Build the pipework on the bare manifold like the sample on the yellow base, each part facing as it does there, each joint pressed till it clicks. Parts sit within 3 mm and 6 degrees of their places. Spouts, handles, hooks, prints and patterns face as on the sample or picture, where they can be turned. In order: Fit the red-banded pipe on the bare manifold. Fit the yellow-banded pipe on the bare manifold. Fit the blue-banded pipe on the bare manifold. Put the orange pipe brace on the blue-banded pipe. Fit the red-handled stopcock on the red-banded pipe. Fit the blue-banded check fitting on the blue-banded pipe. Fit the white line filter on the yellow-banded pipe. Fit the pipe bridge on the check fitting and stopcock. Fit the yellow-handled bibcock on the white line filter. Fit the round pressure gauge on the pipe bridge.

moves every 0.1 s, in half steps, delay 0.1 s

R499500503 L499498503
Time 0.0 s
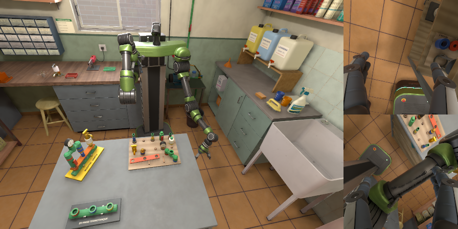C541 R444630508509598482466486407126t500425646i512574647m488574647e439644456 L584787442506599485406500465126t500575645i512426647m488426647e558714533

R499498503 L499496503
R499492503e503498501 L499490503e503490496
R499484503e503490501 L501482502e503480496
R499474503e503480501 L501474502e502470495
R499464503e503470501 L501464502e502460495
R499456503e503462501 L498456501e502452495
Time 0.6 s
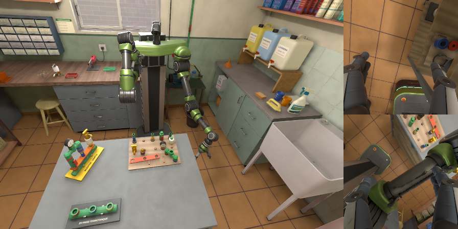C541 R444628508509598482466486407126t500425646i512574647m488574647e439643456 L584785443506599485406500465126t500575645i512426647m488426647e558712533

R499446503e503452501 L498446501e501446497
R499438503e503444501 L498436501e501442497
R499432503e503438501 L499430503e502442499
R499432503e503438501 L499430503e502440499
R499434503e503440501 L499434503e501438497
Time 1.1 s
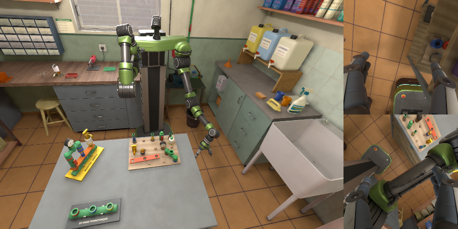C541 R444617508509598482466486407126t500425646i512574647m488574647e439633456 L584774442506599485406500465126t500575645i512426647m488426647e558703533

R499438503e503444501 L499438503e503436496
R499440503e503446501 L501438502e503434496
R499442503e503446501 L501438502e503434496
R499440503e503446501 L501438502e503436496
R499442503e503448501 L499440503e502436495
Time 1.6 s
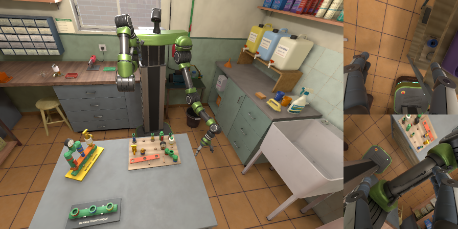C541 R444605508509598482466486407126t500425646i512574647m488574647e439621456 L584762442506599485406500465126t500575645i512426647m488426647e558692533

R499440503e503446501 L498438501e502436495
R499438503e503444501 L498436501e501436497
R499438503e503444501 L498438501e503436496
R499440503e503446501 L499440503e503436496
R499438503e503444501 L499438503e503436496
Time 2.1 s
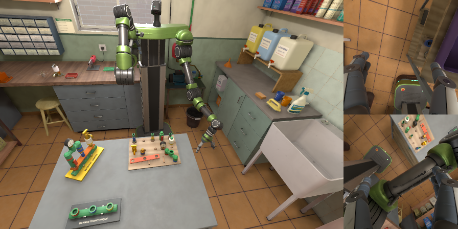C541 R444594508509598482466486407126t500425646i512574647m488574647e439609456 L584751442506599485406500465126t500575645i512426647m488426647e558681533

R500440504e503446501 L499438503e503436496
R500440504e504446500 L499438503e503436496
R500442504e504448500 L499440503e502436495
R499438503e503446501 L499438503e503436496
R499440503e503446501 L501438502e502436495
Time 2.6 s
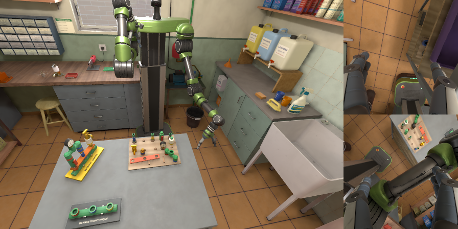C541 R444583508509598482466486407126t500425646i512574647m488574647e439598456 L584739442506599485406500465126t500575645i512426647m488426647e558670533

R499440503e503446501 L501438502e502436495
R499442503e503448501 L499442503e502436495
R499440503e503446501 L499440503e502436495
R499442503e503448501 L499440503e502436495
R499440503e503446501 L499438503e502436495
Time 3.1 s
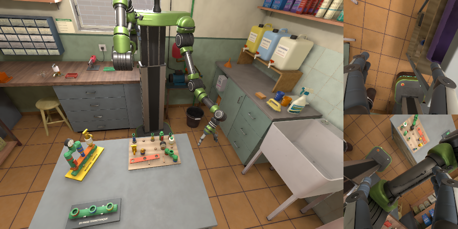C541 R444570508509598482466486407126t500425646i512574647m488574647e439585456 L584727442506599485406500465126t500575645i512426647m488426647e558656533

R499438503e503446501 L499438503e502436495
R499438503e503444501 L499436503e502436495
R499438503e503444501 L499438503e502436495
R499440503e503446501 L499438503e502436495
R499440503e503446501 L499438503e502436495
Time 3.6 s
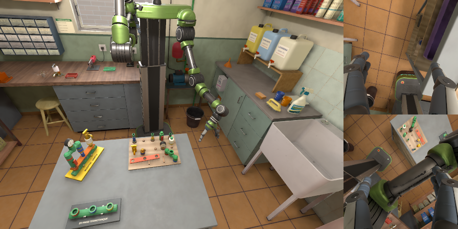C541 R444560507509598482466486407126t500425646i512574647m488574647e439575456 L584717442506599485406500465126t500575645i512426647m488426647e558647533

R499440503e503446501 L499438503e502436495
R500442504e503448501 L499440503e502436495
R500442504e503446501 L499440503e502436495
R500440504e503446501 L499440503e502436495
R499440503e503446501 L499438503e502436495
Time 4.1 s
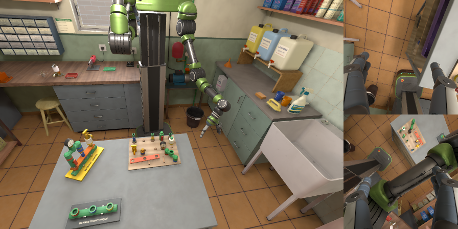C541 R444549508509598482466486407126t500425646i512574647m488574647e439564456 L584706443506599485406500465126t500575645i512426647m488426647e558636533

R499442503e503448501 L499442503e504434494
R497448504e503454501 L499448503e503432492
R497456504e503464501 L499456503e505436491
R497466504 L499464503e505448491
R499478503 L499476503e504466494
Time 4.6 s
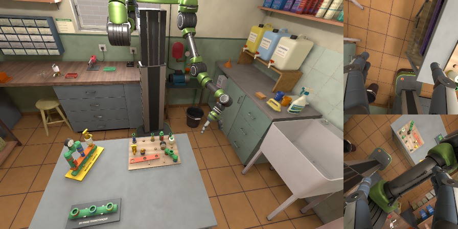C541 R444538508509598482466486407126t500425646i512574647m488574647e439553456 L584696442506599485406500465126t500575645i512426647m488426647e558623533

R499486503
hold
hold
hold
hold
L499496503
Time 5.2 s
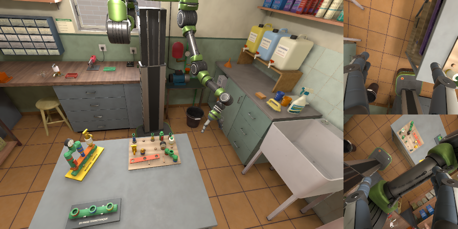C541 R444537507509598482466486407126t500425646i512574647m488574647e439551456 L584694442506599485406500465126t500575645i512426647m488426647e558621533

hold
R500500504503498501500
R498502505505496502500
R498504505510494502500
R496506506513492505500
R497508508518492505500
R495508509523488506500
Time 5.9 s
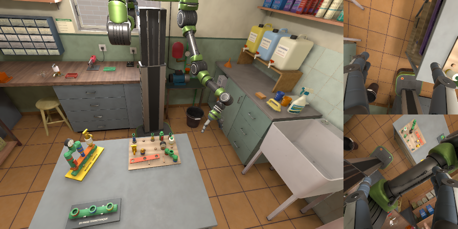C541 R444538508508599487469490406126t500425646i512574647m488574647e440555456 L584694442506599485406500465126t500575645i512426647m488426647e558621533

R495510509526486507500
R494510510531484509500
R492510511534482510500
R489510510539480512500
R487510509544476512500
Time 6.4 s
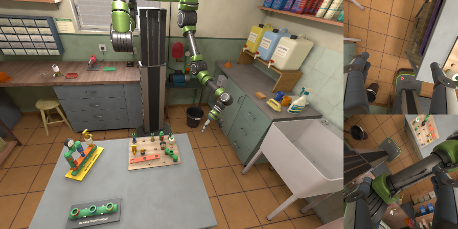C541 R443540510503600507478507403126t500425646i512574647m488574647e443566457 L584694442506599485406500465126t500575645i512426647m488426647e558621533

R485510510546474513500
R481508507551472513500
R480508505555468515500
R477506503559466515500
R474504497563462518500
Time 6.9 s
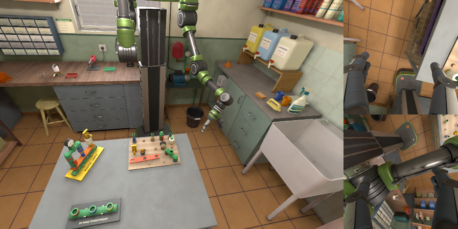C541 R439542511491592537493537407126t500425646i512574647m488574647e446583463 L584694442506599485406500465126t500575645i512426647m488426647e558621533

R469502491565460519500
R465500484568456520500
R463498474573452522500
R463498461576450523500
R463502447580446523500
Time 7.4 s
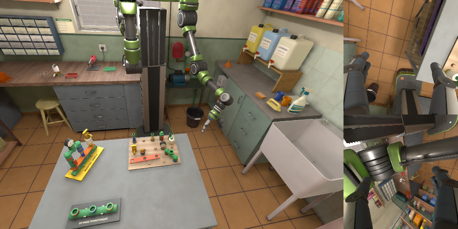C541 R433541509466566567509574433126t500425646i512574647m488574647e449604475 L584694442506599485406500465126t500575645i512426647m488426647e558621533

R464506433580446523500
R469514419583444524500
R475524405586442524500
R484538392588440525500
R492556381590438524500
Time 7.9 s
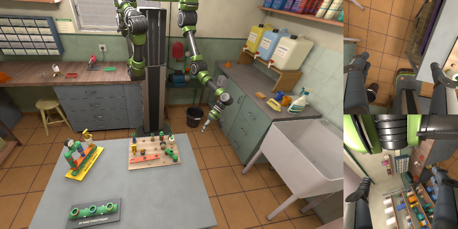C541 R426542497437523574512597479126t500425646i512574647m488574647e449621491 L584694442506599485406500465126t500575645i512426647m488426647e558621533

R502576374592438524500
R511598369592436524500
R520624369594436523500
R527650375594436523500
R532676384596436522500
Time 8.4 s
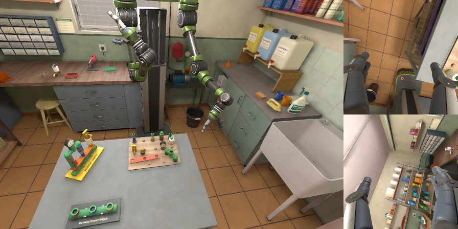C541 R427557470411471536489589545126t500425646i512574647m488574647e440640523 L584694442506599485406500465126t500575645i512426647m488426647e558621533

R537702399595436520500
R540726418597436521500
R543742438597436524500
R556748455597430530500
R576718464588424537500
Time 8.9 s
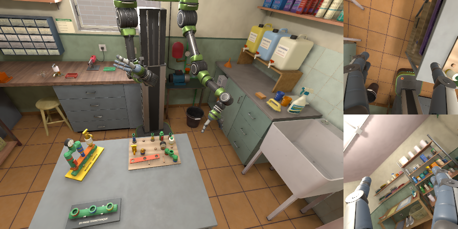C541 R433591451414454479456549575126t500425646i512574647m488574647e428645547 L584694442506599485406500465126t500575645i512426647m488426647e558621533

R598664469571422545500
R621596469551424548500
R634542469533428553500
R641506470520432555500
R640492475515436557500
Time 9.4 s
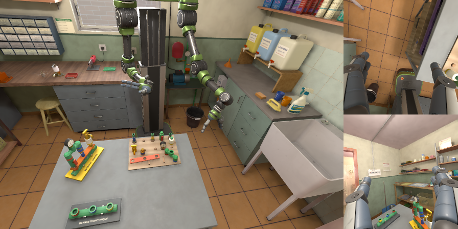C541 R452622443451456425417498555126t500425646i512574647m488574647e415643565 L584694443506599485406500465126t500575645i512426647m488426647e559621532

R632492482514440560500
R622498489513446563500
R608508493514450564500
R593522499517456565500
R576536500520462564500
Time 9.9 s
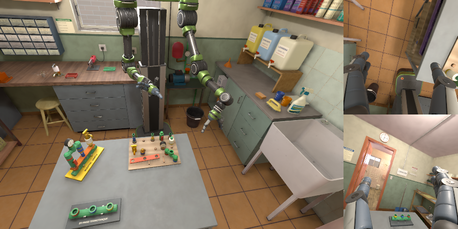C541 R479622439501456410410460519126t500425646i512574647m488574647e416643565 L584694442506599485406500465126t500575645i512426647m488426647e558621532

R557550503523468564500
R540560505527472563500
R521568507528476562500
R507572510529480559500
R490574512530486556500
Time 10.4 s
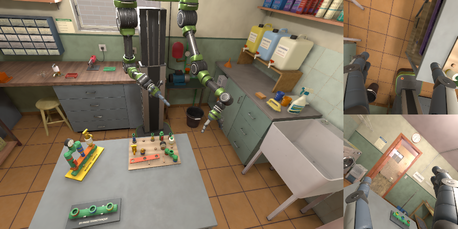C541 R491632439535477409433426492126t500425646i512574647m488574647e418643563 L584694442506599485406500465126t500575645i512426647m488426647e559621532

R478572513529490555500
R467568514531494554500
R456566515532496551500
R450560516530498548500
R444556519530500543500
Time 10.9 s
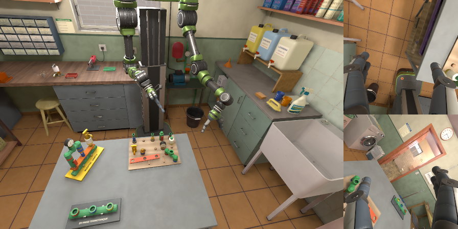C541 R488646441545510411464411472126t500425646i512574647m488574647e420644562 L584694442506599485406500465126t500575645i512426647m488426647e559621532

R441550520529502541500
R439544521528504538500
R440536523527506536500
R442532522525506532500
R444526523523508529500
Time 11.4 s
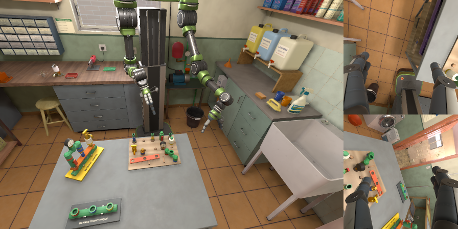C541 R477657444538538415488411455126t500425646i512574647m488574647e421644560 L584694442506599485406500465126t500575645i512426647m488426647e559621532

R448522521520508526500
R453518521518506522500
R459514520516506519500
R464510518514506515500
R471508514511506513500
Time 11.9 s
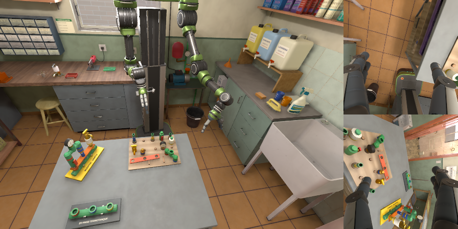C541 R467662448526554420500417444126t500425646i512574647m488574647e422644559 L584694442506599485406500465126t500575645i512426647m488426647e559621532

R477506512507504510500
R484504508505502506500
hold
hold
hold
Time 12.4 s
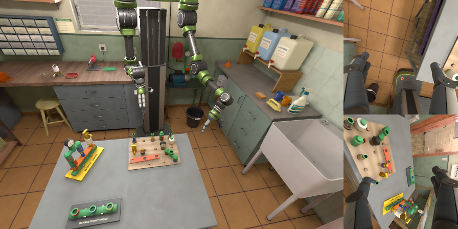C541 R463663450521560423504421439126t500425646i512574647m488574647e422644559 L584694442506599485406500465126t500575645i512426647m488426647e559621532

hold
hold
hold
R497498504
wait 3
R499498503
B500497504
B500490512
B501479524
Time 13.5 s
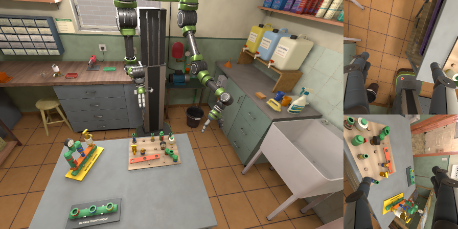C541 R463663450521560423505421439126t500425646i512574647m488574647e422644559 L585694443506599485407500464126t500575645i512426647m488426647e558621533

B501469536
B502460547
B503452556
B504445564
B505440571
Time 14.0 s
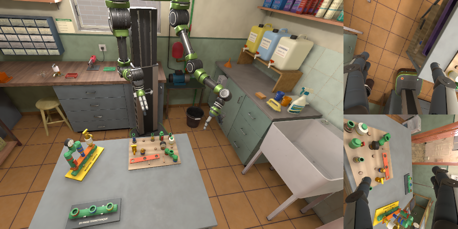C541 R467663443533560427514421441126t500425646i512574647m488574647e412644546 L588694454508599486413500450126t500575645i512426647m488426647e550621538

B505436577
B506433580
B506431582
B506431581
B506433580
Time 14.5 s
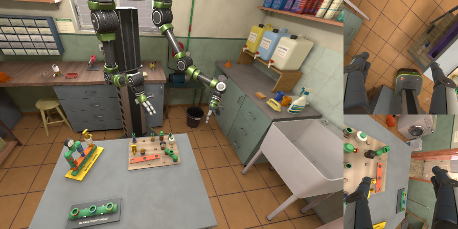C541 R478663431552560439530421447126t500425646i512574647m488574647e396644515 L591694475512599489430500428126t500575645i512426647m488426647e532621545

B506436576
B505441570
B503447563
B503454555
B502462546
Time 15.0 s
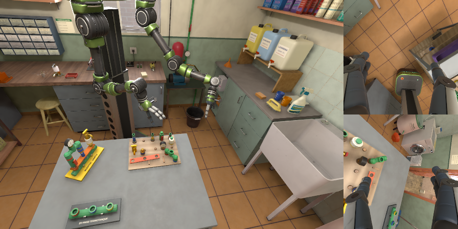C541 R490663422565560454542421456126t500425646i512574647m488574647e390644483 L588694493514599492450500413126t500575645i512426647m488426647e513621547

B501471534
B500481523
B501491511
hold
hold
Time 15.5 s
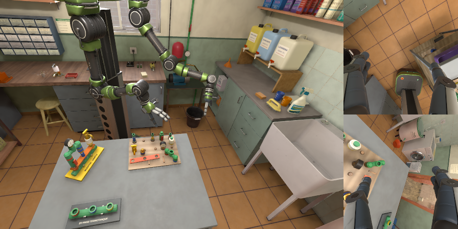C541 R495663420569560460546421460126t500425646i512574647m488574647e390644469 L586694500515599493459500409126t500575645i512426647m488426647e505621546

hold
hold
hold
hold
hold
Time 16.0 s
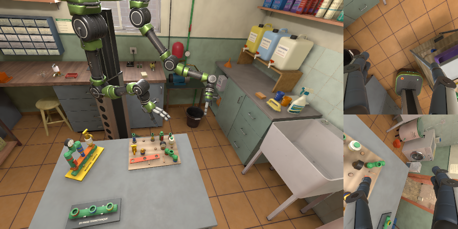C541 R495663421569560460546421460126t500425646i512574647m488574647e390644469 L587694501515599493459500409126t500575645i512426647m488426647e505621546

hold
hold
R502486508495492507500t500502500i500498500m500498500
R506478517487484515500t500511500i500489500m500489500
R514490529477466529500t500512500i500488500m500488500
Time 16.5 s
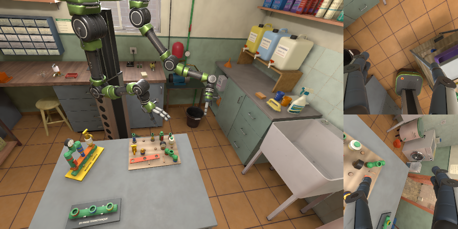C541 R495663421569561461548421461126t500426646i512572647m488572647e390644469 L587694501515599493459500409126t500575645i512426647m488426647e505621546

R520514541469452542500t500511500i500489500m500489500
R527544549464440549500t500510499i500490499m500490499
R528562553462434550500t500511500i500489500m500489500
R529578555462430550500t500511500i500489500m500489500
R528588556464428549500t500512500i500488500m500488500
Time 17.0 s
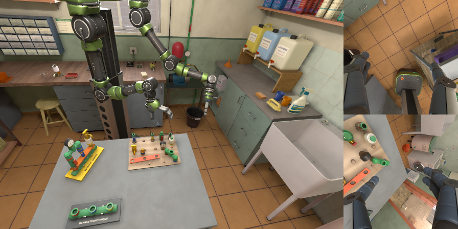C541 R500670430562573470577436503088t500447646i512552647m488552647e399645465 L587694501515599493459500409126t500575645i512426647m488426647e505621546

R528594556465424546500t500511500i500489500m500489500
R528600556469422545500t500511500i500489500m500489500
R528606556469420542500t500512500i500488500m500488500
R528610556473418540500t500512500i500488500m500488500
R528618556474416537500t500512500i500488500m500488500
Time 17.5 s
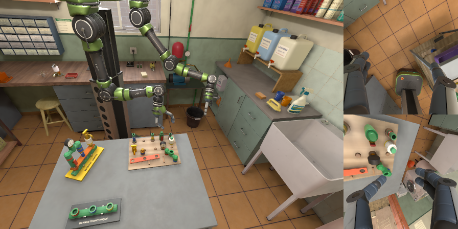C541 R505687439552583481579463549058t500462646i512537647m488537647e404645464 L587694501515599493459500409126t500575645i512426647m488426647e505621546

R527620554477416534500t500503499i500498499m500498499
R521616547483424529500t500513497i500490498m500490498
R517602539487438522500t500503500i500498500m500498500
R510580524491460513500t500512497i500490498m500490498
R504558513495476507500t500499501i500499501m500499501
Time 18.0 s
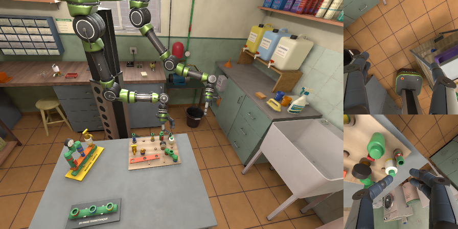C541 R510709449540591492550485585035t500475645i512527646m488527646e410644465 L587694501515599493459500409126t500575645i512426647m488426647e505621546

R501536506t500507498i500495499m500495499
R499522503t500496502i500502501m500502501
hold
Ri500502501m500502501
hold
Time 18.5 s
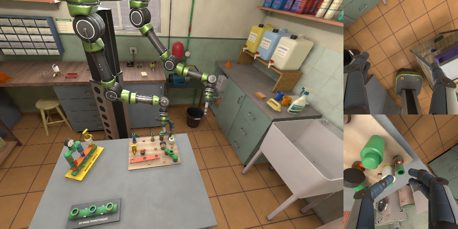C541 R511715450539592494544488589032t500475645i512525646m488525646e412644465 L587694501515599493459500409126t500575645i512426647m488426647e505621546

hold
R497518499502502499500
R499536498t500504500i500496500m500496500
R499546498t500505500i500495500m500495500
R499544498t500505500i500495500m500495500
R499532498t500505500i500495500m500495500
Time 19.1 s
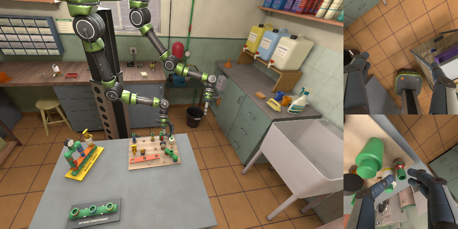C541 R511721450539592494544487589025t500479646i512521647m488521647e414644465 L587694501515599493459500409126t500575645i512426647m488426647e505621546

R497520499t500505500i500495500m500495500
R497510499t500505500i500495500m500495500
Rt500505500i500495500m500495500
R498502501t500505500i500495500m500495500
R498498501t500501500i500499500m500495500
R498492501t500506497i500495498m500496498
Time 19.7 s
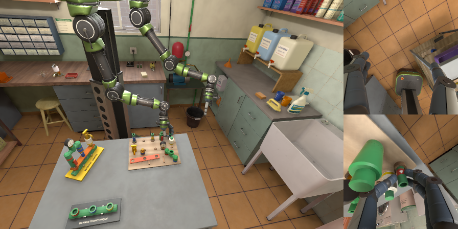C541 R511724450539592494545487589013t500485646i512516647m488515647e415643465 L587694501515599493459500409126t500575645i512426647m488426647e505621546

R498480501t500517491i500487494m500488494
R497462499t500527485i500479490m500480490
R497448499t500528484i500477489m500478490
R497454499
R498468501t500526486
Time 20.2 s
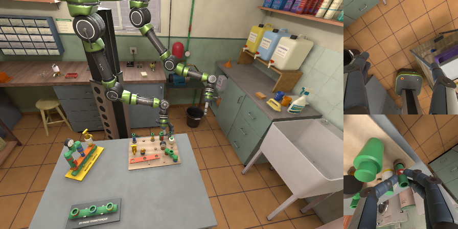C541 R511720450539592494544487589009t500488644i512514646m488513646e413644465 L587694501515599493459500409126t500575645i512426647m488426647e505621546

Rm500479490
R498494501
hold
hold
R493476495
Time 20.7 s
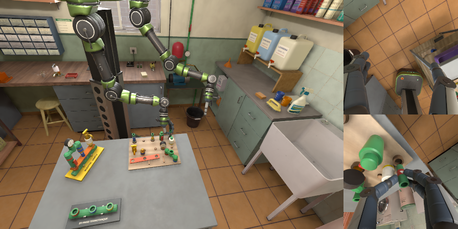C541 R511716450539592494544487589009t500488644i512514646m488513646e412644465 L587694501515599493459500409126t500575645i512426647m488426647e505621546

R486452489500504500500
R471422472500510500500
R454404456500516500500
R438398439501522502500
R426404427501526502500
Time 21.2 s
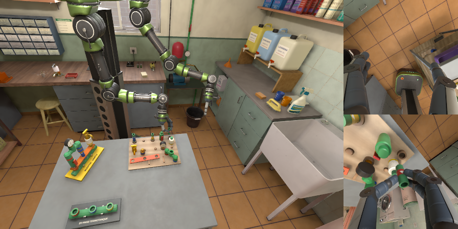C541 R507705445539592492549487586009t500488644i512514646m488513646e408644465 L587694501515599493459500409126t500575645i512426647m488426647e505621546

R417414418501530502500
R410426413500532500500
R405440407500534500500
R404458405497536499500
R413484414497532499500
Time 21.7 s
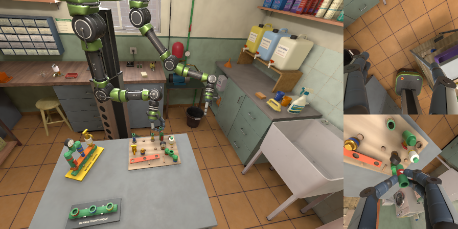C541 R491690429536592486565486575009t500488644i512514646m488513646e398645465 L587694501515599493459500409126t500575645i512426647m488426647e505621546

R424510428497528499500
R449526452
R468532471t500525487i500476489
R485526487500506500500
R493518495
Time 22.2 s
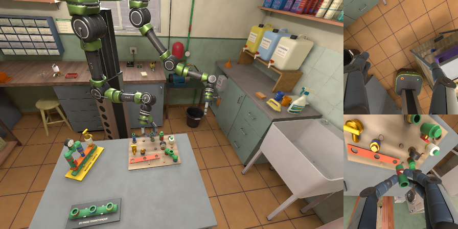C541 R479693418534592480575486565009t500488644i512514646m488513646e391644467 L587694501515599493459500409126t500575645i512426647m488426647e505621546

hold
hold
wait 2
R498504501 L496502502
R498516501e502516499 L498514501e504512498
R498534501e502534499 L498532501e504530498
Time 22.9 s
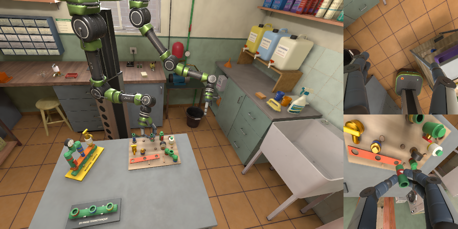C541 R479694417534592480576486564009t500488644i512514646m488513646e391644467 L587694501515599493459500409126t500575645i512426647m488426647e505621546

R498552501e502550499 L498552501e505546497
R498566501e502558499 L497566499e505552497
R498568501e502560499 L497568499e505554497
R498564501e502560499 L497564499e504556498
R496560502e502560499 L498558501e504556498
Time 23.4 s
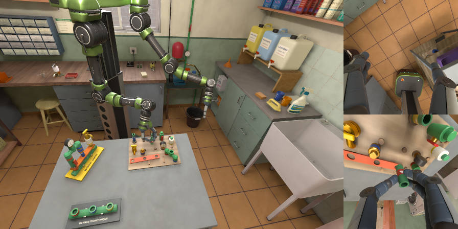C541 R479704417534592480575486564009t500488644i512514646m488513646e391652467 L587704501515599493459500409126t500575645i512426647m488426647e505629546

R496554502e502560499 L496554502e502558499
R496544502e504558498 L496542502e500558500
Re504542498 L496526502e500542500
hold
hold
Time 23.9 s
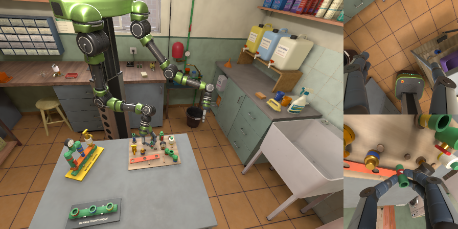C541 R479714418534592480576486564009t500488644i512514646m488513646e391663467 L587713501515599493459500409126t500575645i512426647m488426647e505640546

hold
hold
R489482487500502500500
R477462471501508502500
R453448441503518501500
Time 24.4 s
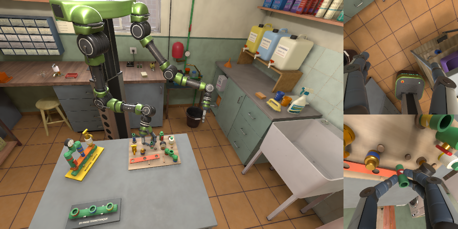C541 R478712416534592479576486563009t500488644i512514646m488513646e391664467 L587714501515599493459500409126t500575645i512426647m488426647e505641546

R433446415505528502500t500524488i500476488m500478489
R416452394505534502500
R408460383506538504500
R404468378506540504500
R403474376506540504500
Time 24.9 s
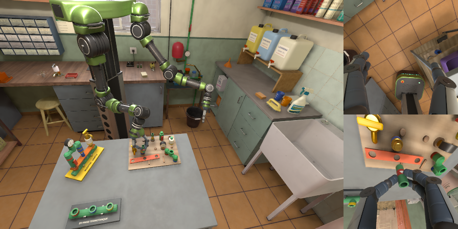C541 R466704400529593477586485548009t500487644i512514646m488513646e393664468 L587714501515599493459500409126t500575645i512426647m488426647e505641546

R400480375504542503500
R400484375504542503500
R399486374502542504500 L498498501
R399488374501542502500
R399490374501542502500
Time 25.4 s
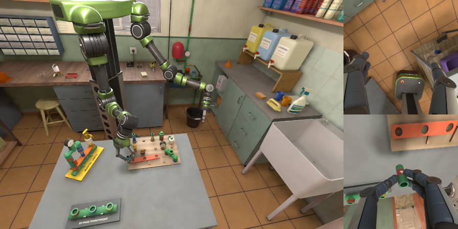C541 R447701376521594474596485523009t500487644i512514646m488513646e401665463 L587714501515599493459500409126t500575645i512426647m488426647e505641546

R399492374501542502500
R399494374501542502500
R399496374501542502500
R400498375498542501500
R400498375498540501500
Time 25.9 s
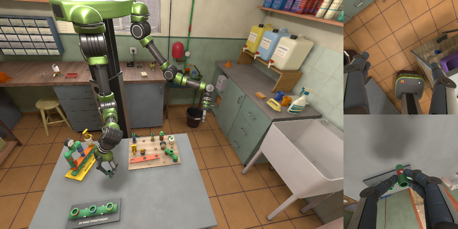C541 R429700352513595471599485497009t500487644i512514646m488513646e407663448 L587714501515599493459500409126t500575645i512426647m488426647e505641546

R400502375497540499500
R400504375497540499500
R400508375496542500500
R404510378496540500500
R413516391496536500500
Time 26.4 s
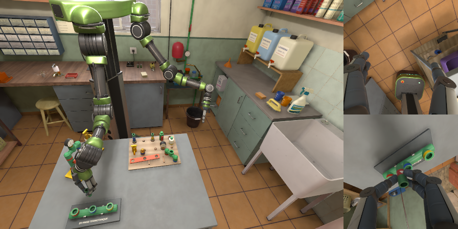C541 R410701328505594467594485471009t500487644i512514646m488513646e407657428 L587714501515599493459500409126t500575645i512426647m488426647e505641546

R426520409495530498500
R447524439497522499500
R467526465497514499500
R484522486
R493514495
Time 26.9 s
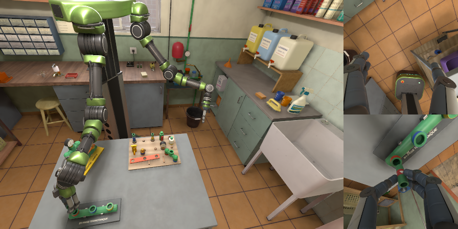C541 R398705313500594465588483456009t500487644i512514646m488513646e405648411 L586714500515599493459500409126t500575645i512426647m488426647e505641546

hold
R498502501
hold
hold
hold
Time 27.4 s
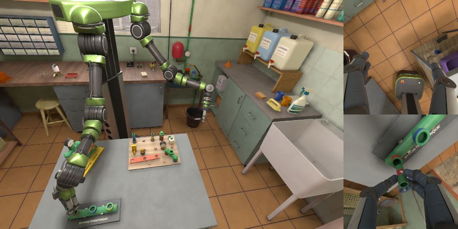C541 R398707312500594465588483455009t500487644i512514646m488513646e405647410 L587714501515599493459500409126t500575645i512426647m488426647e505641546

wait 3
R500496504
hold
hold
R500496504
hold
Rt500524488i500475487
hold
hold
R500502509501498502500
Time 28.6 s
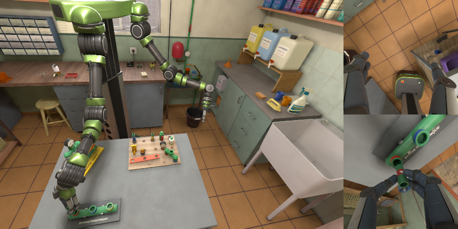C541 R398707313500594465588483455009t500487644i512514646m488512645e405648411 L587714501515599493459500409126t500575645i512426647m488426647e505641546

R500508513
R501510515502498504500
R501510511
R499512507
R500516504
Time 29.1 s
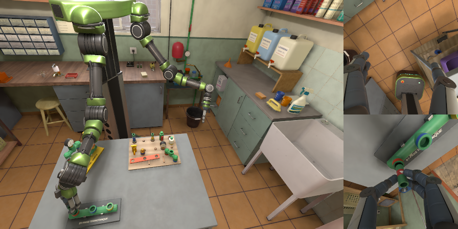C541 R398709314499594466588485456009t500487644i512514646m488512645e405648412 L587714501515599493459500409126t500575645i512426647m488426647e505641546

R499520503
R499520503
R499514503
R499508503
hold
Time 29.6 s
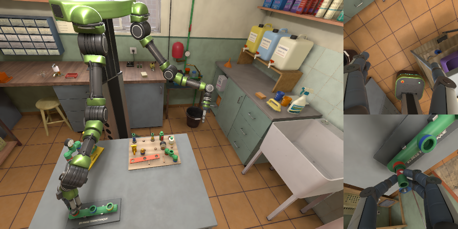C541 R398712314498594466589485456009t500487644i512514646m488512645e405648412 L587714500515599493459500409126t500575645i512426647m488426647e505641546

hold
hold
R499506503
R499516503
R499526503
R499532503
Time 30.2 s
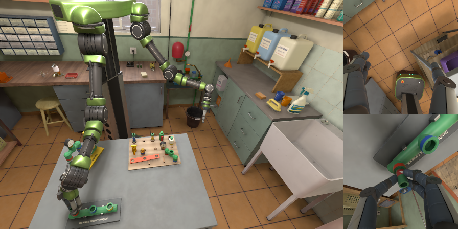C541 R398714314498594465588485456008t500487644i512513646m488512645e405648411 L587714501515599493459500409126t500575645i512426647m488426647e505641546

R499542503
R499550503t500526485i500479491m500480491
R499550503
hold
R501546502
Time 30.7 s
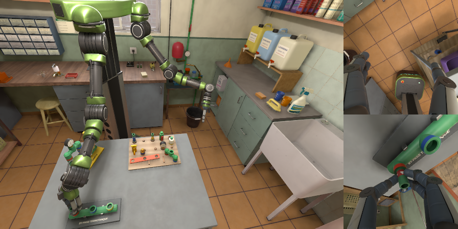C541 R398715315498593464588484456008t500489643i512514645m488513645e405647410 L587714502515599493459500409126t500575645i512426647m488426647e505641546

hold
hold
R501524502
R501506502
R501496502
R501490502
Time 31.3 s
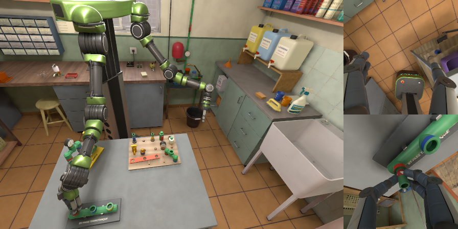C541 R398714315499594465588485456008t500488643i512514645m488513645e405648411 L587714501515599493459500409126t500575645i512426647m488426647e505641546

R501488502
hold
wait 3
R501494502t500521490i500484493m500485493
R499496503t500507497i500494498m500495498
R499498503t500499500i500501500m500501500
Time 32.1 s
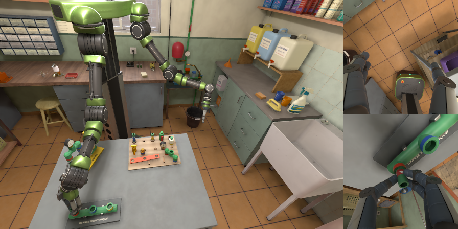C541 R398714314499594466588485456009t500487644i512514646m488512645e405648411 L587714500515599493459500409126t500575645i512426647m488426647e505641546

Rt500498500i500502500m500502500
Rt500498500i500503500m500503500
Rt500497500i500504500m500504500
Rt500490500i500510500m500511500
Rt500490501
Rt500493501i500506500
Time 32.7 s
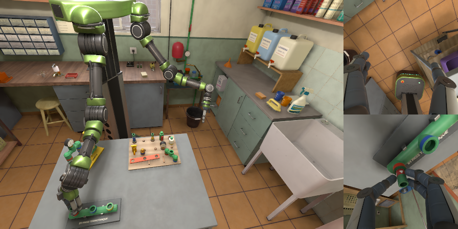C541 R398714314499594466589485456020t500481644i512519646m488518646e405648411 L587714501515599493459500409126t500575645i512426647m488426647e505641546

Rm500503501
hold
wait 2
R499472503
R502446508500498500500
R517424534503488501500
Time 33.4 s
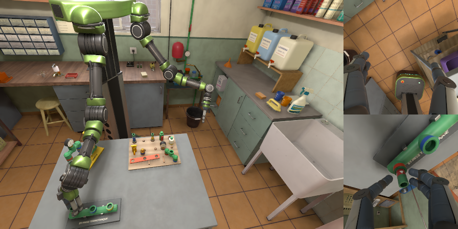C541 R398713314499594466589485456034t500474645i512525646m488525647e405648412 L587714500515599493459500409126t500575645i512426647m488426647e505641546

R537420566505476502500
R558432599508464503500
R570448619508456503500
R577466634508450503500
R579478637508448503500
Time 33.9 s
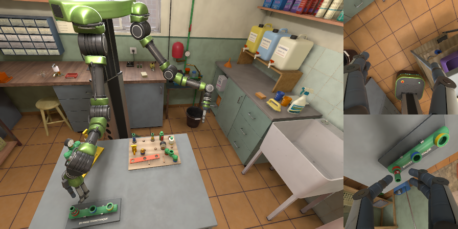C541 R405701326502595469594487469034t500474645i512525646m488525647e406655423 L587714501515599493459500409126t500575645i512426647m488426647e505641546

R580486639508446503500
R582492638507446501500
R582496638506446499500
R580498639506446499500
R580500639504446498500
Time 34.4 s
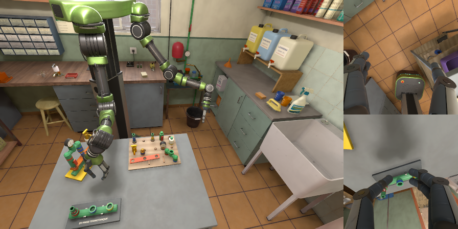C541 R421698351511596475599490503034t500474645i512525646m488525647e406662446 L587714501515599493459500409126t500575645i512426647m488426647e505641546

R580502639504446498500
R582504638503446496500
R582506638503446496500
R582508638500446496500
R580508639499446494500
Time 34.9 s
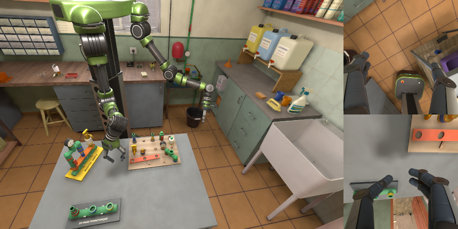C541 R437699378519597482592489537034t500474645i512525646m488525647e399665465 L587714501515599493459500409126t500575645i512426647m488426647e505641546

R579510637499446494500
R579512637498446492500
R581514636498446492500
R581516636497446490500
R581518636497446490500
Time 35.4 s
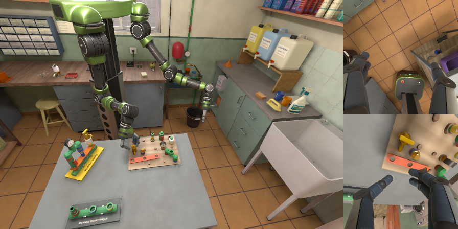C541 R455701406527596490571487569034t500474645i512525646m488525647e384663476 L587714501515599493459500409126t500575645i512426647m488426647e505641546

R581520636495448489500
R581524636495448489500
R579528633494448487500
R571532621494454487500
R560534604495460489500
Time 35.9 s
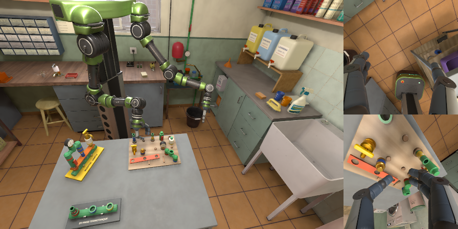C541 R469704429535594496546487588034t500474645i512525646m488525647e376661472 L587714501515599493459500409126t500575645i512426647m488426647e505641546

R543534573498472492500
R527534545
R512526521500492496500
R504518509
hold
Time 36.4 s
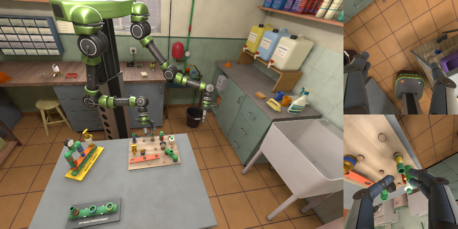C541 R477711443539592501529487595034t500474645i512525646m488525647e375661466 L587714501515599493459500409126t500575645i512426647m488426647e505641546

hold
R498502501500500500500
hold
hold
hold
hold
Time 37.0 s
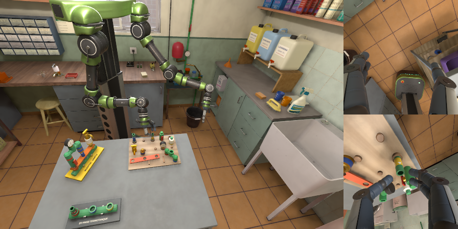C541 R478712443540592501528487595034t500474645i512525646m488525647e374661466 L587714501515599493459500409126t500575645i512426647m488426647e505641546

hold
R497498499
R498498496
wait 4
R498522501
R496542502t500503501i500497501m500495500
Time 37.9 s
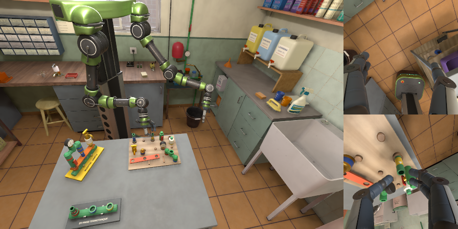C541 R478712443540592501528487595034t500474645i512525646m488525647e374661467 L587714501515599493459500409126t500575645i512426647m488426647e505641546

R496554502501500502500t500504501i500496501
R496552502t500505500i500496500m500494500
R498538501t500506500i500494500m500494500
R498526501t500506500i500494500m500494500
Rt500506500i500495500m500494500
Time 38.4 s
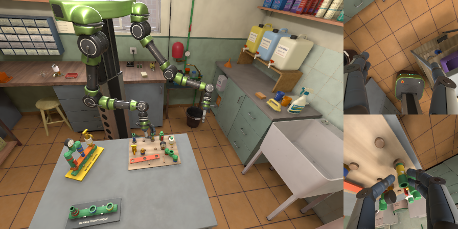C541 R478721443539592501528487595022t500480646i512520647m488518647e375661467 L587714501515599493459500409126t500575645i512426647m488426647e505641546

Rt500506500i500494500m500494500
Rt500506500i500494500m500494500
R498498501t500500499i500494500m500499500
R498492501t500507497i500495498m500494497
R498482501t500518491i500487494m500485493
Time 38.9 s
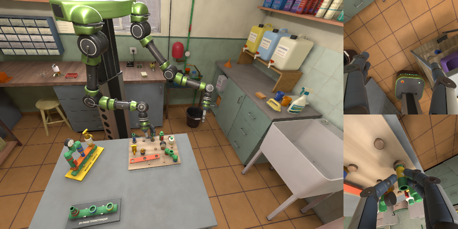C541 R478722443539592501528487595013t500484646i512514648m488514648e375661467 L587714501515599493459500409126t500575645i512426647m488426647e505641546

R498462501t500524488i500484492m500482492
R498448501t500522489
R498452501
hold
hold
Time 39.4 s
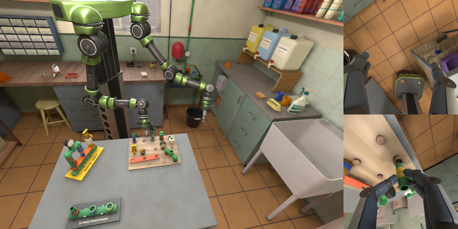C541 R478715443539592501528487595009t500487644i512514647m488513646e375661466 L587714501515599493459500409126t500575645i512426647m488426647e505641546

hold
hold
hold
R494480487500504500500
R488462468501512502500
R476446434504524504500
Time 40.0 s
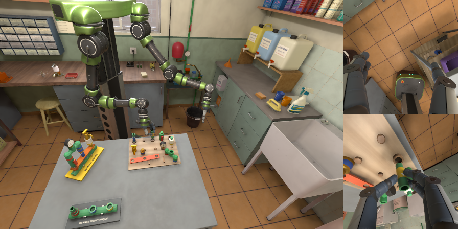C541 R477713442539592501529487595009t500487644i512514647m488513646e375661467 L587714501515599493459500409126t500575645i512426647m488426647e505641546

R467444402506536508500
R459450377507544510500
R455458364505550511500t500521490i500482492m500482493
R452466359504552509500t500524488i500480490m500480491
R451472357504554509500t500526486i500478489m500478490
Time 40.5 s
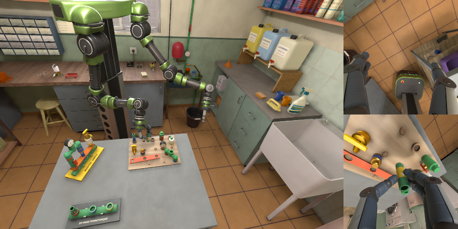C541 R471704423534594496551485585009t500487645i512513646m488513646e381662471 L587714501515599493459500409126t500575645i512426647m488426647e505641546

R449478356504554509500t500528485i500477489m500477489
R448480354502556508500
R450484353502556508500m500478489
R450486353501556506500
R450488353501556506500
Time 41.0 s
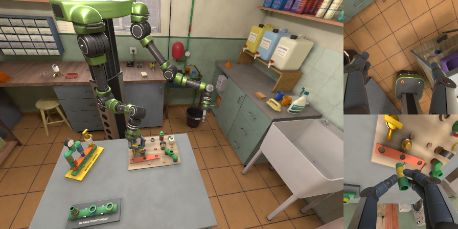C541 R462700395526596488578486561009t500487644i512513646m488512646e395664468 L587714501515599493459500409126t500575645i512426647m488426647e505641546

R450490353498556505500
R450492353497556504500
R450494353497556504500
R450496353496556502500
R450498355495556503500
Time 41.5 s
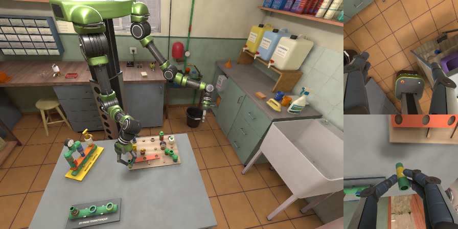C541 R453699367518596480595488529008t500487644i512513646m488512646e408664453 L587714501515599493459500409126t500575645i512426647m488426647e505641546

R450500355494556501500
R450502355493556499500
R449504356492556497500
R450508359492554497500
R455514373492548497500
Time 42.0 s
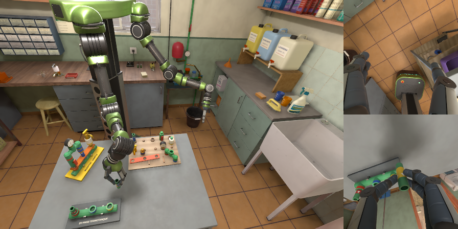C541 R443700339509595472599488493008t500487644i512513646m488512646e416657433 L587714501515599493459500409126t500575645i512426647m488426647e505641546

R463520393492540497500
R473524427495528498500
R483526457495518498500
R491522482
Rt500522489i500481491m500482492
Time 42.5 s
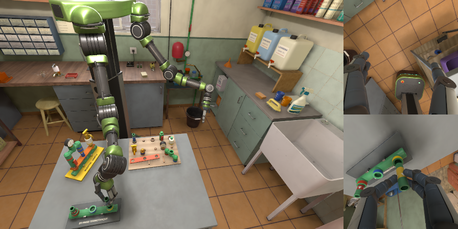C541 R437704322504594467595487472008t500487644i512513646m488512646e419649416 L587714500515599493459500409126t500575645i512426647m488426647e505641546

R498506501t500519491i500483492m500484493
hold
hold
hold
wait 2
R500496504
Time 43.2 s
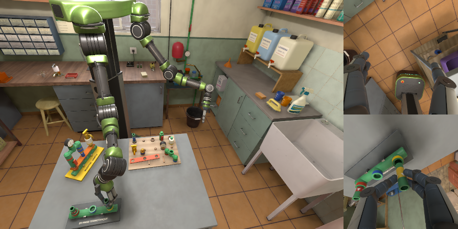C541 R437706321503594466595486471009t500487645i512513646m488512646e419648416 L587714501515599493459500409126t500575645i512426647m488426647e505641546

hold
R500496504
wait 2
R498502505501502502500
R499508507
R499514507501504502500
R499518507
R500520504
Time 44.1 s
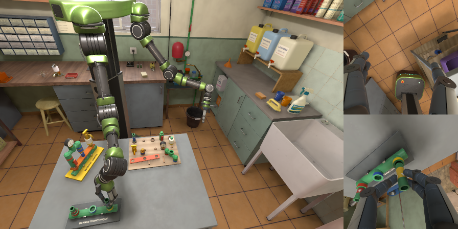C541 R437707322502594466595487470009t500487645i512513646m488512646e419648416 L587714501515599493459500409126t500575645i512426647m488426647e505641546

R500520504500500500500
R499514503
hold
hold
hold
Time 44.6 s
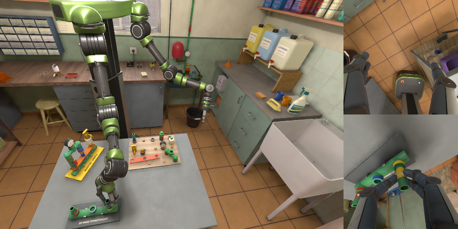C541 R437711322502594466594487470009t500487645i512513646m488512646e420648415 L587714501515599493459500409126t500575645i512426647m488426647e505641546

hold
R499508503
R499516503
R499526503
R500532504
R498540505t500521490i500480490m500482492
R498548505t500525486i500480491m500479490
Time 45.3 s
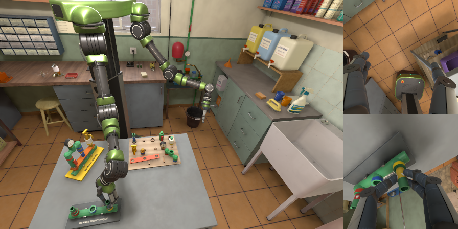C541 R437712322502594466594487470009t500487644i512514646m488513646e420648415 L586714501515599493459500409126t500575645i512426647m488426647e505641546

R498548505t500527485i500478490m500477489
R500546504
hold
hold
hold
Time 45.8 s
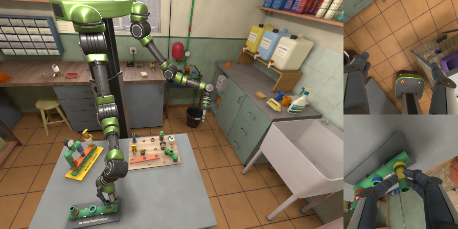C541 R437713322502593464594486470008t500488643i512514645m488512645e420647414 L586714502515599493459500409126t500575645i512426647m488426647e505640546

hold
R500524504
R500506504
R500496504
R500488504
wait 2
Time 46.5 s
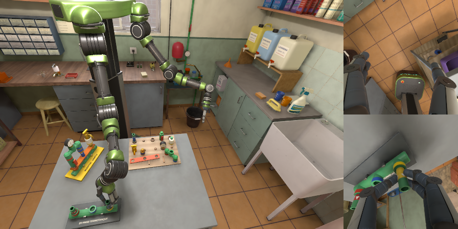C541 R437712322502594466594487470008t500487644i512514645m488512646e420648415 L587714500515599493459500409126t500575645i512426647m488426647e505641546

hold
hold
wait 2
R500494504t500515494i500488496m500488496
R500496504t500499500i500499500m500499500
Rt500499500i500501500m500501500
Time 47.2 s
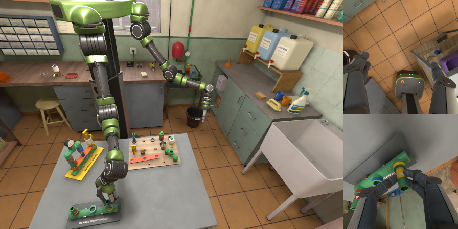C541 R437712322502594467594487470009t500487644i512514646m488512646e420648415 L587714500515599493459500409126t500575645i512426647m488426647e505641546

R500498504t500498499i500503499m500502499
Rt500497499i500504499m500503499
Rt500492500i500508500m500510500
Rt500490501i500509501m500512500
Rt500493501i500506501
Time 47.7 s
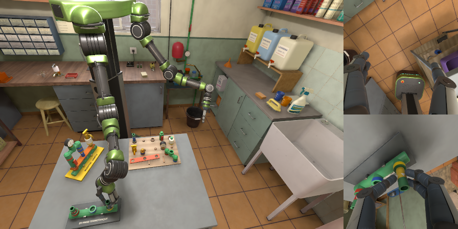C541 R437712322502594466594487470019t500482644i512518646m488517646e420648415 L587714500515599493459500409126t500575645i512426647m488426647e505641546

Rt500496501m500504500
R499494503i500501500
R499472503i500501500
R503448505500498500500
R521436530500490500500
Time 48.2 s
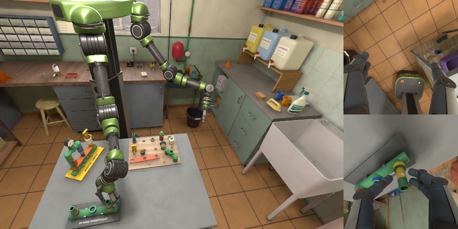C541 R437711322502594467594487470034t500474645i512524646m488526646e420648416 L587714501515599493459500409126t500575645i512426647m488426647e505641546

R543440559499480498500
R563466591499470498500
R574494613499464498500
R575516628499460498500
R572528636499458498500
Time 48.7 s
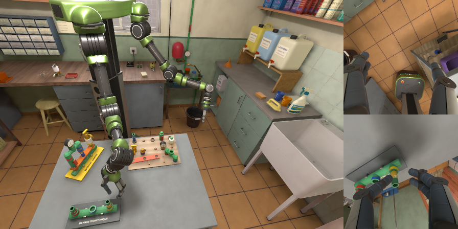C541 R445703333507594467597487482034t500474645i512525646m488526646e419654425 L587714501515599493459500409126t500575645i512426647m488426647e505641546

R563530641499456498500
R554530645499456498500
R543528650498454496500
R534526655498454496500
R524522656498452496500
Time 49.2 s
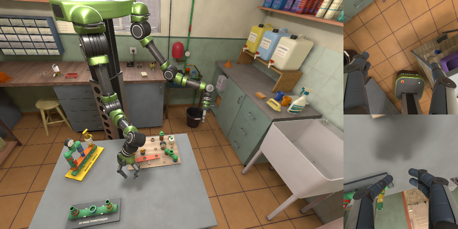C541 R459709362518594469598486513034t500474645i512525646m488526646e411663451 L587714501515599493459500409126t500575645i512426647m488426647e505641546

R516518657497452499500
R504512657497450499500
R494508659497450499500
R482500656499448498500
R470494656499446498500
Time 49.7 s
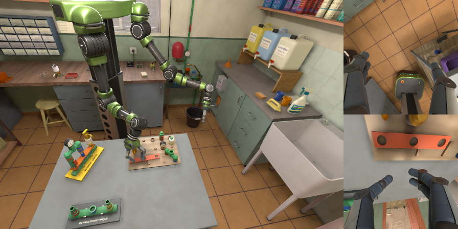C541 R462712389526593474590486540034t500474645i512525646m488526646e397665466 L587714501515599493459500409126t500575645i512426647m488426647e505641546

R459486652499444498500
R449480650498444496500
R440472644496442497500
R432468637496440497500
R432466619497442499500
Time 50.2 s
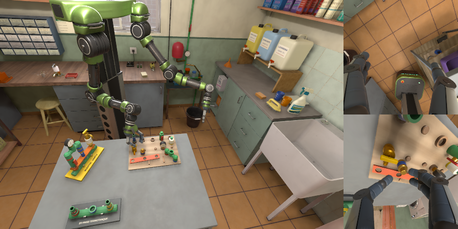C541 R454709420535592485567486572034t500474645i512525646m488526646e365657480 L587714501515599493459500409126t500575645i512426647m488426647e505641546

R435472599497450499500
R451488567499464498500
R467506541499476498500
R483514520
R494514510
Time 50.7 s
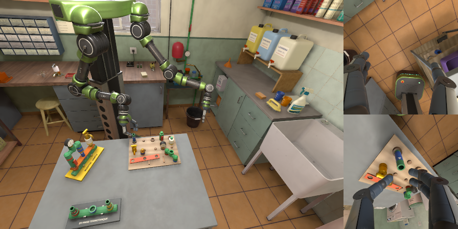C541 R445705436539592493546487588034t500474645i512525646m488526646e348648479 L586714501515599493459500409126t500575645i512426647m488426647e505641546

hold
hold
hold
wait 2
R497500499
R497502499
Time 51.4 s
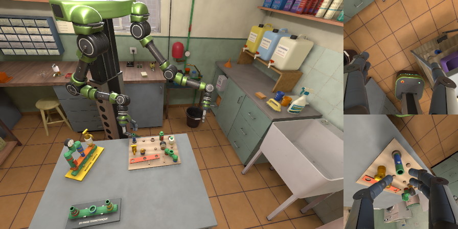C541 R444707437539592494544487589034t500474645i512525646m488526646e347647479 L587714501515599493459500409126t500575645i512426647m488426647e505641546

hold
R497502499
R497500499
hold
hold
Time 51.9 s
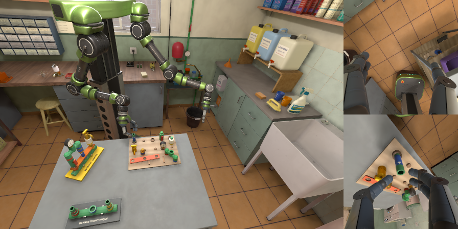C541 R444708437539592494544487589034t500474645i512525646m488526646e347647480 L587714501515599493459500409126t500575645i512426647m488426647e505641546

R500524500
R500550500501500502500t500504500i500496500m500496500
R500564500i500495500
R500560500t500505500m500496500
R500544500t500505500i500495500m500496500
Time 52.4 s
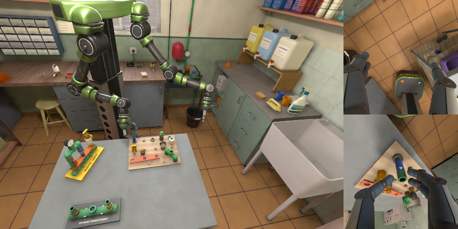C541 R444714437539592494544487589027t500477645i512521647m488523646e348648480 L587714501515599493459500409126t500575645i512426647m488426647e505641546

R498528501t500505500i500495500m500496500
R498514501t500505500i500495500m500496500
Rt500505500i500495500m500496500
R498502501t500505500i500495500m500496500
R498500501t500505500i500495500m500496500
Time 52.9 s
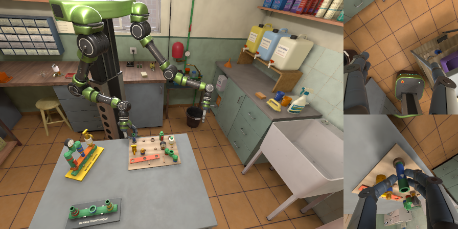C541 R444719437539592494544487589015t500484645i512515647m488517646e349649479 L587714501515599493459500409126t500575645i512426647m488426647e505641546

R498492501t500499500i500500499m500499500
R498480501t500511495i500491496m500492497
R498462501t500521488i500483492m500484493
R498448501t500529483i500477489m500478490
R498454501
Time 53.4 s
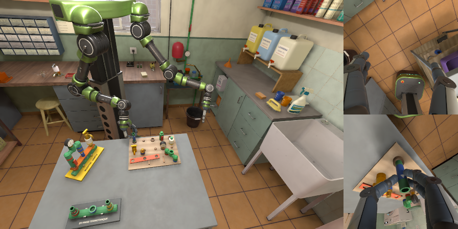C541 R444716437538592494544487589010t500488644i512514646m488515646e349648479 L587714501515599493459500409126t500575645i512426647m488426647e505641546

R498470501t500525486i500477489
Rt500524487m500478490
hold
hold
hold
R501474497500502500500
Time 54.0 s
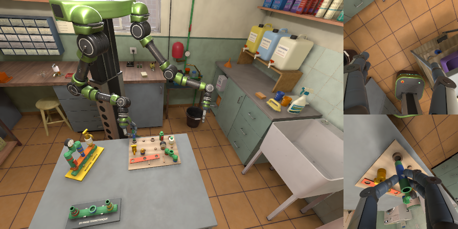C541 R444711437538592494544487589009t500489643i512514646m488515646e348648480 L587714501515599493459500409126t500575645i512426647m488426647e505641546

R505450491500506500500
R520426468502520499500
R533420441502534499500
R546438408504548498500
R551464383504556498500
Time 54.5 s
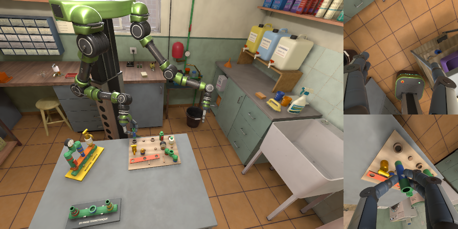C541 R447701431538592491553486584009t500489643i512514646m488515646e352650481 L586714501515599493459500409126t500575645i512426647m488426647e505641546

R550488366504560500500
R542504359504562500500
R530510353502560499500
R520514352502558499500
R508514349502556499500
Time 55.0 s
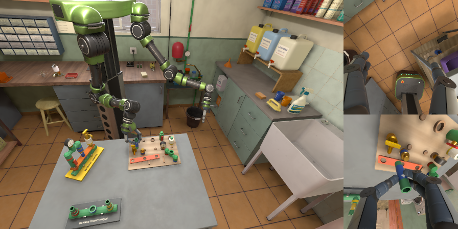C541 R456700406533592480580484557009t500489643i512514646m488515646e380662478 L587714501515599493459500409126t500575645i512426647m488426647e505641546

R501512348502554499500
R490510349502554499500
R479506350502552499500
R468504351502550499500
R458500353502548499500
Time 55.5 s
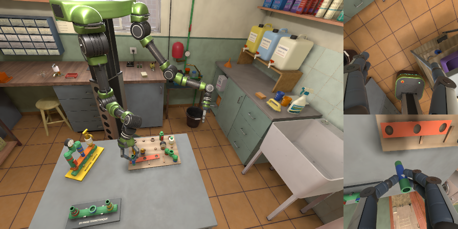C541 R455702377525592471595482526009t500489643i512514646m488515646e401665463 L587714501515599493459500409126t500575645i512426647m488426647e505641546

R449498358502548499500
R440494360500548500500
R431492365500546500500
R424490368500546500500t500523488i500476489m500478489
R415488374500544500500
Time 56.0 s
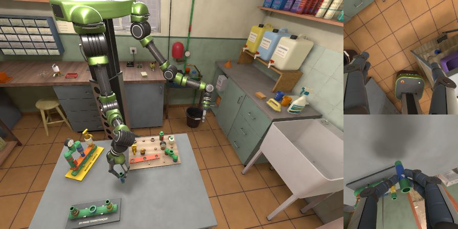C541 R443702347515593466598481492009t500488643i512513646m488515646e412661440 L587714501515599493459500409126t500575645i512426647m488426647e505641546

R409486380502544499500
R401486386502544499500
R396486393502542499500
R400490407501538502500
R411496424501532502500
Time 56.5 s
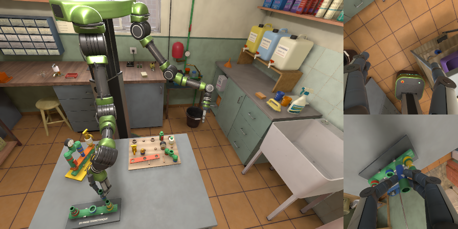C541 R427700327507593465593481467008t500488644i512513646m488515645e413655425 L587714501515599493459500409126t500575645i512426647m488426647e505641546

R435506450500524500500
R459516471
R479516488
R492512497
R496506502498502501500
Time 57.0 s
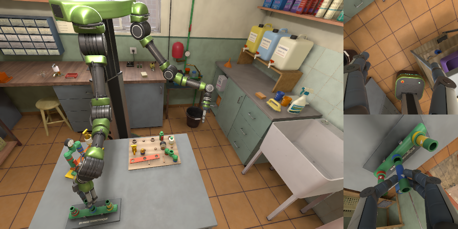C541 R417702318502593464588481456008t500488644i512513646m488515645e411650415 L587714500515599493459500409126t500575645i512426647m488426647e505641546

R499502503
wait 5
R500496504
hold
R500496504
R500496504
hold
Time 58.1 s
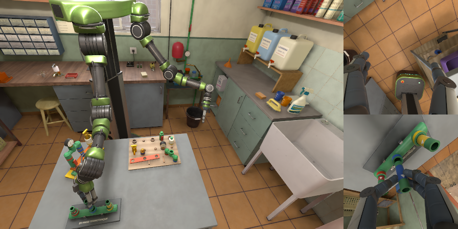C541 R417703318501593464587481455008t500488644i512513646m488515645e411650415 L587714501515599493459500409126t500575645i512426647m488426647e505641546

hold
R502498504503500501500
R504500504505500502500
R504504504
R504506503504502503500
R501510502
R499514503
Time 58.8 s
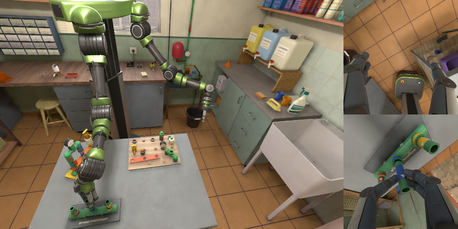C541 R418704319500594466588483455008t500488644i512513646m488515645e412649414 L587714500515599493459500409126t500575645i512426647m488426647e505641546

R499518503500500500500
R499520503
R499516503
hold
Rt500523489i500476488m500478489
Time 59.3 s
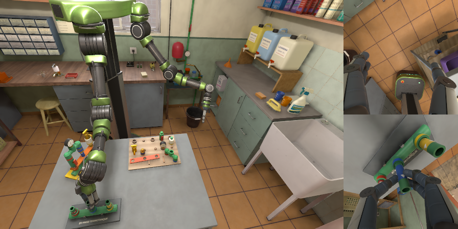C541 R418707319500594466587484454008t500488644i512513646m488515645e412649413 L587714501515599493459500409126t500575645i512426647m488426647e505641546

hold
hold
R499506503
R499516503
R499526503
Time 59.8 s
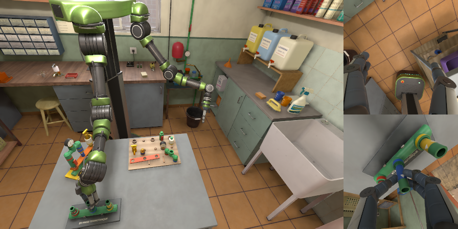C541 R418708319500594467588484454009t500487644i512512646m488514645e412649413 L587714501515599493459500409126t500575645i512426647m488426647e505641546

R499532503
R498542505
R498550505t500526485i500479490m500480491
hold
R499548503
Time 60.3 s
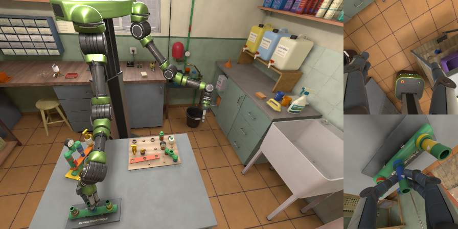C541 R418710319500594465587483454008t500489643i512513645m488515645e412648413 L587714501515599493459500409126t500575645i512426647m488426647e505641546

hold
hold
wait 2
R499524503
R501506502
R501496502
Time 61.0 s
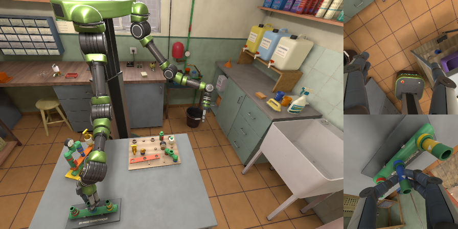C541 R417710319500593464587482455008t500490642i512514645m488515644e412648413 L587714502515599493459500409126t500575645i512426647m488426647e505640546

R502488504
hold
hold
hold
hold
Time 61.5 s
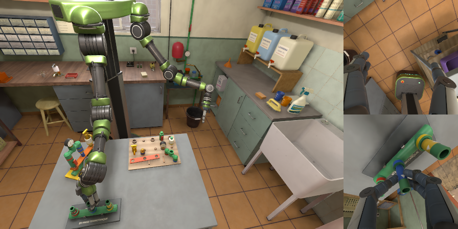C541 R418709319500594467587484454009t500488643i512513646m488515645e412649413 L587714500515599493459500409126t500575645i512426647m488426647e505641546

R499492503
hold
Rt500520490i500483493m500484494
R499494503t500507497i500494498m500495498
R499496503t500499500i500501500m500501500
R499498503t500498500i500502500m500502500
Rt500497500i500503500m500503500
Rt500497500i500504500m500504500
Rt500491501i500510500m500509500
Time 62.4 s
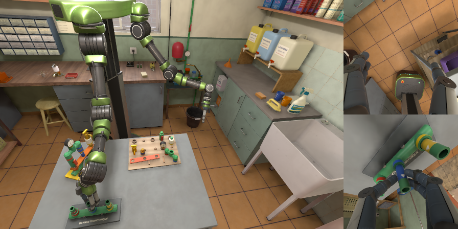C541 R418709319500594466588484454014t500485644i512516646m488517646e412649413 L587714501515599493459500409126t500575645i512426647m488426647e505641546

Rt500491501i500510500m500509500
Ri500506500m500505501
Rt500496501m500501501
R500488504e502490499 L499490503e505486497
R500474504e502474499 L499474503e505470497
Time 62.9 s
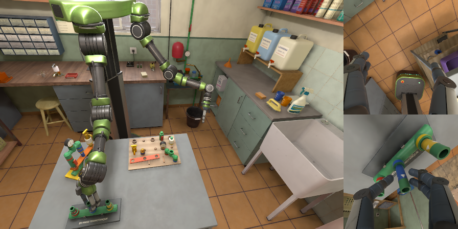C541 R418709319500594466588484454033t500476645i512525646m488526646e412648413 L587714500515599493459500409126t500575645i512426647m488426647e505641546

R499452503t500499500e502458499 L499454503e504454498
R499436503e502446499 L499436503e502446499
R499430503e502442499 L497430504e502442499
R499432503e502440499 L497432504e502440499
R499438503e502440499 L497438504e504438498
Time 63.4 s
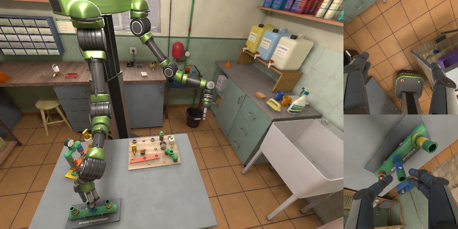C541 R418701319500594466587484454034t500474645i512525646m488525647e412642413 L587706500515599493459500409126t500575645i512426647m488426647e504635546

R499440503e502440499 L499442503e505436497
R499446503e502440499 L499448503e505436497
R499458503e501446497 L499460503e507440496
Le507458496
hold
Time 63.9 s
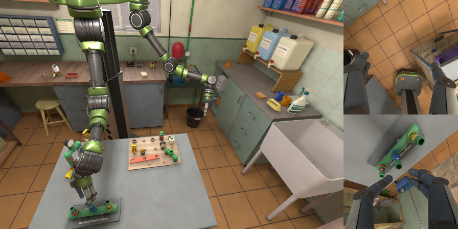C541 R418690319500594466588484454034t500474645i512525646m488525647e412631413 L587695500515599493459500409126t500575645i512426647m488426647e504624546

hold
hold
hold
R513482509496504497500t500493500i500507500m500507500
R534472519495508494500
R571476534489516487500
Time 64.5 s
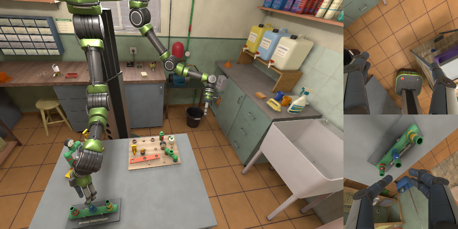C541 R418689319500594466587484454036t500473645i512526646m488526647e412629413 L587694500515599493459500409126t500575645i512426647m488426647e505621546

R600492549487524482500
R621512563487528478500
R627526571488530472500 L499498503
R624538579495530471500
R619544586498530470500
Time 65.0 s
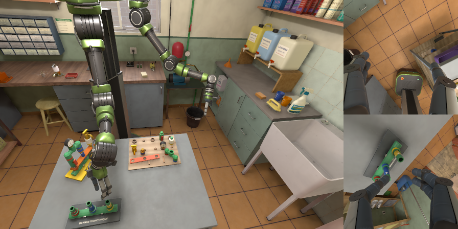C541 R436688327505591459578471444047t500467645i512532646m488532647e416632421 L587694501515599493459500409126t500575645i512426647m488426647e505621546

R610548595505528471500
R602550601511526472500
R594550609518526473500
R586550616522526478500
R577550620526526480500
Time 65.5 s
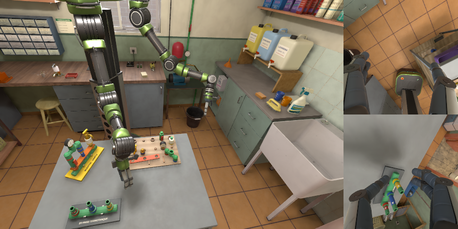C541 R457697344513590459559460430048t500467645i512532646m488532647e418636430 L587694501515599493459500409126t500575645i512426647m488426647e505621546

R571550625529524486500
R566550628530524489500
R560548631532524493500
R555548633534524497500
R551548635534524501500
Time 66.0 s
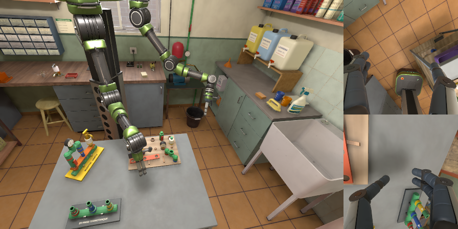C541 R472707367516595473543469415048t500467645i512532646m488532647e419638437 L587694501515599493459500409126t500575645i512426647m488426647e505621546

R550546636533524504500
R545546636532524506500
R540542625529522508500
R534538608525518510500
R523532578517512507500
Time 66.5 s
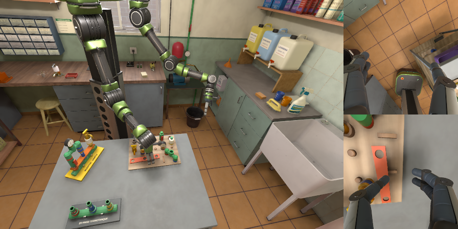C541 R481716393511599491529488405048t500467645i512532646m488532647e421639442 L587694501515599493459500409126t500575645i512426647m488426647e505621546

R515526548512508505500
R506520526
R502512513
hold
hold
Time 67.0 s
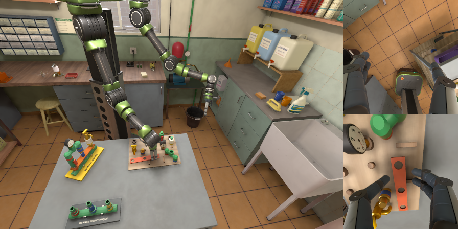C541 R484722403507600499523497403048t500467645i512532646m488532647e424639442 L587694501515599493459500409126t500575645i512426647m488426647e505621546

R498500501
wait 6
R497500499
hold
hold
hold
hold
R499514503
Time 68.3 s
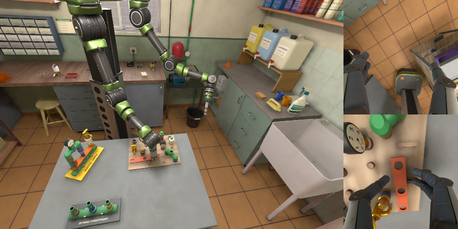C541 R484722403507600499523498403048t500467645i512532646m488532647e424639442 L587694501515599493459500409126t500575645i512426647m488426647e505621546

R500528504t500504500i500496500m500496500
R500538504502502499500t500505500m500495500
R499536503i500496500m500495500
R498528501t500505500i500496500m500495500
R496518502t500505500i500496500m500495500
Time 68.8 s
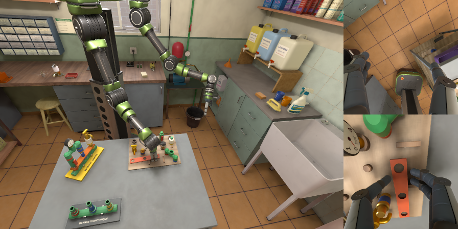C541 R485728403507600500523498403039t500472645i512528646m488527647e426638440 L587694501515599493459500409126t500575645i512426647m488426647e505621546

Ri500496500m500495500
R498504501t500504500i500496500m500495500
Rt500499500i500496500m500499500
R498498501i500499500
R498490501t500508498i500495499m500493498
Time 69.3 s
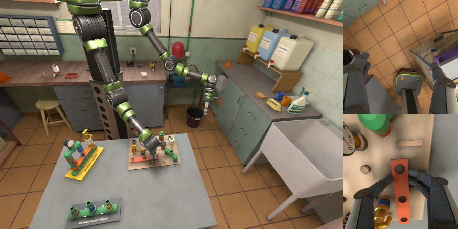C541 R484730403507600500522498403032t500474646i512524646m488523647e426637440 L587694501515599493459500409126t500575645i512426647m488426647e505621546

R498478501t500517494i500490497m500487496
R499456503t500523491i500485495m500483494
R499440503t500521492m500483494
R497446504i500484495m500482494
R496464502t500519493
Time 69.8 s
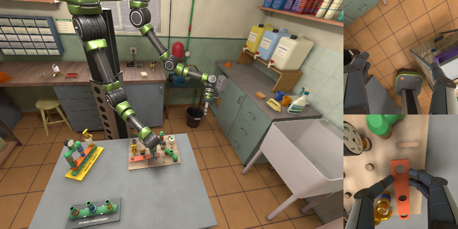C541 R485723403507600500522498403028t500478644i512523646m488523647e424639442 L587694501515599493459500409126t500575645i512426647m488426647e505621546

hold
hold
hold
hold
R489478492500510500500
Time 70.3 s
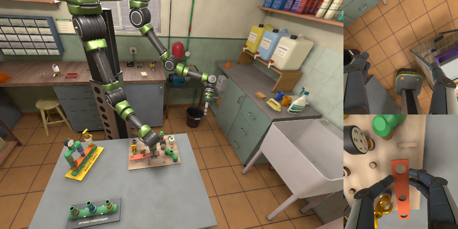C541 R484721403507600500522498403028t500478644i512523646m488523647e423639442 L587694501515599493459500409126t500575645i512426647m488426647e505621546

R479458479500522500500
R455440455503548501500
R435434432505570502500
R420436415507586501500
R414444407509594500500
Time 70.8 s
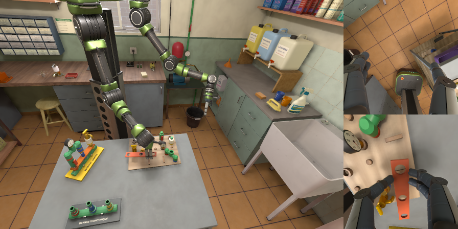C541 R478713396507600500498500400028t500478644i512523646m488523647e419640443 L587694501515599493459500409126t500575645i512426647m488426647e505621546

R412452403508598503500
R410458404508600503500
R411462406508600503500
R411464406508600503500
R411466406506600504500
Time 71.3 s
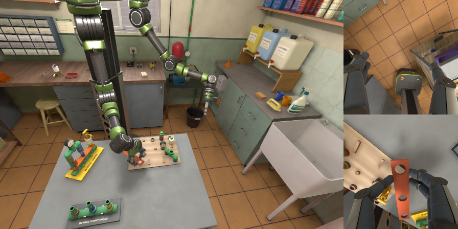C541 R460703376506600502433505425028t500478644i512523646m488523647e410641441 L587694501515599493459500409126t500575645i512426647m488426647e505621546

R410468404506598504500
R410472404506598504500
R410474404506598504500
R411476406504600504500
R411476406504600504500
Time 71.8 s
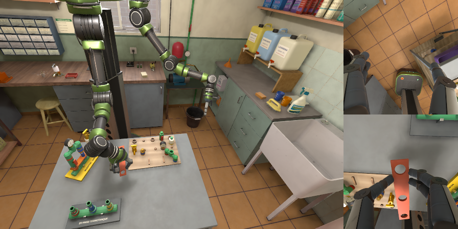C541 R445699360505600503403506475028t500478644i512523646m488523647e406641438 L587694501515599493459500409126t500575645i512426647m488426647e505621546

R411478406504600504500
R411478406504600504500
R411482406505598506500
R411484406504598507500
R412486403504598507500
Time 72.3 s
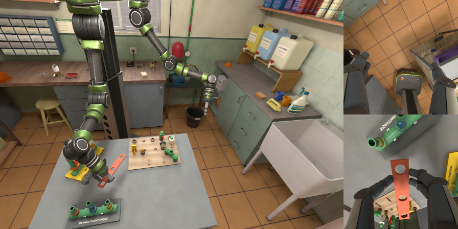C541 R427695340504600504411501545028t500478644i512523646m488523647e402639431 L587694501515599493459500409126t500575645i512426647m488426647e505621546

R413488405504600507500
R412490403503600505500
R414492407501598506500
R420500415501588506500
R433506428501576506500
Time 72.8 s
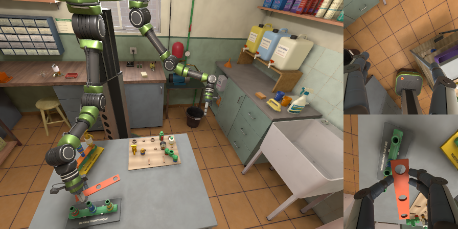C541 R412694323503600505451497587028t500478644i512523646m488523647e400635423 L587694500515599493459500409126t500575645i512426647m488426647e505621546

R453516450501554506500
R470522470500534504500
R485520487
R494514496
hold
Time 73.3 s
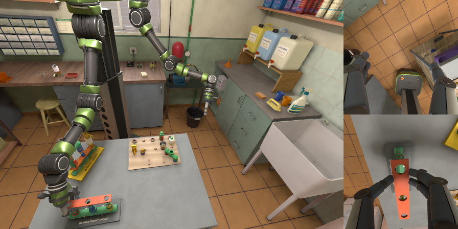C541 R404698314502600506479495598028t500478644i512523646m488523647e399631415 L587694500515599493459500409126t500575645i512426647m488426647e505621546

hold
R499498503t500518494i500483494
hold
hold
hold
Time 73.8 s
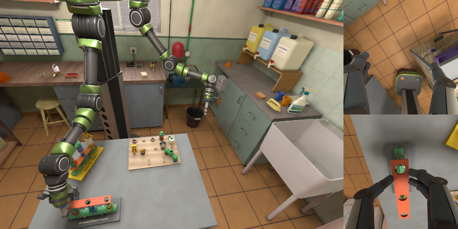C541 R404698314502600505479495598028t500477644i512523646m488522647e399630415 L587694500515599493459500409126t500575645i512426647m488426647e505621546

hold
R500496504
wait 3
R496504506499502498500
R495510507498502496500
R495518507
R496524506
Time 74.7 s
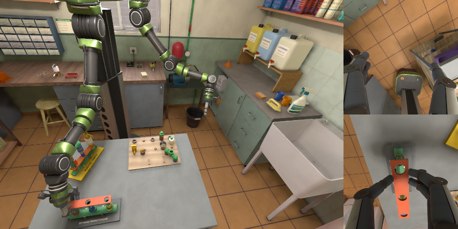C541 R404699315503600505480496598028t500477645i512523646m488522647e399631415 L587694500515599493459500409126t500575645i512426647m488426647e505621546

R497528504
R500530504
R499522503
hold
R499504503
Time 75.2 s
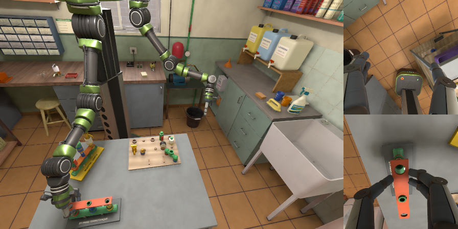C541 R404704315503600505480496598028t500477645i512523646m488522647e399631415 L587694500515599493459500409126t500575645i512426647m488426647e505621546

hold
hold
hold
R499512503
R499530503
R499552503
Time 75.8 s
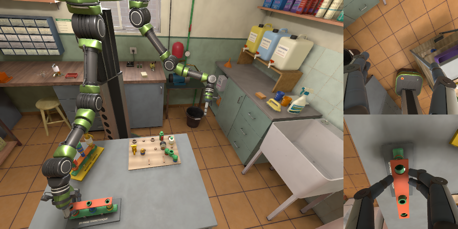C541 R403705315503600505480496598028t500477645i512523646m488522647e399630415 L587694501515599493459500409126t500575645i512426647m488426647e505621546

R499566503
R499562503
R499550503
R499530503
hold
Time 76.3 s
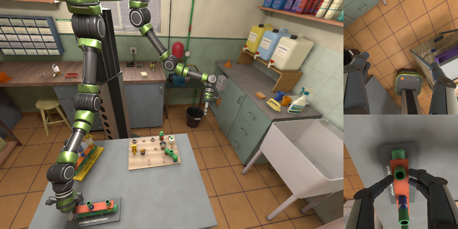C541 R404716315503600505480496598028t500477645i512522646m488522647e399628410 L587694500515599493459500409126t500575645i512426647m488426647e505621546

hold
hold
hold
hold
R499498503t500514495i500488496m500486495
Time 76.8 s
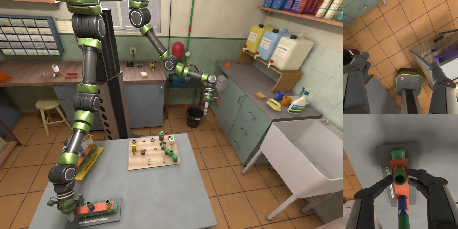C541 R404718315503600504480496598028t500477645i512523646m488522647e399627409 L587694501515599493459500409126t500575645i512426647m488426647e505621546

R500496504t500505499i500496499m500495499
Rt500499500i500501500m500501500
Rt500498500i500502500m500502500
Rt500497500i500503500m500503500
Rt500496500i500504500m500504500
Rt500492500i500506500m500508500
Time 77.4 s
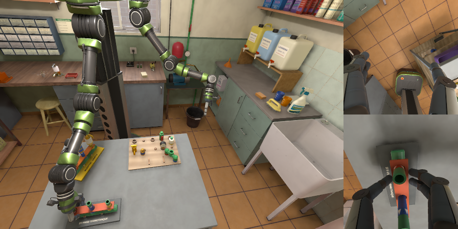C541 R404718315503600505480496598036t500473645i512526646m488525647e399627410 L587694500515599493459500409126t500575645i512426647m488426647e505621546

Rt500494501i500506501
hold
R499492503t500499500m500501499
R499472503
R501444506500498500500
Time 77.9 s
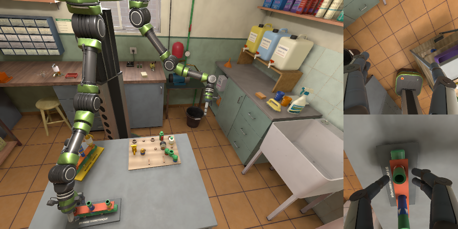C541 R404717315503600505480496598047t500467645i512531647m488531646e399627410 L587694500515599493459500409126t500575645i512426647m488426647e505621546

R512412521498492501500
R525390541497486499500m500500501
R543388568496476500500
R556396591496468500500
R569416608494462501500
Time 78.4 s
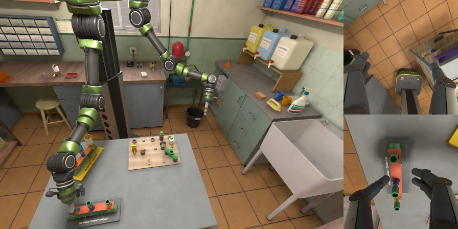C541 R408701321503600503472498596047t500467645i512532647m488531647e400634420 L587694500515599493459500409126t500575645i512426647m488426647e505621546

R579430619494458501500
R583448626492454502500
R586458629492454502500
R587468631493452504500
R587476631495452503500
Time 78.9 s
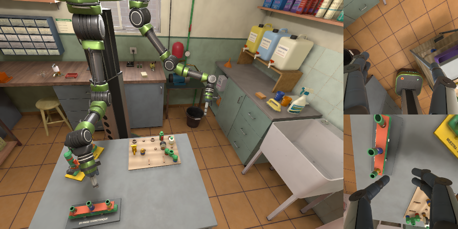C541 R423689342501600498447502585047t500467645i512532647m488531647e402642442 L587694501515599493459500409126t500575645i512426647m488426647e505621546

R588482633495452503500
R588488633495452503500
R588492633493452504500
R587496631493452504500
R585498632494452505500
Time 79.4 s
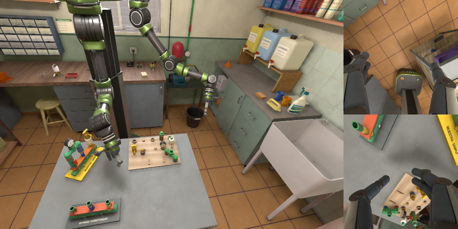C541 R440686367499600493424504564047t500467645i512532647m488531647e400645461 L587694501515599493459500409126t500575645i512426647m488426647e505621546

R585502632494452505500
R585506632494452505500
R587510631494452505500
R586512629495452507500
R586514629495452507500
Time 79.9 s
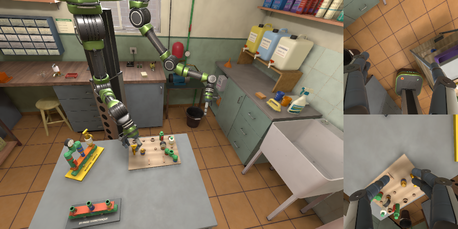C541 R457687391497599488407502537047t500467645i512532647m488531647e393644474 L587694501515599493459500409126t500575645i512426647m488426647e505621546

R586518629495452507500
R586522629497452508500
R586524629495452509500
R586526629495454509500
R586530629495454509500
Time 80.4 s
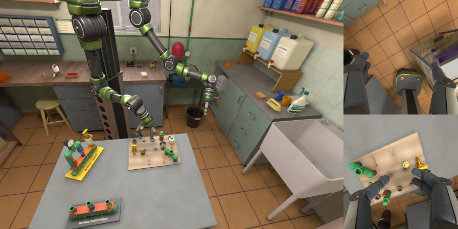C541 R473691415496598483400497507047t500467645i512532647m488531647e386643474 L587694501515599493459500409126t500575645i512426647m488426647e505621546

R585536627495454509500
R585542626496454511500
R583550622498456510500
R573554607497462508500
R559558587499470507500
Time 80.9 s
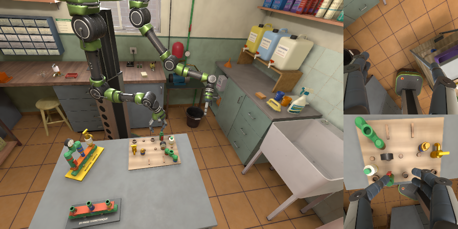C541 R489698439494597478403489478047t500467645i512532647m488531647e390644467 L587694501515599493459500409126t500575645i512426647m488426647e505621546

R537554557500480504500
R520546532
R507532514
R503520505
hold
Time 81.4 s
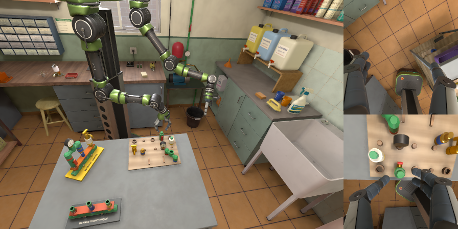C541 R496708448494597477407486467047t500467645i512532647m488531647e397645465 L587694501515599493459500409126t500575645i512426647m488426647e505621546

hold
R498500501
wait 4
R496500497
hold
hold
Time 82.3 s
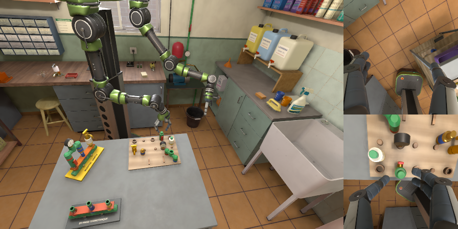C541 R496708448494597477407487467047t500467645i512532647m488531647e397645465 L587694501515599493459500409126t500575645i512426647m488426647e505621546

hold
hold
R496528500
R495554498t500504501i500495500m500495500
R495570498m500494500
R496566500t500505501i500494500m500494500
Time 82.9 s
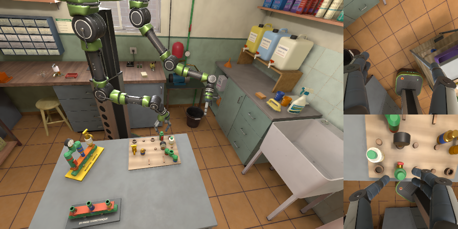C541 R496712448494597477407487467046t500468645i512531647m488530647e397645465 L587694501515599493459500409126t500575645i512426647m488426647e505621546

R497548499t500506500i500494500m500494500
R498530501t500506500i500494500m500494500
Rt500506500i500494500m500494500
Rt500506500i500494500m500494500
Rt500506500i500494500m500494500
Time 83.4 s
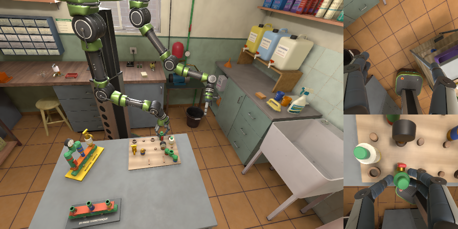C541 R495721447494597477407487467028t500476646i512522647m488521647e398645465 L587694501515599493459500409126t500575645i512426647m488426647e505621546

Rt500506498i500496499m500495499
R497492499t500518493i500487495m500487495
R497482499t500528486i500479491m500478490
R497462499t500530484i500476490m500475489
R498446501t500530484i500476489m500475489
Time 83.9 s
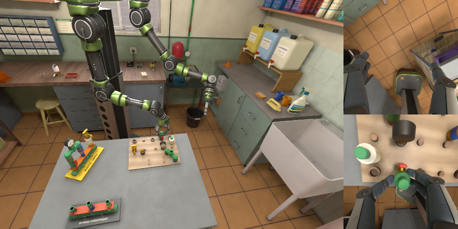C541 R495720447494597478407487467022t500480645i512519647m488519647e398645465 L587694501515599493459500409126t500575645i512426647m488426647e505621546

R498452501t500529485
hold
hold
hold
hold
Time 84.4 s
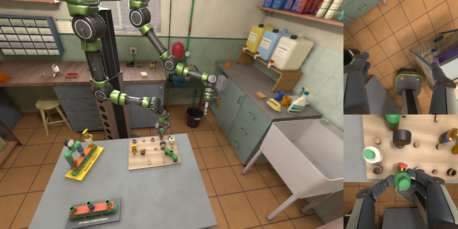C541 R496713447494597477407487467022t500480645i512519647m488519647e397645465 L587694501515599493459500409126t500575645i512426647m488426647e505621546

hold
R488480488
R477462471
R455446442
R438442415
R422446396
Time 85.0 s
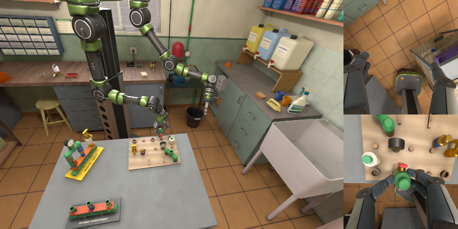C541 R492708443494597478407487467022t500480645i512519647m488519647e395645465 L587694501515599493459500409126t500575645i512426647m488426647e505621546

R414452384499502503500
R409458380
R410462377
R408468378
R407470376
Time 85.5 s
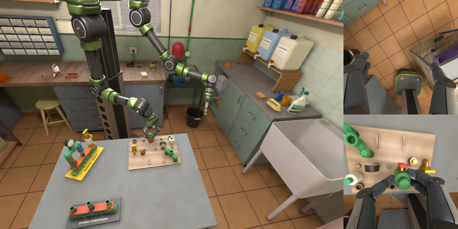C541 R476700421494597478406486468022t500480645i512519647m488519647e388644470 L587694501515599493459500409126t500575645i512426647m488426647e505621546

R407474376
R407476374500500500500
R408478374
R408478374
R407480374
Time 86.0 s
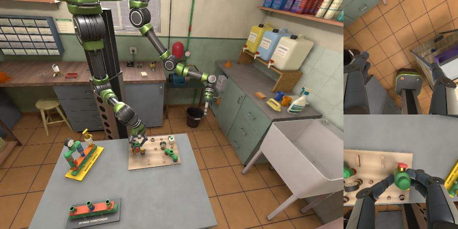C541 R459695397494597478406487467022t500480645i512519647m488519647e393644473 L587694501515599493459500409126t500575645i512426647m488426647e505621546

R407480374499502503500
R407482374
R407482374t500528486i500475489m500474488
R407484374
R407484374501500502500
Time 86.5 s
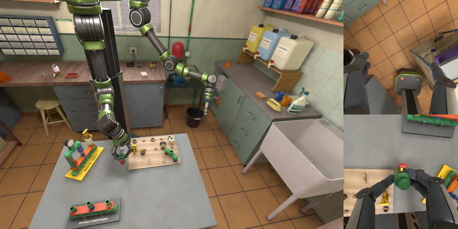C541 R442692373493597478406486468022t500480645i512519647m488519647e400645462 L587694501515599493459500409126t500575645i512426647m488426647e505621546

R407486376
R405486375
R406488377
R405490375
R407490376
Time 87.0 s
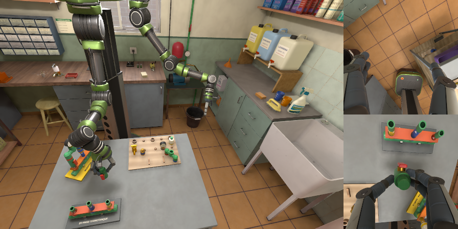C541 R424690349493598479406486468022t500480645i512519647m488519647e402642443 L587694501515599493459500409126t500575645i512426647m488426647e505621546

R407492376499502503500
R407494376
R408498378
R417504391
R428510409
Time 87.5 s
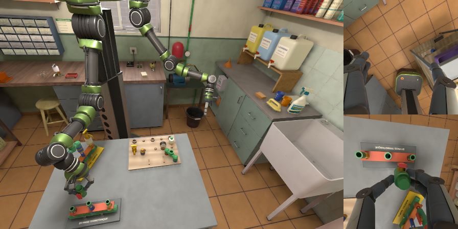C541 R407690325492598479406485468022t500480645i512519647m488519647e398634420 L587694500515599493459500409126t500575645i512426647m488426647e505621546

R449516438
R468520462
R486518485500500500500
R493512495
hold
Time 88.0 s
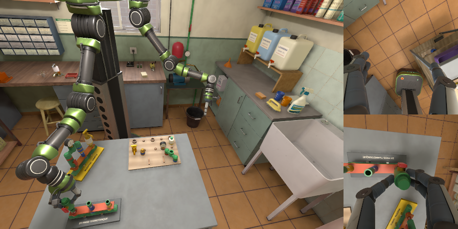C541 R399693315492598479406485469022t500480645i512519647m488519647e394625406 L587694500515599493459500409126t500575645i512426647m488426647e505621546

hold
R499498503
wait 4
R501496506
hold
hold
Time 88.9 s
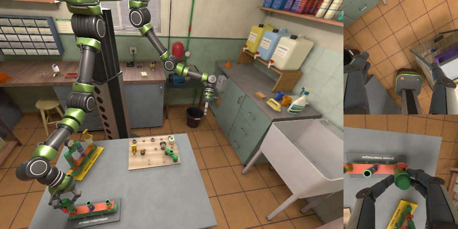C541 R399694314492598480406485469022t500480645i512519647m488519647e394624406 L587694500515599493459500409126t500575645i512426647m488426647e505621546

hold
Rt500528487
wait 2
R501506502
R503514501502502499500
R503520501
R501520502
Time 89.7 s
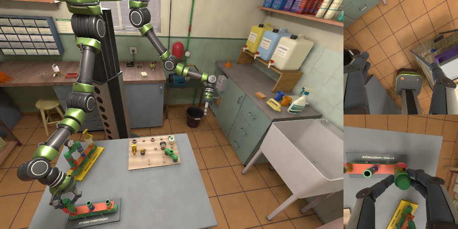C541 R399696315492598480406486469022t500480645i512519647m488519647e394624405 L587694501515599493459500409126t500575645i512426647m488426647e505621546

R501520502
R499520503
R499516503
hold
hold
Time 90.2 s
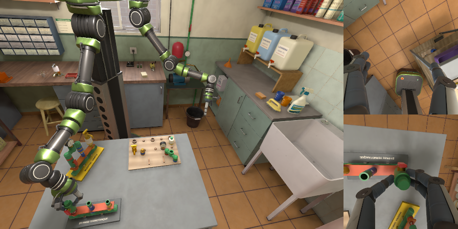C541 R399699314492598480406486469022t500480645i512519646m488519647e394623404 L587694500515599493459500409126t500575645i512426647m488426647e505621546

hold
hold
R499506503
R499514503
R499522503
R499524503
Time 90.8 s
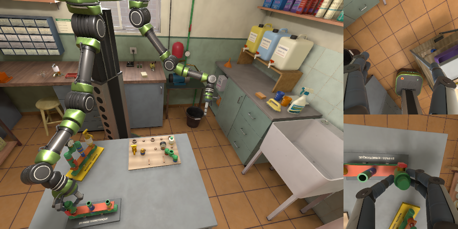C541 R399701314492598480406486469022t500480645i512519646m488519647e394622404 L587694501515599493459500409126t500575645i512426647m488426647e505621546

R500530504
R500536504
Rt500529485i500476490m500475490
R500534504502500499500
hold
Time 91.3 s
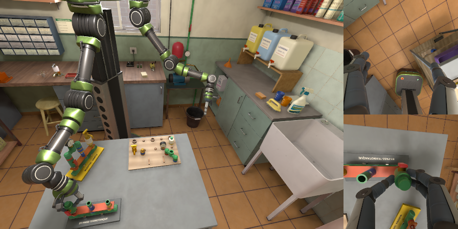C541 R400702314492597479406485470021t500482644i512520646m488520646e394620402 L587694502515599493459500409126t500575645i512426647m488426647e505621546

hold
R499520503
R498506505
R497498504
R499490503
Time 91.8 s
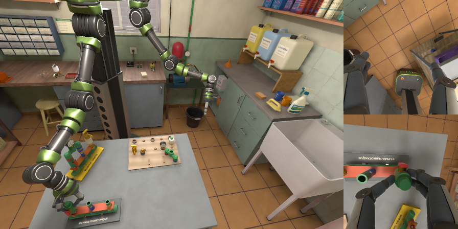C541 R399702314491597479406485470022t500482644i512520646m488520646e394622403 L587694501515599493459500409126t500575645i512426647m488426647e505621546

R499490503
hold
hold
hold
hold
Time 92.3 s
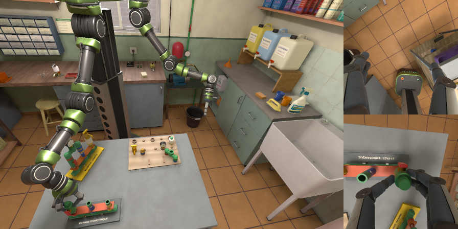C541 R399701314492598480406486469022t500481644i512520646m488520647e394622404 L587694500515599493459500409126t500575645i512426647m488426647e505621546

hold
R499494503t500515494i500487496m500487496
R501498502t500501500i500499500m500499500
Rt500499500i500501500m500501500
Rt500498500i500503500m500503500
Rt500497500i500503500m500503500
Rt500492500i500508500m500508500
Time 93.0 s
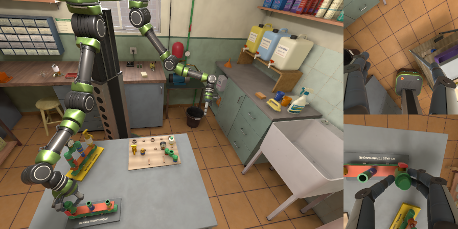C541 R400701314492598480406486469028t500478645i512523647m488524647e394622403 L587694501515599493459500409126t500575645i512426647m488426647e505621546

Rt500491501i500509500m500510500
Rt500492501i500507500m500508500
Ri500503500m500503500
Rm500500499
R496498504
Rt500499500
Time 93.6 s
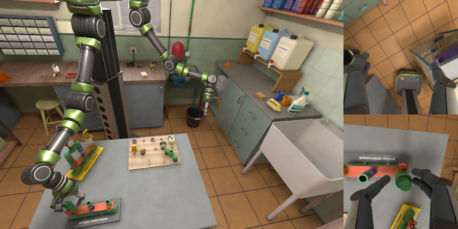C541 R400701314492598480406486469046t500468646i512531647m488532647e394622403 L587694501515599493459500409126t500575645i512426647m488426647e505621546

hold
hold
hold
R500472504
R502446508
R512418525500498500500
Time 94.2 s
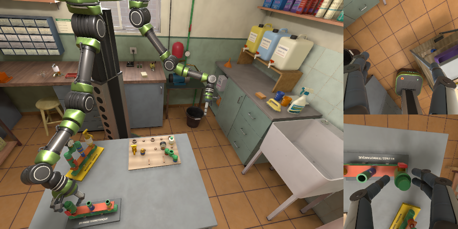C541 R399701314492598480406486469047t500468646i512531647m488531646e394622404 L587694500515599493459500409126t500575645i512426647m488426647e505621546

R528410548500496500500
R549426581500492500500
R567454608500490500500
R577484625500486500500
R583502631502486499500
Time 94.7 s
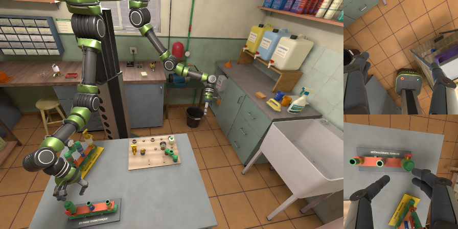C541 R407687325493598479407486466047t500468646i512531647m488531646e398633420 L587694501515599493459500409126t500575645i512426647m488426647e505621546

R584512633502486499500
R584518633502486499500
R584524633500486500500
R584528633500486500500
R584530633499486498500
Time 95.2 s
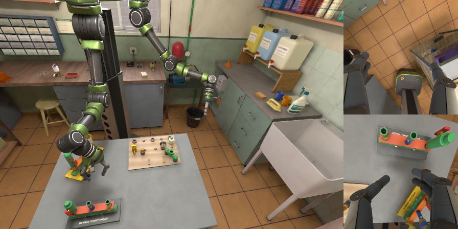C541 R421689347495598479410486458047t500468646i512531647m488531646e402641437 L587694501515599493459500409126t500575645i512426647m488426647e505621546

R583532631501486497500
R582534629501486497500
R582536629502486499500
R582540629500486500500
R581542627499486498500
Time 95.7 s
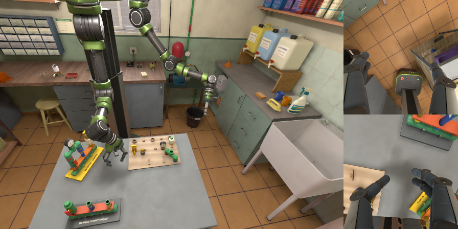C541 R438696372497598479414486450047t500468646i512531647m488531646e401644458 L587694501515599493459500409126t500575645i512426647m488426647e505621546

R581544627499486498500
R578546626499486498500
R578550626499486498500
R577554623499486498500
R568554609501488497500
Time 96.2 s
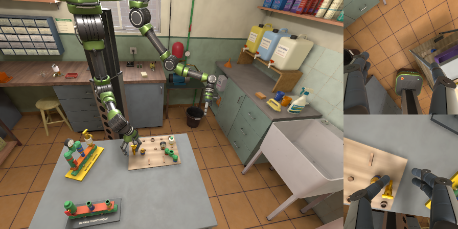C541 R454704395498597478419485443047t500468646i512531647m488531646e395644471 L587694501515599493459500409126t500575645i512426647m488426647e505621546

R556554591501490497500
R537548562501492497500
R523542538
R511530517
R504518507
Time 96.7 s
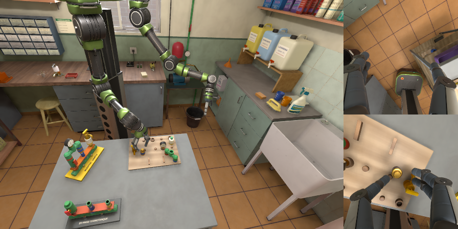C541 R464715412500597478423486438047t500468646i512531647m488531646e390644474 L587694501515599493459500409126t500575645i512426647m488426647e505621546

hold
hold
R498500501
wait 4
R499500498
R498500496
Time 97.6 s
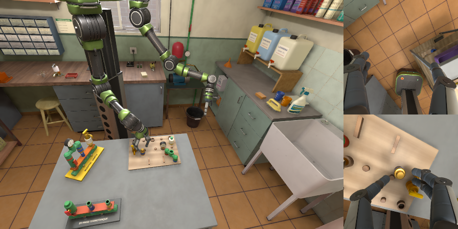C541 R465717412501597478423486437047t500468646i512531647m488531646e390644474 L587694501515599493459500409126t500575645i512426647m488426647e505621546

hold
R499500498
hold
hold
R498524501
R497548504t500504500i500495500m500496500
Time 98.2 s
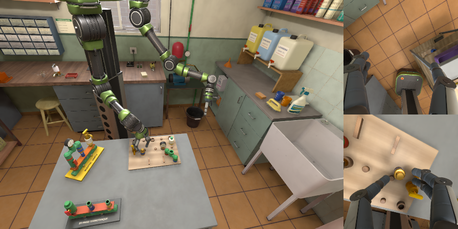C541 R465717412501597478423486437047t500468646i512531647m488531646e391644473 L587694501515599493459500409126t500575645i512426647m488426647e505621546

R497562504t500505500
R496560502t500505500i500495500m500496500
R496544502t500505500i500495500m500496500
R498528501t500505500i500495500m500496500
R498514501t500505500i500495500m500496500
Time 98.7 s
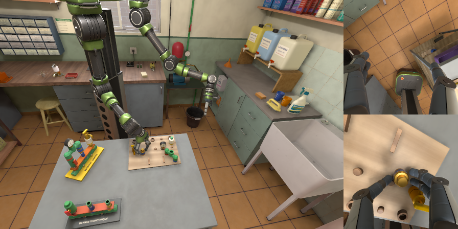C541 R465727412501598478423486437035t500474646i512525647m488527646e392644472 L587694501515599493459500409126t500575645i512426647m488426647e505621546

Rt500505500i500495500m500496500
Rt500505500i500495500m500496500
R498498501t500500499i500499500m500496501
R498490501t500499500m500496501
R498480501t500507498i500494498m500497499
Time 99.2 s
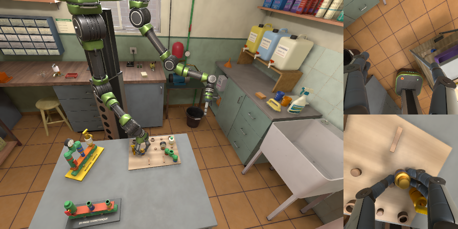C541 R465728412501597478423486437027t500478645i512522647m488522647e392644472 L587694501515599493459500409126t500575645i512426647m488426647e505621546

R498460501t500520493i500485495m500489496
R498448501t500524490i500482494m500486494
R498452501m500485494
Rt500523489i500480492m500483493
Rt500525488i500477491m500480492
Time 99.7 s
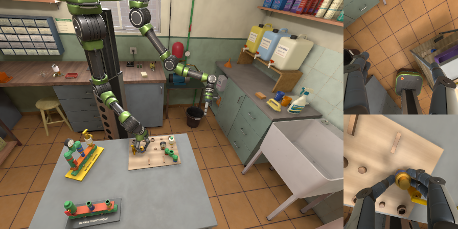C541 R465721412501597478423486437022t500481644i512521647m488521646e391644473 L587694501515599493459500409126t500575645i512426647m488426647e505621546

Rt500528486i500475490m500478491
Rt500527486
hold
R497494499
R493476490500502500500
R485456474500504500500
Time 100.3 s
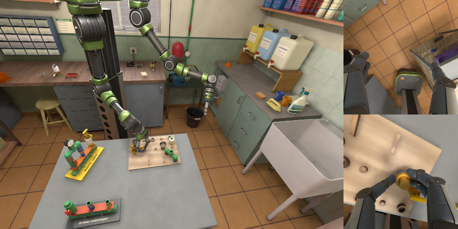C541 R465720412501598478423486437022t500482644i512520647m488521646e391644473 L587694501515599493459500409126t500575645i512426647m488426647e505621546

R472436443501508502500
R457426414503510501500
R445424389503512501500
R439430376503514501500
R433438370501514502500
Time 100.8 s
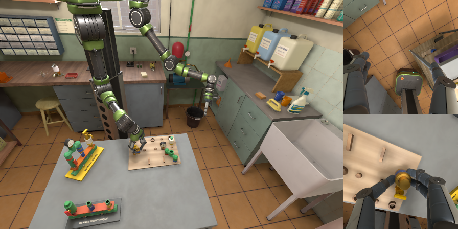C541 R459708399500598479420487441022t500482644i512521647m488521646e394644472 L587694501515599493459500409126t500575645i512426647m488426647e505621546

R432444366501514502500
R431450365501514502500
R430454363501514502500
R429458361501516502500
R429460361501516502500
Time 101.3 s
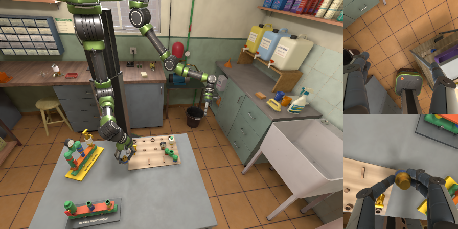C541 R446699374497598480415488449022t500482644i512521647m488521646e402644458 L587694501515599493459500409126t500575645i512426647m488426647e505621546

R431462360501516502500
R431466360501516502500
R431468360501516502500t500526487m500477490
R429472361501516502500
R429474361501516502500
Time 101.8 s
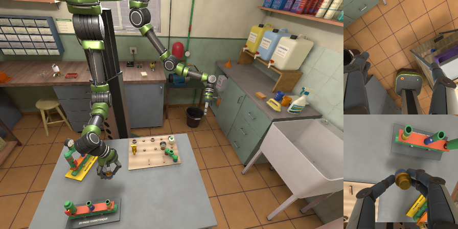C541 R433693347495598482410488458022t500482644i512520647m488520646e405640437 L587694501515599493459500409126t500575645i512426647m488426647e505621546

R430480363501516502500
R436488375501514502500
R445498393501512502500
R460510428
R477518458
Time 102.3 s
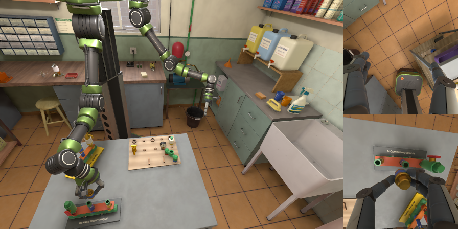C541 R421691322492598484407487466022t500482644i512520647m488520646e403630413 L587694500515599493459500409126t500575645i512426647m488426647e505621546

R488518484
R496512496
hold
R498500501
hold
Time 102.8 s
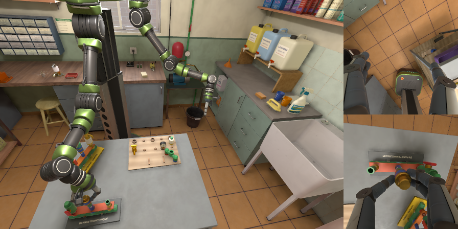C541 R419694318492598484406487467022t500482644i512520647m488520646e402625407 L587694501515599493459500409126t500575645i512426647m488426647e505621546

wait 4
R500496504
R501496506
hold
Rt500526488i500475489
hold
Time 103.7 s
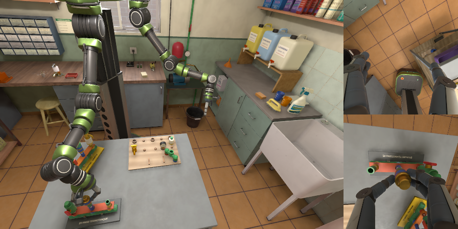C541 R419694319492598484406487467022t500482644i512520647m488520646e402625407 L587694500515599493459500409126t500575645i512426647m488426647e505621546

hold
R499500503
R501506502
R501512502
R501518502500498500500
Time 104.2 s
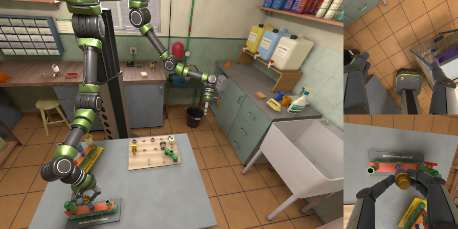C541 R419695319492598484406487467022t500481644i512520646m488520646e402625407 L587694500515599493459500409126t500575645i512426647m488426647e505621546

R499520503
R499520503
R500514504
hold
R500502504
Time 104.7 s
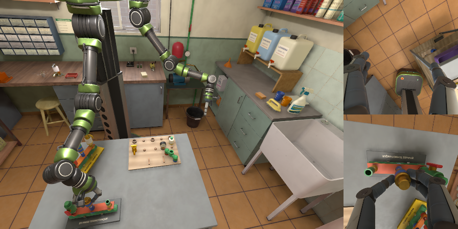C541 R419698318492598484407487466022t500481644i512520646m488520646e402625406 L587694500515599493459500409126t500575645i512426647m488426647e505621546

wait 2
R500498504
R500500504
R500506504
R500514504
R500522504
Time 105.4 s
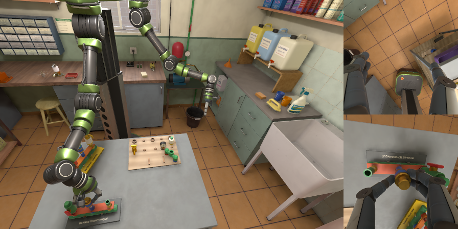C541 R419699318492598484407487466022t500481644i512520646m488520646e403624406 L587694500515599493459500409126t500575645i512426647m488426647e505621546

R500526504
R500528504
R500534504
R500534504503500501500t500527486i500476491m500479492
hold
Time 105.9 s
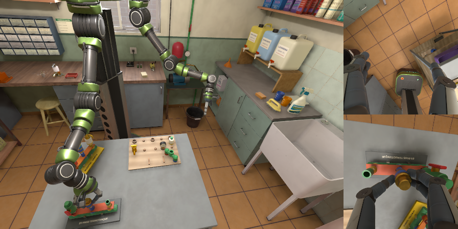C541 R419701318492598483407487467021t500482644i512521646m488521645e403623405 L587694501515599493459500409126t500575645i512426647m488426647e505621546

hold
hold
hold
R497518504
R497506504
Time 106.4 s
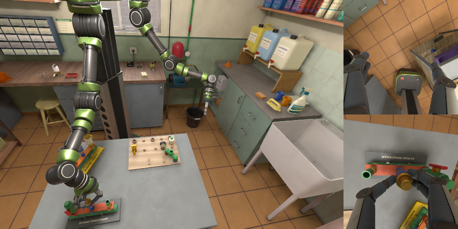C541 R420701318491598483407486467021t500484643i512522646m488522645e403623404 L587694501515599493459500409126t500575645i512426647m488426647e505621546

R497496504
R497490504
R498488505
hold
hold
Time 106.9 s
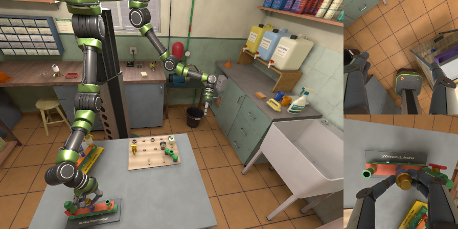C541 R419701318491598485407486466022t500483643i512522646m488522646e403624406 L587694500515599494459500409126t500575645i512426647m488426647e505621546

hold
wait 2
R499494503t500514494i500487496m500489496
R499498503t500501500i500499500m500499500
Rt500499500i500501500m500501500
Rt500498500i500503500m500503500
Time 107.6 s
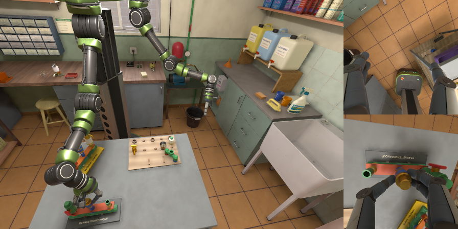C541 R419701318491598485407487466023t500481644i512522646m488522646e403624406 L587694500515599493459500409126t500575645i512426647m488426647e505621546

Rt500497500i500503500m500503500
Rt500491500i500508500m500508500
Rt500489501i500509500m500510500
Ri500506500m500506500
Rt500495501i500502500m500502500
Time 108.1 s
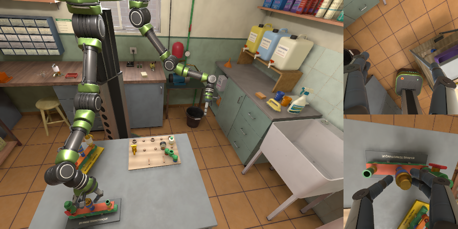C541 R419701318492598485407487466039t500473644i512530647m488530646e403624405 L587694501515599493459500409126t500575645i512426647m488426647e505621546

hold
R498484505
R500458504t500499500
R512432512497490499500t500496500i500503500m500502500
R536414527496472500500
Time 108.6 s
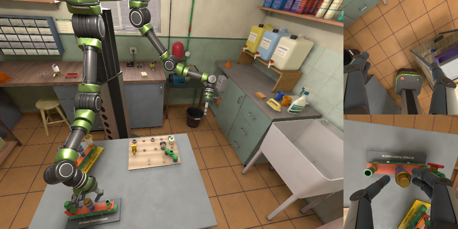C541 R419698318492598485407487466047t500468645i512532647m488532646e403624406 L587694500515599493459500409126t500575645i512426647m488426647e505621546

R566420548489450501500
R593440566486428503500i500501500
R613466580482414504500
R621486587479406506500
R623498591478404509500
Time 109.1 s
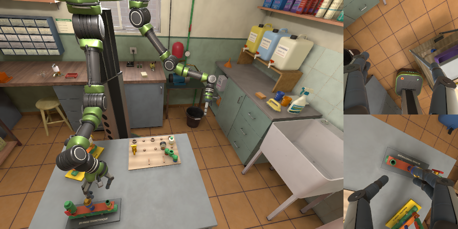C541 R434686327498597474426481436052t500465645i512534647m488534646e407630414 L587694501515599493459500409126t500575645i512426647m488426647e505621546

R623504595478402509500
R620508599477402512500
R619512604477402512500
R614514609478402513500
R611516612478402513500
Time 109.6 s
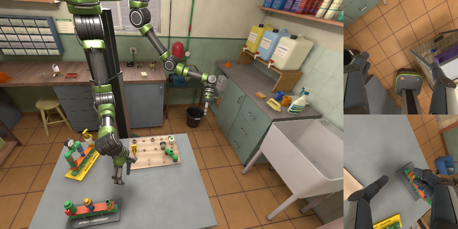C541 R458687345512592463480465408052t500465645i512534647m488534646e414636428 L587694500515599493459500409126t500575645i512426647m488426647e505621546

R607518617477404516500
R602520621477406516500
R597522624478406518500
R593524628478408520500
R587524631479410521500
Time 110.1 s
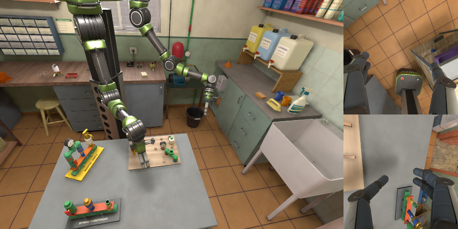C541 R478691366526588461540453421052t500465645i512534647m488534646e417640441 L587694501515599493459500409126t500575645i512426647m488426647e505621546

R582524634479412521500
R576526636480412523500
R573526638480414523500
R568528641481414525500
R566528642481416525500
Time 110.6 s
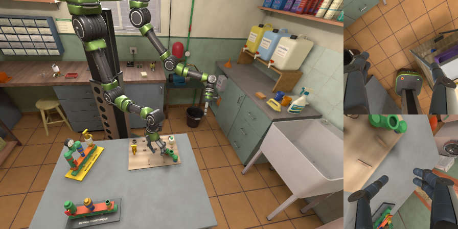C541 R494696392534588467581455464052t500465645i512534647m488534646e418642451 L587694501515599493459500409126t500575645i512426647m488426647e505621546

R562530643480418528500
R560532644480420528500
R557534646478420529500
R556536644478420529500
R550538636480426528500
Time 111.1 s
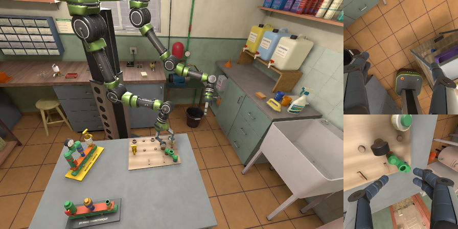C541 R506702419534590473594470517052t500465645i512534647m488534646e420642458 L587694501515599493459500409126t500575645i512426647m488426647e505621546

R544538621483434524500
R533536593487450518500
R519536562492466511500
R510530533496482506500
R503522514
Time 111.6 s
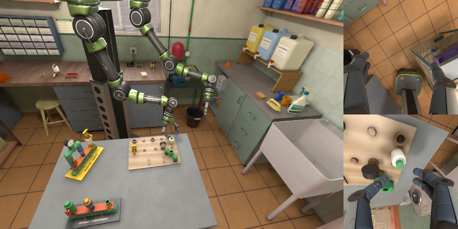C541 R514710438530592476584486553052t500465645i512534647m488534646e426641464 L587694501515599493459500409126t500575645i512426647m488426647e505621546

hold
R498506501
hold
hold
hold
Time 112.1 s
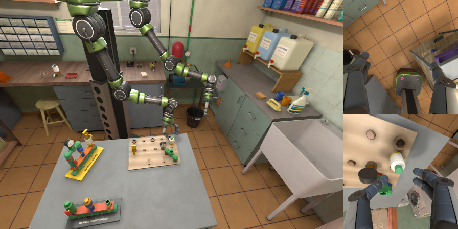C541 R514712439530592476583487554052t500465645i512534647m488534646e427640464 L587694501515599493459500409126t500575645i512426647m488426647e505621546

hold
hold
R497498499
R496500496
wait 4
R496504502
R495512503
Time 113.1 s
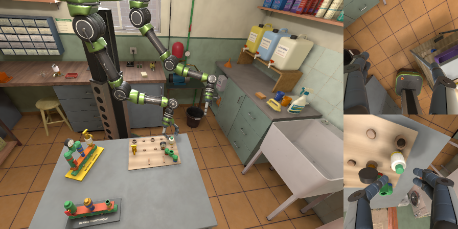C541 R514712439530592476583487554052t500465645i512534647m488534646e427641464 L587694501515599493459500409126t500575645i512426647m488426647e505621546

R493532504
R495550503500498500500t500504500i500496500m500496500
R496560502t500505500i500495500
R497560499i500495500m500496500
R497546499t500505500i500495500m500496500
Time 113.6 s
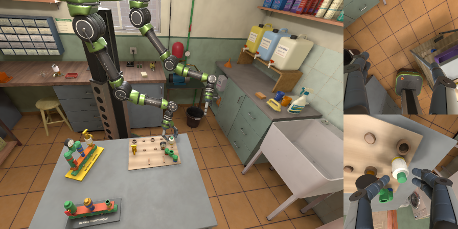C541 R514720439530592477583487555046t500468645i512531647m488531646e428640464 L587694501515599493459500409126t500575645i512426647m488426647e505621546

R497532499t500505500i500495500m500496500
Rt500505500i500495500m500496500
Rt500505500i500495500m500496500
Rt500505500i500494500m500496500
R498498501t500499500i500498500m500496500
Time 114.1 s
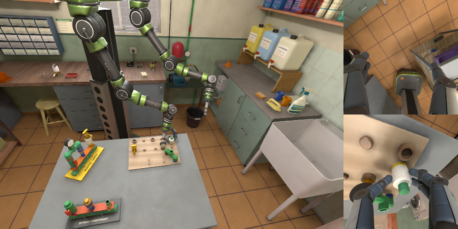C541 R514725439530592477582487555034t500474645i512525647m488526646e431639464 L587694501515599493459500409126t500575645i512426647m488426647e505621546

R498490501t500505498i500495498
R498480501t500517494i500487496m500488497
R498460501t500529488i500479492m500481493
R497446499t500530486i500477491m500478491
R497452499i500475491m500477492
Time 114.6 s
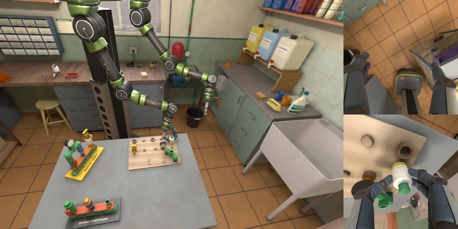C541 R514722439530593477582487555029t500477644i512523646m488524646e430640464 L587694501515599493459500409126t500575645i512426647m488426647e505621546

R496470500
Rt500527488m500477492
hold
hold
hold
R494474492500502500500
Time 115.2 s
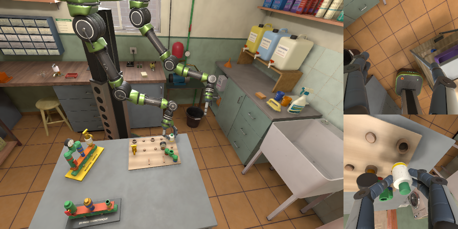C541 R513717439530593477582487555029t500478644i512523646m488524646e428640464 L587694501515599493459500409126t500575645i512426647m488426647e505621546

R487448482500504500500
R469424455500508500500
R451414428500512500500
R434416403503516501500
R424426388503520501500
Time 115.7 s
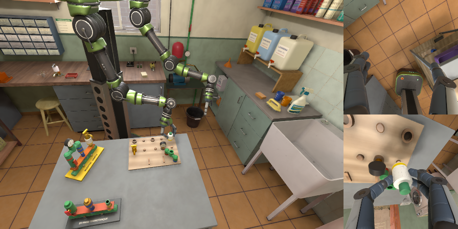C541 R509707433529593476585487552029t500478644i512523646m488524646e423642463 L587694501515599493459500409126t500575645i512426647m488426647e505621546

R418438380503522501500
R415448374501522502500
R414456371500522500500
R413462369500522500500
R413466369500524500500
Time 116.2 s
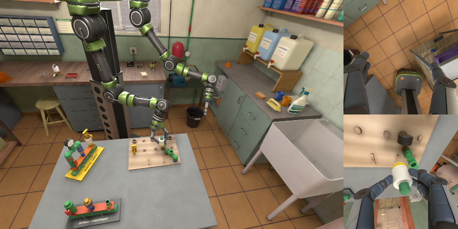C541 R494696409525593474591486540029t500478644i512523646m488524646e415643460 L587694501515599493459500409126t500575645i512426647m488426647e505621546

R411470370501524502500
R413474369501524502500
R412478367500524500500
R412480367500524500500
R412482367498524501500
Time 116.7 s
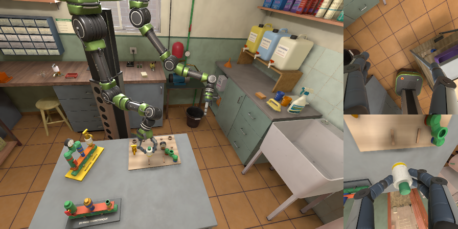C541 R478691384521594472596486525029t500478644i512523646m488524646e413643456 L587694501515599493459500409126t500575645i512426647m488426647e505621546

R410484368498524501500
R410488368498522501500
R409490366500524500500
R409492366500524500500
R411494366497524499500
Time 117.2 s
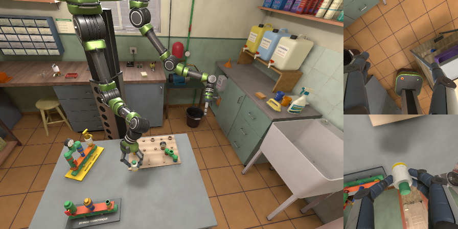C541 R460689356516594469599486509029t500478644i512523646m488524646e415641444 L587694501515599493459500409126t500575645i512426647m488426647e505621546

R412498367497524499500
R412502367497522499500
R414506371498522501500t500526489i500475490m500476491
R420510383498520501500
R431516402497518499500
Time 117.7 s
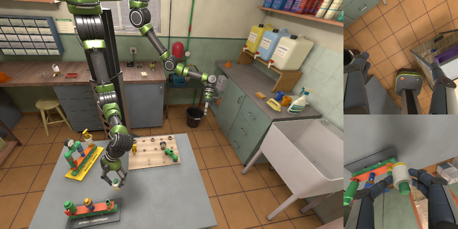C541 R445689334512593467599486496029t500478644i512523646m488524646e417637431 L587694501515599493459500409126t500575645i512426647m488426647e505621546

R451522433
R470526461499508498500
R485520483
R495514494
hold
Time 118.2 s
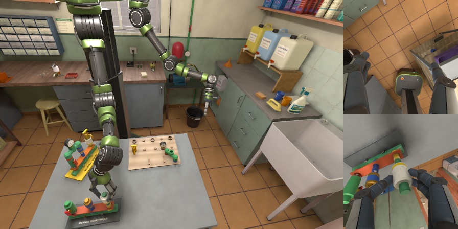C541 R437694322510593465598485489029t500478644i512523646m488524646e417632420 L587694500515599493459500409126t500575645i512426647m488426647e505621546

hold
hold
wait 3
R498496505
R499496507
hold
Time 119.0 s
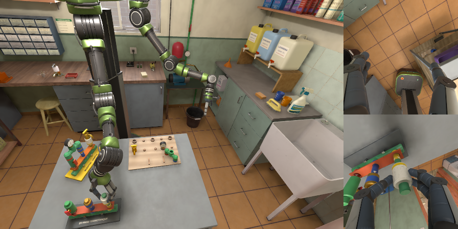C541 R437695322510593465598485489029t500478644i512523646m488524646e417631420 L587694501515599493459500409126t500575645i512426647m488426647e505621546

hold
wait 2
R499504503498500501500
R499512503
R500520504
R500522504
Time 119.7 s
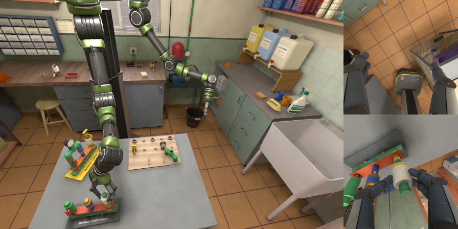C541 R437695322510593465598485489029t500478644i512523646m488524646e417632420 L587694501515599493459500409126t500575645i512426647m488426647e505621546

R499522503
R499520503
R499514503
R499510503
hold
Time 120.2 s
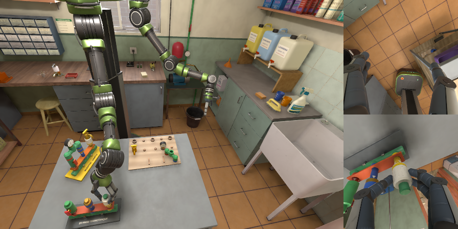C541 R437700322510593465598485489029t500478644i512523646m488524646e417631420 L587694500515599493459500409126t500575645i512426647m488426647e505621546

hold
hold
hold
R499506503
R499514503
R499522503
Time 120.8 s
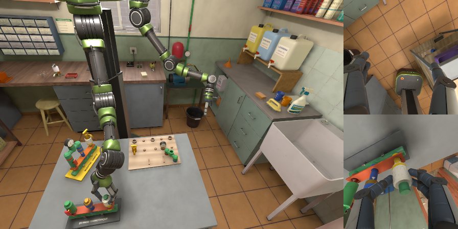C541 R437701322510593465598485489029t500478644i512523646m488524646e417631419 L587694501515599493459500409126t500575645i512426647m488426647e505621546

R499526503
R498530505t500526490m500476490
R498536505
R500536504t500528487i500476491m500478492
hold
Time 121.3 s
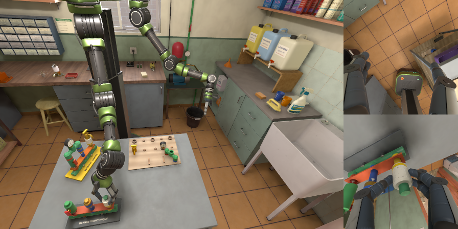C541 R437702322510592463598485489028t500478644i512523646m488523645e418630418 L587694501515599493459500409126t500575645i512426647m488426647e505621546

R500534504
hold
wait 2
R500520504
R500506504
R500498504
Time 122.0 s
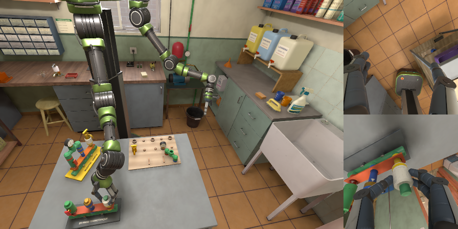C541 R437702322510592463598485489028t500479643i512524646m488524646e418630418 L587694501515599493459500409126t500575645i512426647m488426647e505621546

R500492504
R501490506
hold
hold
hold
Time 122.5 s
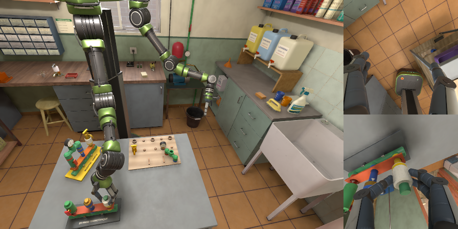C541 R437702322510593465598485489029t500478643i512524646m488524646e417631419 L587694500515599494459500409126t500575645i512426647m488426647e505621546

hold
R500496504t500515495i500487497m500488497
R500498504t500501500i500499500m500499500
Rt500499500i500501500m500501500
Rt500498500i500503500m500503500
Rt500497500i500504500m500503500
Rt500492500i500508500m500508500
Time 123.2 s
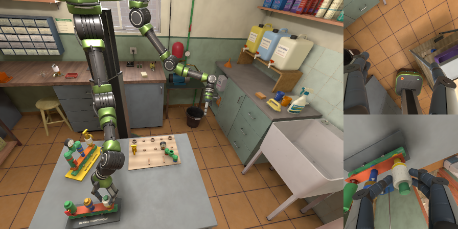C541 R437702322510593465598485489034t500475644i512526646m488526646e417631419 L587694501515599493459500409126t500575645i512426647m488426647e505621546

Rt500490501
Ri500506500
Rm500503500
R499494503
R499472503
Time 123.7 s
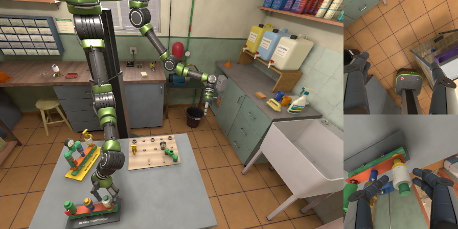C541 R437702322510593465598485489051t500465645i512534646m488533646e417631419 L587694501515599493459500409126t500575645i512426647m488426647e505621546

R500444504t500504500i500496500m500496500
R509408513501498502500t500507499i500494499m500495499
R520386528501496502500t500503500i500497500m500497500
R545394556504490503500t500508499i500493499m500493499
R569418582505486502500t500517495i500487497m500486497
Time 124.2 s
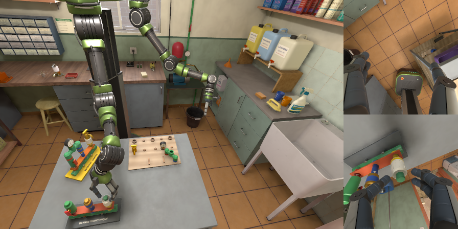C541 R438691323510593465598486489044t500469645i512530646m488530646e417632421 L587694500515599493459500409126t500575645i512426647m488426647e505621546

R587454604506484504500t500499501i500501501m500501501
R599478614508482503500i500505501
R602500619508482503500m500508502
R604512620507482501500t500495501
R602522621507482501500
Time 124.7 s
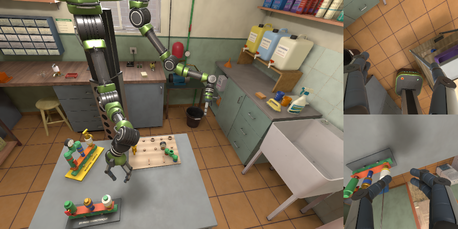C541 R454681341511595469599488499041t500471645i512529646m488529647e420636431 L587694501515599493459500409126t500575645i512426647m488426647e505621546

R602528619507482501500
R601534618507482501500
R601538618507480501500
R600542616507480501500
R600544616509480500500
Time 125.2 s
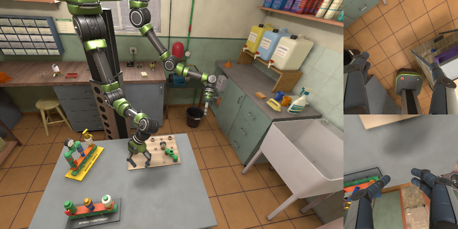C541 R474687363513596475599489510044t500469646i512530646m488530647e423638440 L587694501515599493459500409126t500575645i512426647m488426647e505621546

R597546615509482500500
R597548615508482498500
R596552613506482499500
R596556613506482499500
R595560611506482499500
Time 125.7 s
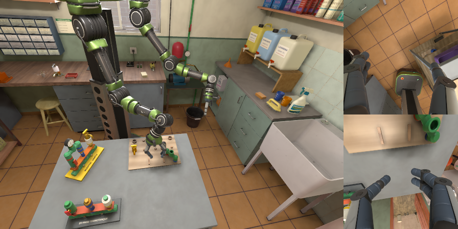C541 R493696385515597481597489521044t500469646i512530646m488530647e429638446 L587694501515599493459500409126t500575645i512426647m488426647e505621546

R592564609506482499500
R581564596505484497500
R567562581505488497500
R545552554504492498500
R525544532
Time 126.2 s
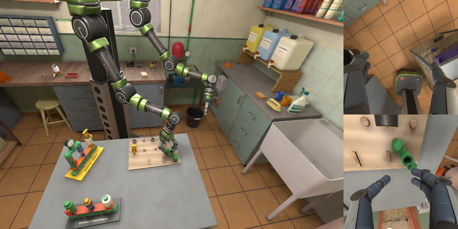C541 R510708404517597486594488531044t500469646i512530646m488530647e438635449 L587694501515599493459500409126t500575645i512426647m488426647e505621546

R510530515
R503518505502498499500
R499508503
hold
hold
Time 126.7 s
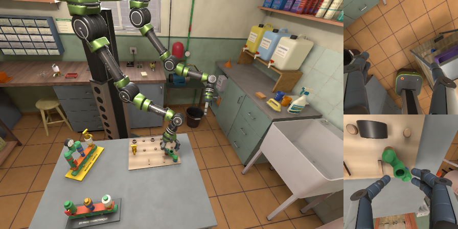C541 R514714408518598488593487533044t500469646i512530646m488530647e442633449 L587694501515599493459500409126t500575645i512426647m488426647e504621546

hold
hold
hold
hold
R496498497
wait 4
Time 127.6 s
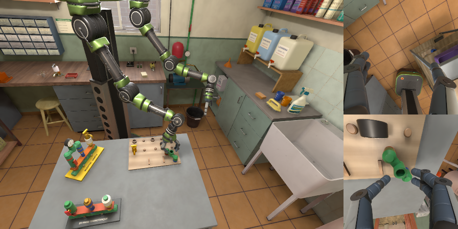C541 R514715408518598488593487533044t500469646i512530646m488530647e442633449 L587694501515599493459500409126t500575645i512426647m488426647e504621546

R496512502
R496522502t500504500i500496500m500496500
R497528504t500505500m500495500
R498526501t500505500i500496500m500495500
R496520502t500505500i500496500m500495500
R498514501t500505500i500496500m500495500
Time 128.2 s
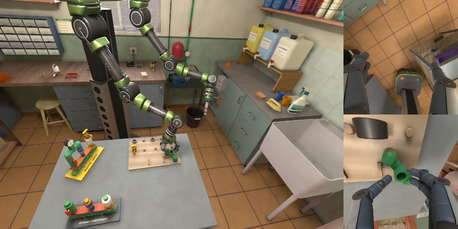C541 R514718408518598488593487533036t500473646i512527646m488526647e443632449 L587694501515599493459500409126t500575645i512426647m488426647e504621546

R498508501t500505500i500496500m500495500
Rt500505500i500496500m500495500
Rt500505500i500496500m500495500
R498498501t500501500i500501500m500499500
R498490501t500512496i500492498m500491497
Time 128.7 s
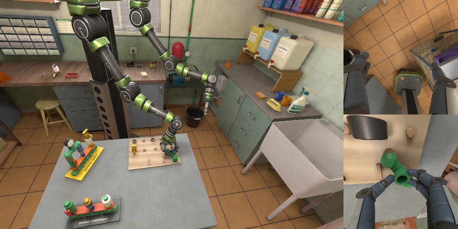C541 R514720408518598488593487533026t500479646i512522646m488521647e444632448 L587694501515599493459500409126t500575645i512426647m488426647e504621546

R498480501t500522489i500483494m500483493
R497460499t500530484i500476491m500476490
R496446500t500527485
R496452502t500526487i500475490m500476490
hold
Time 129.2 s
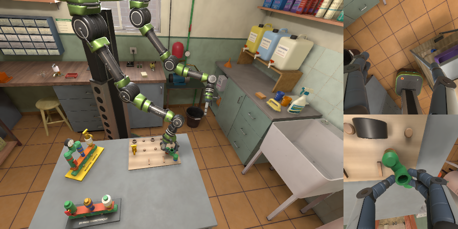C541 R514716408518598488593487533021t500483644i512522646m488520646e442633449 L587694501515599493459500409126t500575645i512426647m488426647e505621546

hold
R498494501
hold
hold
R487476491500498500500
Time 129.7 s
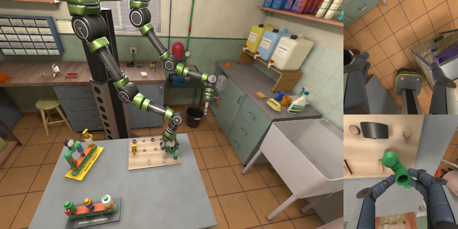C541 R514712408518598488593487533021t500483644i512522646m488519646e441634449 L587694501515599493459500409126t500575645i512426647m488426647e505621546

R473456478500494500500
R446436455500488500500
R422428434501482502500
R403428416501476502500
R391434407502474504500
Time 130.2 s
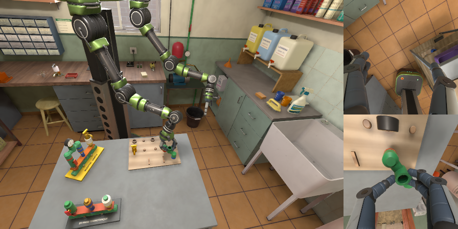C541 R506704401519598490591487539021t500483644i512522646m488519646e432638449 L587694501515599493459500409126t500575645i512426647m488426647e504621546

R385440403502472504500
R384444401502472504500
R384448401501470502500
R383452399501470502500
R383454399499470503500t500525488i500474489
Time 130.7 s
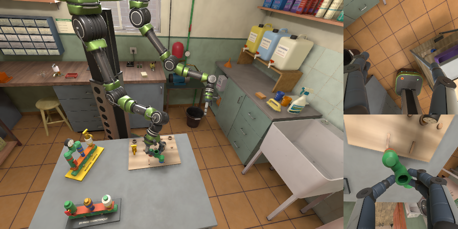C541 R488694385519598494584487553021t500483644i512522646m488519646e422641448 L587694501515599493459500409126t500575645i512426647m488426647e505621546

R380456399499470503500
R380458399499470503500
R380460399501470502500
R380462399501470502500
R380462399500470500500
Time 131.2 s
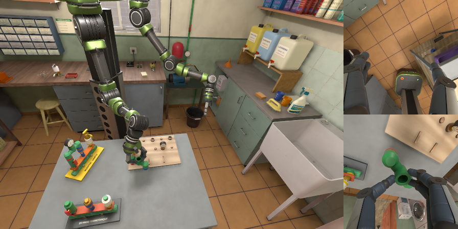C541 R466686365518598499571487569021t500482644i512522646m488519646e415642445 L587694501515599493459500409126t500575645i512426647m488426647e505621546

R380464399500470500500
R380466397500470500500
R380468397500468500500
R380470397500468500500
R378472398500468500500
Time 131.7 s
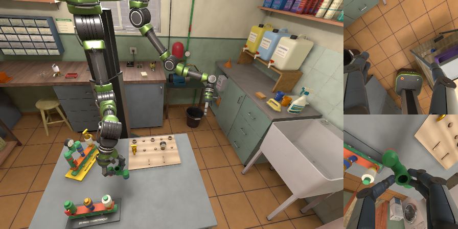C541 R441679344519598504554486583021t500482644i512522646m488519646e410639434 L587694501515599493459500409126t500575645i512426647m488426647e505621546

R378472398499470498500
R378476398499470498500
R380480399499470498500
R389488408499472498500
R405496422499476498500
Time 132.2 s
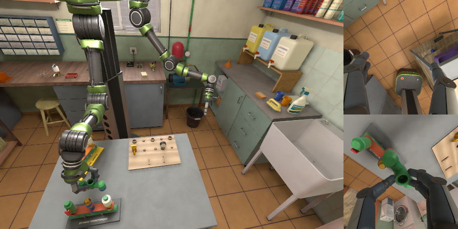C541 R421675326518598509538485591021t500482644i512522646m488519646e405634422 L587694501515599493459500409126t500575645i512426647m488426647e505621546

R433506446499484498500
R460516469t500524489i500474489
R480516487500496500500
R491512495
hold
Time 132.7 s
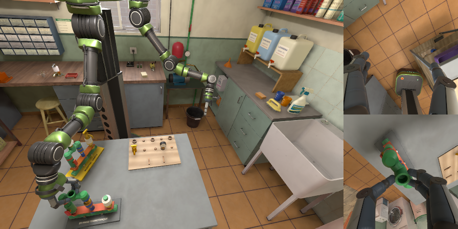C541 R408677315518598511528484595021t500482644i512522646m488519646e401629412 L587694500515599493459500409126t500575645i512426647m488426647e505621546

hold
hold
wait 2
R500498504
R501496506
hold
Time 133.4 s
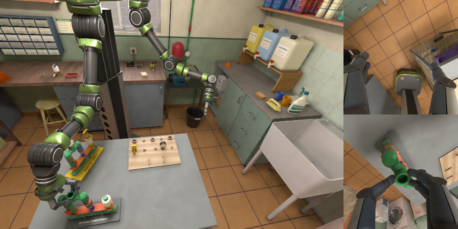C541 R408678315518598511528484595021t500482644i512522646m488519646e400628412 L587694500515599493459500409126t500575645i512426647m488426647e505621546

R501496506
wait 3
R501500502498498501500
R501504502496498500500
R501510502
R501516502
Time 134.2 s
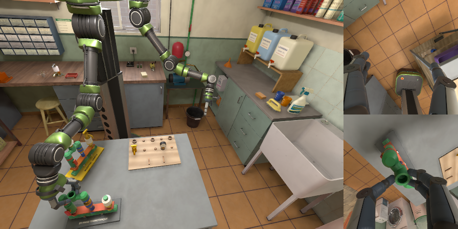C541 R408678315518598511527485595021t500482644i512522646m488519646e401629412 L587694500515599493459500409126t500575645i512426647m488426647e505621546

R499520503498500501500
R499522503
hold
hold
R499502503
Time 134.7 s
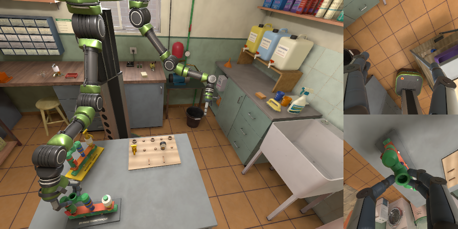C541 R408682315517598509527486595021t500482644i512522646m488519646e401629413 L587694500515599493459500409126t500575645i512426647m488426647e505621546

hold
hold
hold
R499506503
R499514503
R499524503
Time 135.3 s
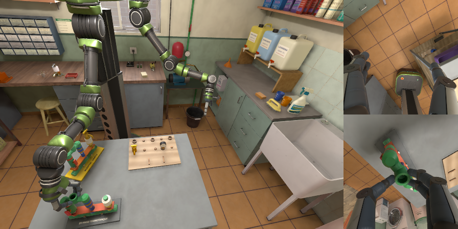C541 R408683315517598509527486595021t500482644i512522646m488519646e401630413 L587694500515599493459500409126t500575645i512426647m488426647e505621546

R499532503i500474488
R497538504
R497544504
R497546504t500527486i500477492m500478491
hold
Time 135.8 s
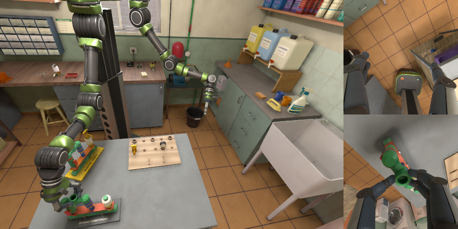C541 R409685315518598508527488596021t500482644i512522645m488519645e401629413 L587694502515599493459500409126t500575645i512426647m488426647e505621546

hold
hold
hold
hold
R499524507
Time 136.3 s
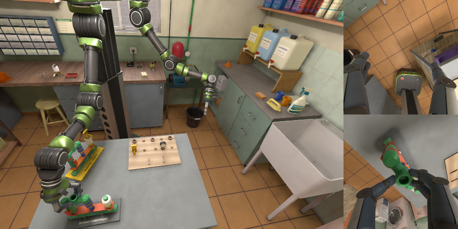C541 R409685314518598508527487595021t500484642i512524645m488520645e401628412 L587694502515599493459500409126t500575645i512426647m488426647e505621546

R499508507
R499498507
R499490507
R497490508
hold
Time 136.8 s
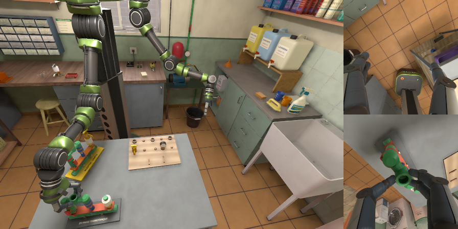C541 R409684314517598510527486595021t500484643i512523645m488520645e401629413 L587694500515599493459500409126t500575645i512426647m488426647e505621546

hold
hold
R498494505
hold
hold
R497492504
R497490504
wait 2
R498496505t500521490i500483494m500483494
R498500505t500507497i500494498m500494498
Rt500499500i500501500m500501500
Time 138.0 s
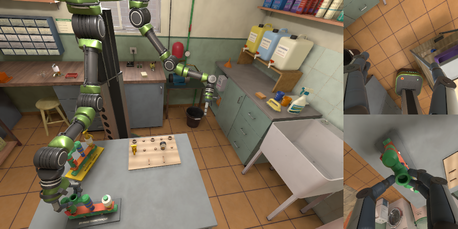C541 R409684315517598509527486595021t500482644i512522646m488519646e401630413 L587694500515599493459500409126t500575645i512426647m488426647e505621546

Rt500498500i500502500m500502500
Rt500498500i500503500m500503500
Rt500497500i500504500m500504500
Rt500491500i500507500m500510500
Rt500489501i500504500
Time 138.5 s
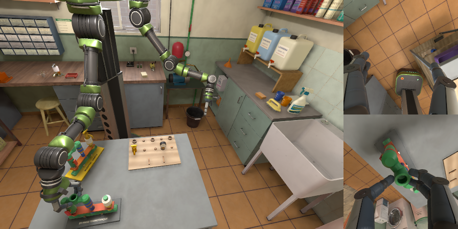C541 R409684315517598509527486595029t500478644i512525646m488522646e401630413 L587694501515599493459500409126t500575645i512426647m488426647e505621546

Rt500493501m500506500
R499494503t500495501i500503501m500504501
R499474503
R502450508
R511426530500506500500m500501500
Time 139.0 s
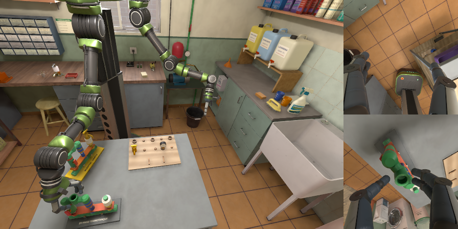C541 R408684315517598509527486595047t500468645i512531647m488532647e401630413 L587694500515599493459500409126t500575645i512426647m488426647e505621546

R521416561498512501500t500499500
R535434597498520501500
R544460621498524501500
R550490636500528500500
R552510641500528500500
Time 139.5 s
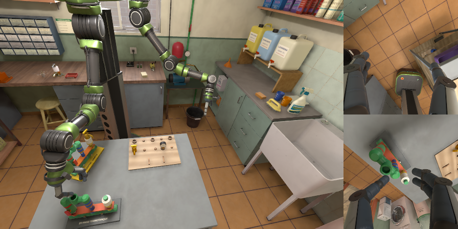C541 R413672326518598507535488593048t500466645i512532647m488532647e403635423 L587694500515599493459500409126t500575645i512426647m488426647e505621546

R552526641500530500500
R551534640500528500500
R551542638500528500500
R548546637500528500500
R549550634498528501500
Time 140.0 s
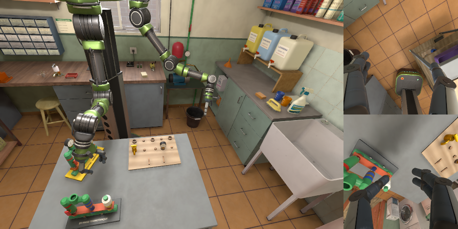C541 R423676352518598502551488585049t500466645i512532647m488532647e404643446 L587694501515599493459500409126t500575645i512426647m488426647e505621546

R549552634497528499500
R548556633499526498500
R547558631499526498500
R546562629499526498500
R546564629499526498500
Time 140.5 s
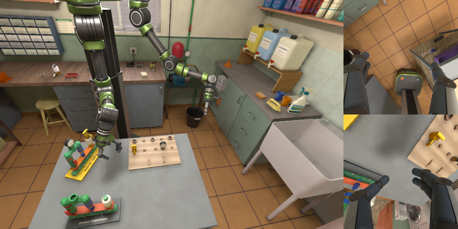C541 R433686377518598498566489574049t500466645i512532647m488532647e398645468 L587694501515599493459500409126t500575645i512426647m488426647e505621546

R545566627499526498500
R544568625499526498500
R543572624500526496500
R542576620500526496500
R536574605500522496500
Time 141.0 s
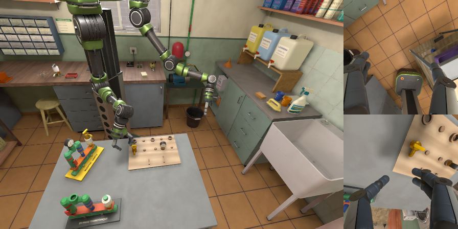C541 R442699401518598494578490562049t500466645i512532647m488532647e387643478 L587694501515599493459500409126t500575645i512426647m488426647e505621546

R530570588499518498500
R520558559499512498500
R511546535
R504532516502504499500
hold
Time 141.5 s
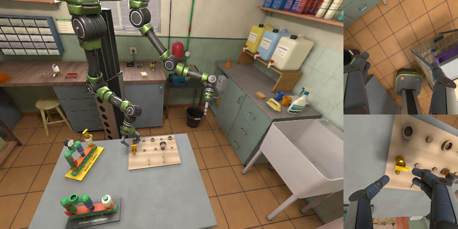C541 R448711416519598490584489553049t500466645i512532647m488532647e380642477 L587694501515599493459500409126t500575645i512426647m488426647e505621546

R499510503
hold
hold
hold
hold
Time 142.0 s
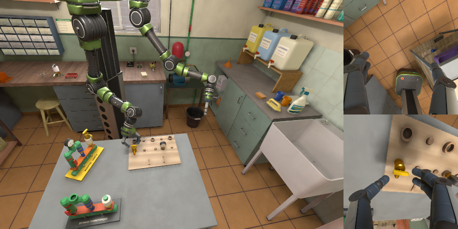C541 R448714417519598491585489552049t500466645i512532647m488532647e381642476 L587694501515599493459500409126t500575645i512426647m488426647e505621546

hold
hold
R499500498
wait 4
R498526501
R500550500t500504500i500495500m500496500
R500566500t500505500i500494500m500495500
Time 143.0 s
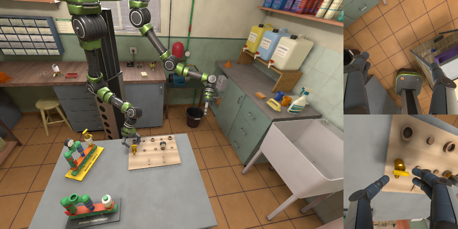C541 R448716416519598491585489552049t500466645i512532647m488532647e381642476 L587694501515599493459500409126t500575645i512426647m488426647e505621546

R500564500m500495500
R498548501t500505500i500494500m500495500
R496530502t500505500i500494500m500495500
R498514501499498498500t500505500i500494500m500495500
Rt500505500i500494500m500495500
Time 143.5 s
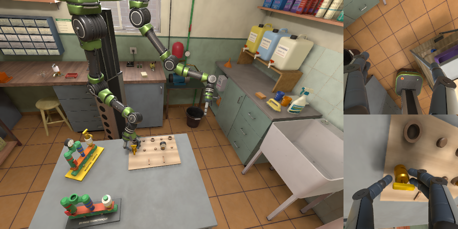C541 R449726416519598491584488552031t500475645i512522647m488524647e383643475 L587694501515599493459500409126t500575645i512426647m488426647e505621546

Rt500505500i500494500m500495500
Rt500505500i500499500m500495500
Rt500499500m500495500
R497498499t500499500m500494500
R498492501t500506498i500494498m500496498
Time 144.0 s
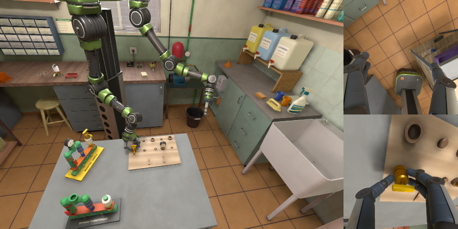C541 R449726416519598491584488553025t500478646i512520647m488519647e383643475 L587694501515599493459500409126t500575645i512426647m488426647e505621546

R498480501t500518494i500485495m500487495
R498462501t500523490i500481493m500484493
R498446501
R496452502t500521491i500482493m500483493
R498468501t500523490i500479492m500481492
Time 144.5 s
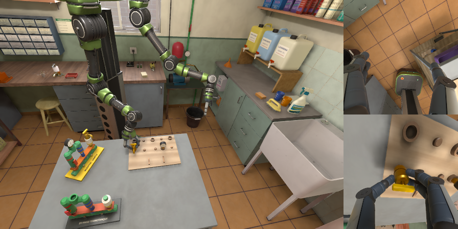C541 R449721416519598491584488553020t500481644i512519647m488517646e382642476 L587694501515599493459500409126t500575645i512426647m488426647e505621546

Rt500526488i500477491m500479491
Rt500528486i500475489m500477490
hold
hold
R497476490
R495454476
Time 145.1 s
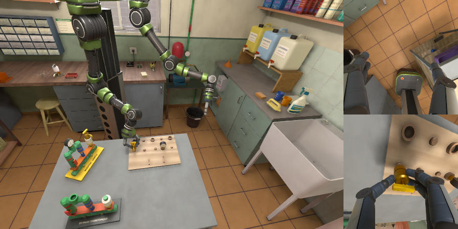C541 R449718416519598491584488553020t500481644i512518646m488517646e381642476 L587694501515599493459500409126t500575645i512426647m488426647e505621546

R491430446
R488420417
R486416391501500502500
R483420377
R483426368501498502500
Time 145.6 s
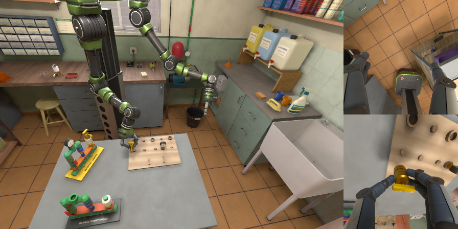C541 R447705404519598492584488553020t500481644i512518646m488517646e389643475 L587694501515599493459500409126t500575645i512426647m488426647e505621546

R482432364
R481436362
R480440360
R480444360
R481446358
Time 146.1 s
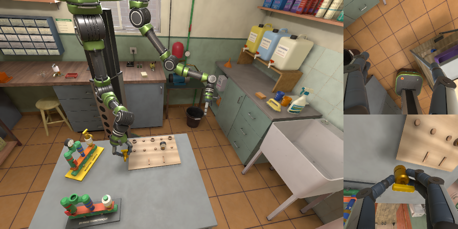C541 R445694381519598493583488554020t500481644i512518646m488517646e399645465 L587694501515599493459500409126t500575645i512426647m488426647e505621546

R481448358500498500500
R481452358
R481454358501498502500
R482458355
R482460355
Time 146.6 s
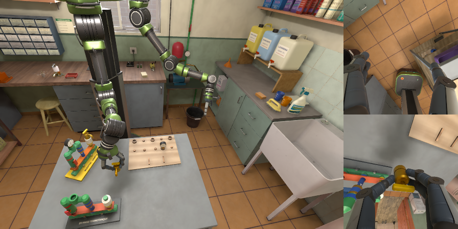C541 R441685353519598494583487554020t500481644i512518646m488517646e409642444 L587694501515599493459500409126t500575645i512426647m488426647e505621546

R483466357
R482476368
R484488387498498501500
R489502423
R491514455
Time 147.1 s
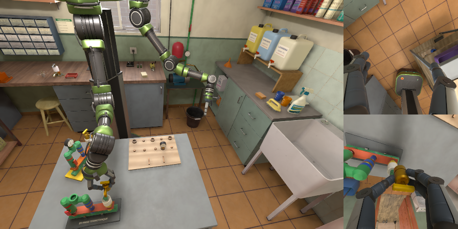C541 R438680327518598494583488555020t500481644i512518646m488517646e414633421 L587694500515599493459500409126t500575645i512426647m488426647e505621546

R496516482
hold
R500504500
hold
Rt500527487
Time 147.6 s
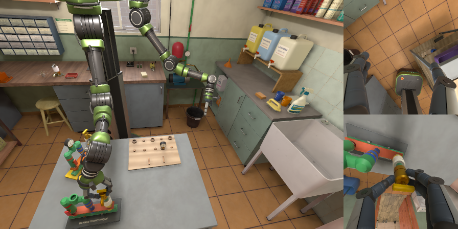C541 R437683321518598494582488555020t500481644i512518646m488517646e415630417 L587694501515599493459500409126t500575645i512426647m488426647e505621546

hold
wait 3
R498496505
R498494505
R499494507
R498494505
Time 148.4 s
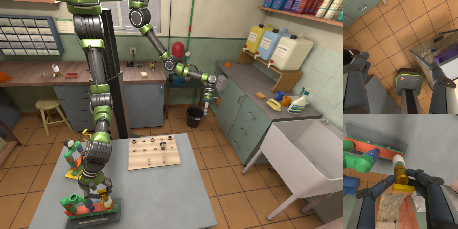C541 R437683321518598493583489555020t500481644i512518646m488517646e415630417 L587694500515599493459500409126t500575645i512426647m488426647e505621546

hold
hold
R498502505
R498508505499500498500
R498514505
R498518505
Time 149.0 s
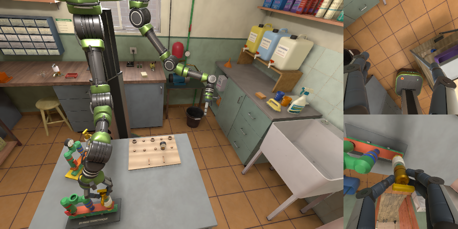C541 R437684321518598493582488555020t500481644i512518646m488517646e415631417 L587694500515599493459500409126t500575645i512426647m488426647e505621546

R497520504
R497520504
R499514503
hold
hold
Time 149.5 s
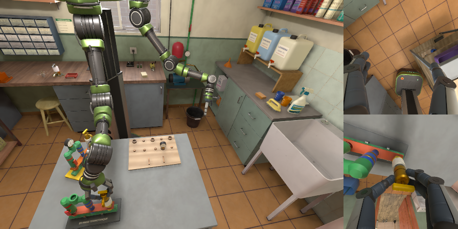C541 R437688321519598493582488555020t500481644i512518646m488517646e415631418 L587694500515599493459500409126t500575645i512426647m488426647e505621546

Ri500474488
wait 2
R499506503
R499514503
R499522503
R499526503
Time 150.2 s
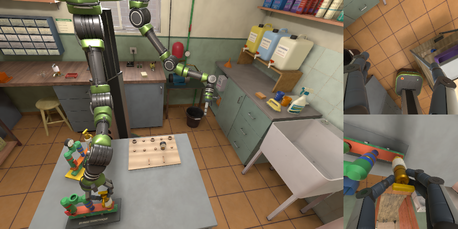C541 R437689321519598493582488555019t500481644i512518646m488517646e415631418 L587694500515599493459500409126t500575645i512426647m488426647e505621546

R498528505
R498534505500500500500
R498534505t500527486i500476490m500478490
hold
hold
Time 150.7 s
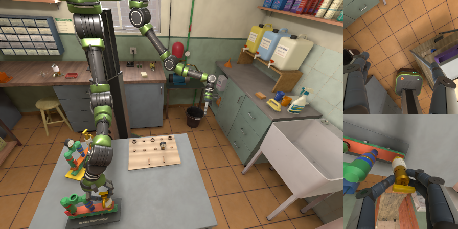C541 R437690321519598491582489556019t500482644i512519646m488517646e415630417 L587694501515599493459500409126t500575645i512426647m488426647e505621546

hold
hold
hold
R498518505
R498506505
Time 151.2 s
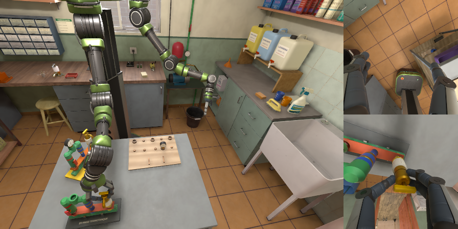C541 R437690321519598491582489556019t500483643i512519646m488518645e415630417 L587694501515599493459500409126t500575645i512426647m488426647e505621546

R498498505
R498492505
R498490505
hold
hold
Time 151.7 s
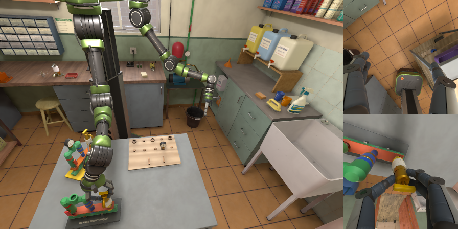C541 R437690321519598493582488555019t500482643i512519646m488518646e415631418 L587694500515599493459500409126t500575645i512426647m488426647e505621546

hold
hold
hold
R499494503
R499492503
hold
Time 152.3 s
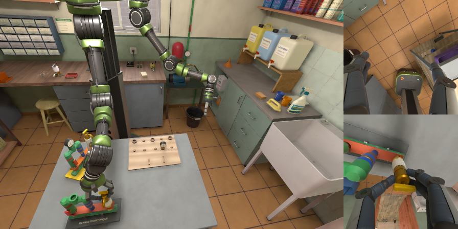C541 R437689321519598493582488555019t500482643i512519646m488518646e415631418 L587694500515599493459500409126t500575645i512426647m488426647e505621546

hold
hold
hold
R500488504
R498484505
R498490505
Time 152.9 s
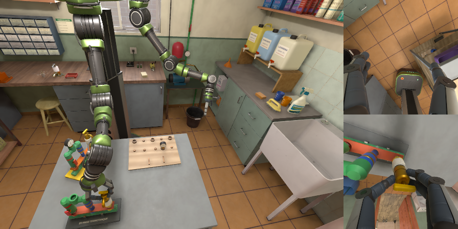C541 R437688321519598493582488555019t500482643i512519646m488518646e415631418 L587694500515599493459500409126t500575645i512426647m488426647e505621546

R497500504
R499506503
hold
hold
hold
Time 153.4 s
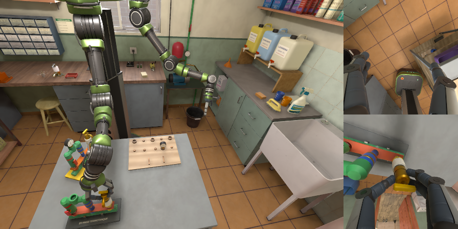C541 R437689321519598493582488555019t500482643i512519646m488518646e415631418 L587694500515599493459500409126t500575645i512426647m488426647e505621546

hold
R497504504
R497510504
R497522504
R500530504
R498538505
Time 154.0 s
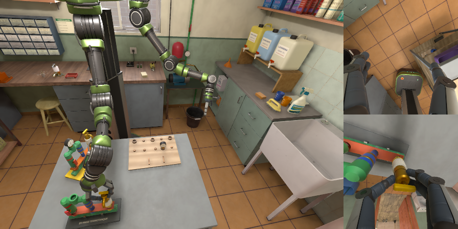C541 R437690321519598493582488555019t500482643i512519646m488518646e415631418 L587694500515599493459500409126t500575645i512426647m488426647e505621546

R499544507
R498546505
hold
hold
hold
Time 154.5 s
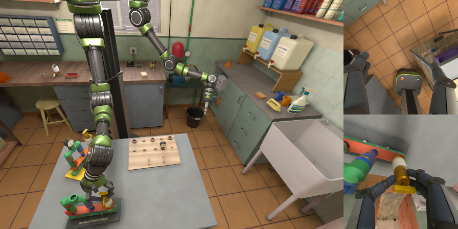C541 R437691321519598491582489556019t500483642i512519646m488518645e415630417 L587694502515599493459500409126t500575645i512426647m488426647e505621546

hold
R499524507
R499506507
R499496507
R498490505
R498490505
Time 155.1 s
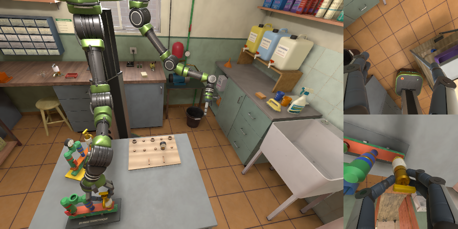C541 R437690321519598493582488555019t500482643i512519646m488518645e415631417 L587694501515599493459500409126t500575645i512426647m488426647e505621546

hold
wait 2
R498492505
hold
R498494505t500521491i500482493m500483494
R498496505t500507497i500494498m500494498
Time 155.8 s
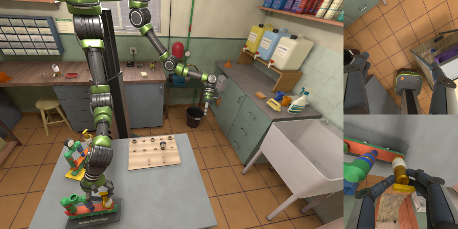C541 R437690321519598493582488555020t500481643i512519646m488517646e415631418 L587694500515599493459500409126t500575645i512426647m488426647e505621546

R498498505t500499500i500501500m500501500
Rt500498500i500502500m500502500
Rt500498500i500503500m500503500
Rt500497500i500504500m500504500
Rt500488501i500511500m500513500
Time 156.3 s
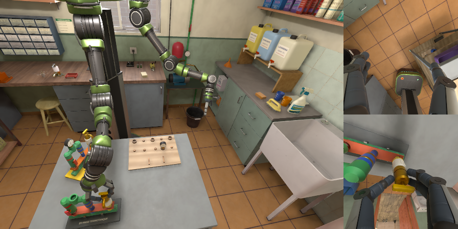C541 R437690321519598493582488555026t500478644i512521646m488520646e415631418 L587694501515599493459500409126t500575645i512426647m488426647e505621546

Rt500487501m500513500
Rt500492501i500508500m500509500
hold
R499494503t500500501
R499474503
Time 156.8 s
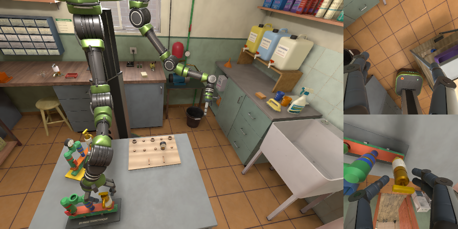C541 R437690322519598493582488555048t500467645i512532646m488532646e415631418 L587694500515599493459500409126t500575645i512426647m488426647e505621546

R499446503t500495500i500505500m500505500
R502408504
R505378506t500496500
R519362515500502500500
R536362527497504499500
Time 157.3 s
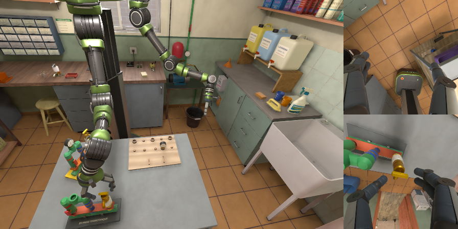C541 R438677322519598492582488555057t500462645i512536646m488537646e415631418 L587694500515599493459500409126t500575645i512426647m488426647e505621546

R562378545496508497500
R584402561495510498500
R602438579494512496500
R611468588494514496500
R613498598494514496500
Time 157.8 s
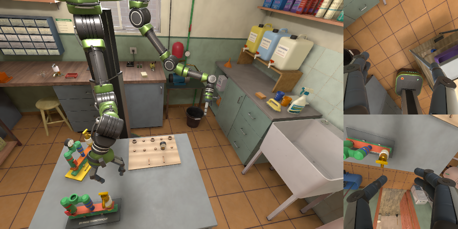C541 R451658331519597488585489551058t500462645i512537646m488537646e420630419 L587694500515599493459500409126t500575645i512426647m488426647e505621546

R609518602494514496500
R602536608495512494500
R595544611495512494500
R585554614495512494500
R578558617493512495500
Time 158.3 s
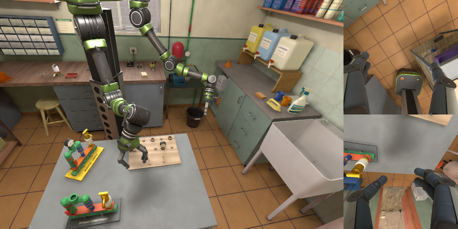C541 R472662350521596482589489544058t500462645i512537646m488537646e425634430 L587694501515599493459500409126t500575645i512426647m488426647e505621546

R569562622495512494500
R564564625496512496500
R556568626496512496500
R550570627496510496500
R543572628496510496500
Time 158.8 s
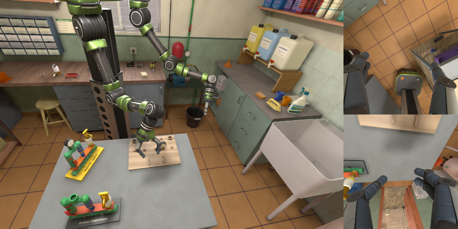C541 R485674372522595477592488537058t500462645i512537646m488537646e424639444 L587694501515599493459500409126t500575645i512426647m488426647e505621546

R540572630496510496500
R535574630496510496500
R532574632496510496500
R529576631496508496500
R526578630497508495500
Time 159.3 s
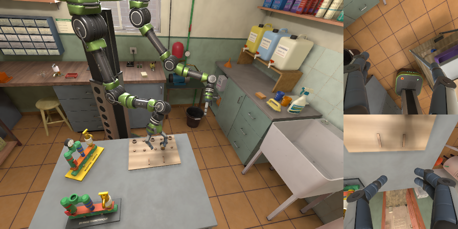C541 R493688397522593472594487531058t500462645i512537646m488537646e420642454 L587694501515599493459500409126t500575645i512426647m488426647e505621546

R526580628497508495500
R523582623497508495500
R519578611497508495500
R514572591
R508560565498504496500
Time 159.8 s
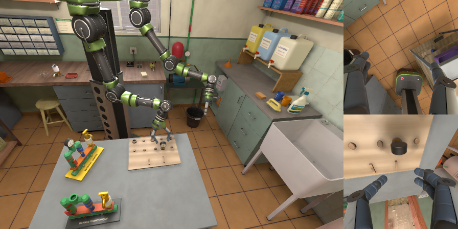C541 R498703420524592468595485526058t500462645i512537646m488537646e417643460 L587694501515599493459500409126t500575645i512426647m488426647e505621546

R503546538
R500530518
R499518507
hold
hold
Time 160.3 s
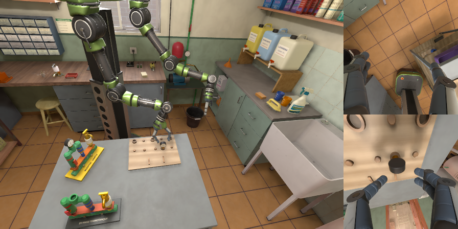C541 R499711426524591467595484525058t500462645i512537646m488537646e418643462 L587694501515599493459500409126t500575645i512426647m488426647e505621546

hold
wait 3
R498500496
hold
hold
hold
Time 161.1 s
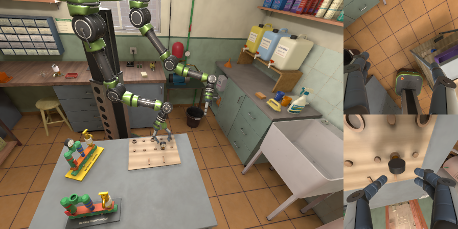C541 R499712426524591467595484525058t500462645i512537646m488537646e418643462 L587694501515599493459500409126t500575645i512426647m488426647e505621546

R497500499
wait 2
R496504500
R492512502
R492528502
R494544501t500504500i500496500m500496500
R496552500t500505500i500495500
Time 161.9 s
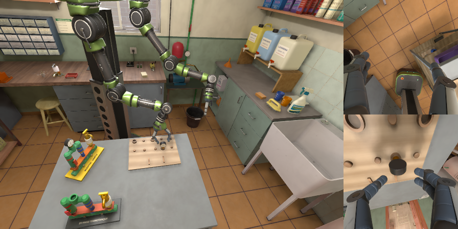C541 R499713426524591467595484525058t500462645i512537646m488537646e418643462 L587694501515599493459500409126t500575645i512426647m488426647e505621546

R498550501t500505500m500495500
R498538501t500505500i500495500m500496500
R498524501t500505500i500495500m500495500
Rt500505500i500495500
Rt500505500i500495500m500496500
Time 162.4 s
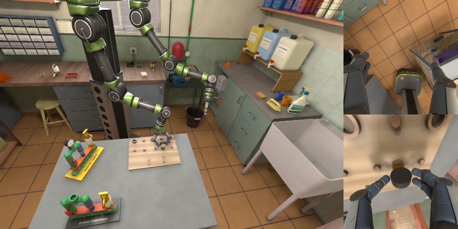C541 R499722426524591467595484525045t500469645i512530646m488531646e420642461 L587694501515599493459500409126t500575645i512426647m488426647e505621546

Rt500505500i500495500m500496500
Rt500499500i500501500m500496500
R497492499t500511497i500492498m500493499
R497482499t500522492i500483495m500484496
R497462499t500532486i500476491m500477492
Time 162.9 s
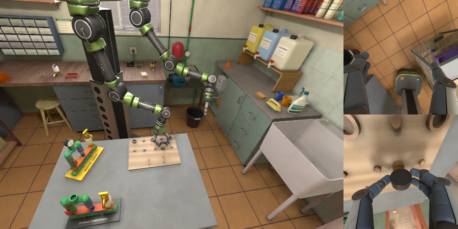C541 R499722426524591467595484525037t500473645i512527646m488528646e420642461 L587694501515599493459500409126t500575645i512426647m488426647e505621546

R498446501t500529487i500476492
R498452501t500529488i500475492m500475492
R498468501
hold
hold
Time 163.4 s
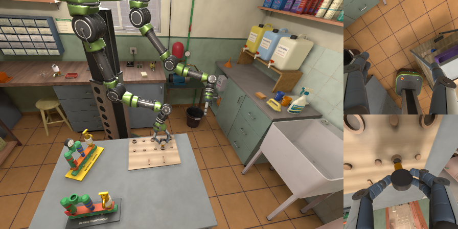C541 R499715426524591467595484525036t500475644i512527646m488528646e418643462 L587694501515599493459500409126t500575645i512426647m488426647e505621546

hold
hold
R488478490
R478456478
R458436452
R440426429
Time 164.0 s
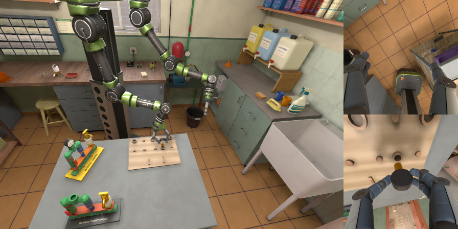C541 R497711424524591467595484525036t500475644i512527646m488528646e417643462 L587694501515599493459500409126t500575645i512426647m488426647e505621546

R427424411502500499500
R415426401
R411432397
R409436393
R408440391
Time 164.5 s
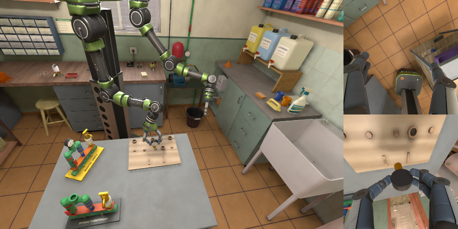C541 R483698407525592468595483525036t500475644i512527646m488528646e407644462 L587694501515599493459500409126t500575645i512426647m488426647e505621546

R408442391
R407444390
R407446390500502500500
R405448389t500527489m500475491
R405450389
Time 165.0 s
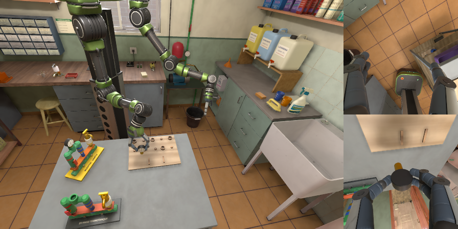C541 R466687386525592469595482525035t500475644i512527646m488528646e402645462 L587694501515599493459500409126t500575645i512426647m488426647e505621546

R405452389
R405452389
R405454389
R405454389
R404456387
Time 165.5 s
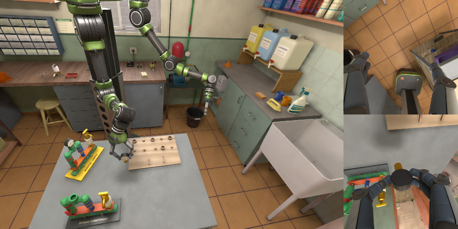C541 R449679365525592469595482525035t500475644i512527646m488528646e404644458 L587694501515599493459500409126t500575645i512426647m488426647e505621546

R404458387
R404458387
R404460387500502500500
R404460387
R404464387
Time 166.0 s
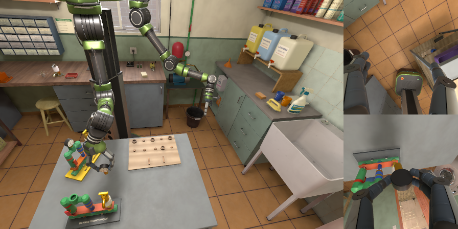C541 R431671343525592469595482524035t500475644i512527646m488528646e407642445 L587694501515599493459500409126t500575645i512426647m488426647e505621546

R402466388
R403470390
R412478399
R423488413500500500500
R446502440
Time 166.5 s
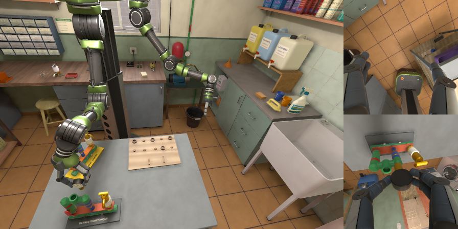C541 R412666320525592470595482524035t500475644i512527646m488528646e404635424 L587694500515599493459500409126t500575645i512426647m488426647e505621546

R467512465
R484514486
R494510496
R496504500
hold
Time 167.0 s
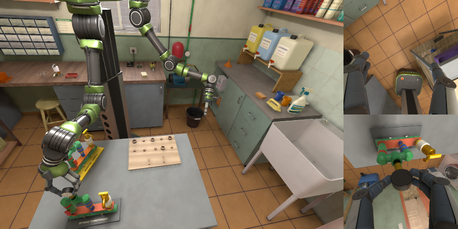C541 R408668316525592470595482524035t500475644i512527646m488528646e403634421 L587694501515599493459500409126t500575645i512426647m488426647e505621546

hold
R499498503
hold
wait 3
R499496507
hold
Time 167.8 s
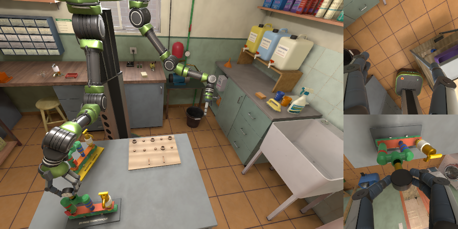C541 R408669315525592469595482524035t500475644i512527646m488528646e403634421 L587694501515599493459500409126t500575645i512426647m488426647e505621546

hold
hold
hold
R499504507498502501500
R500510509496504500500
R500516509
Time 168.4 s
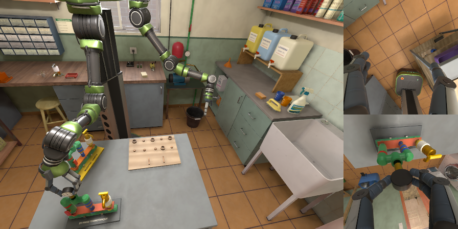C541 R408669316525592469596482523035t500475644i512527646m488528646e403634422 L587694500515599493459500409126t500575645i512426647m488426647e505621546

R499518507
R498520505t500526490i500474491m500474490
R498520505
R497516504
hold
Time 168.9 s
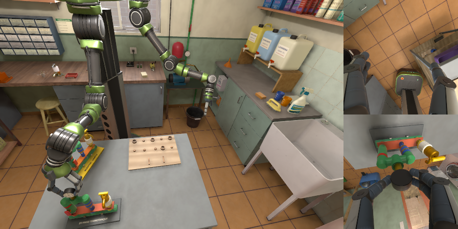C541 R408673317524591467596482523035t500474644i512526646m488527646e403635423 L587694501515599493459500409126t500575645i512426647m488426647e505621546

hold
hold
hold
R500506504
R499514503
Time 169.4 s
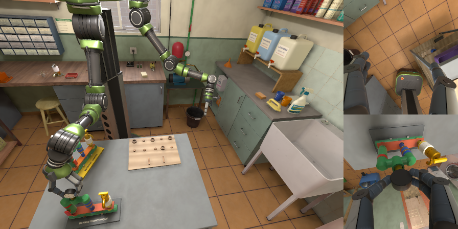C541 R408674317524591467596482523035t500474644i512526646m488527646e403635424 L587694500515599493459500409126t500575645i512426647m488426647e505621546

R499522503
R499526503
R500532504
R500538504
R500538504t500529487i500476492m500477493
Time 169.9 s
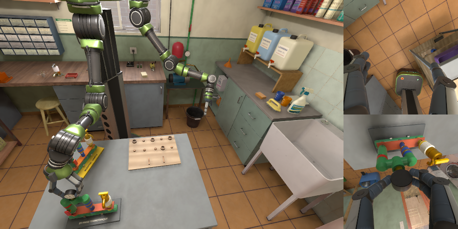C541 R408675316524591466596483523035t500475644i512526646m488527645e403635424 L587694501515599493459500409126t500575645i512426647m488426647e505621546

hold
hold
hold
hold
R501520506
R501508506
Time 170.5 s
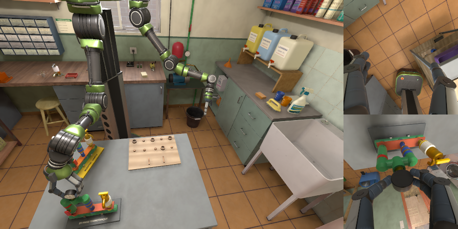C541 R408676316525590465596482523035t500476643i512527646m488529645e403635424 L587694501515599493459500409126t500575645i512426647m488426647e505621546

R501498506
R501492506
R501490506
hold
hold
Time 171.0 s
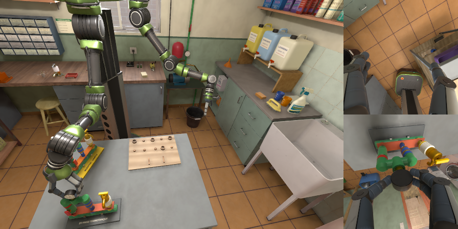C541 R408675316525591467596482523035t500475644i512527646m488528646e403635424 L587694500515599494459500409126t500575645i512426647m488426647e505621546

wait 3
R501496506t500515495i500488497m500488497
R501498506t500501500i500499500m500499500
Rt500499500i500501500m500501500
Rt500498500i500503500m500503500
Rt500498500i500504500m500504500
Rt500493500i500508500m500508500
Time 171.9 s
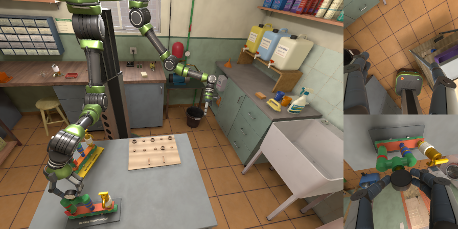C541 R408675317524591467596482523040t500471644i512528646m488529646e403635424 L587694501515599493459500409126t500575645i512426647m488426647e505621546

Rt500491500m500506500
Rt500492501
Rt500496501i500503500
Rm500501501
R496498502
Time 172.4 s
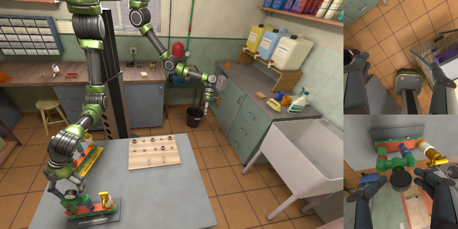C541 R408675317524591467596482523057t500462645i512536646m488536646e403635424 L587694500515599493459500409126t500575645i512426647m488426647e505621546

hold
hold
R498498501
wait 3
R499474503
R498448505t500496500i500504500m500504500
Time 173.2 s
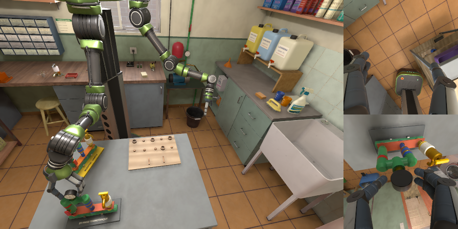C541 R408675316524591467596482523058t500462645i512537646m488537647e403635424 L587694500515599493459500409126t500575645i512426647m488426647e505621546

R498412510t500487500i500513500m500513500
R497390521t500488500
R498382546i500509500
R495388572
R493406599
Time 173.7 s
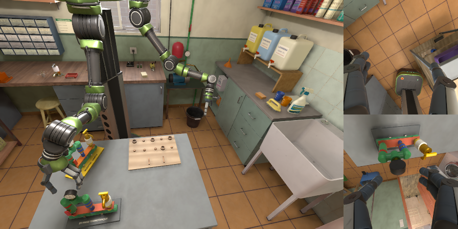C541 R408661318524591467596483522081t500451645i512548646m488548647e403635422 L587694500515599493459500409126t500575645i512426647m488426647e505621546

R492426615
R493456617
R492482606
R495504580
R495518554
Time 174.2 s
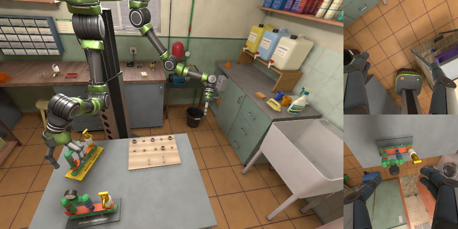C541 R407648337524591467596483522082t500450645i512549646m488550647e403639433 L587694501515599493459500409126t500575645i512426647m488426647e505621546

R498518528
R497514513
R498508505
hold
hold
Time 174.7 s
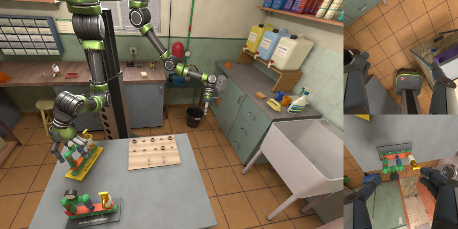C541 R406651344524591467596482523082t500450645i512549646m488550647e402641440 L587694501515599493459500409126t500575645i512426647m488426647e505621546

hold
hold
hold
hold
hold
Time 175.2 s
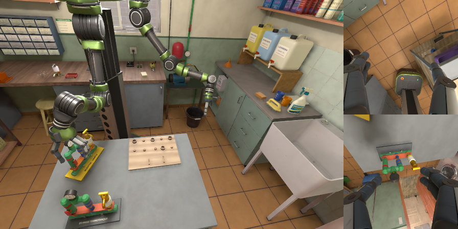C541 R406651344524591467596482523082t500450645i512549646m488550647e402641440 L587694501515599493459500409126t500575645i512426647m488426647e505621546

hold
hold
hold
hold
hold
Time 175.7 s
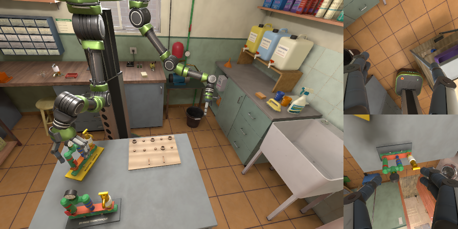C541 R406651344524591467596482523082t500450645i512549646m488550647e402641440 L587694501515599493459500409126t500575645i512426647m488426647e505621546

done
